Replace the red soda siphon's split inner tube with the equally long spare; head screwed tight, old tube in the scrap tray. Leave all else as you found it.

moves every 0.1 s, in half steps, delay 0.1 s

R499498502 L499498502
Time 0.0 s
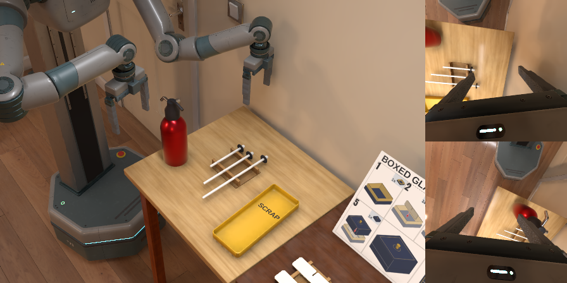C544 R431773555500600500558500581128e363707504 L536796617500600500558500581128e458758638

B500495504
B500484514
R499498502 B500473525
B499470527
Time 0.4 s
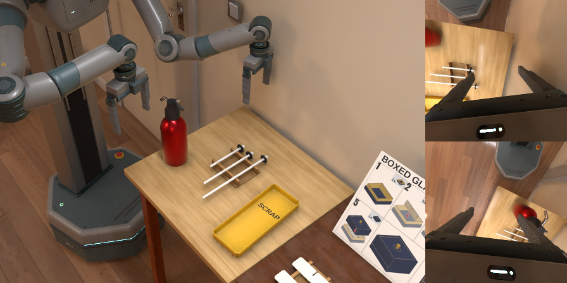C544 R432773554500600500555500583128e366707499 L535796620500600500555500583128e456758637

R495500495 B499479518
hold
B501500501
B500500501
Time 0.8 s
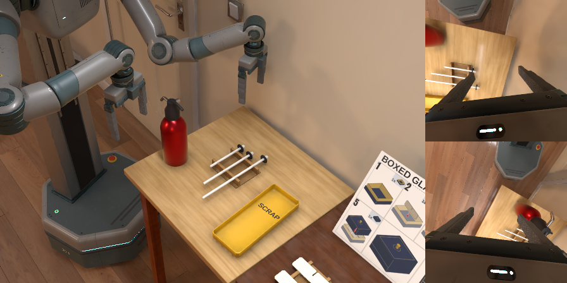C544 R431773550500600501553499585128e368707495 L531795619500600501553499585128e454758635

B500498503
B500496504
B500495504
B500494505
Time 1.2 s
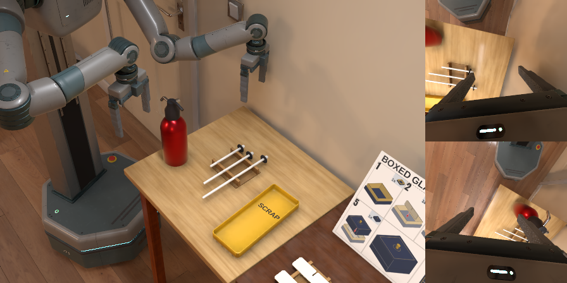C544 R432773551500600500552500586128e369707494 L532796621500600500552500586128e453758635

B500493506
B500492507
B499492507
B500492508
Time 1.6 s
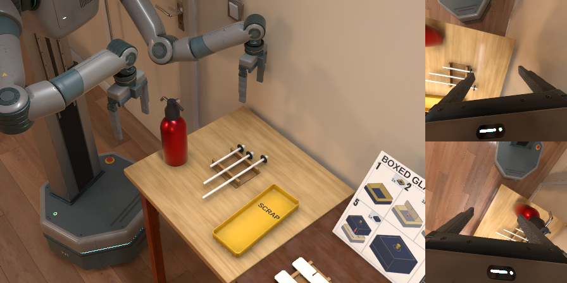C544 R433773550500600500550500586128e370707492 L531796622500600500550500587128e452758635

B500491509
L499498502 B500490509
B499489509
B500489510
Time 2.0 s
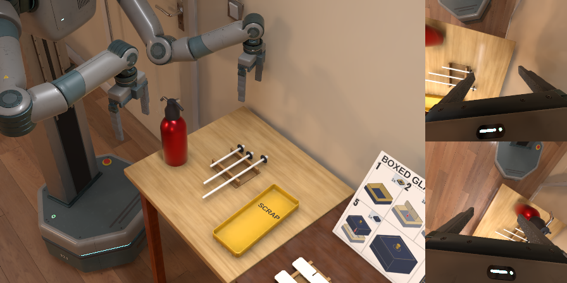C544 R433773548500600500548500588128e372707489 L530796623500600500548500588128e450758634

B500489510
B500489510
B499488510
B500488511
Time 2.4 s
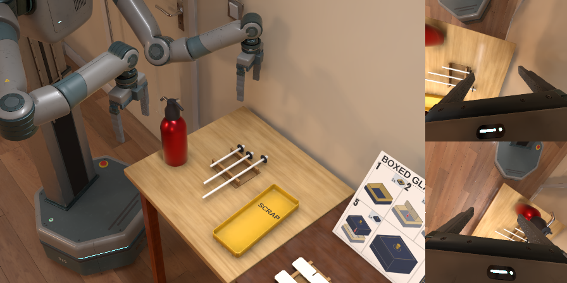C544 R434773547500600500545500589128e375707486 L528796624500600500545500589128e448758633

B500488511
B500489510
B499489510
B500490510
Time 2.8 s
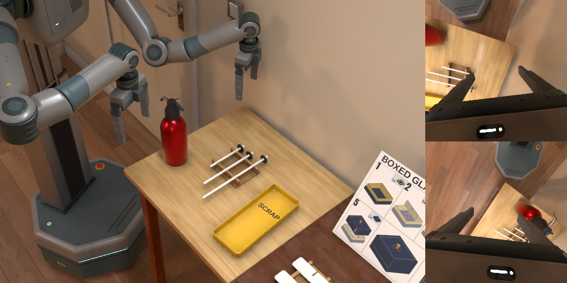C544 R434773545500600500543500590128e377707482 L526796625500600500543500590128e447758631

B500490509
B500490508
B499490508
B500491508
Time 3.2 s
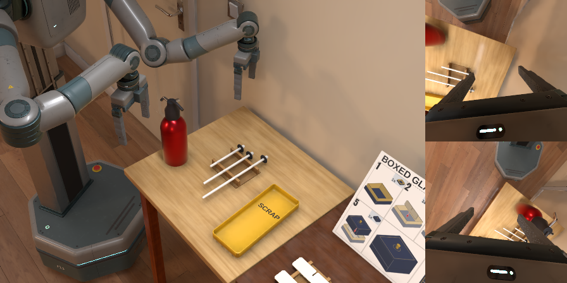C544 R435773544500600500540500591128e379707480 L525796626500600500540500591128e445758630

B500492508
B500493507
B499494506
B500495505
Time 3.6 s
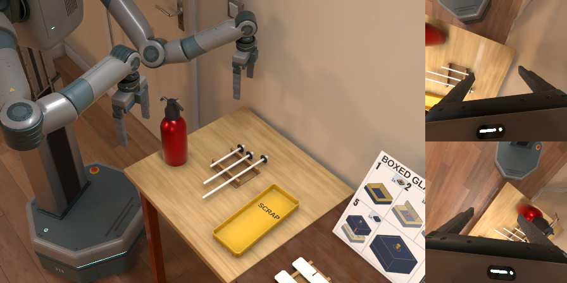C544 R435773543500600500539500592128e381707478 L524796627500600500539500592128e444758630

B500495504
B500496503
B500497502
hold
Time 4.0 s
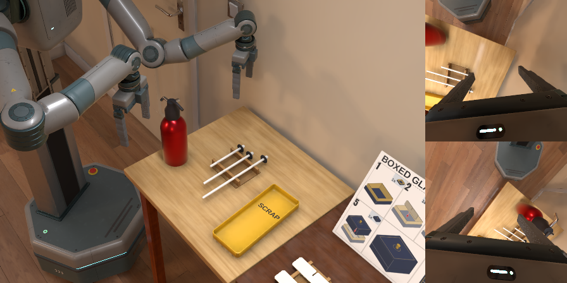C544 R436773543500600500538500593128e382707477 L523796628500600500538500593128e443758629

hold
hold
B501506495
B502512489
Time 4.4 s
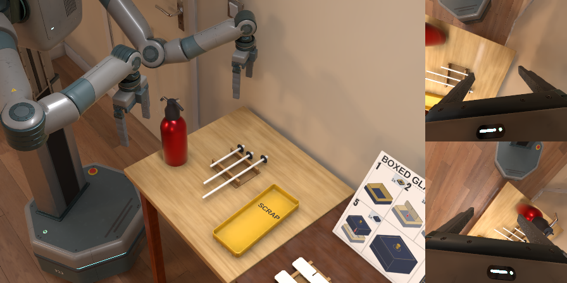C544 R436773542500600500538500592128e382707477 L524796627500600500538500593128e444758629

hold
hold
hold
hold
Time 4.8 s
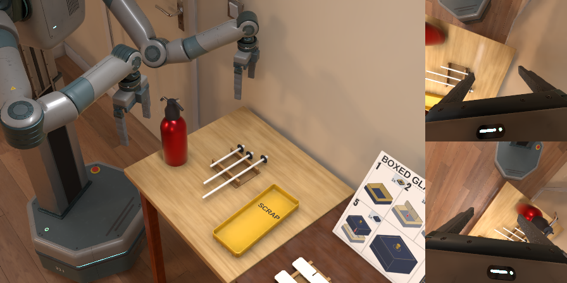C544 R436773543500600500540500592128e381707478 L525796627500600500539500592128e445758630

hold
hold
hold
hold
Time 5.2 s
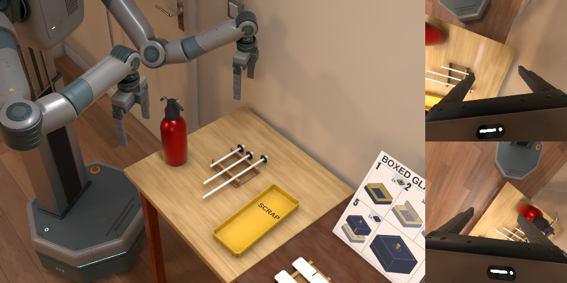C544 R435773543500600500540500592128e381707478 L525796626500600500539500592128e445758630

hold
hold
hold
hold
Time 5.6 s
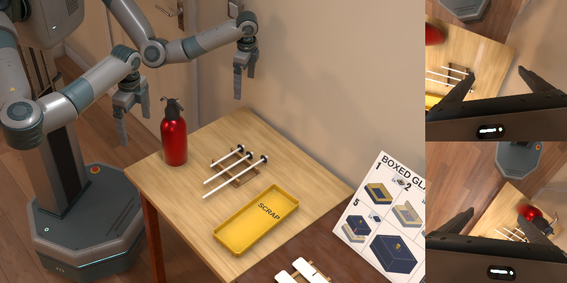C544 R435773543500600500540500592128e381707478 L525796626500600500539500592128e445758630

hold
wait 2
B499499500
B498497501
B496495503
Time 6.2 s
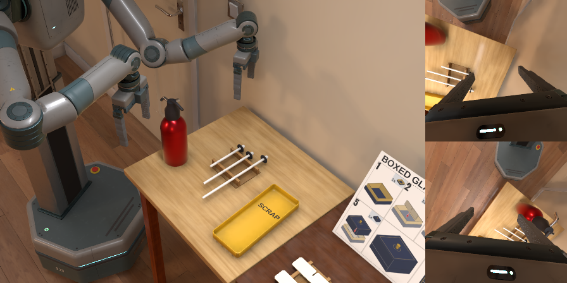C544 R435773543500600500539500592128e380707478 L524796626500600500539500592128e444758630

B496494503
B496495503
hold
hold
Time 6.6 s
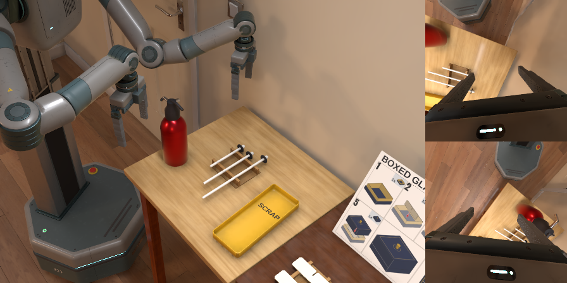C544 R434773543500600500539500592128e380707477 L522796627500600500539500592128e442758629

hold
hold
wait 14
R496498501500516500500
R496498501500536500500
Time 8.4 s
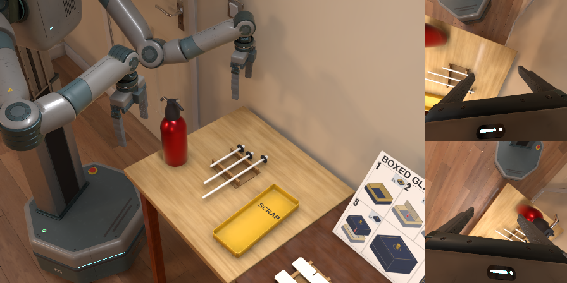C544 R434773542500600500540500592128e380707477 L522796627500600500539500592128e442758629

R496498501500570500500
R498498501500598500500
R498498501500618500500
R498498501500626500500
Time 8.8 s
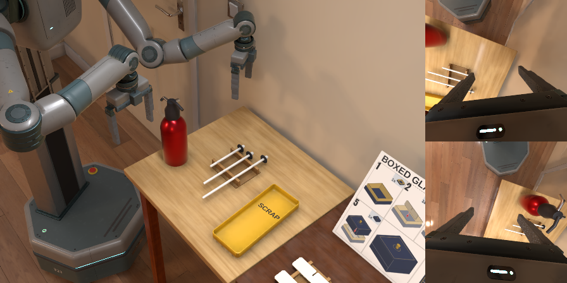C544 R434773543500600500579500562128e379709477 L522796627500600500539500592128e442758629

R496498501500628500500
R496500501500628500500e498512501
R496498501499628498500
R498498501499628498500
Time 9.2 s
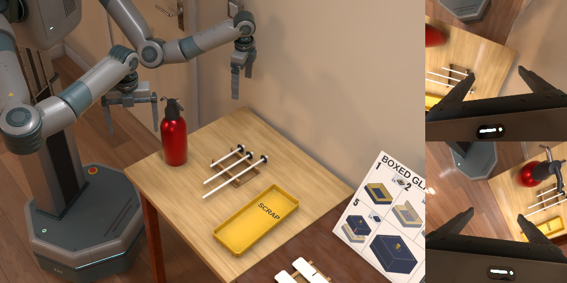C544 R434773543500600500600500491128e379711478 L522796627500600500539500592128e442758629

R496498501500628500500
R498500501500622500500
R498498501500602500500
R496492501500576500500
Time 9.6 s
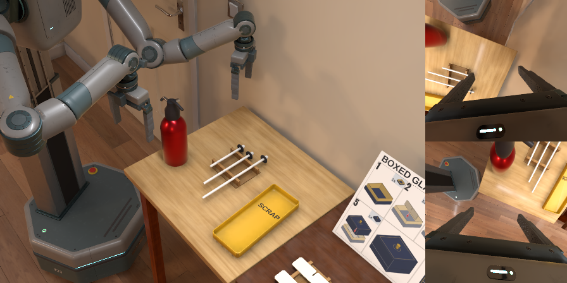C544 R434773543500600500570500429128e379714478 L522796627500600500539500592128e442758629

R493464506500552500500
R488430511500540500497
R486396518499536498500e526432497
R481380523500538500492e530406496
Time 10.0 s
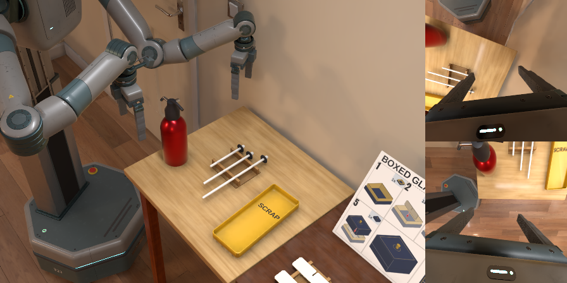C544 R433764544500600500547500412125e380710478 L522796627500600500539500592128e442758629

R480372526500540500500e528384495
R476370529501540502489e527380501
R475370531500540500500e527392508 Le502494501
R472374536500540500487e523394510
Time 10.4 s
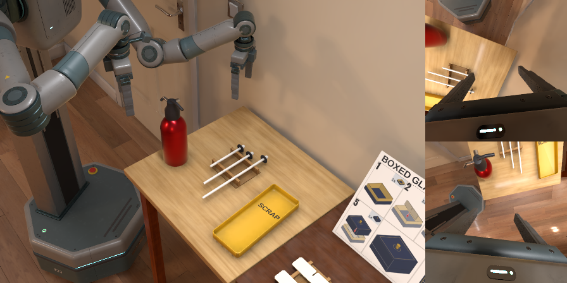C544 R430742549501600500525500403108e385690478 L522795627500600500539500592128e442757629

R471376539500540500500e523398517
R471378539501540502486e522400521
R469378539501540502500e512388524
R469384539501538502493e502384524
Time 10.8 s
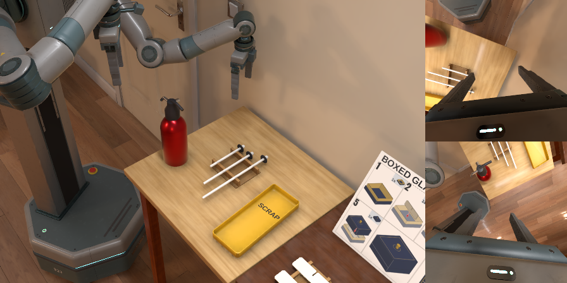C544 R425722555501600500502500400081e388672481 L522796627500600500539500592128e442758629

R474402534501532502500e498398523
R480426526501524502500
R488456516500514500500
hold
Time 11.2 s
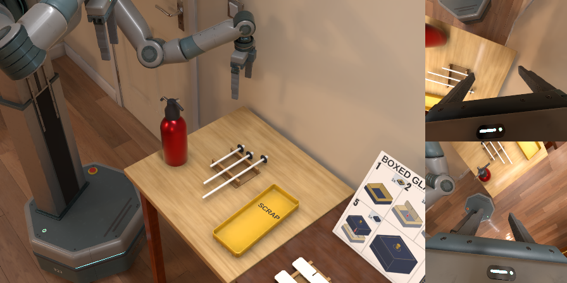C544 R422708560500600499485499401074e388657485 L522796627500600500539500592128e442758629

R494494502502502499500
hold
R498500499
R498500499500500500500
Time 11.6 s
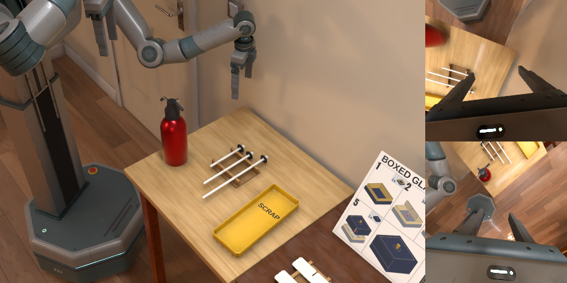C544 R422707560500600500484500401074e387657485 L522796627500600500539500592128e442758629

L498496501
L503496505499498496500
L509492512500498494500e506506515
L515490519501496489500e507512525
L523486525500496485500e509518535
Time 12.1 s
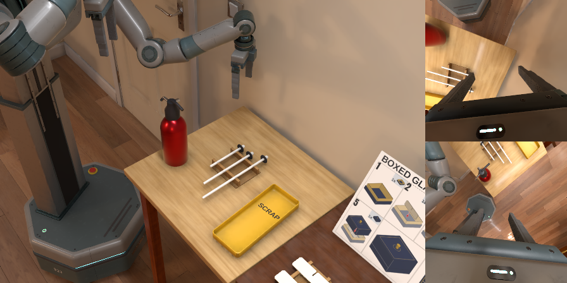C544 R422707560500600500484500401074e387657485 L524795628502600500538499593128e443759631

L529484532501494481500e507522542
L534478535500496477500e507526552
L534474537499496473500e507532560
L534470535499498471500e505536569
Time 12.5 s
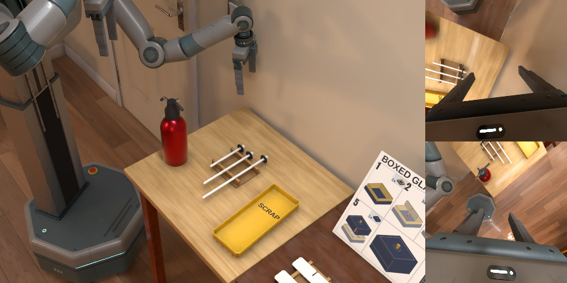C544 R422707560500600500484500401074e387657485 L529792633513599501535494594128e443763639

L533466531498500469500e504538578
L532460527499502465500e504538588
L537444522500506459500e507536599
L543424505498512451500e512530609
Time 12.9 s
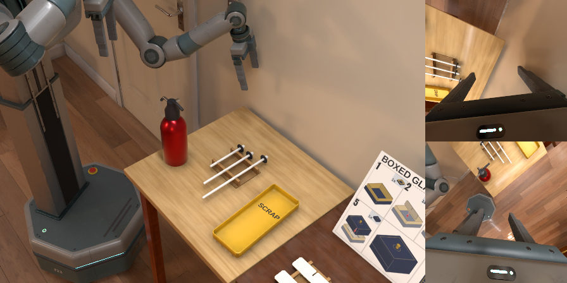C544 R421707560500600500484500401074e387657485 L531791635525597497534494594123e442771651

L549396475495518441500e521518612
L556360428487522433500e535500611
L557332376475528428500e551482600
L537322331462534433500e562466589
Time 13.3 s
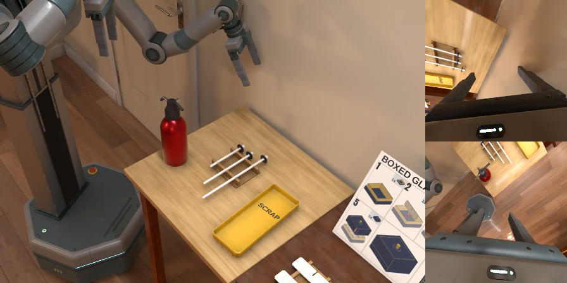C544 R421707560500600500484500401074e388657485 L535778629545588485535498594127e446772666

L493336304450540449500e560462580
L446344293438542468500e562454571
L404354298431544487500e563448566
L365374312431546505500e563442566
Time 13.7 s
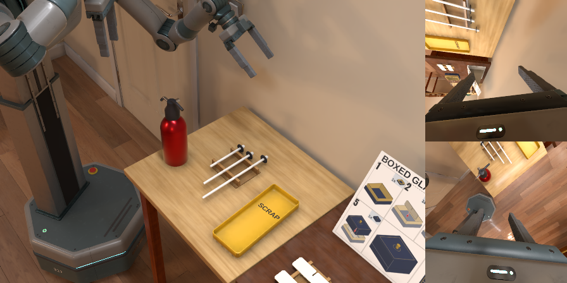C544 R422707560500600500484500401074e388657485 L535750597560563452554512583128e456765678

L331396333434548523500e560440565
L307420360441548542500e556436566
L290442391449548557500e552434567
L282460422456544571500e547430569
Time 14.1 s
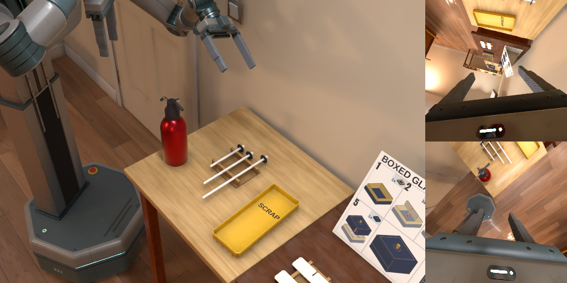C544 R422707560500600500484500401074e387657485 L508734569536545419567547557128e465755688

L284476455468540583500e543430570
L291488482477536595500e537430571
L307494506487530601500e533430570
L327496524496524606500e528432569
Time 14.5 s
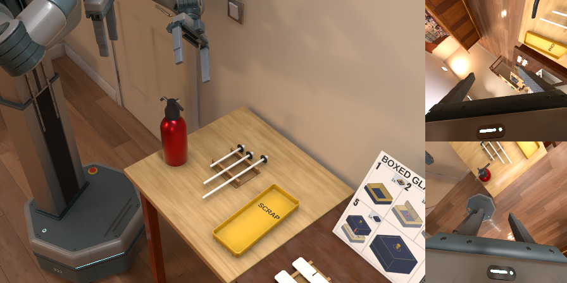C544 R422707560500600500484500401074e387657485 L473730561498536407545584531128e472743700

L349494539503516609500e523432564
L373494545510510609500e518436563
L498498499500500500500
hold
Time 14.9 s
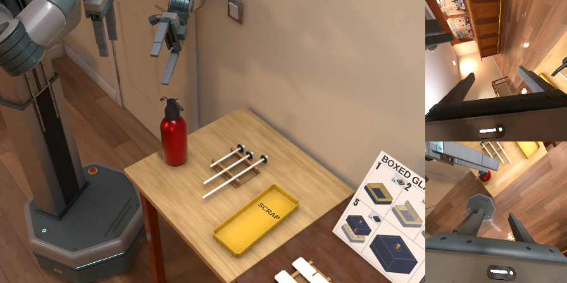C544 R422707560500600500484500401074e387657485 L456730563478530407513595528128e473738705

hold
hold
hold
hold
Le492516492
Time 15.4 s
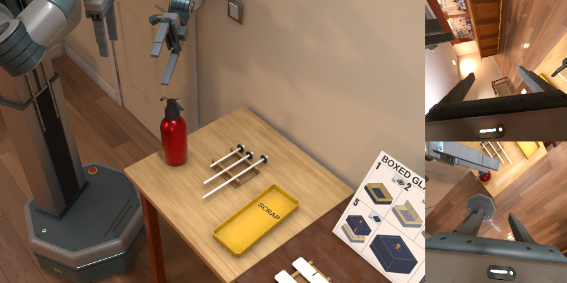C544 R422707560500600500484500401074e387657485 L456730563478530407512595528128e473739705

L496498499e479544481
Le463570468
Le454582458
Le448584451
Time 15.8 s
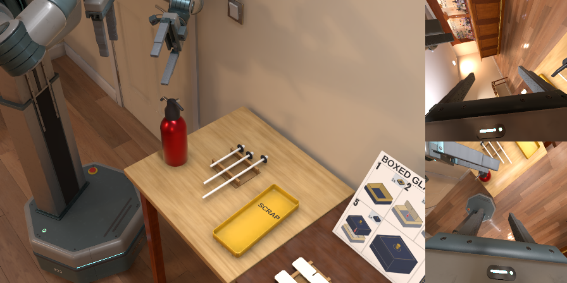C544 R422707560500600500484500401074e387657485 L456730563478530407512595528128e469748701

Le445582446
Le443580438
Le439576433
Le436572428
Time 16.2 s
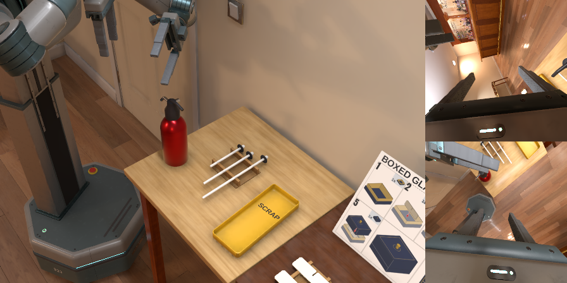C544 R422707560500600500484500401074e387657485 L456730563478530407512595528128e459762691

Le434566422
Le433558418
Le432552412
Le444538426
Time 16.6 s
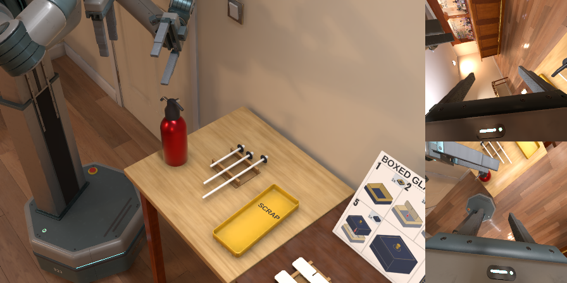C544 R422707560500600500484500401074e387657485 L456730563478530407512595528128e448772678

hold
hold
hold
L496498501
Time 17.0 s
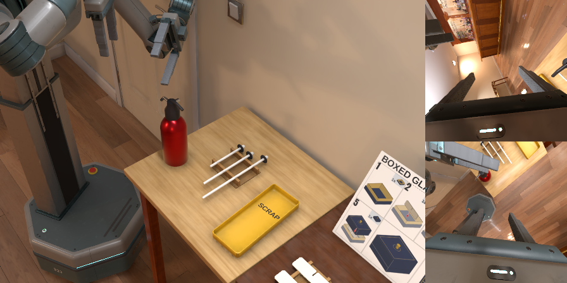C544 R422707560500600500484500401074e387657485 L456730563478530407512595528128e443775672

L491502504502498508500
L486506508502498516500
L478510512505496528500
L475512515507494535500
L472514518507492542500e464522503
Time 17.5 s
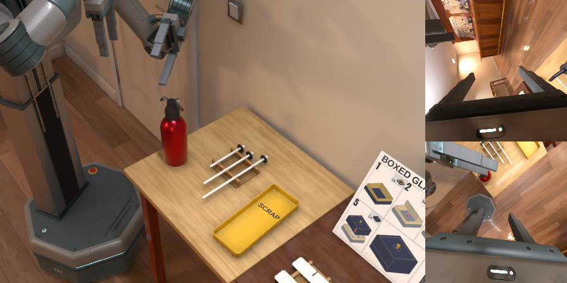C544 R422707560500600500484500401074e387657485 L454731565476529407502595530128e440777673

L470518518507492544500
L468518519508492546500
L468518519508492546500
L468516519508492546500
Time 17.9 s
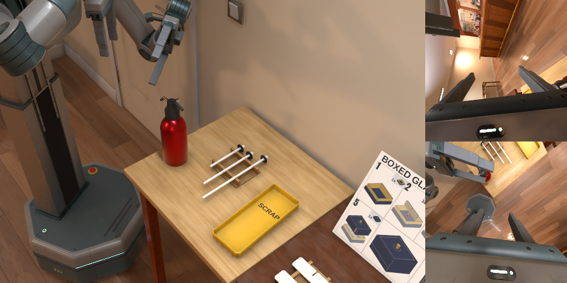C544 R422707560500600500484500401074e387657485 L449734568474527407476591533128e433782674

L468516519507492544500
L470516518507492544500
L470518518508492546500
L470516518508492546500e453522508
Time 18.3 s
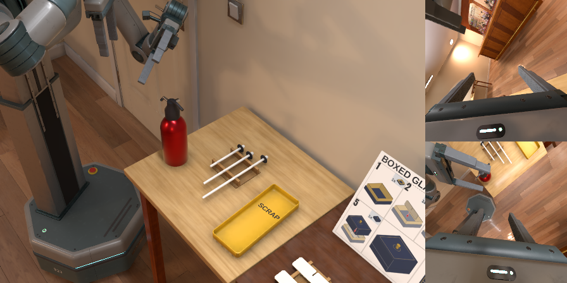C544 R422707560500600500484500401074e387657485 L445738571472523407452580535128e425786676

L468516519508494546500e450522507
L468516519507494544500
L470518518508492546500
L470516520508492546500
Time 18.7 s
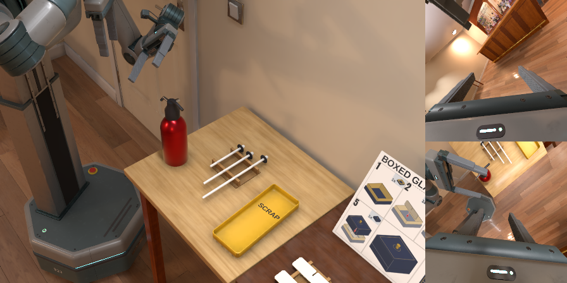C544 R422707560500600500484500401074e387657485 L440741574470519407431563535128e416789678

L470516518508492546500
L470514518507492544500
L472516518507492544500
L470516520507492544500e443514511
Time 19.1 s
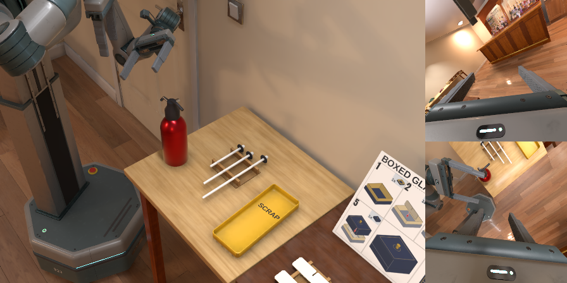C544 R422707560500600500484500401074e387657485 L436744578470515406415541533128e407792680

L470516520508494546500
L470516518508494546500
L473516517507494544500
L475514515505494536500
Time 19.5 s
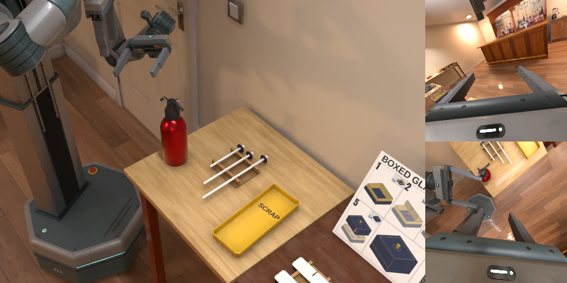C544 R422707560500600500484500401074e387657485 L431747581471511405406516531128e396794682

L480510511505494528500
hold
hold
L496498499
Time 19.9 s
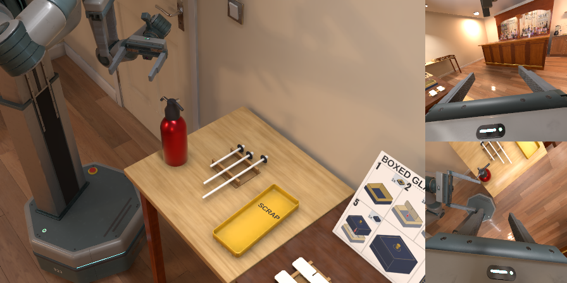C544 R422707560500600500484500401074e387657485 L429749583472509404404501528128e391795684

hold
hold
B503502503
B513510510
B526520519
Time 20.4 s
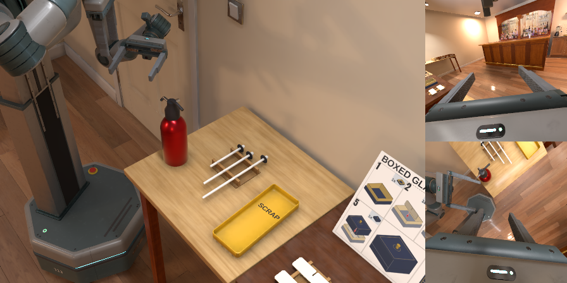C544 R423707561501600500486500401074e391657486 L430749584473510404404501527128e393795685

B537529527
B542534533
B543534533
B537529529
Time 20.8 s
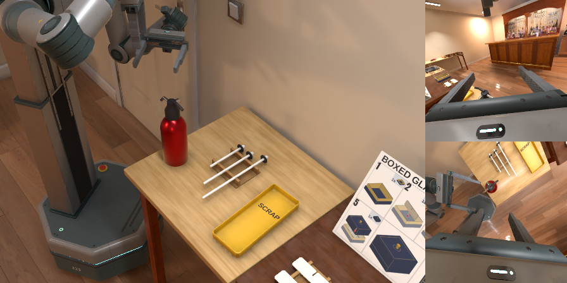C544 R452708575500600500494500400074e424657497 L456749598482509402402500519128e408795695

B526520520
B512510510
hold
L488496493500500500500
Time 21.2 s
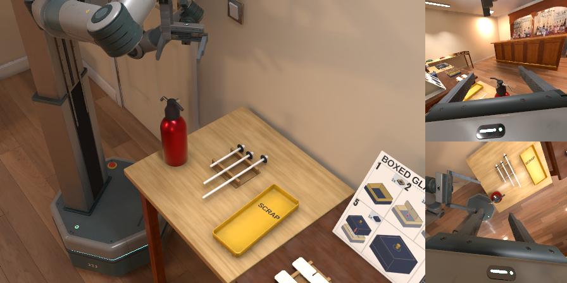C544 R461707581500600500498500400074e437657502 L465749605485509402401501515128e414795700

hold
L509502502
hold
hold
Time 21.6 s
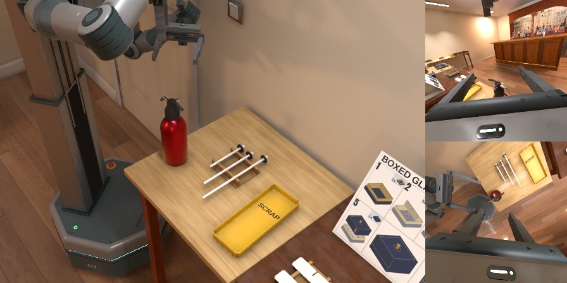C544 R461707580500600500498500400074e437657502 L464749604485509402401500515128e414795700

hold
hold
hold
hold
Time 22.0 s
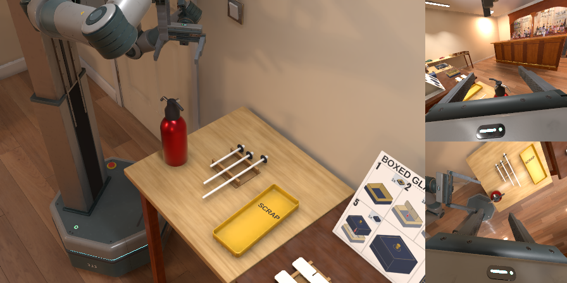C544 R460707581500600500498500400074e437657502 L464749604485509402401500515128e414795700

hold
hold
R499500502 L499500502
R497506503e500510500 L497506503e502508499
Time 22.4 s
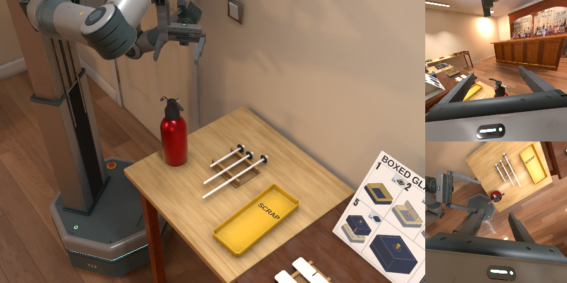C544 R461707580500600500498500400074e437657502 L465749604485509402401500515128e414795700

R497516503e500520500 L497516503e502518499
R497530503e502534499 L497530503e504532499
R499542502e502546499 L499542502e504544499
R499552502e502556499 L498554501e500552500
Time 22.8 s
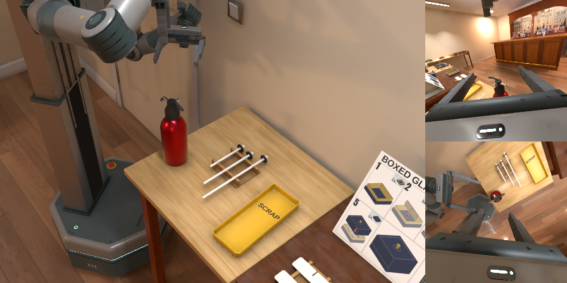C544 R460712581500600500498500400074e437662502 L464753604485509402401500515128e414799700

R499562502e502562499 L498562501e497554503
R497562503e502562499 L498562501e497554503
R497558503e502558499 L499556502e500554500
R497552503e500556500 L499552502e504554499
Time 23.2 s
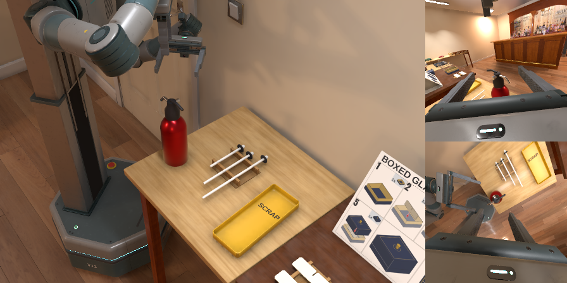C544 R460723581500600500498500400074e437672501 L464764604485509402401500515128e413809700

R499550502e500556500 L499552502e504554499
R498552501e500556500 L499552502e504554499
R498552501e502558499 L499554502e502554499
R498554501e502558499 L499554502e502554499
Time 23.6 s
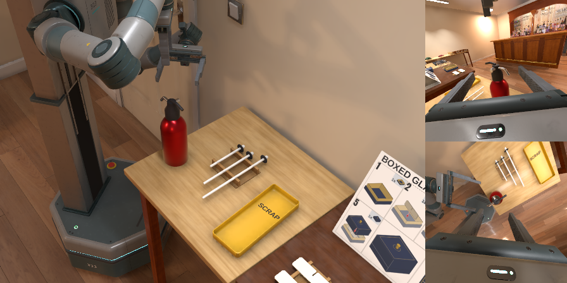C544 R461732580500600500498500400074e437681501 L464773604485509402401500515128e413818700

R497552503e502556499 L499552502e504554499
R497552503e500556500 L499552502e504554499
R497552503e500556500 L499552502e504554499
R499552502e502556499 L498552501e502554499
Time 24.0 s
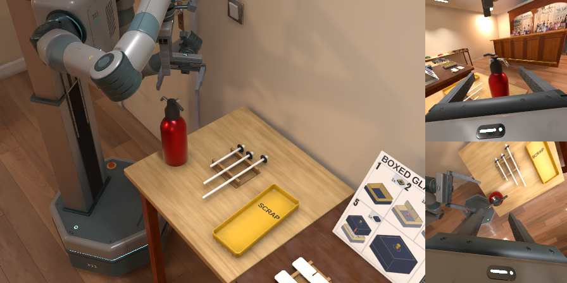C544 R460741580500600500498500400074e437690501 L464783604485509402401500515128e413827700

R499552502e502556499 L498552501e502552499
R499550502e502554499 L498550501e502552499
R499548502e500552500 L499550502e504552499
R499548502e500554500 L499550502e504552499
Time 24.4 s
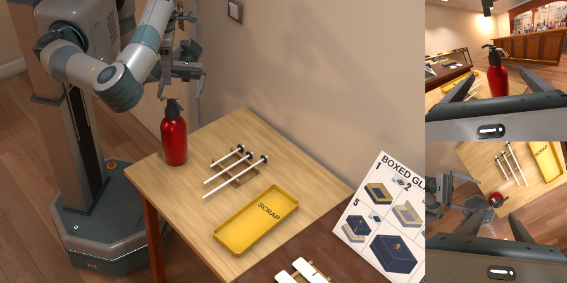C544 R460750580500600500498500400074e437699501 L464792604485509402401500515128e413836700

R499550502e500554500 L499550502e504552499
R499552502e502554499 L499550502e504552499
R499552502e500554500 L499550502e502552499
R499546502e500552500 L498546501e505552497
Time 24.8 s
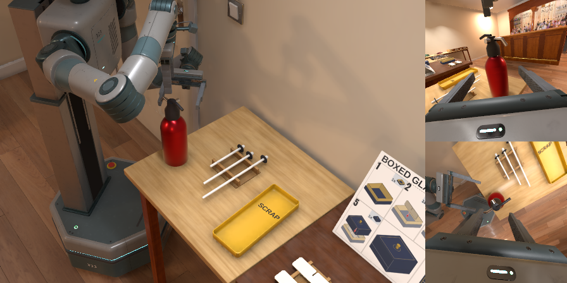C544 R461759581500600500498500400074e437708501 L464801604485509402401500515128e413845700

R497536503e499548502 L498538501e511552495
R496524501e499536502 L498526501e511540495
R498512501
hold
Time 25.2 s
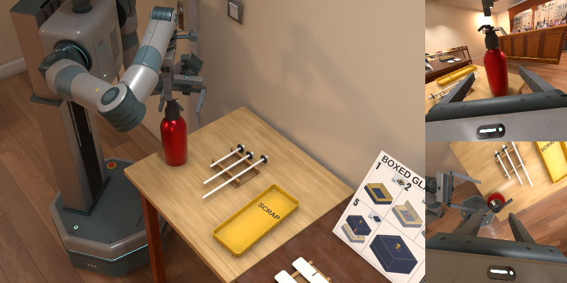C544 R460764580500600500498500400074e437715502 L464806604485509402401500515128e415853700

hold
hold
hold
R499518502 L494504479
R499534502 L492506453
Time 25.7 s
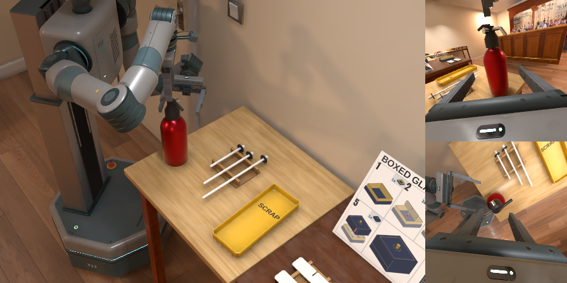C544 R461765580500600500498500400074e437715501 L464806603485509402401500515128e414852699

R499554502 L487510417
R499562502500502500500 L485512392500500500492e489496416
R501568502 L482514381e484494407
R501568502 L480510383500500500488e483490409
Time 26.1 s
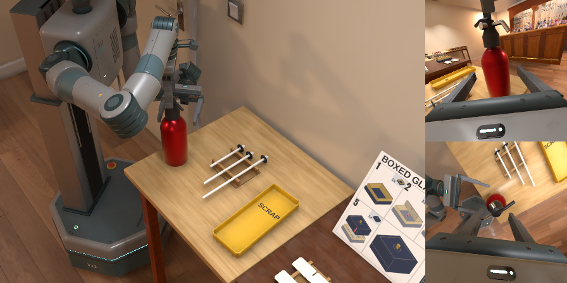C544 R461775581500600500497500400074e438721501 L462808587484509402401500516120e412852687

R499564502 L481508404e491492432
R499558502 L486506429e503494464
R499550504 L492504461e509498487
R499538504
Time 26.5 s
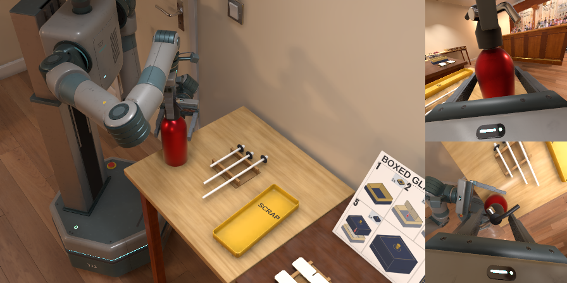C544 R461786580500600500497500400074e439728500 L460810573484509402401500516108e412851679

R499524504
hold
hold
R499498502500500500486 L499498502500500500460
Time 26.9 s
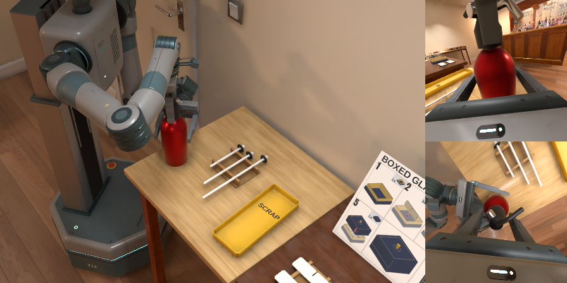C544 R461789581500600500497500400074e440730500 L460810572485509402401500515108e412851679

L499498502500500500460
L499498502500500500460
L499498502500500500490
R499498502500500500460 L499498502500500500490
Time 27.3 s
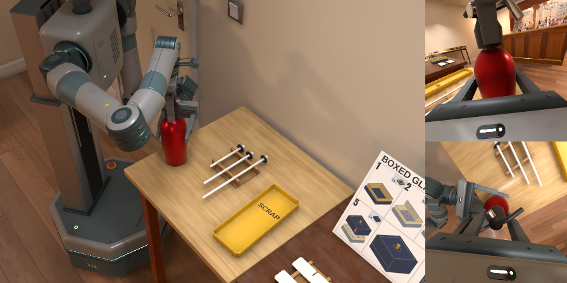C544 R461789581500600500497500400060e440730500 L460810572485509402401500515092e412851679

R499500502500500500460 L499498502500500500490
R499500502500500500490
R499500502500500500490
R499498502500498500490
R499498502500484500500
R499498502500464500500
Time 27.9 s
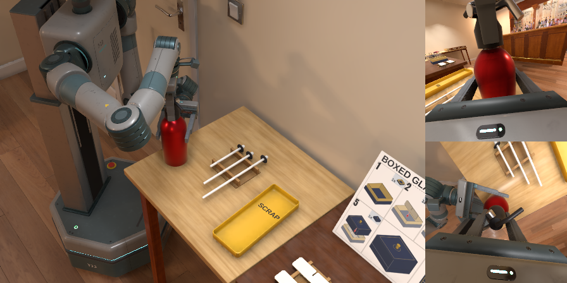C544 R461789581500600500499500400051e440730500 L460810572485509402401500515092e412851679

R499498502500432500500
R499498502500402500500e504516501
R499498502500382500500
R499498502500374500500
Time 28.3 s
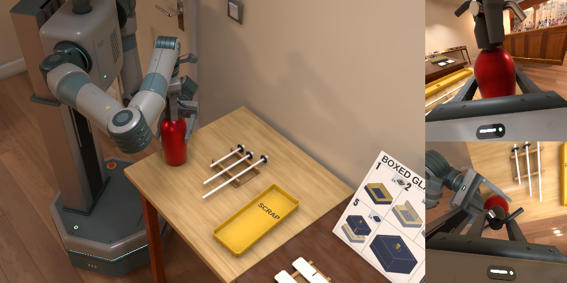C544 R461789581500600500546500411051e440732500 L460810572485509402401500515092e412851679

R499498502500374500500
R499498502500374500500
R499498502500374500500e504520501
R499498502500372500500
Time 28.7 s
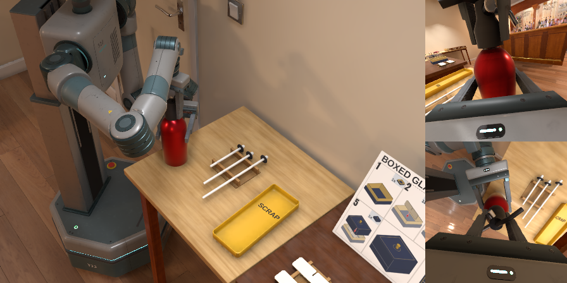C544 R461789581500600500594500466051e442737500 L460810572485509402401500515092e412851679

R497498503500372500500e498494501
R497498503500378500500
R497498503500400500500e498494501
R497498503500426500500
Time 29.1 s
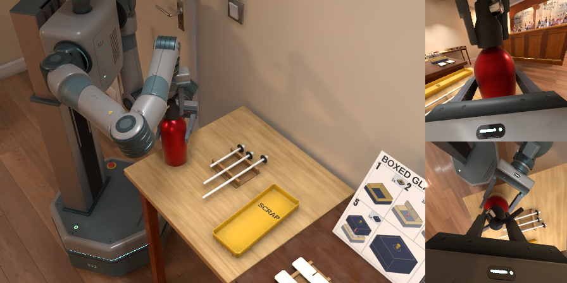C544 R461789581500600500593500536051e442737500 L460810572485509402401500515092e412851679

R499498502500458500500
R499498502500480500500
hold
hold
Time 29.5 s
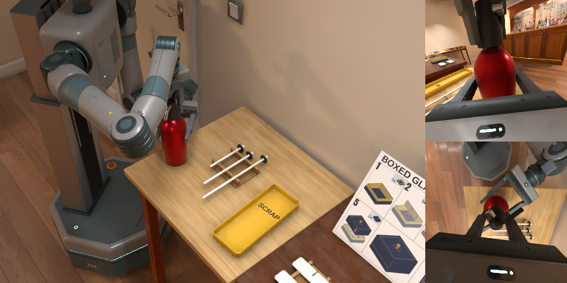C544 R461789581500600500585500553051e442737500 L460810572485509402401500515092e412851679

hold
hold
hold
L497496505
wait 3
R499498502500500500523
hold
hold
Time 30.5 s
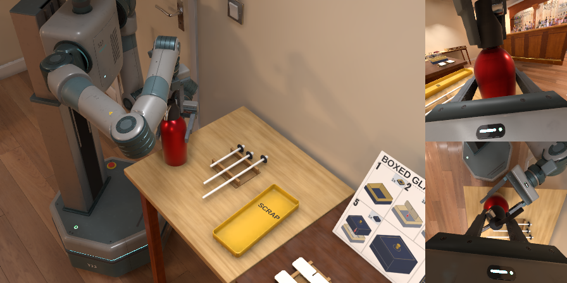C544 R461789581500600500585500553074e442737500 L460810572485509402401500515092e412851679

hold
R497498503500510500500
R497500503500524500500
R499500502500550500500
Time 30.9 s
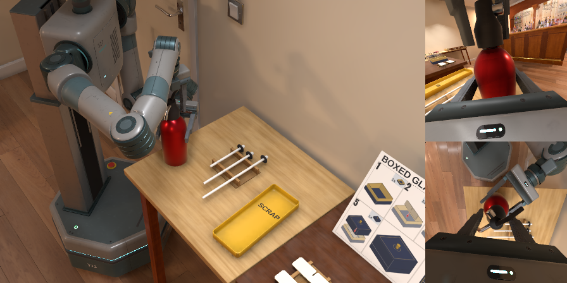C544 R461789581500600500587500549074e442737500 L460810572485509402401500515092e412851679

R499500502500580500500
R499498504500602500500e493478496
R499498502500614500500
R499496502500616500500
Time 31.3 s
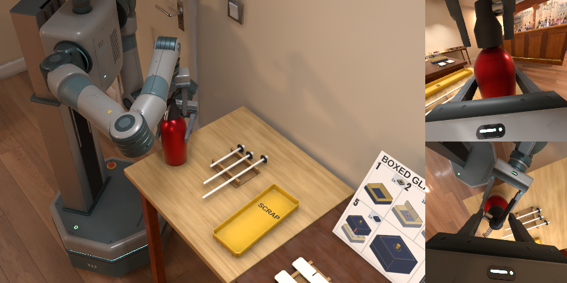C544 R461789581500600500600500498074e441734500 L460810572485509402401500515092e412851679

R499498502500618500500
R499498502500616500500
R499498502498616501500e496478499
R499498504500604500500
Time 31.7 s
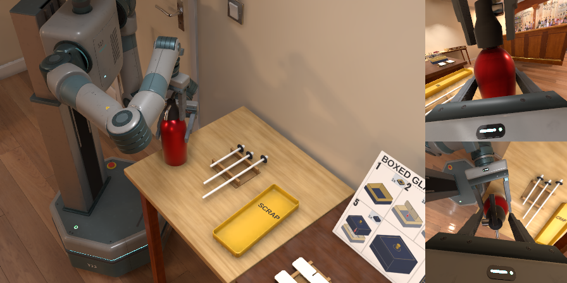C544 R461789580500600500576501435074e440731499 L460810572485509402401500515092e412851679

R499496504500584500500
R497498503500556500500
hold
hold
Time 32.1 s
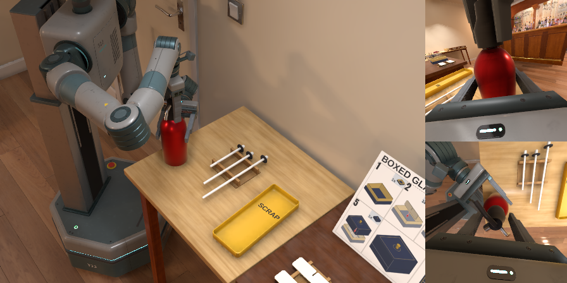C544 R461789580500600500545501410074e439729499 L460810572485509402401500515092e412851679

hold
R499498504499500498460
R499498504499500498460
R499498502500500500460
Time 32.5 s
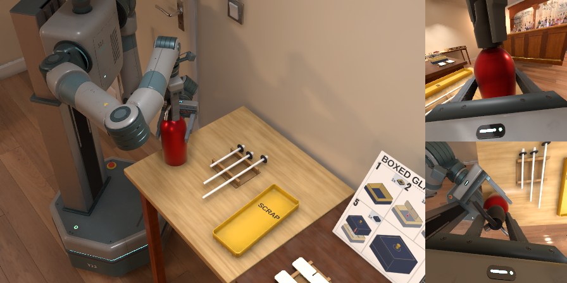C544 R461789581500600500544500410050e439728499 L460810572485509402401500515092e412851679

R499498502498500501490
R499498502498492501490
R499498502498476499490
R499496502499446498500
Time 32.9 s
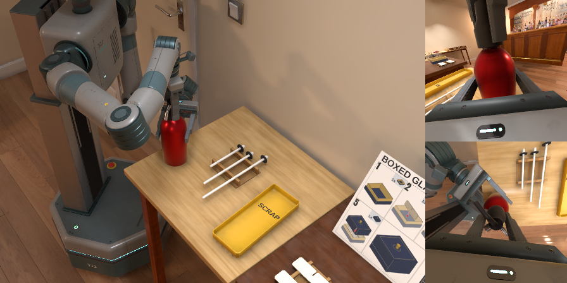C544 R461789581500600500548500412050e439729500 L460810572485509402401499515092e412851679

R498496501500410500500e502514499
R499496502500382500500
R499498502498368501500
R499498502498364499500e509522504
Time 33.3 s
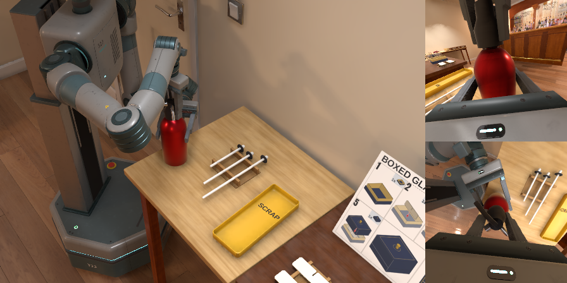C544 R461788581500600501589501455051e440732500 L460810572485509402401500515092e412851679

R499498502499362498500
R499498502500362500500
R498498501500362500500
R499498502498362501500e509524502
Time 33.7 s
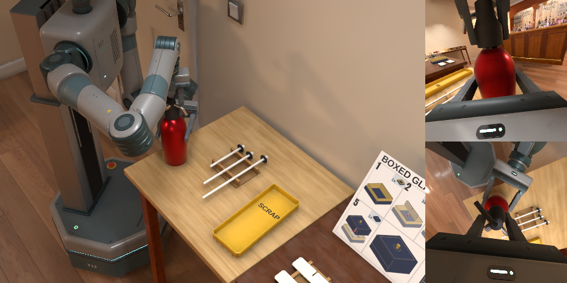C544 R461788581500600501594500534051e441736500 L460810572485509402401500515092e412851679

R499498502499362498500
R499498502499362498500
R499498502499362498500
R499498502500362500500
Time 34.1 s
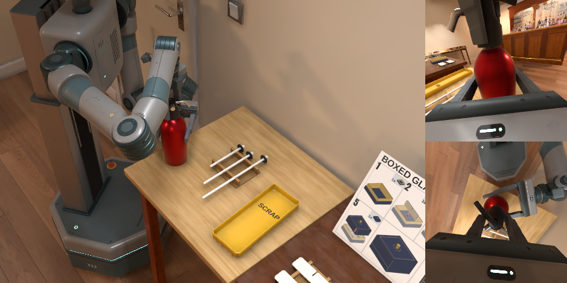C544 R461788581500600500540500592051e443741501 L460810572485509402401500515092e412851679

R499498502498362501500e510526506
R499498502498378501500e505508503
R499498502500406500500e492480494
R499498502500440500500e490468494
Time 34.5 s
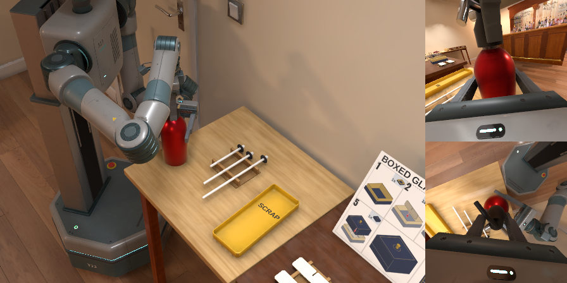C544 R461788581500600500468500595051e443743501 L460810572485509402401500515092e412850679

hold
hold
hold
hold
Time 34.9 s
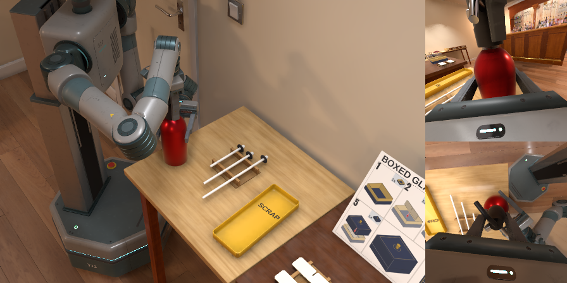C544 R461788581500600500456500590051e443739501 L460810572485509402401499515092e412851679

R498498501499500498524
hold
hold
hold
R497478505e496468501
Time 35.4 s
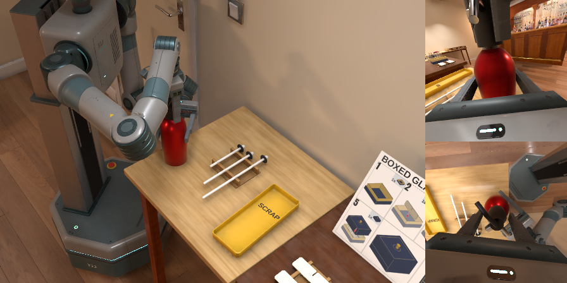C544 R461788580500600500456500590075e442739500 L460810572485509402401500515092e412851679

R497444505e490432501
R499406502500506500500e486410504
R499386502500520500500e486408508
R499400502500548500500e486422508
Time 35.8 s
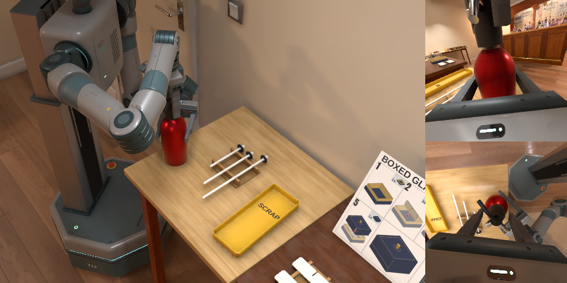C544 R461779581500600500458500591075e440727501 L460810572485509402401500515092e412851679

R499438502500584500500e485438506
R497474503501614502500e482452501
R497494503501630502500e481460499
R497498503500634500500
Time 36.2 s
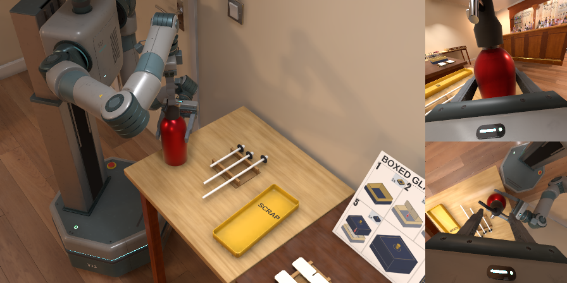C544 R461768581500600500506500600075e437717501 L460810572485509402401500515092e412851679

R499498502500634500500
R499498502500634500500e480462501
R499498502500634500500
R499496502500634500500
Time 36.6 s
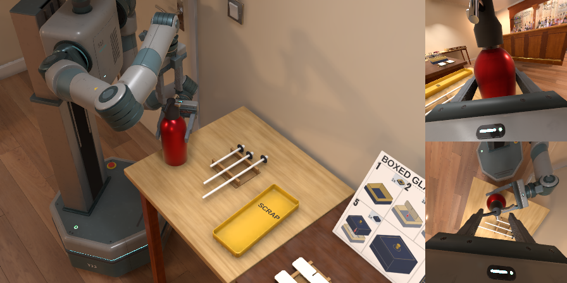C544 R461769580500600500575500566075e434710501 L460810572485509402401500515092e412851679

R497496505500634500500e480460503
R499498502500634500500e484470502
R499498504500632500500
R499498504499630498500
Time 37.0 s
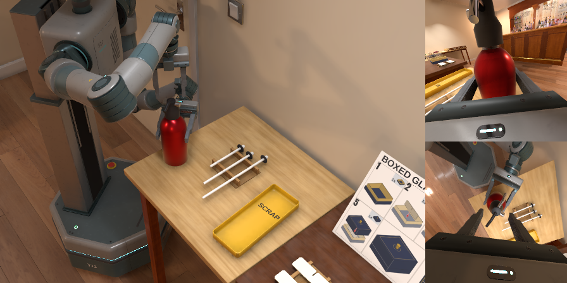C544 R461768580500600500600500492075e431704502 L460810572485509402401500515092e412851679

R499498502499632498500
R497498503500634500500e479464507
R497498503500634500500
R499498502500634500500
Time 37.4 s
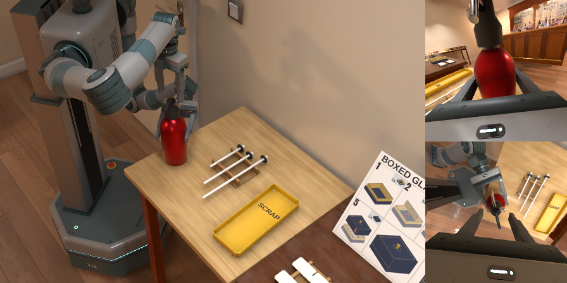C544 R461769581500600500565500424075e428698503 L460810572485509402401500515092e412851679

R499498502500634500500e479458514
R499498502500634500500
R499498502500634500500
R497498503500634500500e478456518
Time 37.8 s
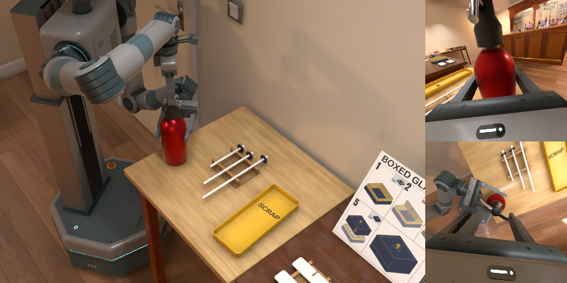C544 R461768581500600500492500400075e424691505 L460810572485509402401500515092e412851679

R499498502500636500500
R499512502498620499500
R499546504498590501500
R499576504498554501500
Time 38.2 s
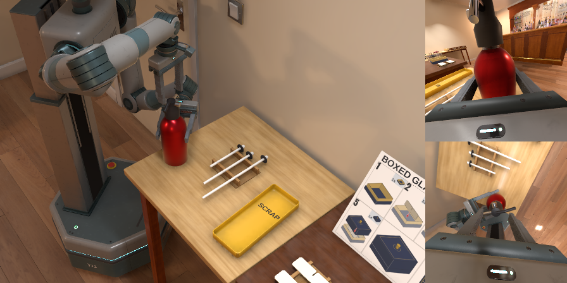C544 R461770580500600500426500433075e421685508 L460810572485509402401500515092e412851679

R499592502500526500500e536526503
R499584502
R497564503
R497542503
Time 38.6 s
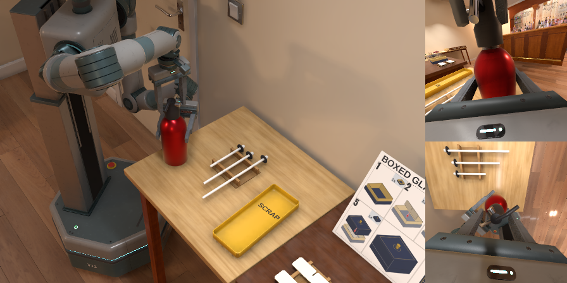C544 R461784581500600500415500447075e427689509 L460810572485509402401500515092e412851679

hold
hold
hold
R499498502500500500460
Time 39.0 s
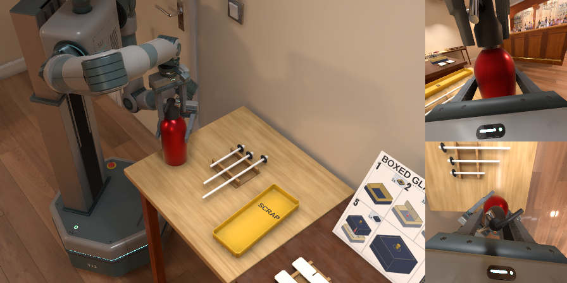C544 R461788580500600500415500447075e428690509 L460810572485509402401500515092e412851679

R499498504500500500460
R499498504500500500460
R497498503500500500490
R497498503500492500490
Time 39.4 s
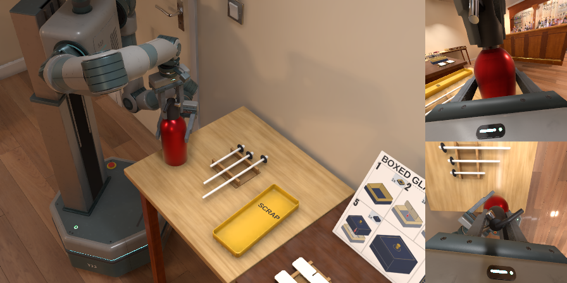C544 R461788581500600500415500447051e429690509 L460810572485509402401500515092e412851679

R499496502500478500490
R499496502500450500500
R499496502500414500500e505524488
R499496502500386500500
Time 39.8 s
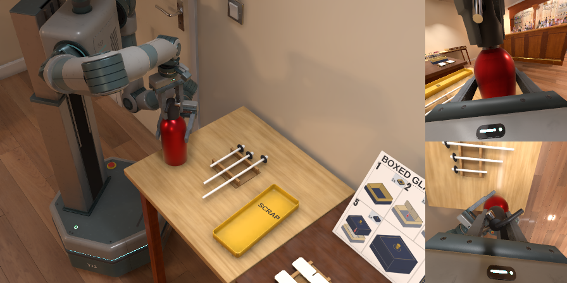C544 R461788581500600500426500433051e429692508 L460810572485509402401500515092e412851679

R497496503500370500500
R497496503500366500500e510536483
R497496503500364500500
R499498502500364500500
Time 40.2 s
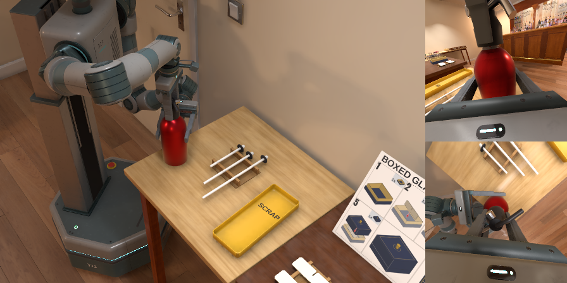C544 R461788581500600500491500400051e430698505 L459810572485509402401500515092e412851679

R497498503498364501500e513536488
R499498502498364501500
R498496501498364501500e510530491
R498498501498364501500
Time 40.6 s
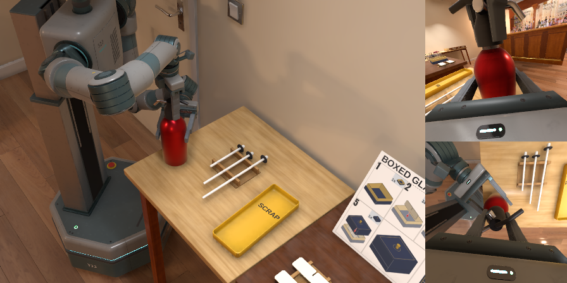C544 R461788581500600500566500425051e432705503 L460810572485509402401500515092e412851679

R498498501498364501500e508530492
R498498501498364501500
R498498501498364501500e509528496
R498498501498364501500
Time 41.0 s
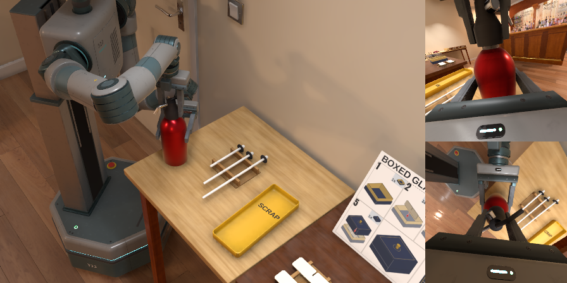C544 R461788581500600501600500495051e434710501 L460810572485510402401500515092e412851678

R498498501498364501500
R498498501498364501500e512528497
R498498501498364499500
R498498501498364499500
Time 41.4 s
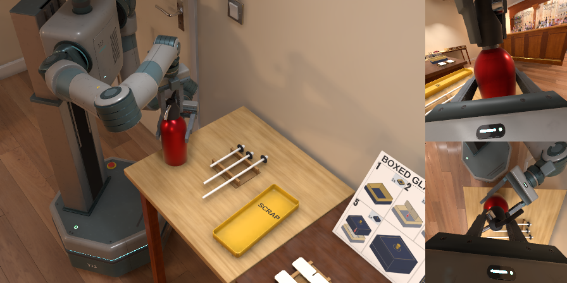C544 R461788581500600501573499569051e435715500 L460810572485509402401499515092e412851679

R498498501498364499500e510526499
R501498502498364501500
R501498502498364501500
R501498502498378499500e511524501
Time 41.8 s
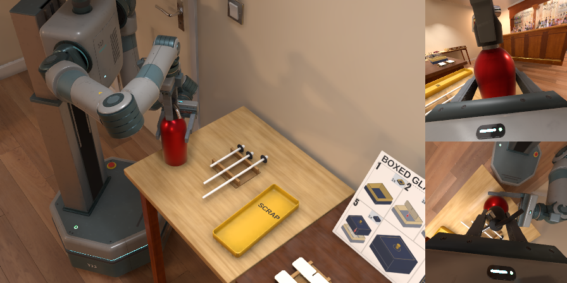C544 R461788581500600501501499600051e437720500 L460810572485509402401499515092e412851679

R501498502498404499500
R501498502498438499500
R501498502498468499500
hold
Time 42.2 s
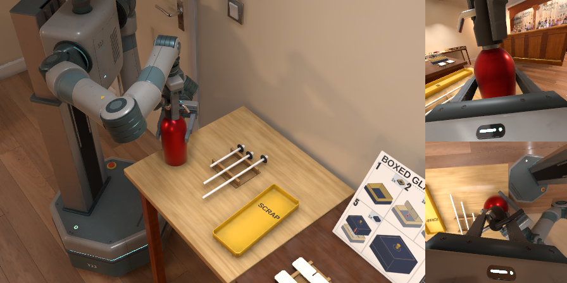C544 R461788581499600500449499586051e438723500 L460810572485509402401499515092e412851679

hold
hold
R499498502499500498523
hold
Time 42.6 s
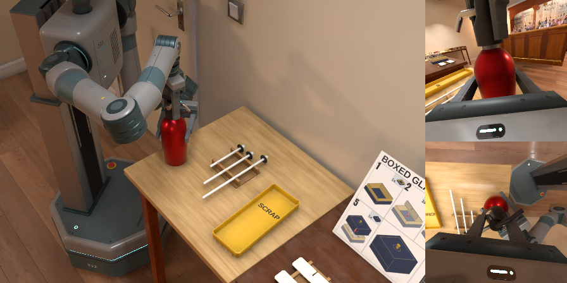C544 R461788581500600501447499585055e437723500 L460810572485509402401499515092e412851679

hold
hold
R499492502
R499464502
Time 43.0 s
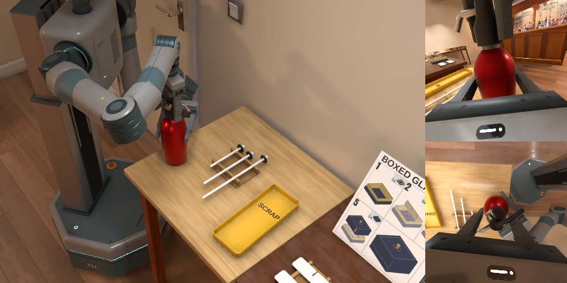C544 R461788581500600500447500585074e437723499 L460810572485509402401500515092e412851679

R499428502498502501500e491456506
R499396502500512500500e482434509
R499386504500528500500e478426512
R497414505500562500500e478436510
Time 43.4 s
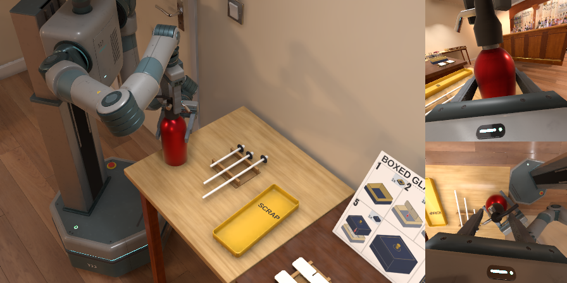C544 R461774581500600500452500588074e435713501 L460810572485509402401500515092e412851679

R497454503500594500500e480448509
R499486502498618501500e483458506
R499496502500628500500e483462505
R499498502500630500500
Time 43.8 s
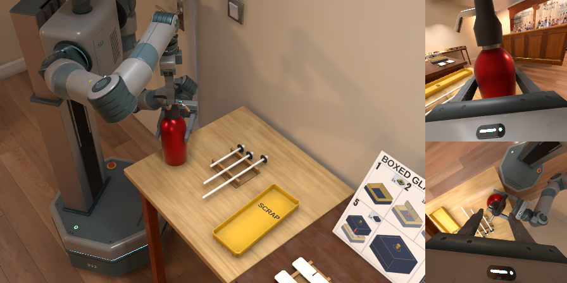C544 R461768581500600500511500599074e431705502 L460810572485509402401500515092e412851679

R499498502500630500500e481464505
R499498502500628500500
R499498502500628500500e478460510
R497498503500628500500
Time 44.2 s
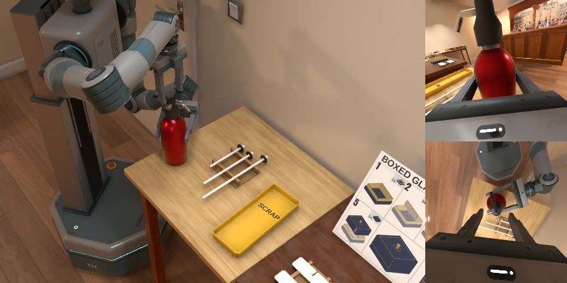C544 R461768581500600500577500564074e428698503 L460810572485509402401500515092e412851679

R497498503500630500500e478458510
R499498504500630500500
R499498502500630500500e479458514
R499498502500628500500
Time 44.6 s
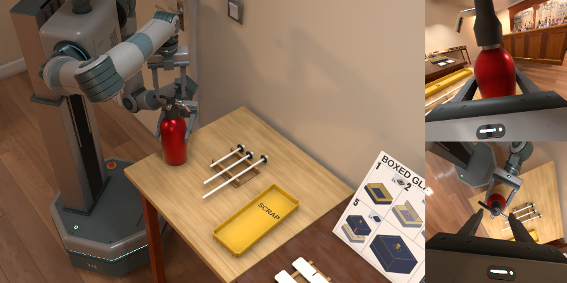C544 R461768581499600500600501493074e425691505 L460810572485509402401500515092e412851679

R499498502499628498500e475456517
R499498502499630498500
R497498503499630498500e475452523
R497498503500630500500
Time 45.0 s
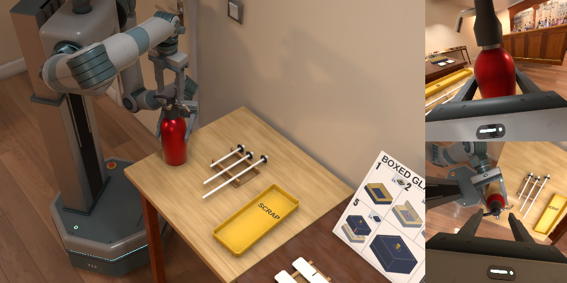C544 R461768580500600500567500426074e420684508 L460810572485509402401500515092e412851679

R499496502500628500500e476452529
R499496502500628500500
R499496504500628500500e475448538
R499498504500630500500
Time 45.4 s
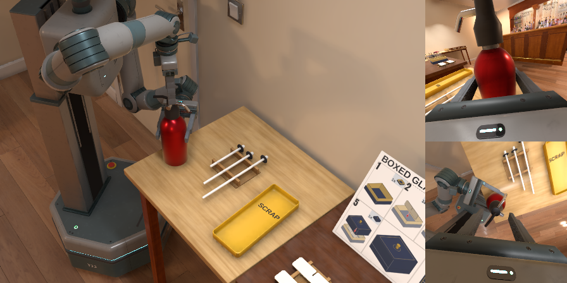C544 R461768581500600500497500400074e416675513 L460810572485509402401500515092e412851679

R499498502500630500500
R499498502498630501500e475446548
R499502502498626501500
R497528503498602501500e505476534
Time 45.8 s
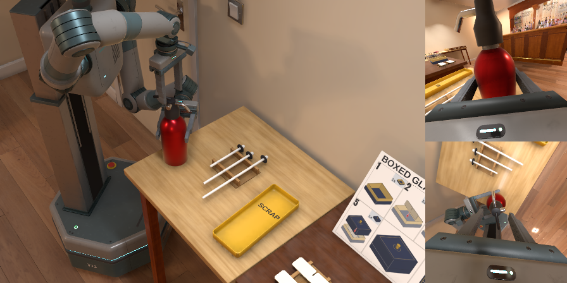C544 R461768581499600500429500430074e411666521 L460810572485509402401500515092e412851679

R499562502499570498500e538516503
R498588501500536500500e563554473
R498592501500516500500e573574463
R499576502e564576461
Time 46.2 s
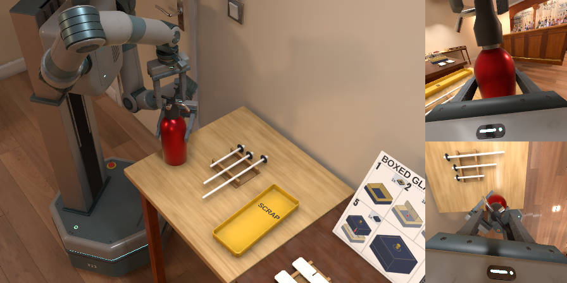C544 R461781580499600500410499456074e419671520 L460810572485509402401500515092e412851679

R497554505e549568465
R497530503e529544476
Re515524486
hold
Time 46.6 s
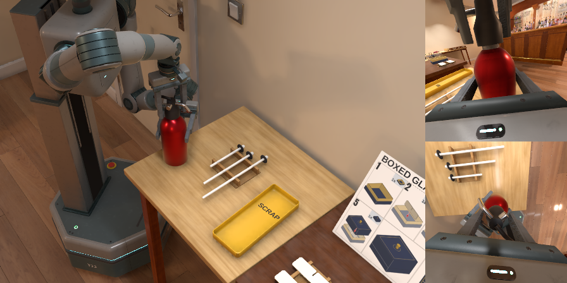C544 R461788580500600500410500456074e425680515 L460810572485509402401500515092e412851679

R499498502500500500460
R499498502500500500460
R499498502500500500460
R499498502500500500490
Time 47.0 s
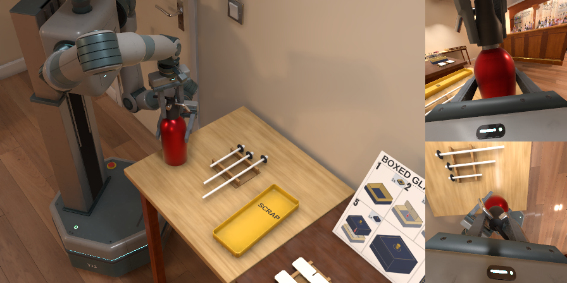C544 R461788580500600500410500456050e425680515 L460810572485509402401500515092e412851679

R499498502499498498490
R499496502499484498490
R499496502500466500500
R499496502500432500500
R499496502500400500500
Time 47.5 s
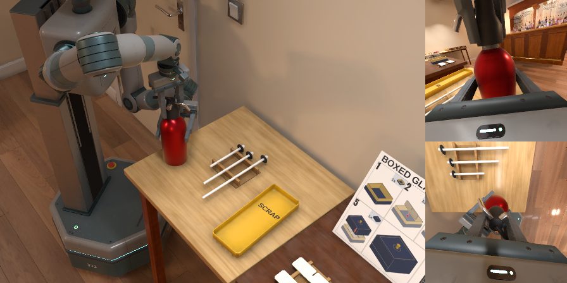C544 R461788580500600500419500441050e426682513 L460810572485509402401500515092e412851679

R499496502499376498500e510540475
R499496502500366500500
R497496503500364500500
R497496503500364500500e513542478
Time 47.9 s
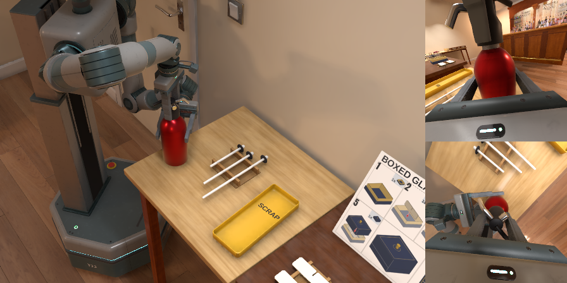C544 R461788581500600500481500402051e428689509 L459810572485509402401500515092e412851679

R499496502500364500500
R499498502498364501500
R497498503498364501500e512538484
R499498502498364501500
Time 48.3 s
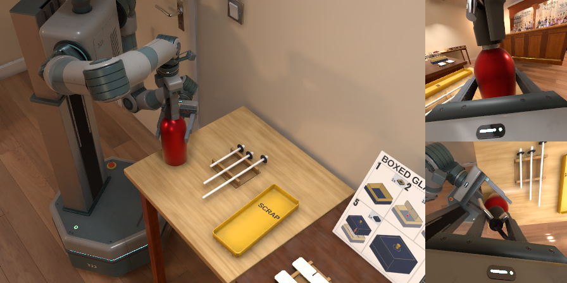C544 R461788581500600500558500418051e430696506 L460810572485509402401500515092e412851679

R498496501498364501500e509534487
R498496501498364501500
R498496501498364501500e512534489
R498498501498364501500
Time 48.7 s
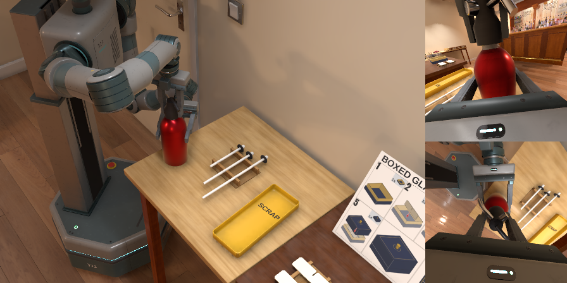C544 R461788581500600500599500485051e431702503 L460810572485510402401499515092e412851679

R499498502498364501500e513530493
R499498502498364501500
R499498502498364501500e511528493
R498498501498364501500
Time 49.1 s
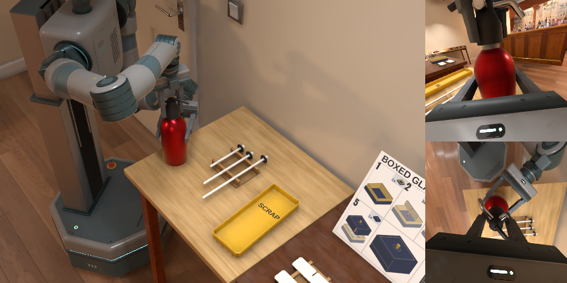C544 R461788581500600500579500561050e433708502 L460810572485509402401499515092e412851679

R498498501498364501500e511532493
R498498501498364501500e511530495
R499498502498364501500
R499498502498368501500e512528497
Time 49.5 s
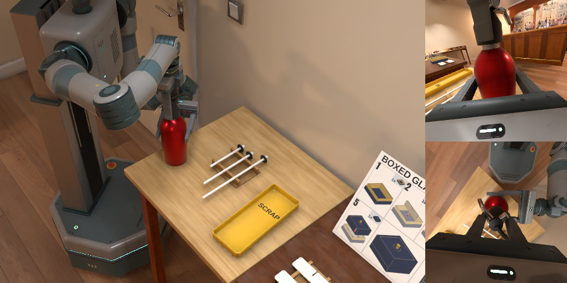C544 R461788581500600501511499599050e434713500 L460810572485509402401499515092e412851679

R499498502498390501500
R499498502498420501500
R499496502498454501500
hold
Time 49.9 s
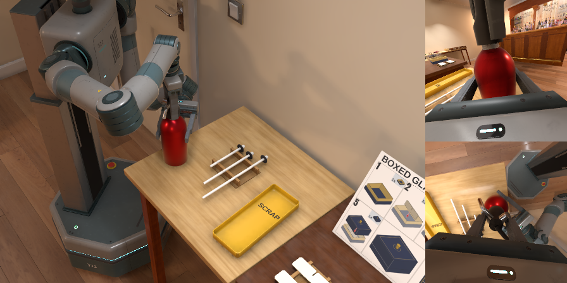C544 R461787581500600501459499591050e436717500 L460810572485509402401499515092e412851679

hold
hold
hold
R498498501498500501524
hold
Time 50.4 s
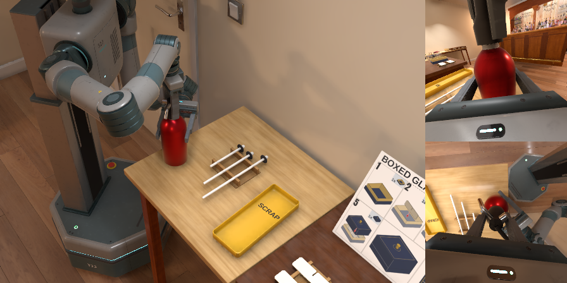C544 R461787581500600501456499590051e436717500 L460810572485509402401499515092e411851679

R499498502
hold
R499482504e496486501
R499446502e488468503
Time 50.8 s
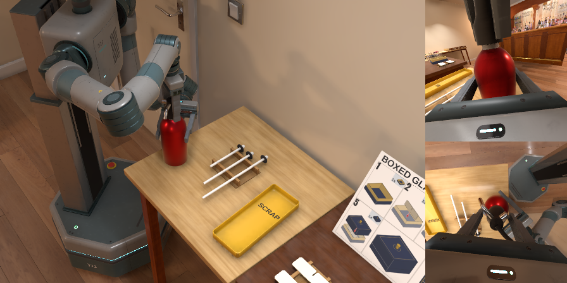C544 R461787581500600500456500590074e436717500 L460810572485509402401500516092e412851679

R499410502499506498500e479446506
R499388502499518498500e473434509
R497398503500544500500e471434509
R497434503500580500500e476444510
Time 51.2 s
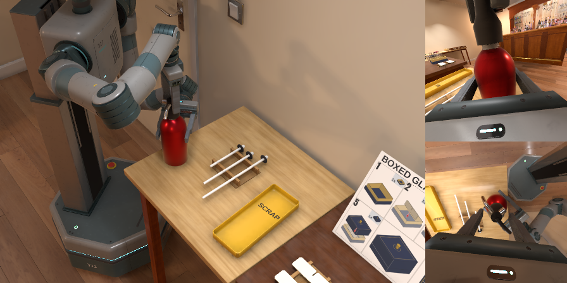C544 R461773581500600500461500592074e432706501 L460810572485509402401500515092e412851679

R499470502500612500500e480454509
R499492502500628500500e482462509
R499498502500634500500e480460509
R497498503500634500500
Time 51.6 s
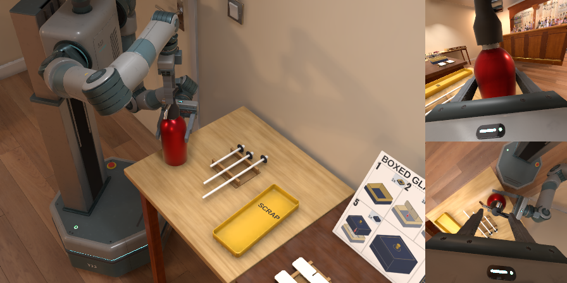C544 R461767581500600500523500597074e428698503 L460810572485509402401500515092e412851679

R499498502500634500500e478458512
R499498504500634500500
R499498502500634500500e477456516
R499498502500636500500
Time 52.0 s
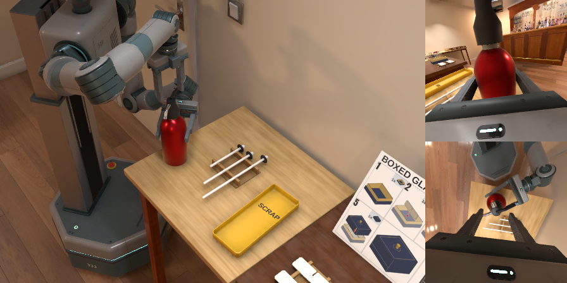C544 R461768581500600500586500551074e424691505 L460810572485509402401500515092e412851679

R499498502500636500500e474452519
R499498502500634500500
R499498502499634498500
R499496504499634498500e475452525
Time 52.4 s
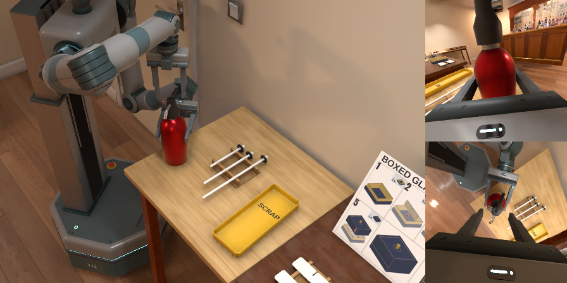C544 R461768581499600500597501475074e420683509 L460810572485509402401500515092e412851679

R499498504499634498500
R497496503500634500500e474446534
R497498503500634500500
R499498502500636500500e472446542
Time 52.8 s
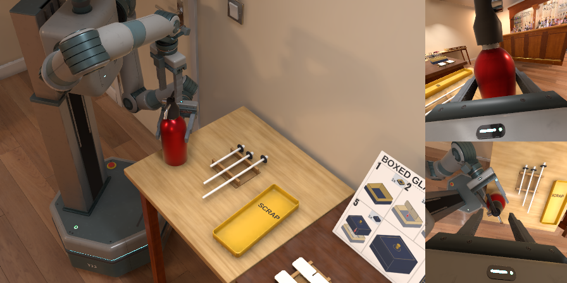C544 R461768581500600500550500413074e415674514 L460810572485509402401500515092e412851679

R499498502500634500500
R499498502500634500500e472442553
R499496502500634500500
R499498502498634499500
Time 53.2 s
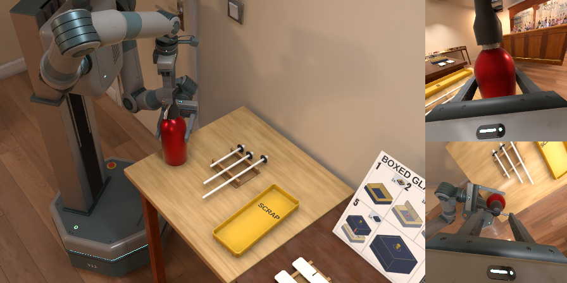C544 R461768581500600501473500404074e410665522 L460810572485509402401500515092e412851679

R497514503498620501500
R497546503498590501500e520492530
R499576502500556500500e552530495
R499592502e572558467
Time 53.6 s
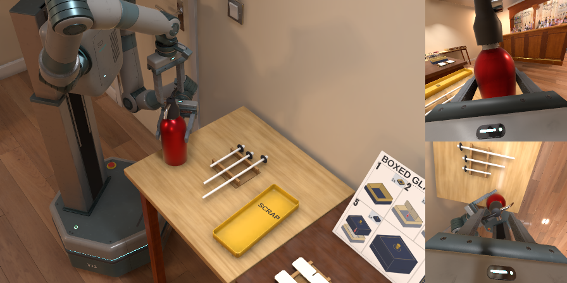C544 R461772581500600500419500441074e412661529 L459810573485509402401500515092e412851679

R501584502e572566459
R497566503e558564460
R497542503e540550469
R497520503e522530482
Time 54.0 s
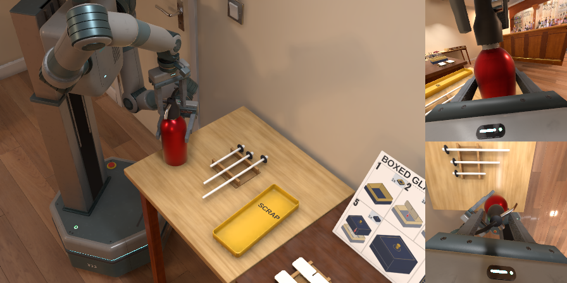C544 R461786581500600500415500447074e422671522 L460810572485509402401500515092e412851679

Re510514491
hold
R499498502500500500460
R499498502500500500460
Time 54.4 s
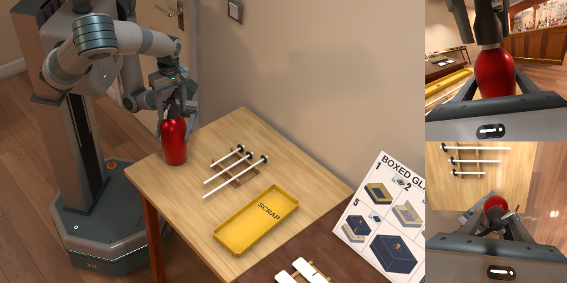C544 R461787581500600500415500447072e423673521 L460810572485509402401500515092e412851679

R499498502500500500460
R499498502500500500490
R499498502500494500490e506514490
R499496502500478500490e512538468
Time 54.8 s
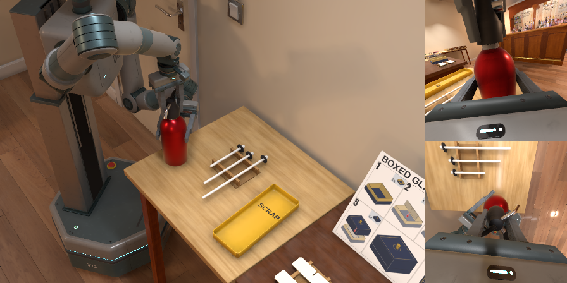C544 R461787581500600500416500446051e423673521 L460810572485509402401500515092e412851679

R499496502500450500500e521568445
R499496502500412500500
R498498501500384500500
R499496502500368500500
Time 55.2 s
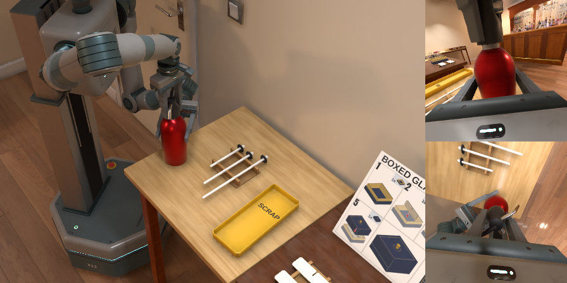C544 R461787581500600500446500416051e426684513 L460810572485509402401500515092e412851679

R497496503500364500500
R497496503500362500500e514546476
R499498502500362500500
R499498502500362500500
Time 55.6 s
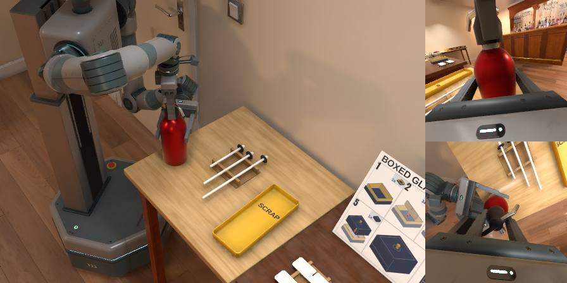C544 R461787581500600500524500403051e428692507 L460810572485509402401500515092e412851679

R499498502498362501500e514540484
R499496502498362501500
R498496501498362501500e511534487
R498498501498362501500
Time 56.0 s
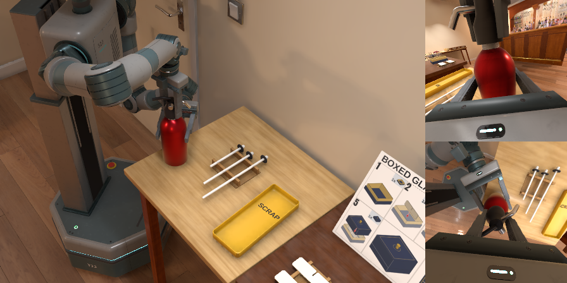C544 R461787581500600500587500451051e430699505 L460810572485509402401499515092e412851679

R498498501500362500500e510532489
R499498502498362501500
R499498502498362501500
R499498502498362501500e512534491
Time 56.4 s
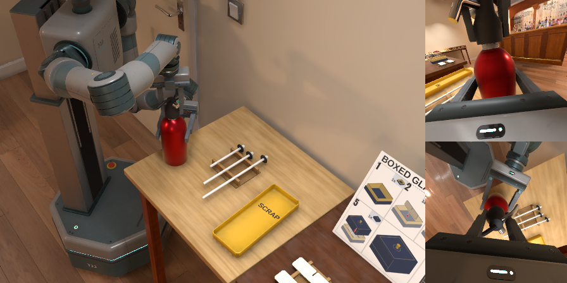C544 R461787581500600500596500530051e432705503 L460810572485509402401499515092e412851679

R498498501498362501500
R498498501498362501500e511530495
R498498501498362501500
R499498502498362501500e511528495
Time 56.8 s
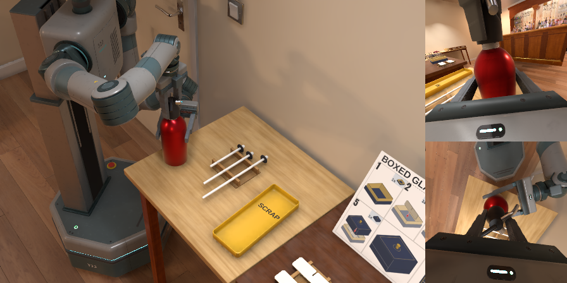C544 R461787581500600501544499590051e434710501 L460810572485509402401499515092e412851679

R499496502498374501500
R499494502498402501500
R499492502498436501500
R499492502498468499500
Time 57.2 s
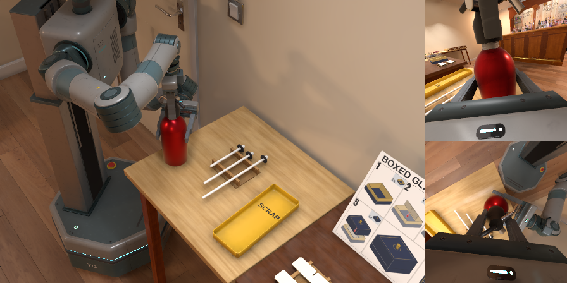C544 R461787581499600500483500599051e435714500 L460810572485509402401499515092e412851679

hold
hold
R499498502500500500500
R499498502
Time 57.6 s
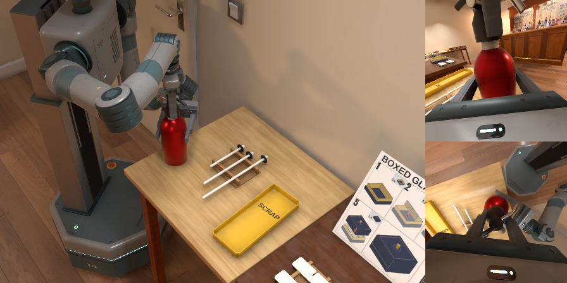C544 R461786581500600500477500597051e435714501 L460810572485509402401499515092e412851679

hold
R499498502500492500500
R499498502500478500500e500500500
R499498502500454500500
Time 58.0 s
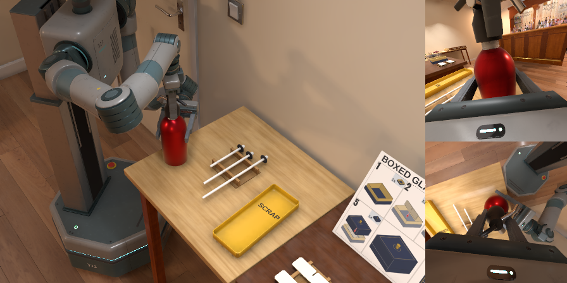C544 R461786581500600500473500596051e435715500 L460810572485509402401499515092e412851679

R499496502500428500500
R499496502500416500500
R499496502500422500500e506518498
R499498502499444498500
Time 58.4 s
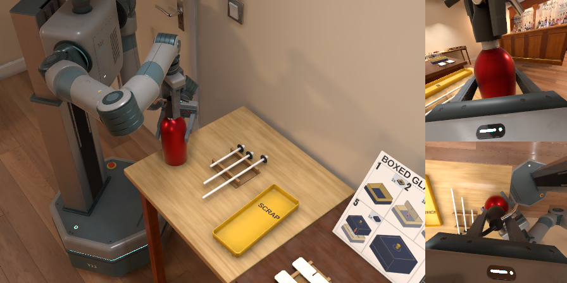C544 R461786581499600500435499576051e436718500 L460810572485509402401500515092e412851679

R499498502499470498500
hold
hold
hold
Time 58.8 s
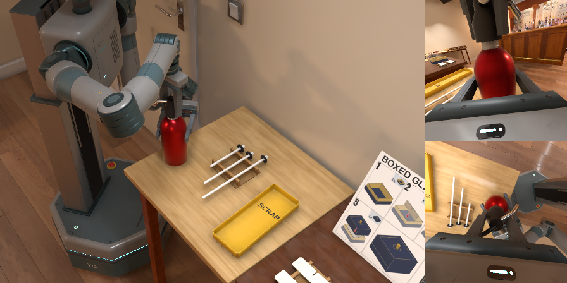C544 R461786581500600500426500567051e436718500 L460810572485509402401500515092e412851679

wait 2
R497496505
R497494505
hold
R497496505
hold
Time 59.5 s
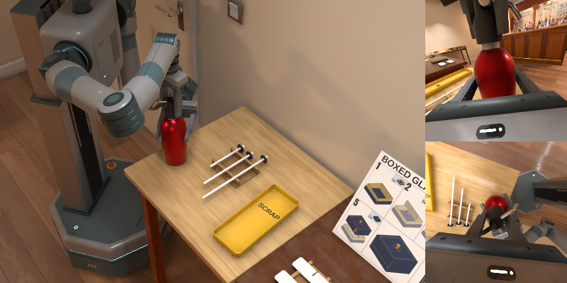C544 R461786581500600500426500567051e436718500 L460810572485509402401500515092e412851679

hold
hold
R499498502500498500500
R499496502500490500500
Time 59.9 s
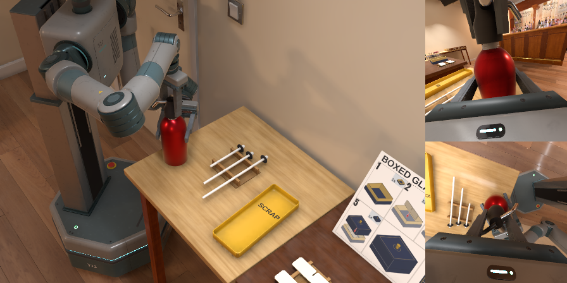C544 R461786581500600500426500567051e436718500 L460810572485509402401500515092e412851679

R499494502500480500500
R499490502500474500500
R497488503500474500500
R497490503500480500500
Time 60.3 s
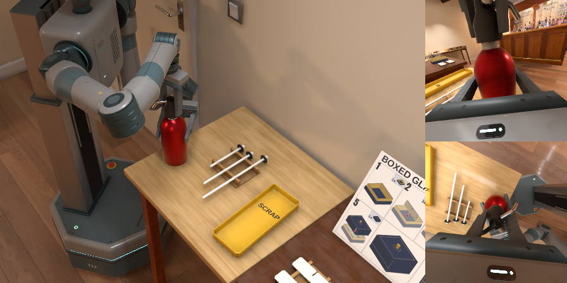C544 R461785581500600500418500557051e436718500 L460810572485509402401500515092e412851679

hold
hold
hold
R499476502e495482503
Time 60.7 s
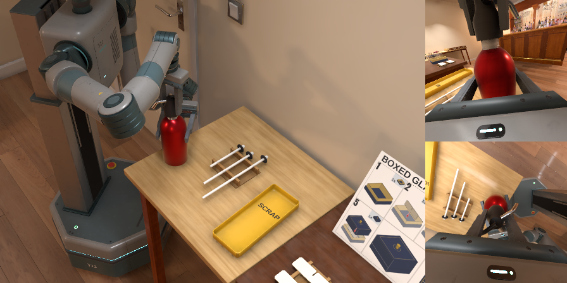C544 R461784581500600500415500553051e436718500 L460810572485509402401500515092e412851679

R499450502
R501418496500506500500
R503406487498512501500
R506428467498524501500e461466483
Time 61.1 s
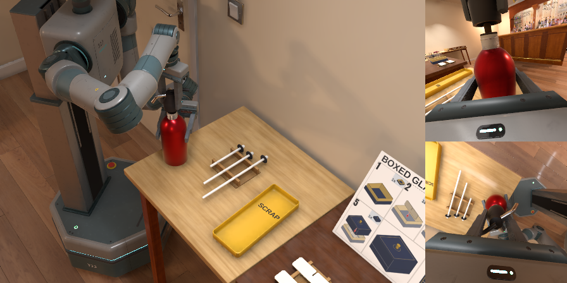C544 R461774580500600500417500555051e434712500 L460810572485509402401500515092e412851679

R509464448498534501500
R512496433500542500500
R514508428500546500500
R514512428499548498500
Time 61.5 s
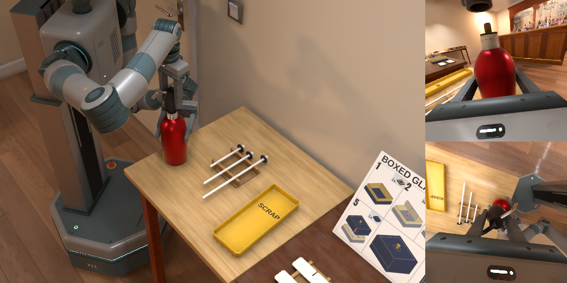C544 R463770570500600501431499572051e425712495 L460810572485509402401500515092e412851679

R515512430498548499500
R513512431498548501500e453518469
R513512431498546501500
R512518433500546500500
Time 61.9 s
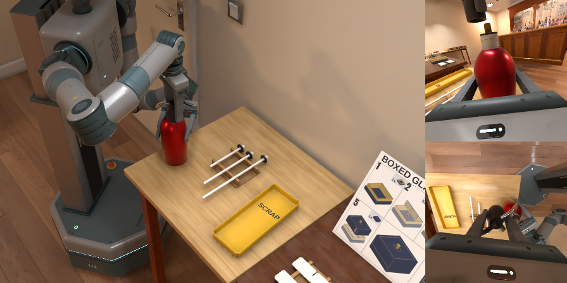C544 R466773557499600500454499589051e417716489 L460810572485509402401500515092e412851679

R512526441499546498500
R508540452499546498500
R507554463498546501500
R504570476498546501500e489528488
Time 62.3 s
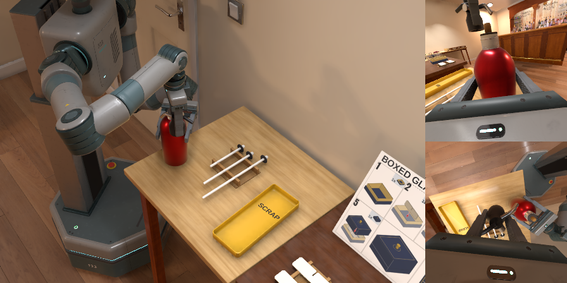C544 R468779548500600500480500598051e412721485 L460810572485509402401500515092e412851679

R502584485498548501500
R501594496499548498500
R498600501499546498500
R499604502499546498500
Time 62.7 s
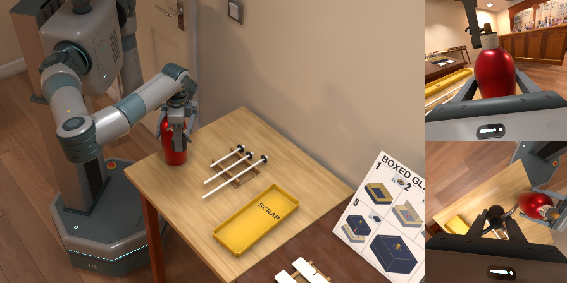C544 R469795545500600500508500600051e411727484 L460810572485509402401500515092e412851679

R497606503500546500500e507550494
R499608502500544500500e512548499
R499612502500540500500e510548497
R499620502499530498500
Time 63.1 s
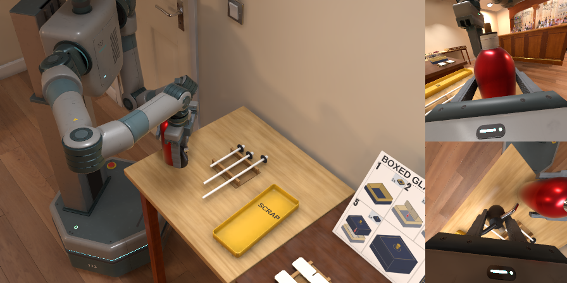C544 R469814545499600500534501594051e413735483 L460810572485509402401500515092e412851679

R499622502
R497612503
R499594502
R497568503
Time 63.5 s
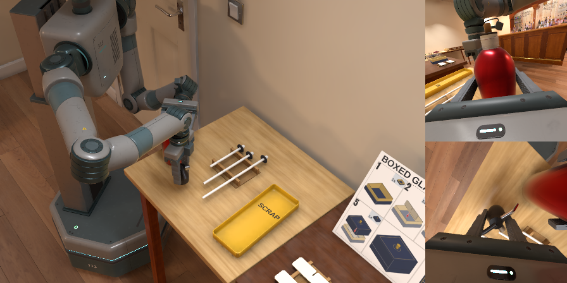C544 R468834545500600500540500591051e415746483 L460810572485509402401500515092e412851679

R499544502
R499522502
hold
hold
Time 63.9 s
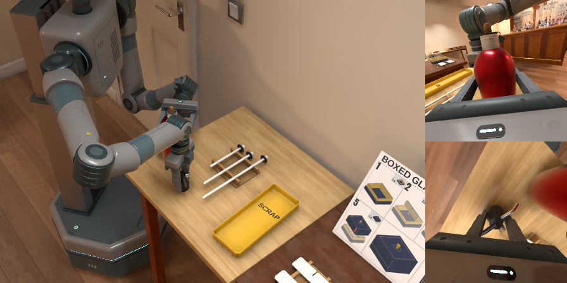C544 R468840545500600500540500592051e416749484 L459810572485509402401500515092e412851679

hold
R499502502500500500524
hold
R499500502
hold
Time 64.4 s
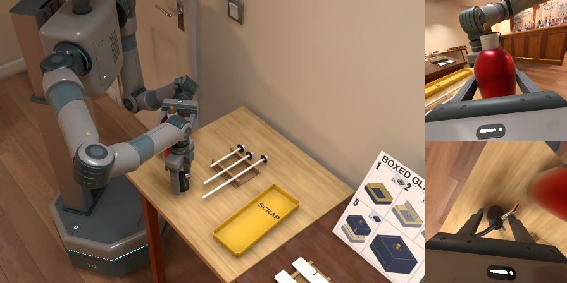C544 R469841545500600500540500592075e416749484 L460810572485509402401499515092e412851679

R499488502
R499460502e497474497
R499426502
R499392502
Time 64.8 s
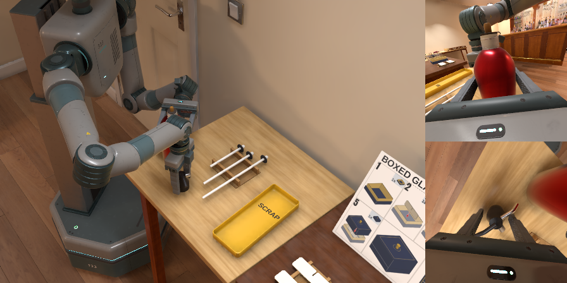C544 R469837545500600500540500592075e415746483 L460810572485509402401500515092e412851679

R497376503502502501497
R495380505510506506500
R490396509518512512496e478458495
R487424512525518518500
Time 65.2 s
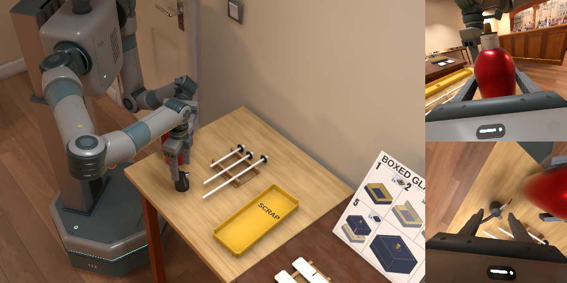C544 R468818546499600503542498591069e411737482 L460810572485509402401500515092e412851679

R485446514532520521497
R485462514535522522500
R486466516537522523500
R486466516535524524500
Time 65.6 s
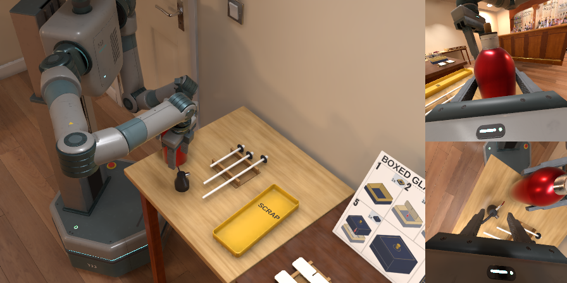C544 R466809548488597522553488584066e407737481 L460810572485509402401500515092e412851679

R486464516535524522495
R486462516535524522500
R486462516537522522497
R488462516537522522500
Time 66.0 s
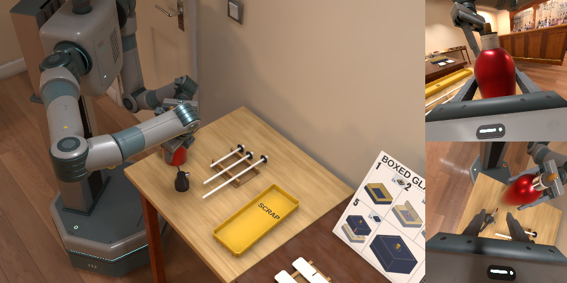C544 R464803550480588543567480572058e402739479 L460810572485509402401500515092e412851679

R489462515535522522497
R489462515535524522500
R489460513535524524500
R489460513537524523500e474510494
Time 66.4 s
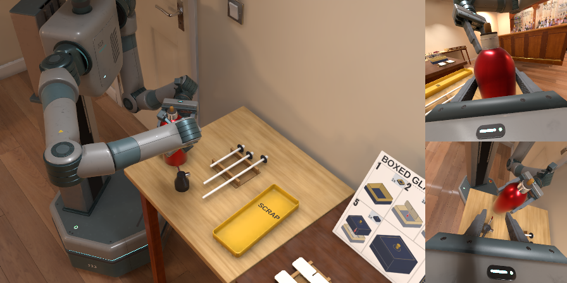C544 R462797552477574563578476557055e398742478 L460810572485509402401500515092e412851679

R489458513537522522495e471512493
R491458513535522522500
R491458513535522522497
R493460512535524522500
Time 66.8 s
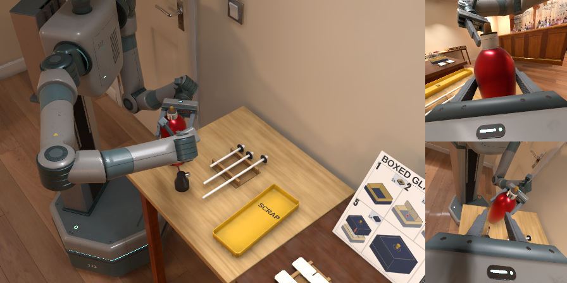C544 R460790554478556580588477541047e393744477 L460810572485509402401500515092e412851679

R493460512537524522497
R494462518537524522500
R495466528537522522500
R498476542535522522500
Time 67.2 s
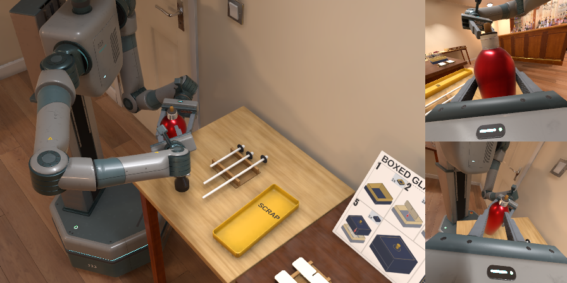C544 R460783556484535592596482523044e387748476 L460810572485509402401500515092e412851679

R501484553535522522495
R504490563535522522500
R505494567535522522500
R503496559530520519500
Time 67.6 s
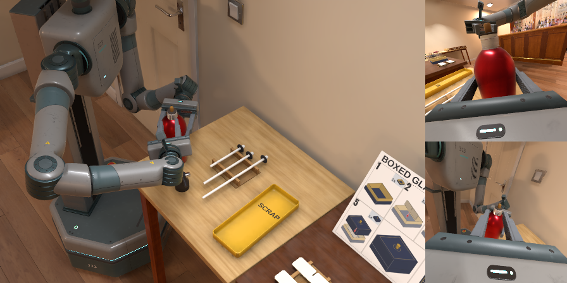C544 R460781565493513599599492508039e385752476 L460810572485509402401500515092e412851679

R502496547522516515500e496516501
Re498506501
R500498515
R499498504502502499500
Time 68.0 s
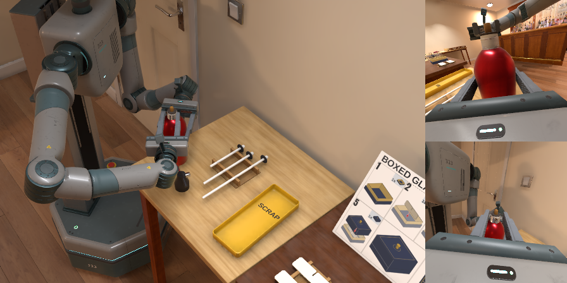C544 R461781572501501600600500499039e384754476 L460810572485509402401500515092e412851679

hold
R499498502
R500498506500500500496
R499498521
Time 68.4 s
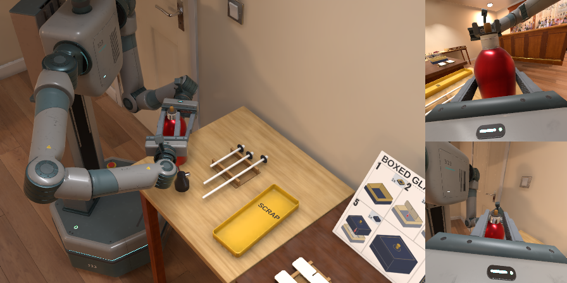C544 R461781572502500600600500498039e384755476 L460810572485509402401500515092e412851679

R499500537500500500496
R499500552
R499500558500500500497
R499500554
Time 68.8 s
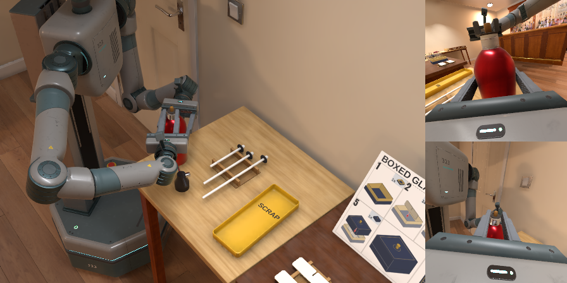C544 R461781578502500600600500498028e387756476 L460810572485509402401500515092e412851679

R499498546
R500498531
R498498517
hold
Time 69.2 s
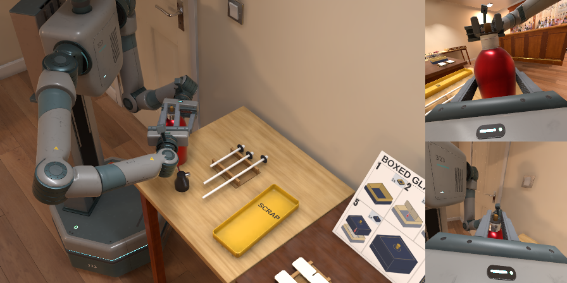C544 R461781584501500600600500499028e389757477 L460810572485509402401500515092e412851679

R499498502498500501480
hold
R499498502
hold
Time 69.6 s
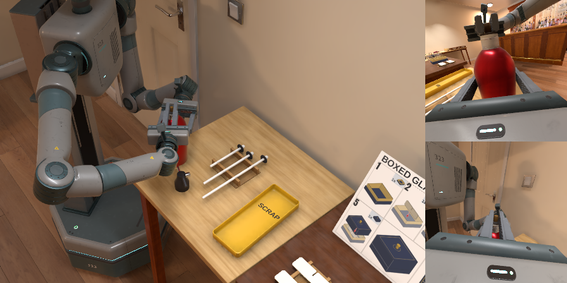C544 R461781585501500600600500499012e389757477 L460810572485509402401500515092e412851679

R497494503e502494499
R499480502500500500496e499488498
R499460502e495482497
R499430502e491472496
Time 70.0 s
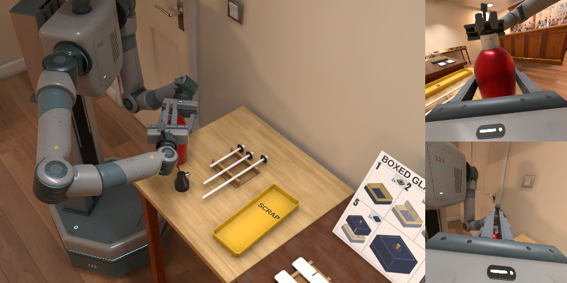C544 R461779585502500600600500498012e389755476 L460810572485509402401500515092e412851679

R497406503
R497390503
R499384504
R499384502
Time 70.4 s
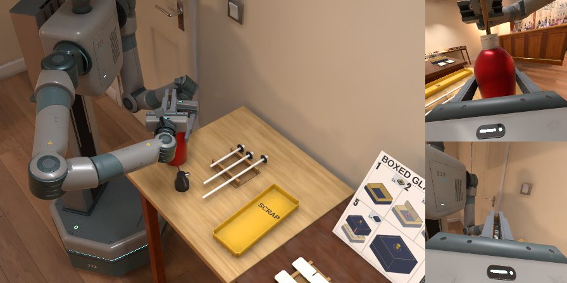C544 R461762585502501600600500498012e387749476 L460810572485509402401500515092e412851679

R499382502e496462499 Le505500497
R497382503e498460501
R497382505e502460501
R497384505e502464501
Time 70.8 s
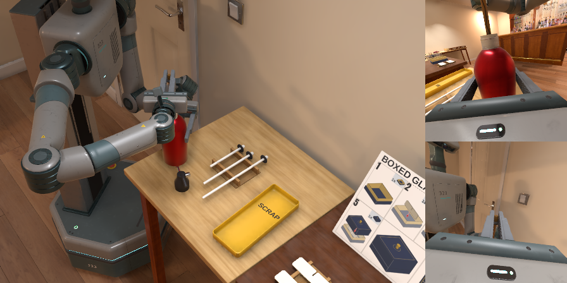C544 R461742585501501600600500499012e386742476 L460810572485509402401500515092e412851679

R499388504e507466502
R499404502e507474502
R499424502e507480502
R499456502e500488500
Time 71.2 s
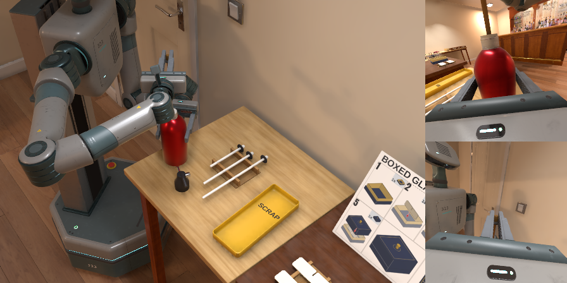C544 R461725585501501600600500499012e387737476 L460810572485509402401500515092e412851679

hold
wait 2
R497498503
hold
R498498492496502501500
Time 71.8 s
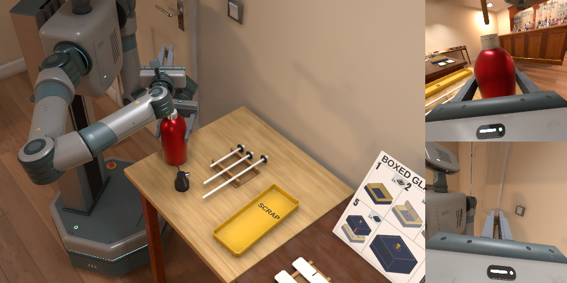C544 R461723584502500600600500498012e387736476 L460810572485509402401500515092e412851679

R499498471489504505500
R504504445479510507500
R513512424470514512500
R533532419463516516500
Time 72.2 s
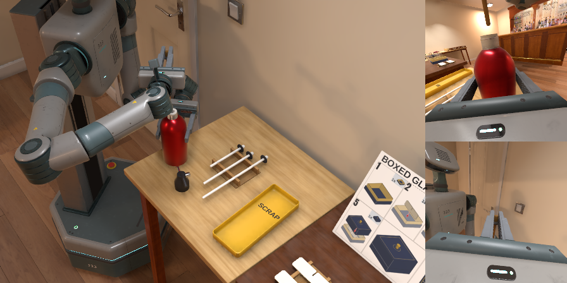C544 R462724578505507600600503495012e382735476 L460810572485509402401500515092e412851679

R555552426459518519500
R576574443459518519500e533472506
R589588454459518517500e550468510
R595596461457518517500
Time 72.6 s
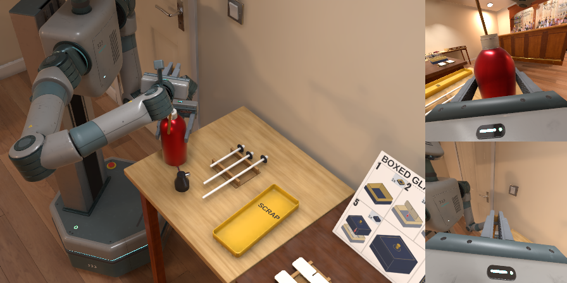C544 R471733566512530595598511484012e386731477 L460810572485509402401500515092e412851679

R596600463457518517500
R596600463457520517500
R595600461457520517500
R595598459457520517500e579466527
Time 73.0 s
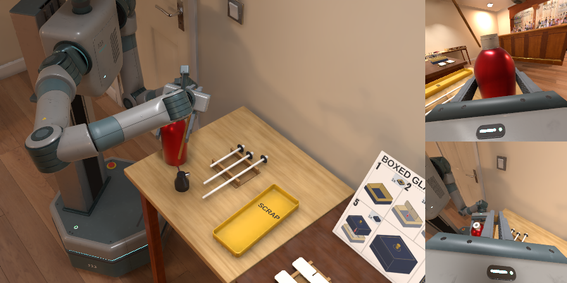C544 R488750559517553583594515471012e398726480 L460810572485509402401500515092e412851679

R597596458457520517500e587462533
R597596458457520517500e591464539
R595596459457520517500e598468545
R595596459459518517500e600474551
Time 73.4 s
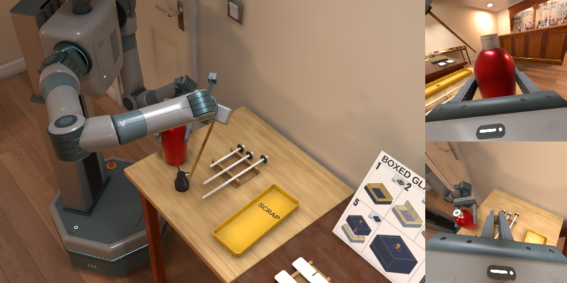C544 R505767551518574565588517456012e412720486 L460810572485509402401500515092e412851679

R595596459459518517500e604476558
R594596457459518517500
R592594458456518515500
R592594458456518515500
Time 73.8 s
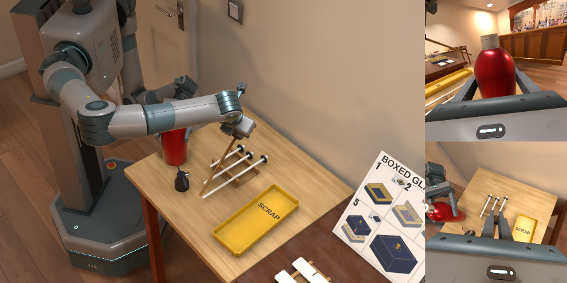C544 R521784544515588544582514444012e430717496 L460810572485509402401500515092e412851679

R592592458456518515500
R588596459459518517500
R583600462460518514500
R570608467466514513500
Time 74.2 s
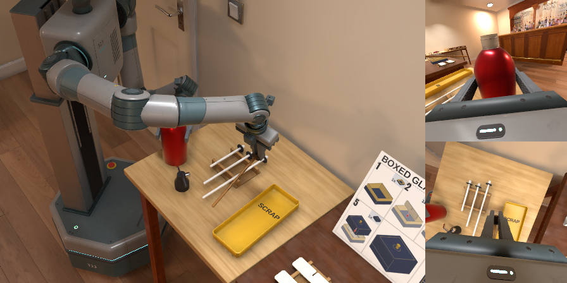C544 R537800536509598520574507433012e450720512 L460810572485509402401500515092e412851679

R554616478473512509500e586570583
R535612485483508506500e562570565
R517596494490504503500
R506566498
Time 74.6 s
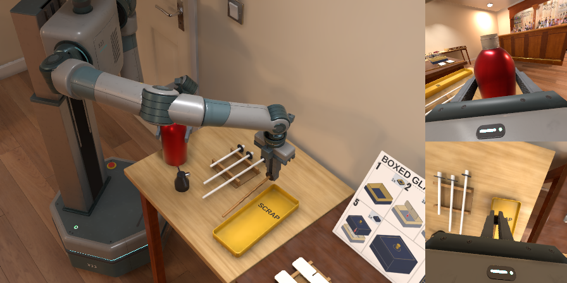C544 R546819531504600505569501428012e461731523 L460810572485509402401500515092e412851679

R499534502498500499500
hold
hold
hold
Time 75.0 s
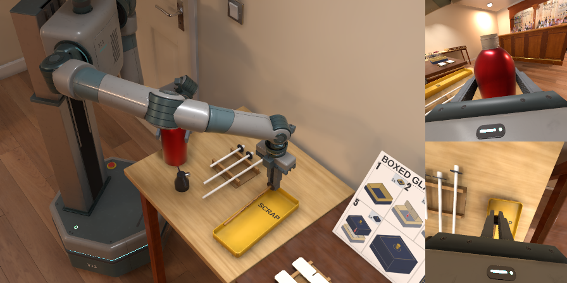C544 R547826531504600504569500428012e462733523 L460810572485509402401500515092e412851679

hold
R499518502
R501540502
R500562500
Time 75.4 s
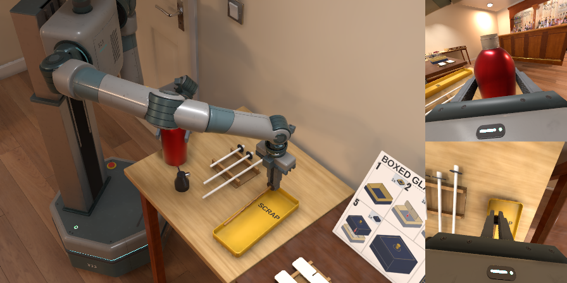C544 R547829531504600504569500428012e462735524 L460810572485509402401500515092e412851679

R502568499
R500560500
R498544501500500500520
R498524501
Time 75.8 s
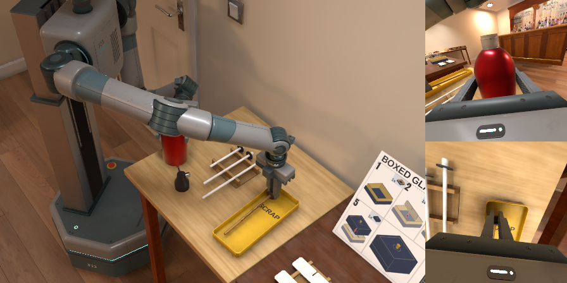C544 R547839531504600504569501428026e464743525 L460810572485509402401500515092e412851679

hold
hold
R499492502
R499464502
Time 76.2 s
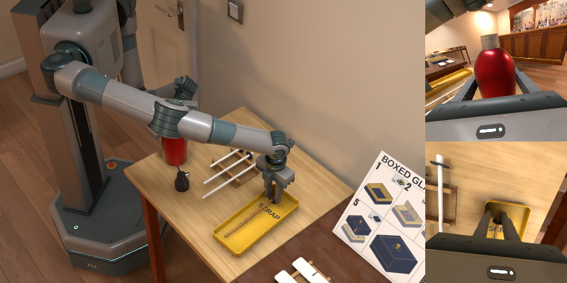C544 R547841531504600504569501428032e464744526 L460810572485509402401500515092e412851679

R497432505
R494398516
R486388533498502501500
R476410568
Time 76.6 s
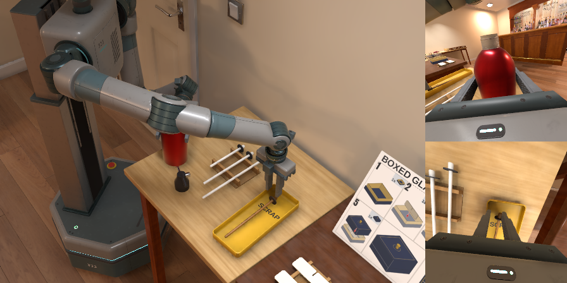C544 R547827532504600504569500427032e462735524 L460810572485509402401500515092e412851679

R466446600497504503500
R458476625497504505500
R456490633497504505500e511474526
R456494635497504505500
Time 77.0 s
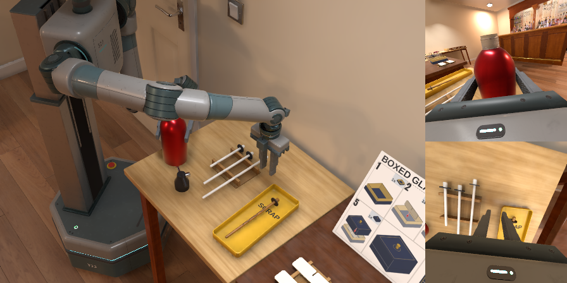C544 R541821551502600502567500426032e462725526 L460810572485509402401500515092e412851679

R456496633
R455500631499504502500
R458510625499504502500
R468526593499504502500
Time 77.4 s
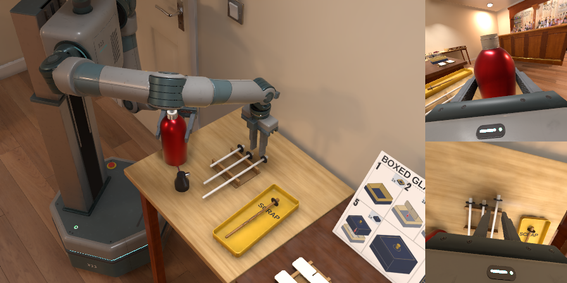C544 R533821573501600500565499424032e465721532 L460810572485509402401500515092e412851679

R480540557
R490534525
R494518510
hold
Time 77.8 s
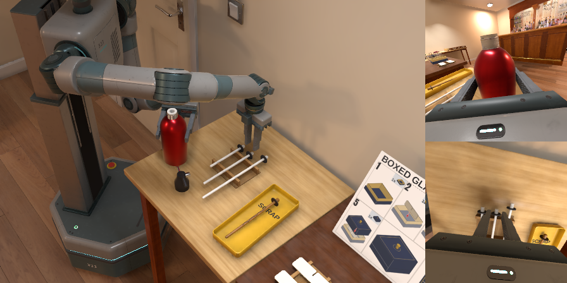C544 R531827580500600500565500424032e467723536 L460810572485509402401500515092e412851679

hold
hold
R502514501500500500496
R504532501500500500494
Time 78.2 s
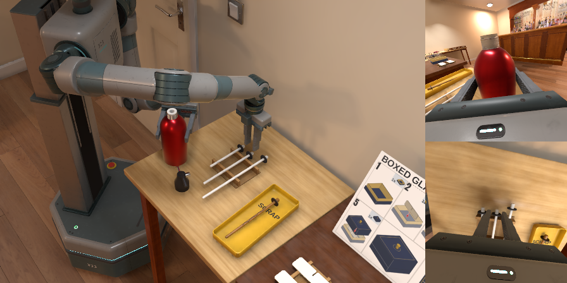C544 R531827580500600500565500424032e467724536 L460810573485509402401500515092e412851679

R504548501e514534513
R502550501e514534513
R501546502e511530512
R498538501
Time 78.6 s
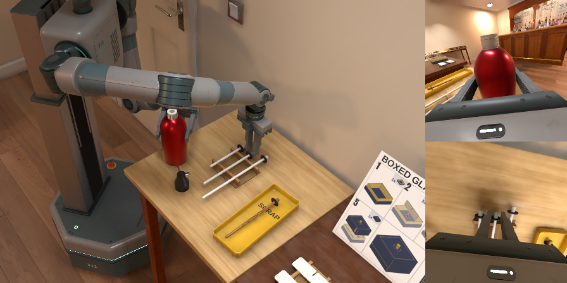C544 R532836580500600500565500424026e469729538 L460810572485509402401500515092e412851679

R498522501
R498510501
hold
R499498502500500500482
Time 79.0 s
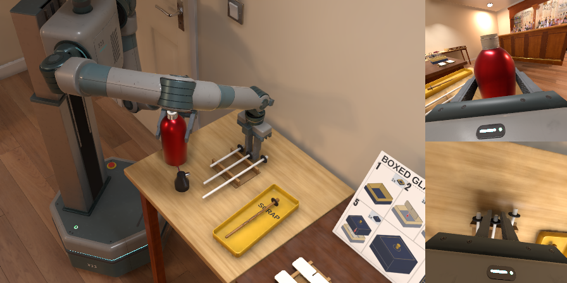C544 R532839580500600500565500424026e469731538 L460810572485509402401500515092e412851679

hold
hold
hold
R496494501
R498476501500500500496
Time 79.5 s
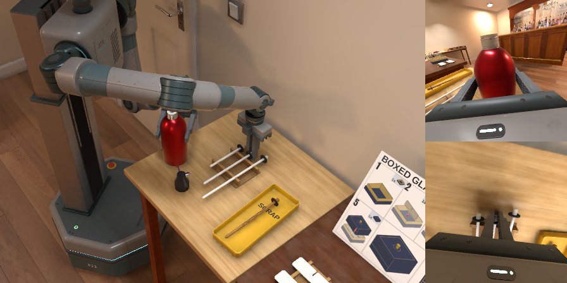C544 R532839580500600500565500424012e470731538 L460810572485509402401500515092e412851679

R498450501
R498414501
R494388502
R490370501504498499500
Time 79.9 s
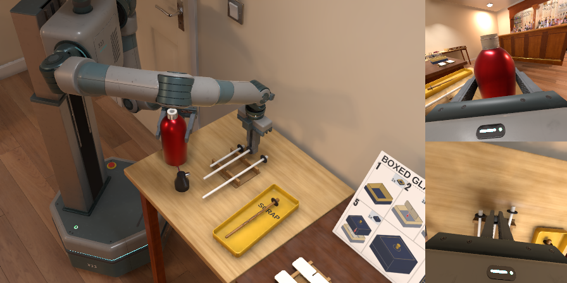C544 R532827580500600500565500424012e467724536 L460810572485509402401500515092e412851679

R479368499509496496500
R466372496518492491500e440434435
R451378494526490489500e424442414
R438386493533486485500
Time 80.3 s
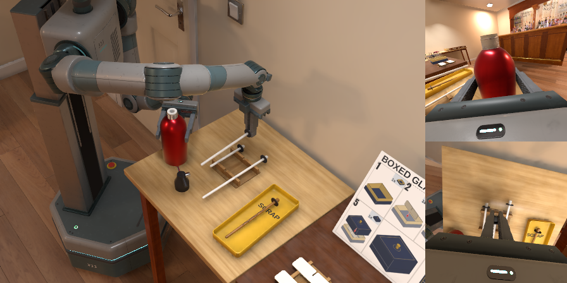C544 R527806579505600509568503426012e458711527 L460810573485509402401500515092e412851679

R430396493537484484500
R428404492539482482500
R426408492539482484500
R426408492539482484500
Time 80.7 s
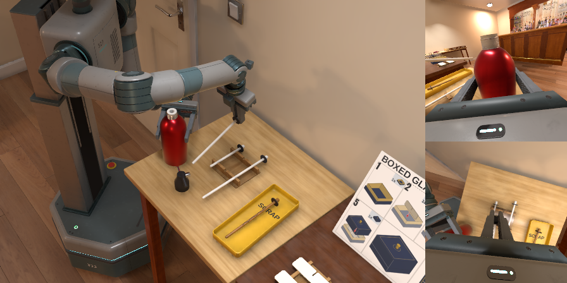C544 R515789578513594531575511435012e440709507 L460810572485509402401500515092e412851679

R424408493539482484500
R424408493539480482500e394536418
R424408493541480481500
R424406493541480481500
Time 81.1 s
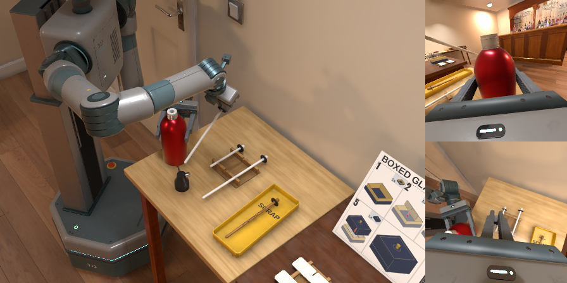C544 R503773576518583553583516447012e421714491 L460810572485509402401500515092e412851679

R423406491541482483500
R423404491539482484500
R423404491539482482500
R421404491539482482500e415542466
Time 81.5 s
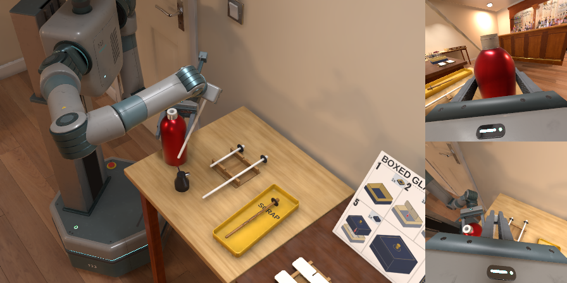C544 R490757573519566572590518460012e405723482 L460810572485509402401500515092e412851679

R421402491541482481500
R421402489541480481500
R421402489541480481500
R420402488539480482500
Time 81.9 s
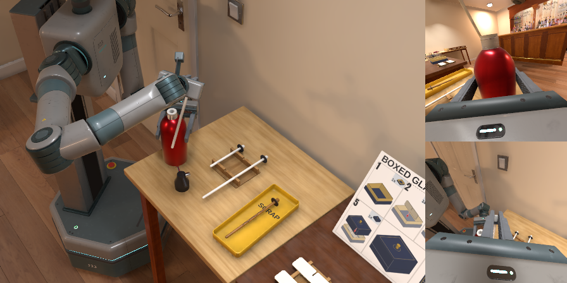C544 R477741571517545588595515474012e391730477 L460810572485509402401500515092e412851679

R421404491539482482500
R429416506539482482500
R440432524539480482500e472520495
R458456552539480482500
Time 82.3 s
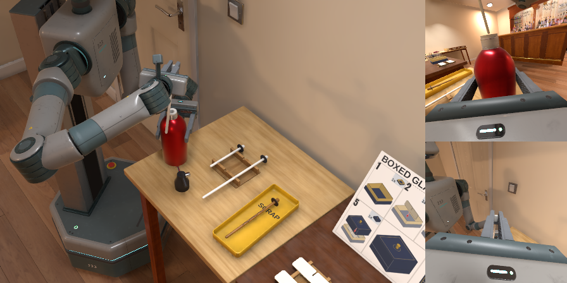C544 R464726571511523597599509487012e382735476 L459810572485509402401500515092e412851679

R475476571537482482500
R487494576531486486500
R494500566524490490500
R496502542
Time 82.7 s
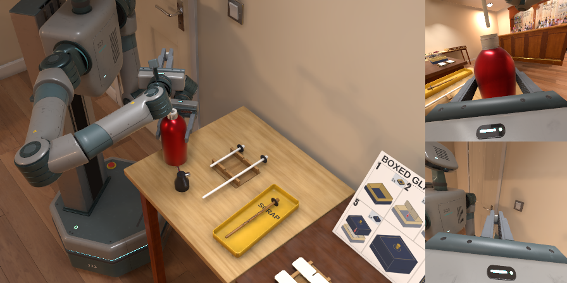C544 R461724582503503600600501497012e386739476 L460810572485509402401500515092e412851679

hold
R498500507502500499500
R497498503
hold
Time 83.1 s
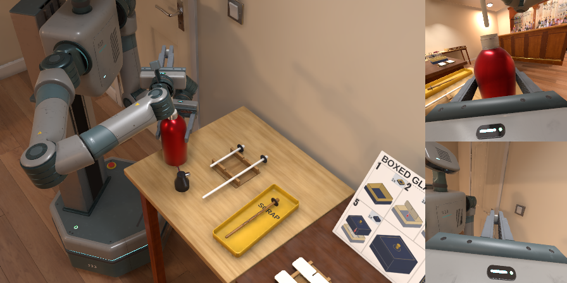C544 R461724584502500600600501498012e387740476 L460810572485509402401500515092e412851679

R497500505
R497508505498500499500
R497520505
R497528505
R497534503
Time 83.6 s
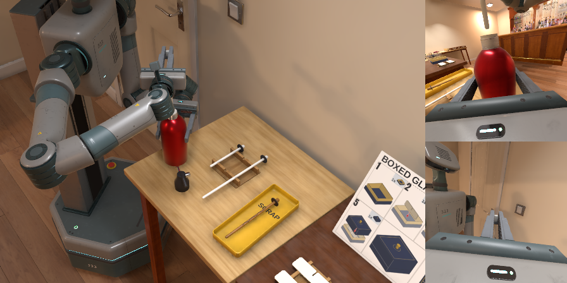C544 R461726584502500600600500498012e387741476 L460810572485509402401500515092e412851679

R499548502
R499564502
R499582504
R499596502e498524499
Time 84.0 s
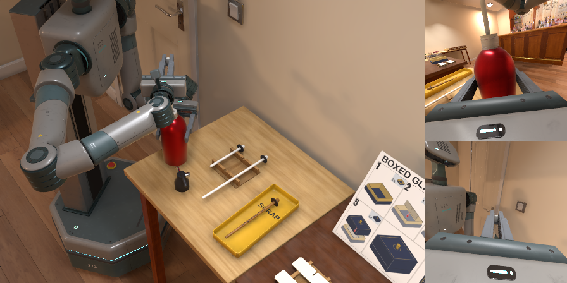C544 R461735584502500600600500498012e386745476 L460810572485509402401500515092e412851679

R497602503e501526502
R497606503
R497606505
R499606504
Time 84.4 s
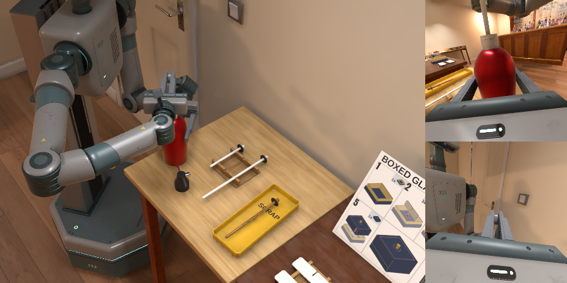C544 R461753584502500600600500498012e386750476 L460810572485509402401500515092e412851679

R499606502
R499602502
R499590502e514528505
R499574502
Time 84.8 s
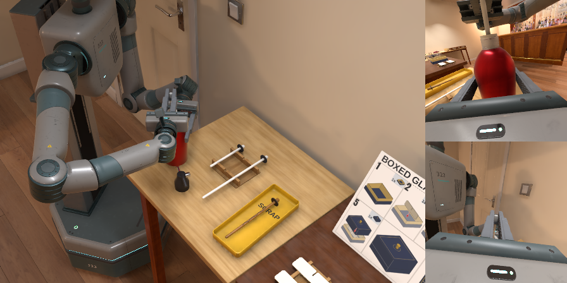C544 R461771584502500600600500498012e387756476 L460810572485509402401500515092e412851679

R499556502
R499540502
R497522503
R497510503498500501500
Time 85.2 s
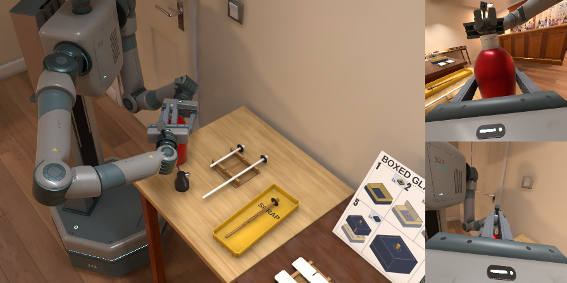C544 R461781584502500600600500498012e388759477 L460810572485509402401500515092e412851679

hold
hold
hold
R499500502498500501524
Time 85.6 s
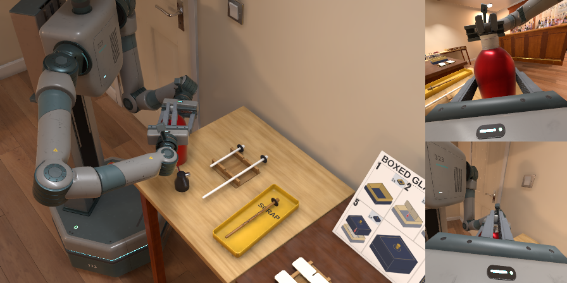C544 R461781584502500600600500498012e388759477 L460810572485509402401500515092e412851679

R499498498
R499492471
R498490443498498499504
R495492417490494492500
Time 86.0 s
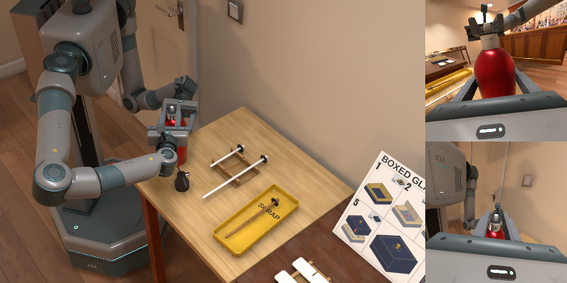C544 R461781580502501600600500498040e386758476 L460810572485509402401500515092e412851679

R491496409480486487505
R491498416473482482500
R491500426468478479504e512468499
R493504434465476478500
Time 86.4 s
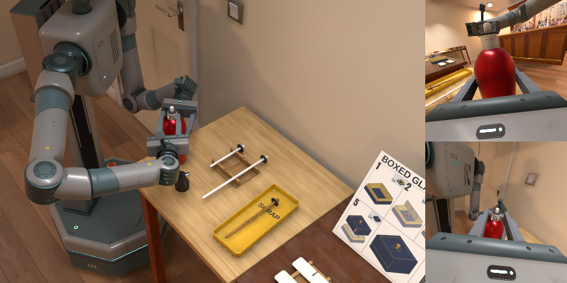C544 R460781565494514599599491508049e384754476 L460810572485509402401500515092e412851679

R493508442463476478503
R496514453463476478500
R497518466465476478503
R503524479465476478500
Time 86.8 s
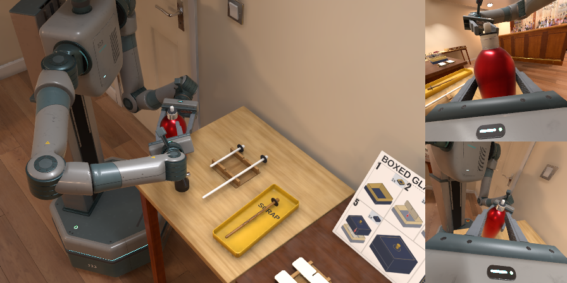C544 R460783556484536592595482524055e388750476 L460810572485509402401500515092e412851679

R503528487465476478500
R504530493463478478500
R505530495465478478504
R507530494465478478500
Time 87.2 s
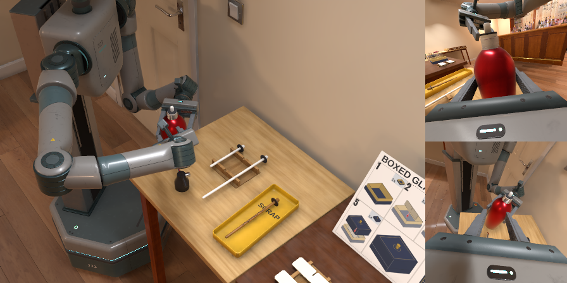C544 R460788553478556580588476541059e394747477 L460810572485509402401500515092e412851679

R507530494465476478500
R508528492463476478500
R508528492465476478505e529476507
R508528492465478478500e529480507
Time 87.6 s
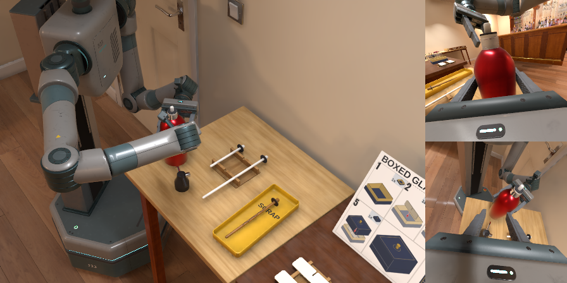C544 R462794552476574563578476558064e399745478 L460810572485509402401500515092e412851679

R508528490465478478500e527482508
R508528492465478476500e525482508
R510526489465476476504e522484507
R510526491465476478500
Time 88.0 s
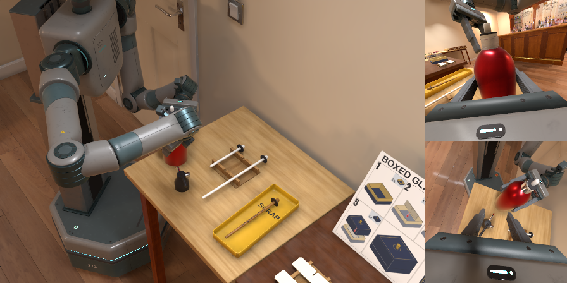C544 R464799550480587544566479572068e403741479 L460810572485509402401500515092e412851679

R510524489463478478503
R510526491463478478500
R512524489465478478500
R514522490465476478500
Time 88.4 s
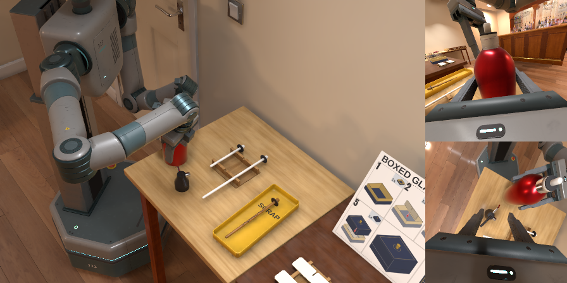C544 R466804548487597523553487584071e407739481 L460810572485509402401500515092e412851679

R514524490467478477503
R513542493470480479500
R509562494473482484500
R505572497483488490500e520524507
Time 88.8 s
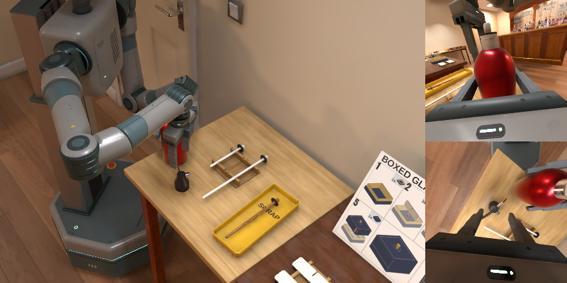C544 R468810546498600504541498591074e411740482 L460810572485509402401500515092e412851679

R502564499
R498542501
hold
R499504502
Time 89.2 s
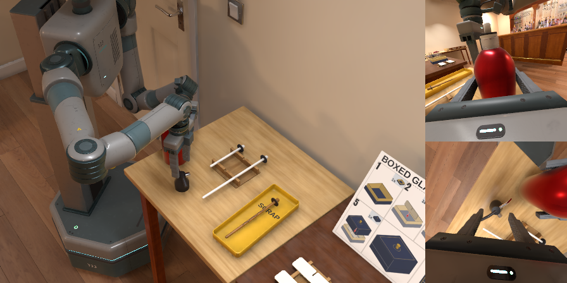C544 R469819545500600500539500592074e413743482 L460810572485509402401500515092e412851679

hold
hold
hold
R499514502
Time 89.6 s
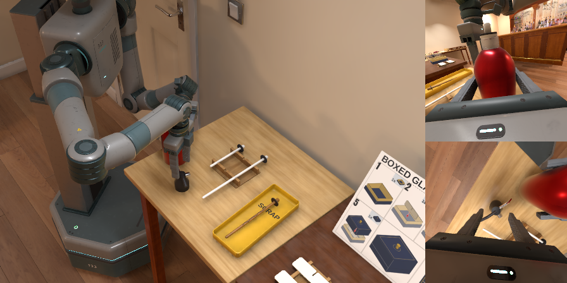C544 R469820545500600500539500592074e413743483 L460810572485509402401500515092e412851679

R499534502
R498558501
R500572500
R499576502
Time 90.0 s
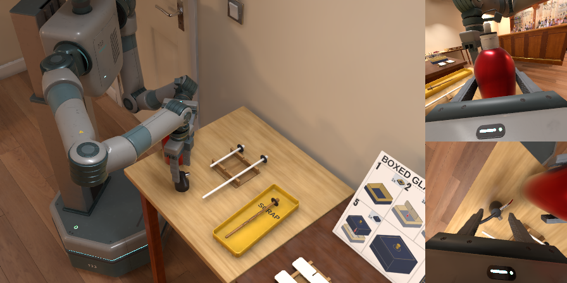C544 R469828545500600500539500592074e413747483 L460810572485509402401500515092e412851679

R499572502498502499500
R499558502e507526504
R499542502e507516504
R499524502500500500500
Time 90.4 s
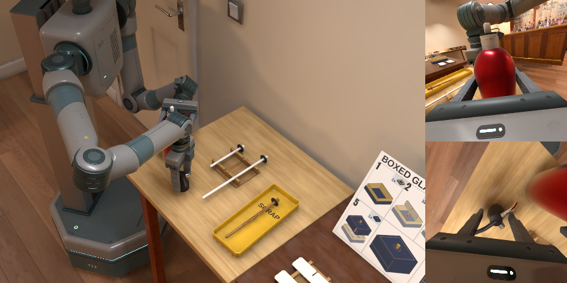C544 R469839545500600499540501592074e415753484 L460810572485509402401500515092e412851679

hold
hold
R499498502500500500460
R499498502500500500460
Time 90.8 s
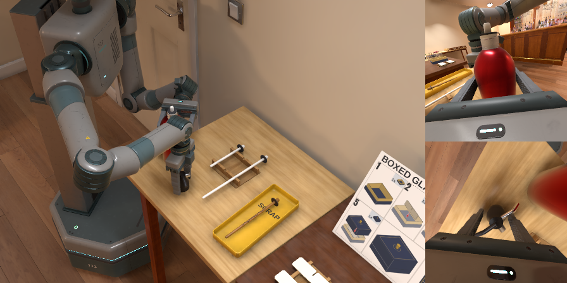C544 R469840545500600500540501592065e415753484 L460810572485509402401500515092e412851679

R499498502500500500460
R499498502500500500490
R499494502500500500490
R499474502500500500490
R499448502
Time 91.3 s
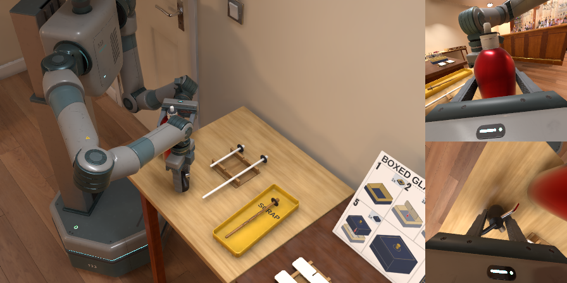C544 R469840545499600500540500592051e415753484 L460810572485509402401500515092e412851679

R499414502
R499388502
R499372502500496500500
R499366502500490500500e494432500
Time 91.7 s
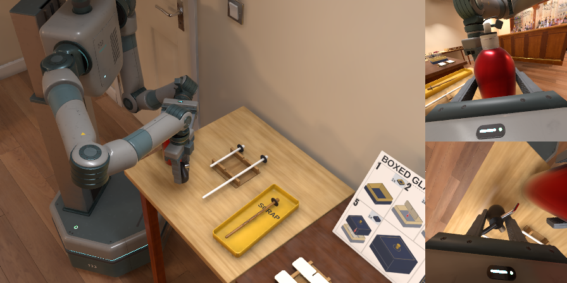C544 R469823545500600500539500592051e413746483 L460810572485509402401500515092e412851679

R497366503500482500500
R499366502500476500500
R499366504500472500500
R499366504498472501500
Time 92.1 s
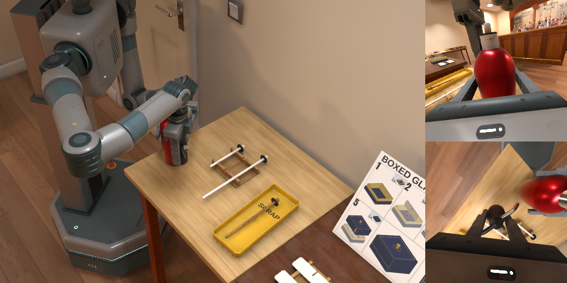C544 R469801545501600500527500596051e412735483 L460810572485509402401500515092e412851679

R498368509498470501500e507436513
R494372518499470502500
R489388544501466502500
R482410575500464500500
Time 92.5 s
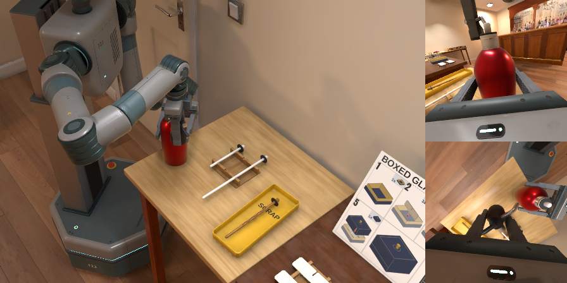C544 R468779548500600500510500600051e413724485 L460810572485509402401500515092e412851679

R478444605500464500500
R476474622500466500500e577460550
R473494629501470502500e583464557
R472502625501472502500
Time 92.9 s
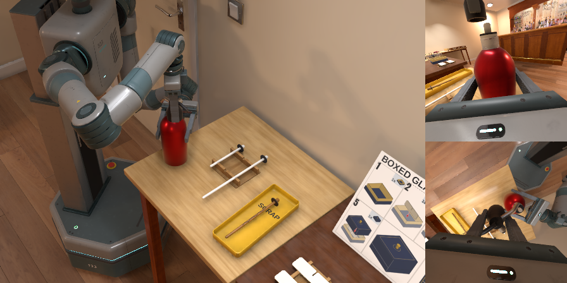C544 R465773566500600499489501599051e425716493 L460810572485509402401500515092e412851679

R477508601500478500500
R482514573502484499500
R490514542
hold
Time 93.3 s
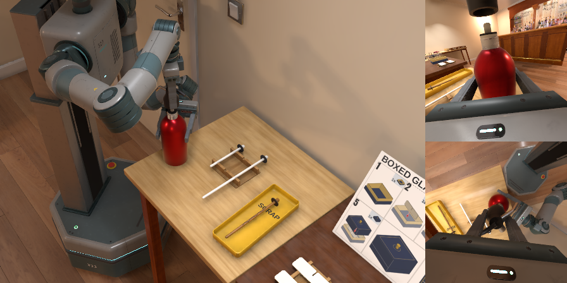C544 R461775580500600499478501598051e435714501 L460810573485509402401500515092e412851679

hold
hold
hold
R499514502
R501528504
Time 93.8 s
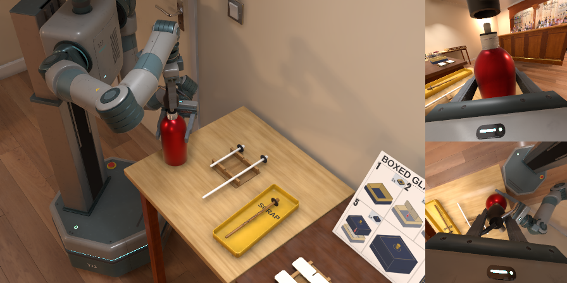C544 R461775581500600500478500598051e436715501 L460810572485509402401500515092e412851679

R501540504
R501538504500498500500
R499532502e506520498
R499528502e504514499
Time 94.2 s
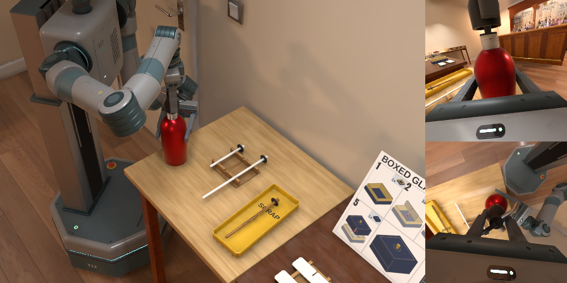C544 R462782581500600500478500597051e437719501 L460810572485509402401500515092e412851679

R497526503
R497524503
hold
R499506502
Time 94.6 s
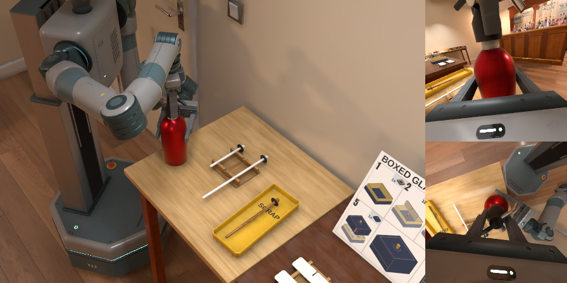C544 R461786581500600500477500597051e438721500 L460810572485509402401500515092e412851679

hold
hold
R501504502500516500500
R501504502500538500500
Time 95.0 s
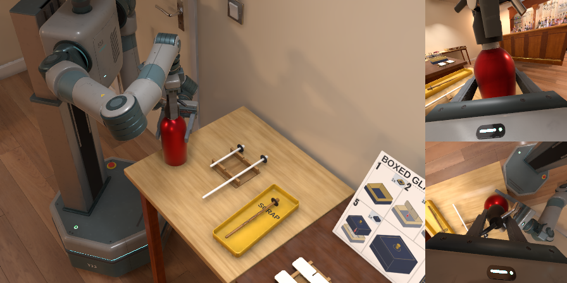C544 R461786581500600500479500598050e438721500 L460810572485509402401500515092e412851679

R501504502500576500500e497488503
R501504502500608500500
R501504502500628500500e493474504
R499504502500636500500
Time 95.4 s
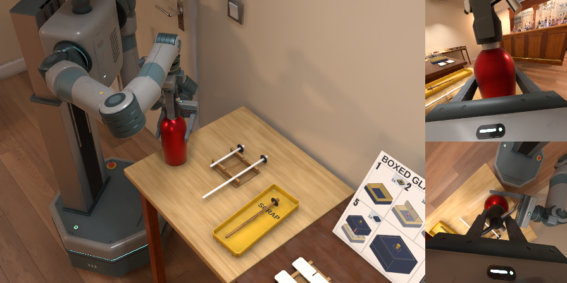C544 R461786581500600500532500595050e437718501 L460810572485509402401500515092e412851679

R499504504500638500500
R499504504499640498500e493474504
R499502504499640498500
R501502504501640498500e489470505
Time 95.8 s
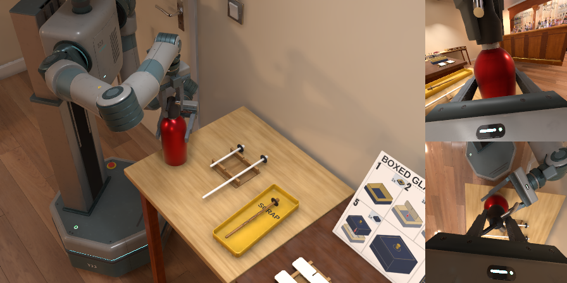C544 R461787581500600499591501542050e436713502 L460810573485509402401500515092e412851679

R501502504501640498500
R501502504501640498500e489470505
R502502506501640498500
R503502505501640498500e490468509
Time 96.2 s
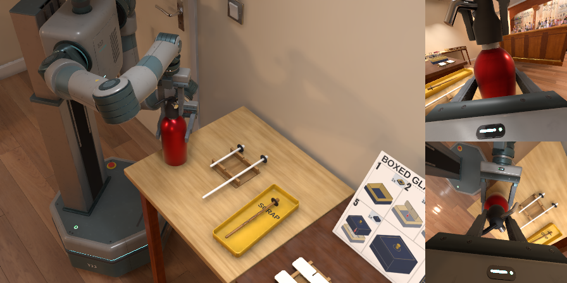C544 R461787581499600499593501463050e434707503 L460810573485509402401499515092e412851679

R503502503499640496500
R503502503499640496500
R503502503499640496500e490468511
R503502503499640496500
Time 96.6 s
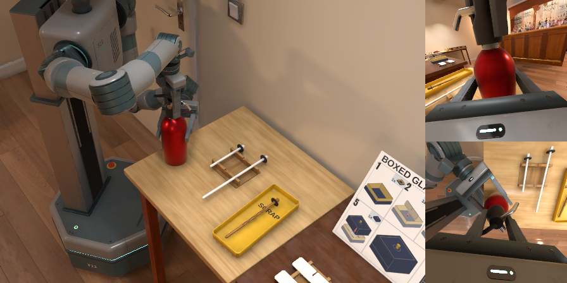C544 R461787581499600500536500407050e432702504 L460810573485509402401499515092e412851679

R502502501499640496500e489462515
R502502501499640496500
R502502501499640498500e490462517
R502502501499636498500
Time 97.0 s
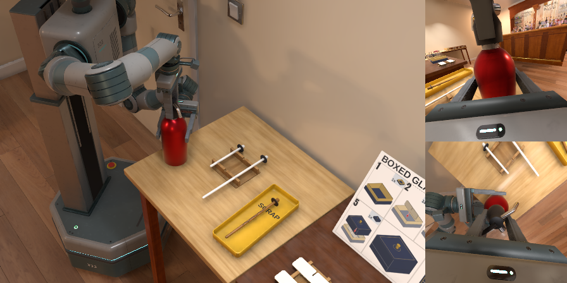C544 R461787581500600500457500410050e430695506 L460810572485510402401499515092e412851679

R502502501499610498500
R502500501499580498500
R502500501499544498500
hold
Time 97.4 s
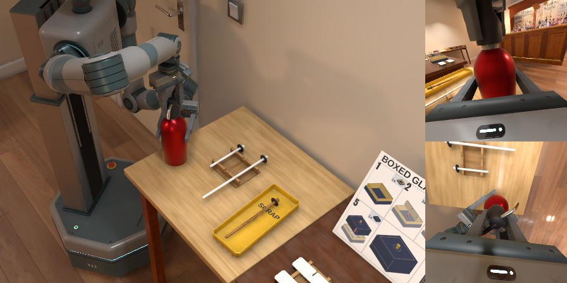C544 R461787581500600500417500444050e429691508 L460810572485510402401499515092e412851679

hold
hold
hold
R502502501499502498524
hold
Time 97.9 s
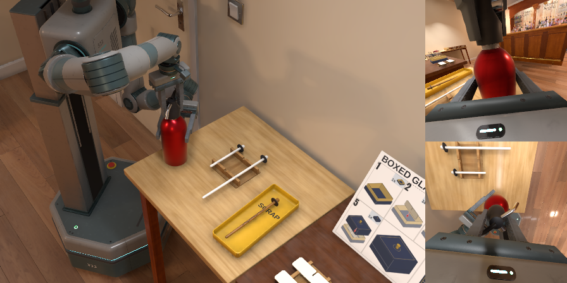C544 R461787581500600500416500446050e429691508 L460810572485510402401499515092e412851679

hold
R501498502500500500500
R497476503
R496438501e472472503
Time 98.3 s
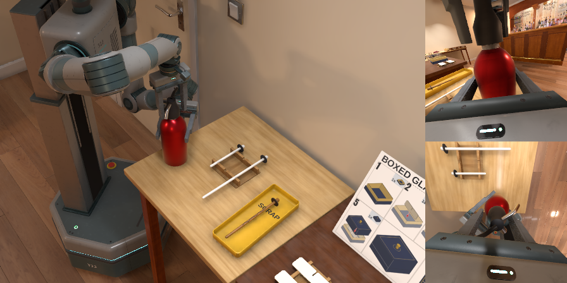C544 R462787581500600500415500447074e429691508 L460810572485509402401500515092e412851679

R496404501500492500500
R495384503500480500500
R497400505500452500500
R497438503498416501500
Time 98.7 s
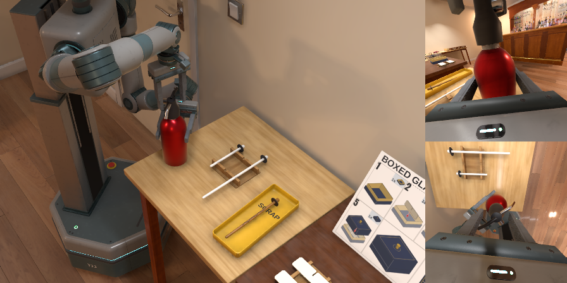C544 R461772581500600500419500441074e422685508 L459810572485509402401500515092e412851679

R499474502498386501500e515530486
R499494502498370501500e525542483
R499498502500366500500
R499500502500366500500e525548483
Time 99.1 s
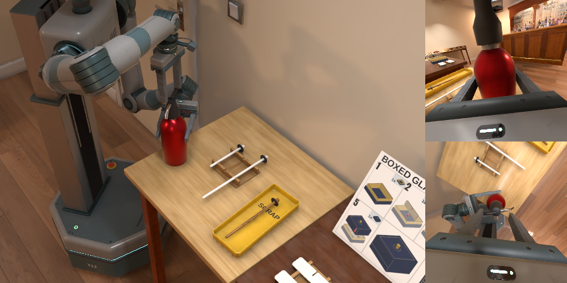C544 R461767581500600500471500404074e424691506 L460810572485509402401500515092e412851679

R499500502500366500500
R499500502500366500500
R499498502499364502500e524542490
R499498502498364501500
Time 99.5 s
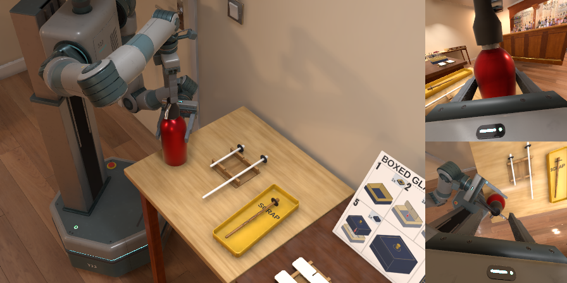C544 R461767581500600500548500412074e428699503 L460810572485509402401500515092e412851679

R499498504500366500500
R497500505500366500500e523544492
R497500503501366502500
R497498503498366501500
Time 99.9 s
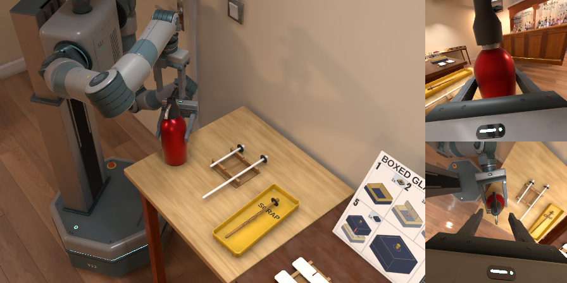C544 R461767581500600500596500473074e432705502 L460810572485509402401500515092e412851679

R499498502498366501500e524542498
R499498504500366500500
R499498504501364502500
R499498502501364502500e520542499
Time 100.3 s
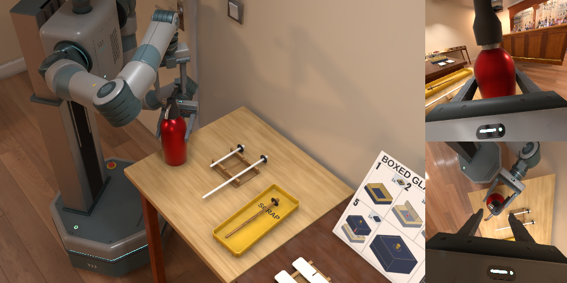C544 R461767581500600500587500550074e436713502 L460810572485509402401500515092e412851679

R499500502498366501500
R499498502500366500500
R497498503500366500500e522542505
R499498502500366500500
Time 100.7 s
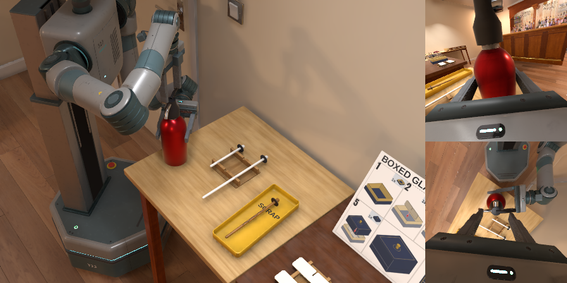C544 R461767581500600500525500597074e440720502 L460810572485509402401500515092e412851679

R499518502498382501500e517538502
R497552503498412501500e505532495
R497580503498448501500e499538490
R497592503e499548488
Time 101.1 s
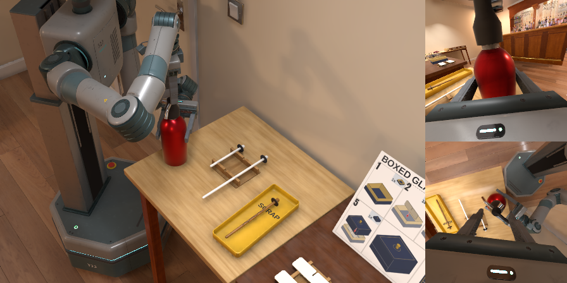C544 R461772581499600500462500592074e441726502 L460810572485509402401500515092e412851679

R499582502
R499564502
R499538502
R497518503
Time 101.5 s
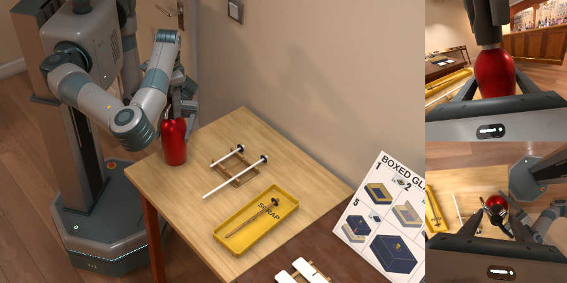C544 R461785581499600499456500590074e442733501 L460810572485509402401500515092e412851679

hold
hold
R499498502500500500460
R499498502500500500460
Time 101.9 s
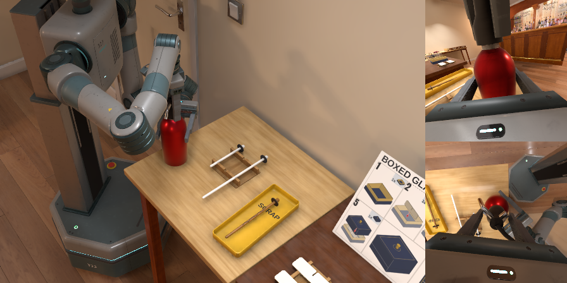C544 R461787581500600499456500590074e442734501 L460810572485509402401500515092e412851679

R499498502500500500460
R499498502499500498460
R499498502499500498490
R499498502499500498490
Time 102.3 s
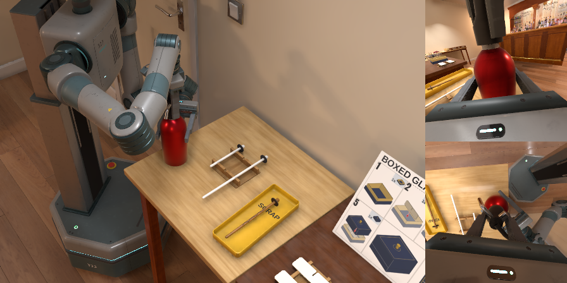C544 R461787581500600500456500590051e442734501 L460810572485509402401500515092e412851679

R501498502500508500490
R501500502500524500500
R499500502499554498500
R499500502499590498500e493482498
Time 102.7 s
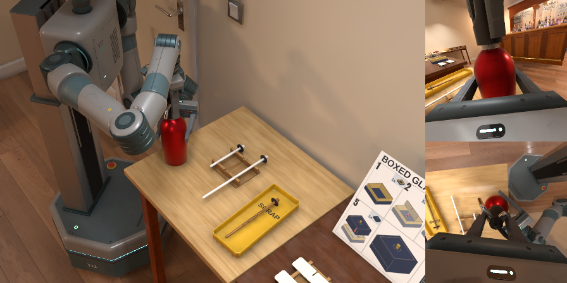C544 R461787581499600500463500593051e442734501 L460810572485509402401500515092e412851679

R499500502499618498500
R499500502499632498500
R499500502499636498500e491474498
R499500502499638498500
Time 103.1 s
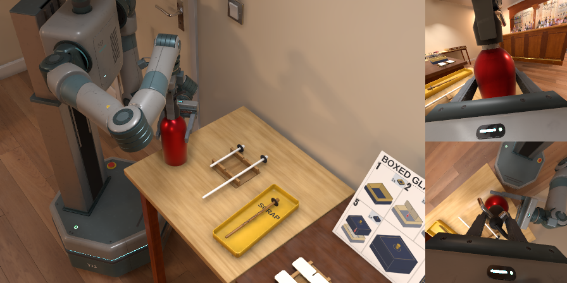C544 R461787581500600500529500596051e440730500 L460810572485509402401500515092e412851679

R499498502499638498500
R501498502499638498500e492472500
R501498502499638498500
R501498502499638498500
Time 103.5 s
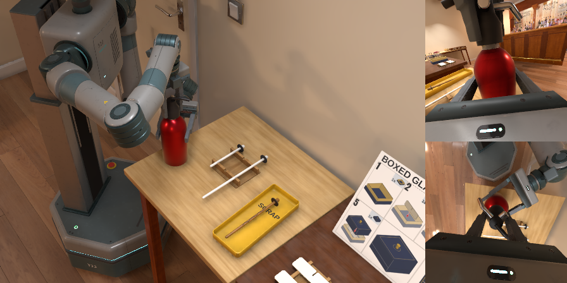C544 R461787581499600500590501545051e439725500 L460810572485509402401500515092e412851679

R499498504499638498500e492474502
R499498504499638498500
R501498504499638498500e491468504
R501498502499638498500
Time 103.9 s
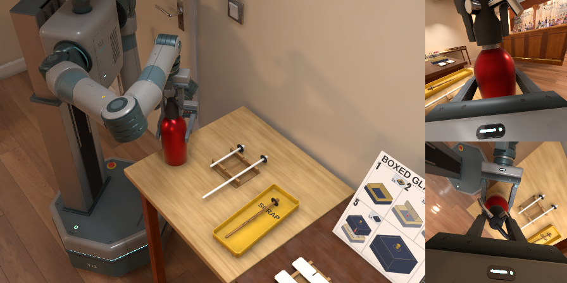C544 R461787581499600500594501465051e437720500 L460810572485509402401500515092e412851679

R501498502499622498500
R501498502498594499500
R501498502498560499500
hold
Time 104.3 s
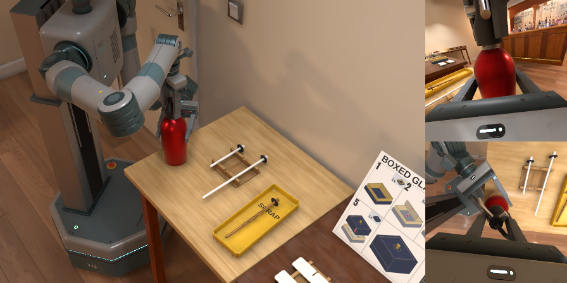C544 R461787581499600500551501414051e436717500 L460810572485509402401499515092e412851679

hold
hold
hold
R499498502498500499523
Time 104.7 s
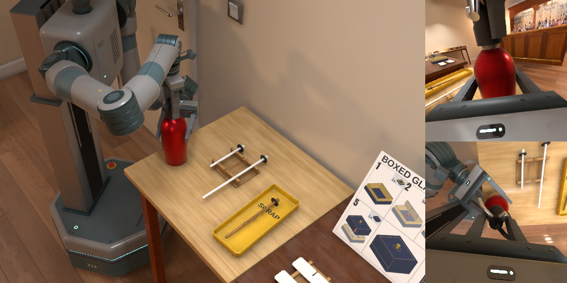C544 R461787581499600500544501410051e436717500 L460810572485509402401499515092e412851679

hold
hold
hold
R499498502499490498500e498498499
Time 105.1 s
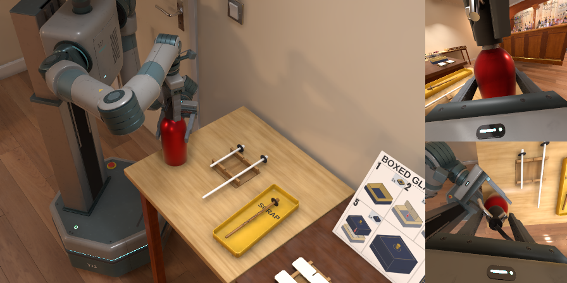C544 R461787581499600500544500410074e436716501 L460810572485509402401500515092e412851679

R499498502500476500500
R499498502500450500500
R499498502500420500500
R499498502500398500500e505522497
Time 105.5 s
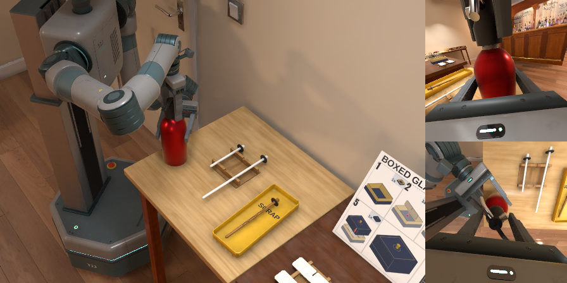C544 R461787581500600500564500423074e437717501 L460810572485509402401500515092e412851679

R499498502500386500500
R499498502500384500500
R499498502500382500500e508526498
R499498502500382500500
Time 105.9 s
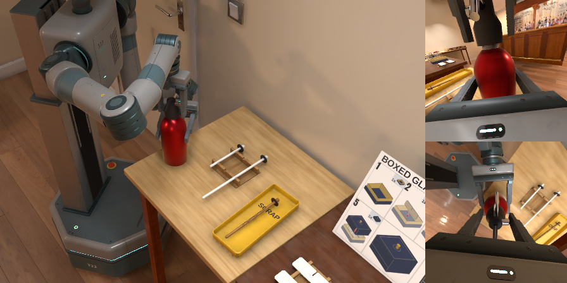C544 R461787581500600500598500481074e438722500 L460810572485509402401500515092e412851679

R497498503500382500500
R497498505500396500500
R497498503498418501500e506516500
R499498502498446501500
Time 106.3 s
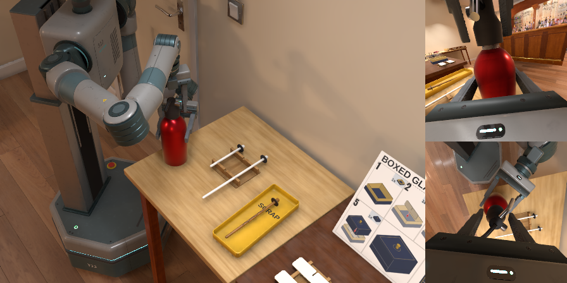C544 R461787581500600500591500542074e439726500 L460810572485509402401500515092e412851679

R499498502500472500500
hold
R499498502500498500500
R499498502500500500460
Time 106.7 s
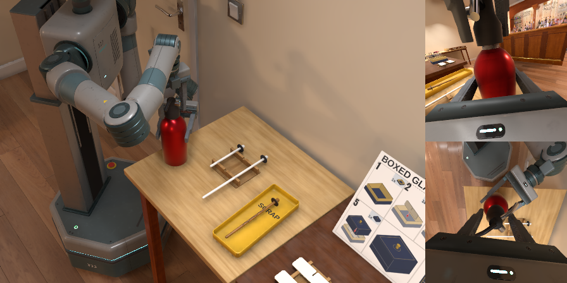C544 R461787581500600500585500553074e439726500 L460810572485509402401500515092e412851679

R499498502498500501460
R499498502500500500460
R499498504500500500460
R499498502500500500490
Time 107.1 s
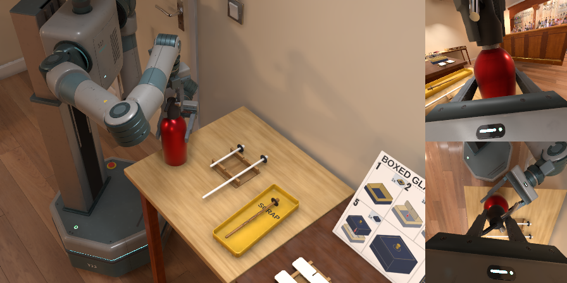C544 R461787581500600500585500553050e439726500 L460810572485509402401500515092e412851679

R499498502500500500490
R499500502500508500490
R499500502499524498500
R499500504499554498500
R499500504499590498500e494478500
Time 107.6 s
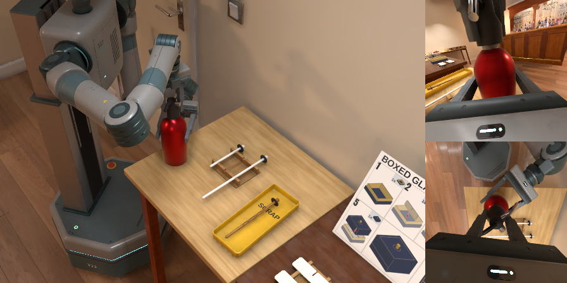C544 R461787581500600500588500547050e439726500 L460810572485509402401500515092e412851679

R499500504500618500500
R499500502499634498500
R499500502499638498500
R501500502499638498500e489472499
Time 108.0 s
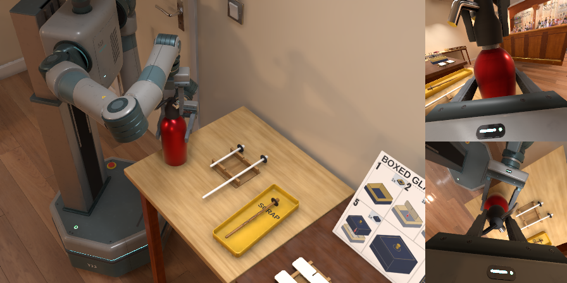C544 R461787581500600500598500481050e438721500 L460810572485509402401500515092e412851679

R501500504499638498500
R501500504499638498500
R501500504499638498500e493474504
R501500502499638498500
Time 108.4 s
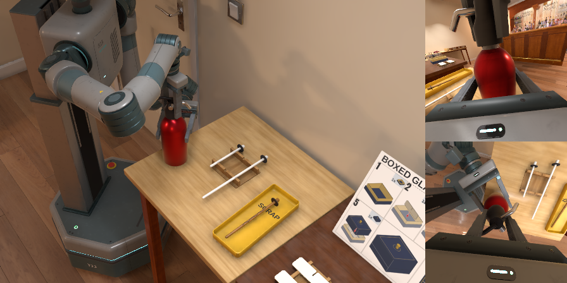C544 R461787581499600500553500415050e436716501 L460810572485509402401499515092e412851679

R501500502499638498500e489468505
R501500502499638498500
R501500502499638498500
R501500502498638499500
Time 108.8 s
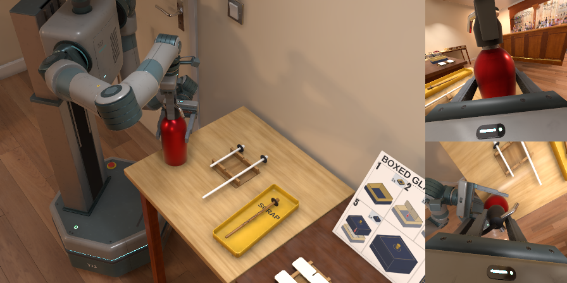C544 R461787581499600500475500403050e434711501 L460810572485510402401499515092e412851679

R501500502498622499500e494470508
R501500502498594499500
R501500502499560498500
hold
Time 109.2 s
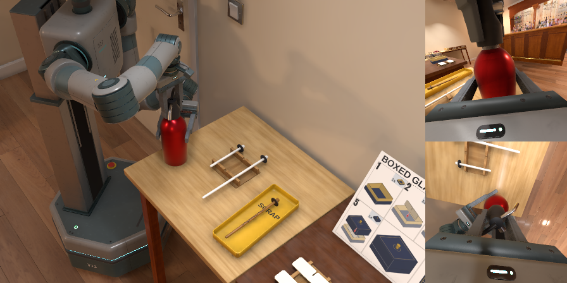C544 R461787581499600500420499440050e433707503 L460810572485510402401499515092e412851679

hold
hold
hold
R501500502498500499524
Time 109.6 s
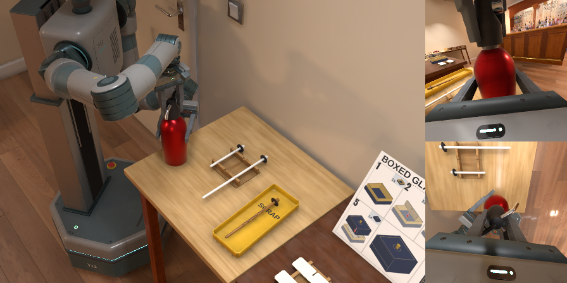C544 R461787581499600500415499447050e433706503 L460810572485510402401499515092e412851679

hold
hold
hold
R499478502
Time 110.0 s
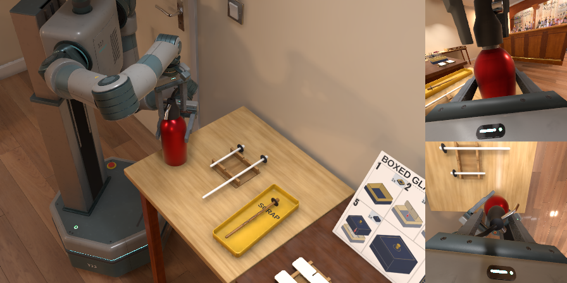C544 R461788581500600499415499447074e434706503 L460810572485509402401500515092e412851679

R499442502
R499406502500492500500
R497384503500480500500
R497400503500452500500
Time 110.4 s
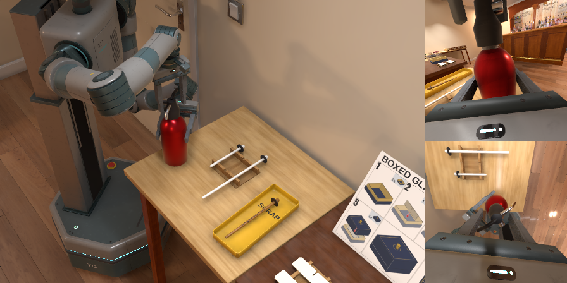C544 R461775581500600499417500444074e430701503 L460810572485509402401500515092e412851679

R497436503500416500500e496496499
R499474502500386500500e511522495
R499494502501370502500e519536493
R499500502500366500500
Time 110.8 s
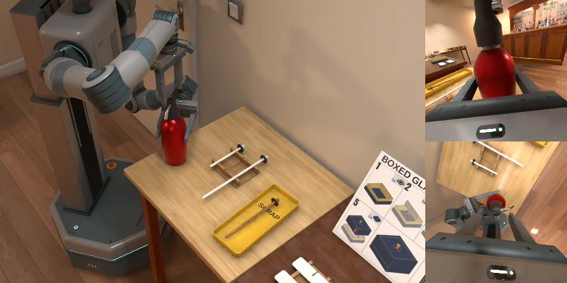C544 R461767581500600500461500408074e430702503 L460810572485509402401500515092e412851679

R499500504500364500500
R499500502500364500500
R499498502498366501500e524542498
R499498502498366501500
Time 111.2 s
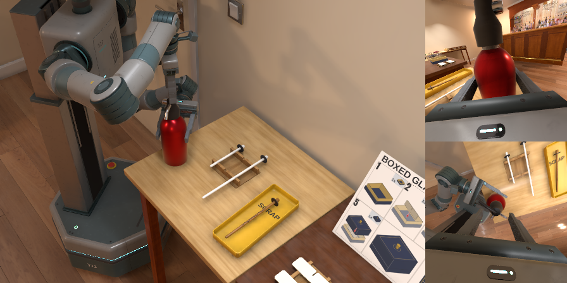C544 R461767581500600500539500408074e434710502 L460810572485509402401500515092e412851679

R497498505500366500500
R497500505500366500500e521542501
R499500502500366500500
R499498502500366500500
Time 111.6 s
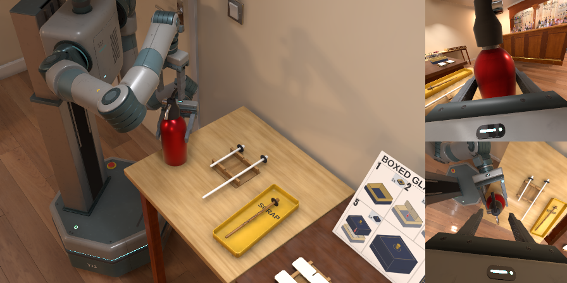C544 R461767581500600500593500463074e438716502 L460810572485509402401500515092e412851679

R499498502498364501500e524542504
R499498502498364501500
R499498502498366501500
R497500503498366501500e523544509
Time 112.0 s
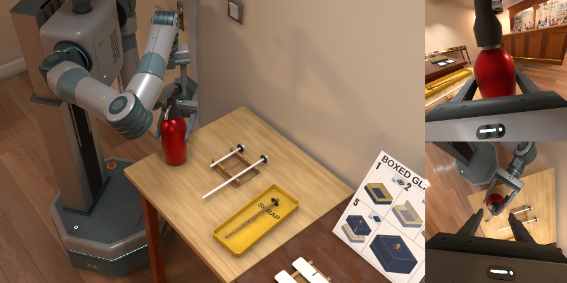C544 R461767581500600500591500541074e442723503 L460810572485509402401500515092e412851679

R497500503501366502500
R497498503501366502500
R499498502500368500500e517534510
R499498502498370501500e507510502
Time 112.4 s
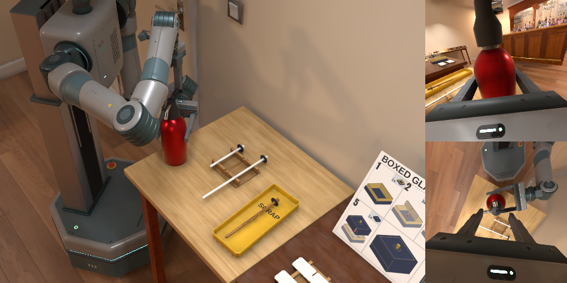C544 R461767581500600500535500594074e445731504 L460810572485509402401500515092e412851679

R499498502498372501500
R497510503498384501500e499504498
R497544505500410500500e492512492
R499574502500444500500e479506481
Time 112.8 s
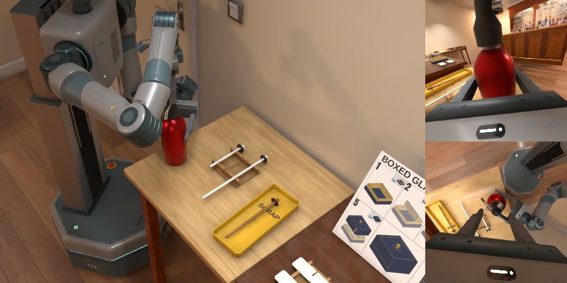C544 R461770581500600500467500595074e445731504 L460810572485509402401500515092e412851679

R499590502500472500500e476506477
R499584502e480512480
R499566502
R499546502
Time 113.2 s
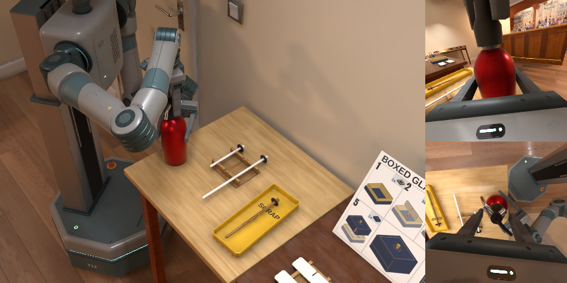C544 R461784581499600500456500590074e442733501 L460810572485509402401500515092e412851679

hold
hold
hold
R497498503499500498460
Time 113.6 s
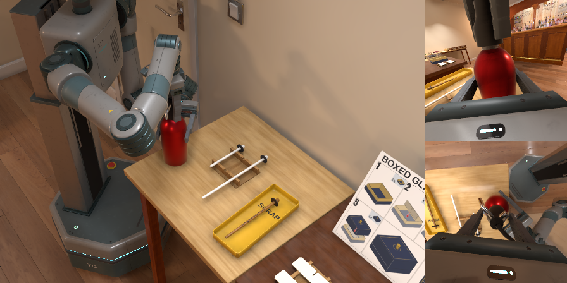C544 R461787581500600500456500590074e442735501 L460810572485509402401500515092e412851679

R499498502499500498460
R499498502500500500460
R499498502500500500490
R499498502500506500490
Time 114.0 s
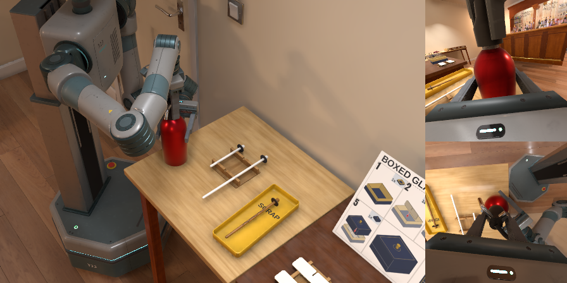C544 R461787581500600500456500590051e442736501 L460810572485509402401499515092e412851679

R499500502500520500490
R499500502500546500500
R499500502500582500500
R499500502500612500500e493480498
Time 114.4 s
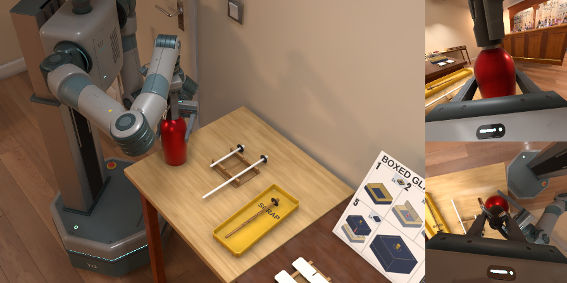C544 R461787581500600500477500597051e442735500 L460810572485509402401500515091e412851679

R499500502500630500500
R499500502499636498500
R499500502499636498500e491474498
R501500502499636498500
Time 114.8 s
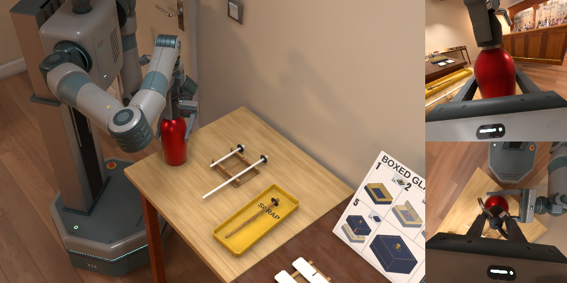C544 R461788581500600500552501585051e441730500 L460810572485509402401500515091e412851679

R501500502499636498500
R501500502499636498500e492474500
R501500504499636498500
R501500504499636498500
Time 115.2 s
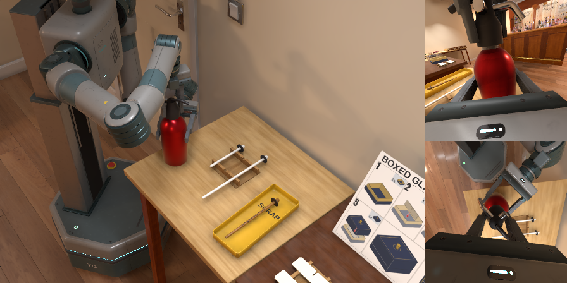C544 R461788581499600500598501522051e439726500 L460810572485509402401500515091e412851679

R501500504499636498500e492474500
R501500502499636496500
R501500502499636496500
R501500502499636496500e490472503
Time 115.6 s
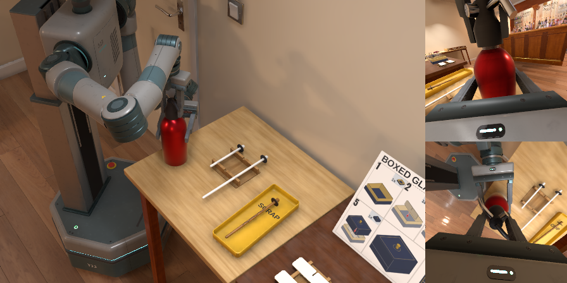C544 R461788581499600500583501445051e438721500 L460810572485509402401500515091e412851679

R501498502498636499500
R501498502498636499500
R501498502498636499500e493470506
R501498502498636499500
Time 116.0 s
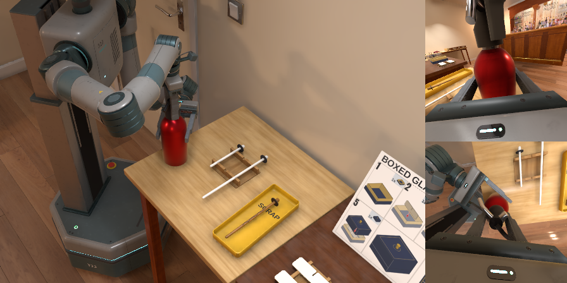C544 R461788581499600501518501402051e436717500 L460810572485509402401499515091e412851679

R501498502498636499500
R501498502498636499500e494468508
R501498502498636499500
R499498502498626499500
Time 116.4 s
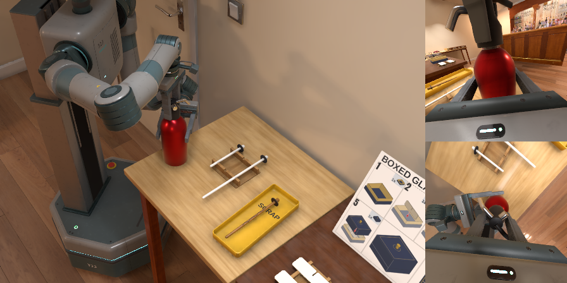C544 R461788581499600501441500419051e434711501 L460810572485509402401499515091e412851679

R499498502498598499500
R499500502498566499500
R501500502498534499500
hold
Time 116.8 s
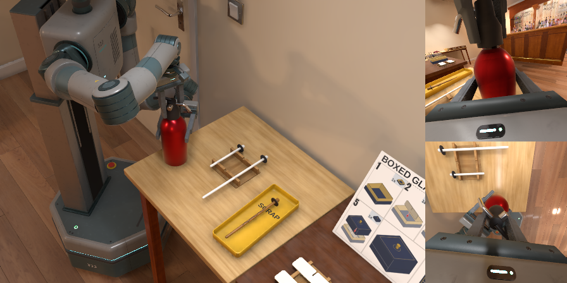C544 R461788581500600500411500455051e434709502 L460810572485509402401499515091e412851679

hold
hold
R500500500498500501523
hold
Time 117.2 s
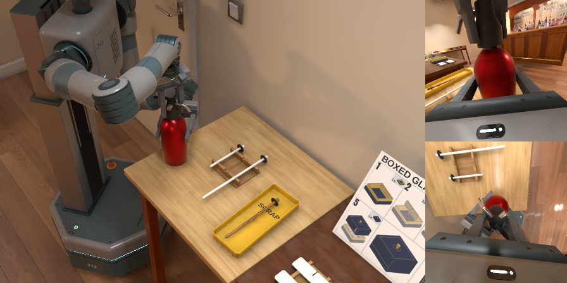C544 R461788581500600500410500457068e434709502 L460810572485509402401500516091e412851679

R499498502
hold
R497494505499498498500
R497468503e488480501
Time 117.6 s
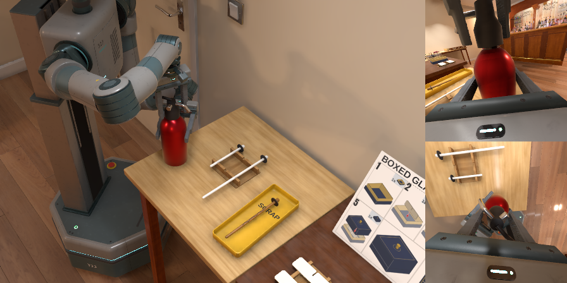C544 R461788581500600500410499456074e434708502 L460810572485509402401500515091e412851679

R499430502e478460504
R499396502500490500500
R497384505500474500500
R497412505500442500500
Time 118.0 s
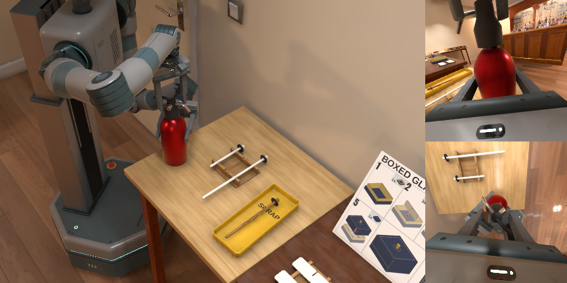C544 R461774581500600500413500451074e430701503 L460810572485509402401500515091e412851679

R499450502500408500500
R499484502498384501500e517530495
R499498502499374502500e522536496
R499500502498372501500
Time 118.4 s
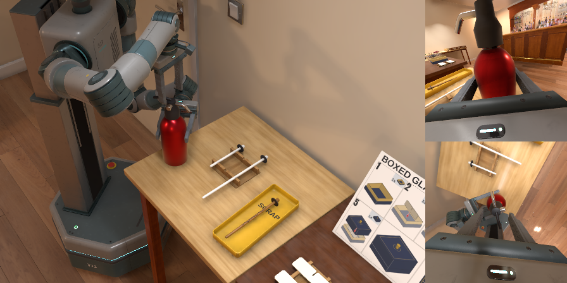C544 R461768581500600500455500411074e431703502 L460810572485509402401500515091e412851679

R499498502500370500500
R499498502500370500500
R499498502500370500500e520540497
R497498503500370500500
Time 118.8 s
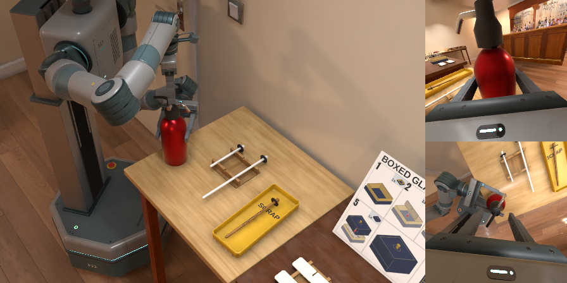C544 R461768581500600500530500404074e435711502 L460810572485509402401500515091e412851679

R497498505500370500500
R497498505500372500500
R499500502498372501500e521538503
R499498502498372501500
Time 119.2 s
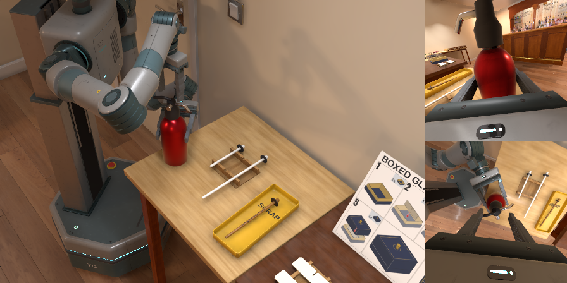C544 R461768581500600500587500451074e438717502 L460810572485509402401500515091e412851679

R499498502498370501500
R499498502500370500500
R499500502500370500500e516534504
R499500502501372502500e504512501
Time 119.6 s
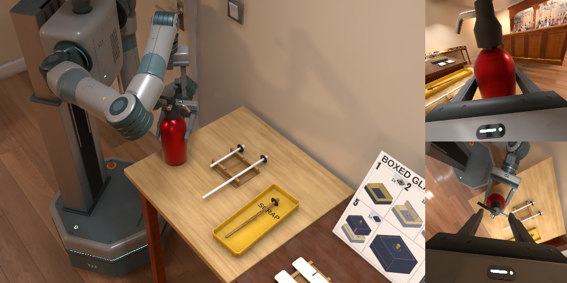C544 R461768581500600500597500526074e441724502 L460810572485509402401500515091e412851679

R497498503498372501500
R497496505498372501500e500496500
R497498505500370500500e505506505
R499498502500370500500e495494497
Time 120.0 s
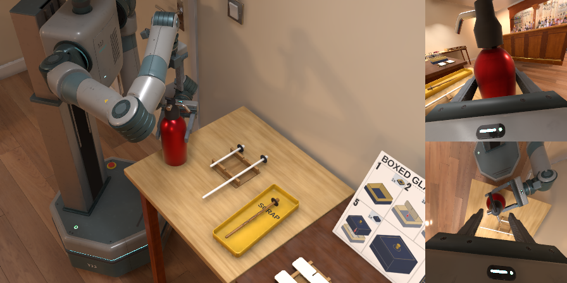C544 R461768581500600500552500585074e442724503 L460810572485509402401500515091e412851679

R499498502500370500500e502506501
R498498501500370500500e500504500
R499500502498372501500e502502501
R499526502498396501500e494502493
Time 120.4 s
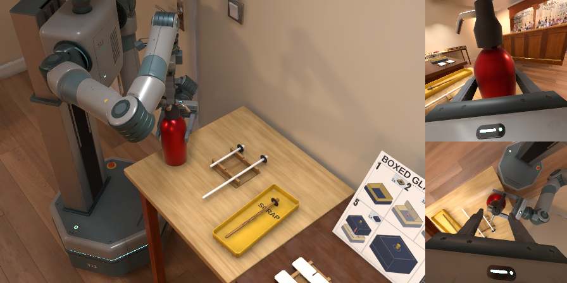C544 R461768581500600500478500598074e442724503 L460810572485509402401500515091e412851679

R499560502500426500500e491516488
R497586503500460500500e494538485
R497592503
R499576502
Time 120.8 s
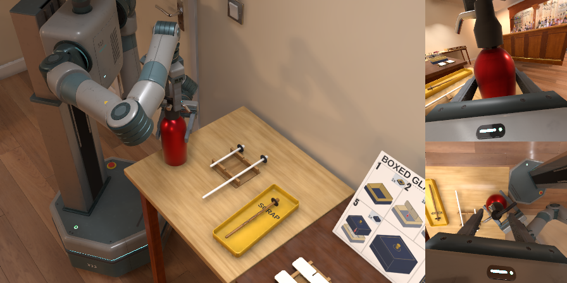C544 R461780581500600500447500585074e441729501 L460810572485509402401500515091e412851679

R499556502
R499532502
hold
hold
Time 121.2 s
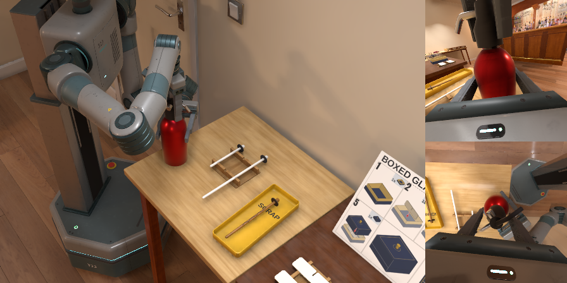C544 R461788581500600500447500585074e441734500 L460810572485509402401500515091e412851679

R499498502500500500460
R499498502500500500460
R499498502500500500460
R499498502499500498490
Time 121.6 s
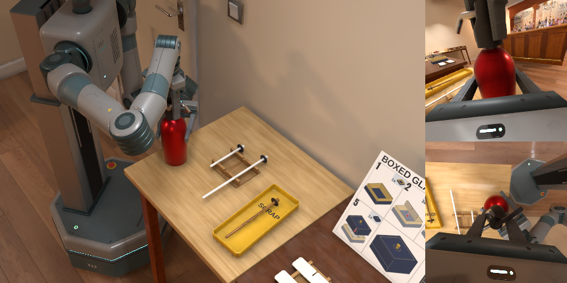C544 R461788581500600500447500585050e441734500 L460810572485509402401500515091e412851679

R499498502498500499490
R499500502498512499490
R501500502498530501500
R501500502500564500500e496490499
R499500502499596498500
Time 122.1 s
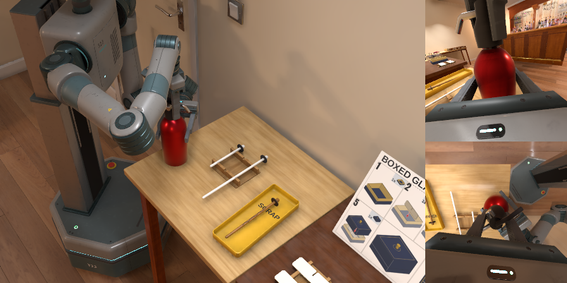C544 R461788581500600500456500590051e441734500 L460810572485509402401500515091e412851679

R499500502499620498500e491474496
R499500502499630498500
R501500502500632500500
R499500502499632498500e494478502
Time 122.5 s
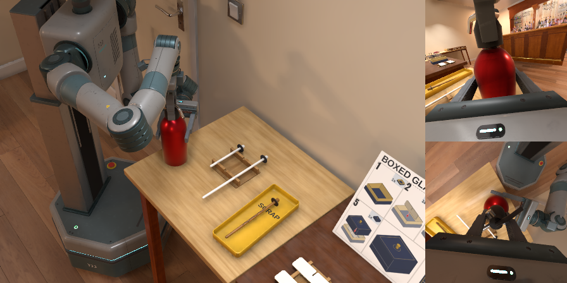C544 R461788581500600500523500597051e440729500 L460810572485509402401500515091e412851679

R499500502499632498500
R499500502499632498500e492474500
R499500502499630498500
R501500502500630500500e492474502
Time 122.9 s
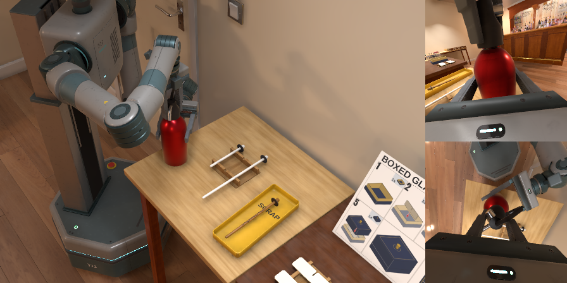C544 R461788581500600500585500553051e439725500 L460810572485509402401500515091e412851679

R499498504499632498500
R501498504499632498500
R499498504499632498500e492472502
R501498502499632498500
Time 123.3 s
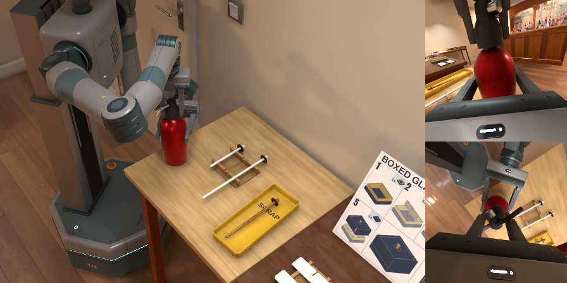C544 R461788581499600500598501479051e438721500 L460810572485509402401500515091e412851679

R501498502499632498500
R501498502499630498500e493476504
R501498502499610498500
R501500502499584498500
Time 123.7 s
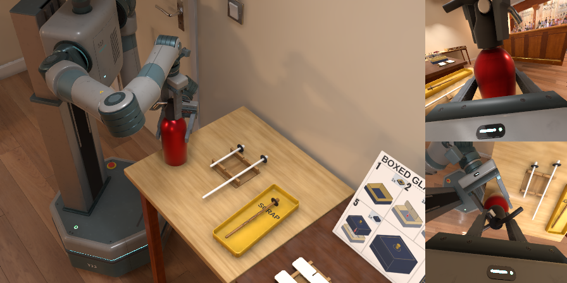C544 R461788581499600500555501417051e436716501 L460810572485509402401499515091e412851679

R501500502499560498500
R501500502498550499500
R501500504498546499500e499484502
R501500502498546499500
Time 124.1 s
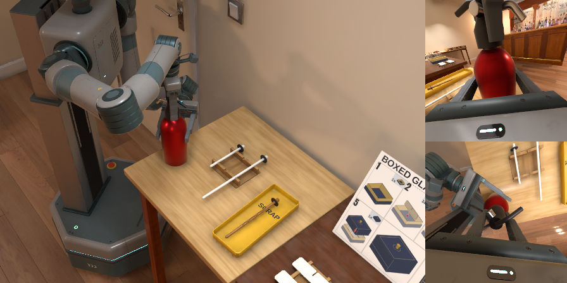C544 R461788581499600500520500402051e436714501 L460810572485509402401499515091e412851679

R501500502499548498500
R501500502499548498500
R501498502499536498500
hold
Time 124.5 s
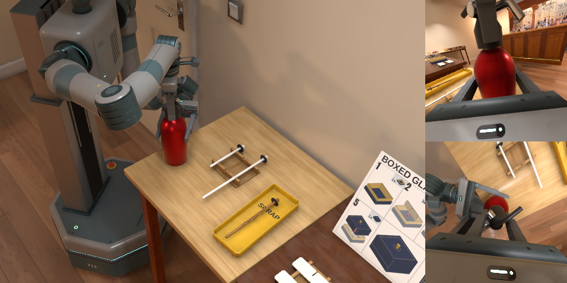C544 R461788581500600500494500400050e435712501 L460810572483509402401500517091e413851679

R501498502498510499500
hold
hold
hold
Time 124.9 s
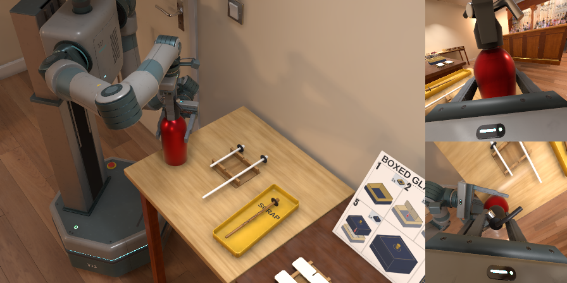C544 R461788581499600500489500401050e435712501 L459810572483509402402500517091e413851679

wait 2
R500498500498506499500
R500498500498514499500
R500498500498522499500
R500498500498522499500
hold
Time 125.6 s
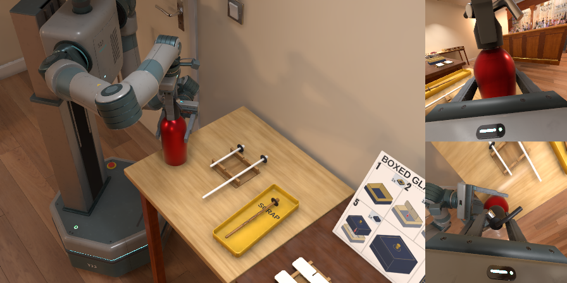C544 R461788581499600500484500401050e435712501 L459810572482509402402499518091e414851679

hold
hold
R500500500500504500526
R500494500500500500500
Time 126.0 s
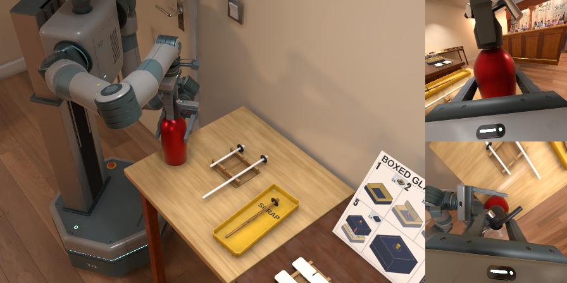C544 R461788581500600500482500402050e435712501 L459810572481509402402499519091e414851679

R499466502
R497432503 L499496502500498500521
R499398504e475442508
R500384500498500501507 L499498504500502500533
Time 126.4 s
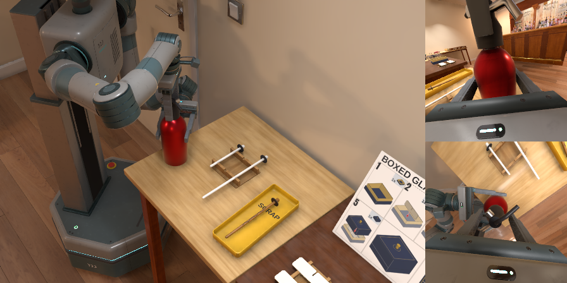C544 R461782581499600501482500402076e433707502 L460810572485509402401500515110e412851679

R509388479
R520406456500500500511 L500500506
R534440423500500500500 L503498520
R545470402500500500511 L506496540
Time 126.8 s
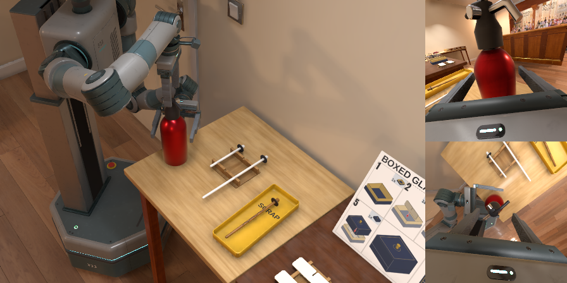C544 R463764576500600500482500402094e426702500 L460810573484509402401500516128e412851679

R550492388 L510492570
R550500390498500501505 L514490595
R542500408e470526473 L516486611
R532498432 L518488617
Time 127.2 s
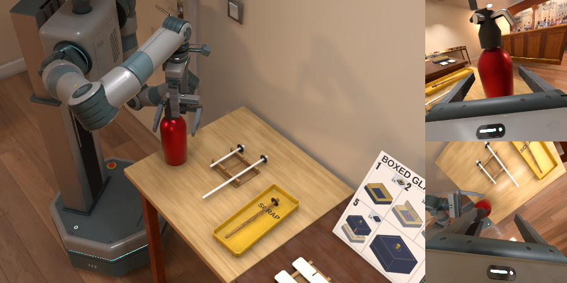C544 R472762558499600501482501402110e419708493 L462809585484509402401500516128e414852690

R519498462 L517488615e511500582
R508498483 L516488611e508498579
L513490592e506498564
L510492570
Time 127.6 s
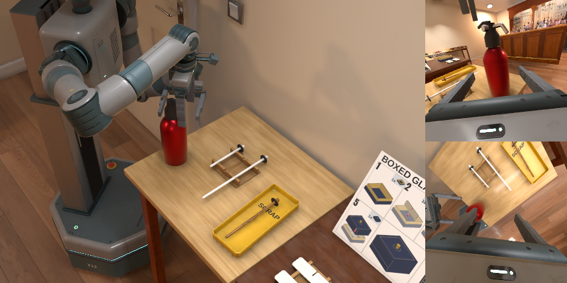C544 R476762551499600500482500402110e417709491 L465807604484509402401500516128e416852704

L504494540
hold
hold
hold
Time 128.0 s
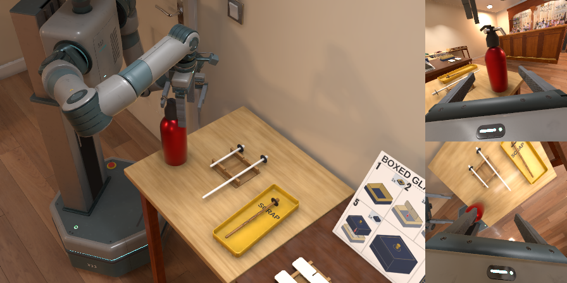C544 R476762551499600500482500402110e417709491 L466806611484509402401500516128e416852708

hold
hold
hold
hold
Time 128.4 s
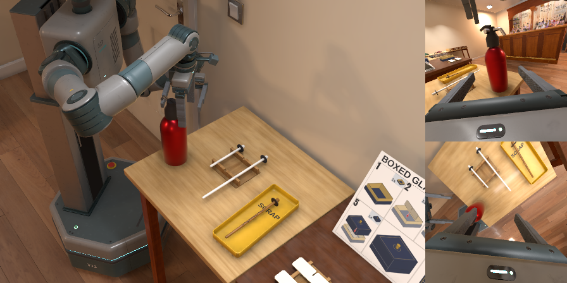C544 R476762551499600500482500402110e417709492 L466806611484509402401500516128e416852708

hold
hold
hold
hold
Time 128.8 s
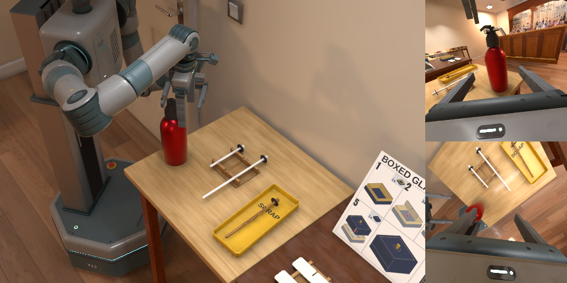C544 R476762551499600500482500402110e417709492 L466806611484509402401500516128e416852708

done
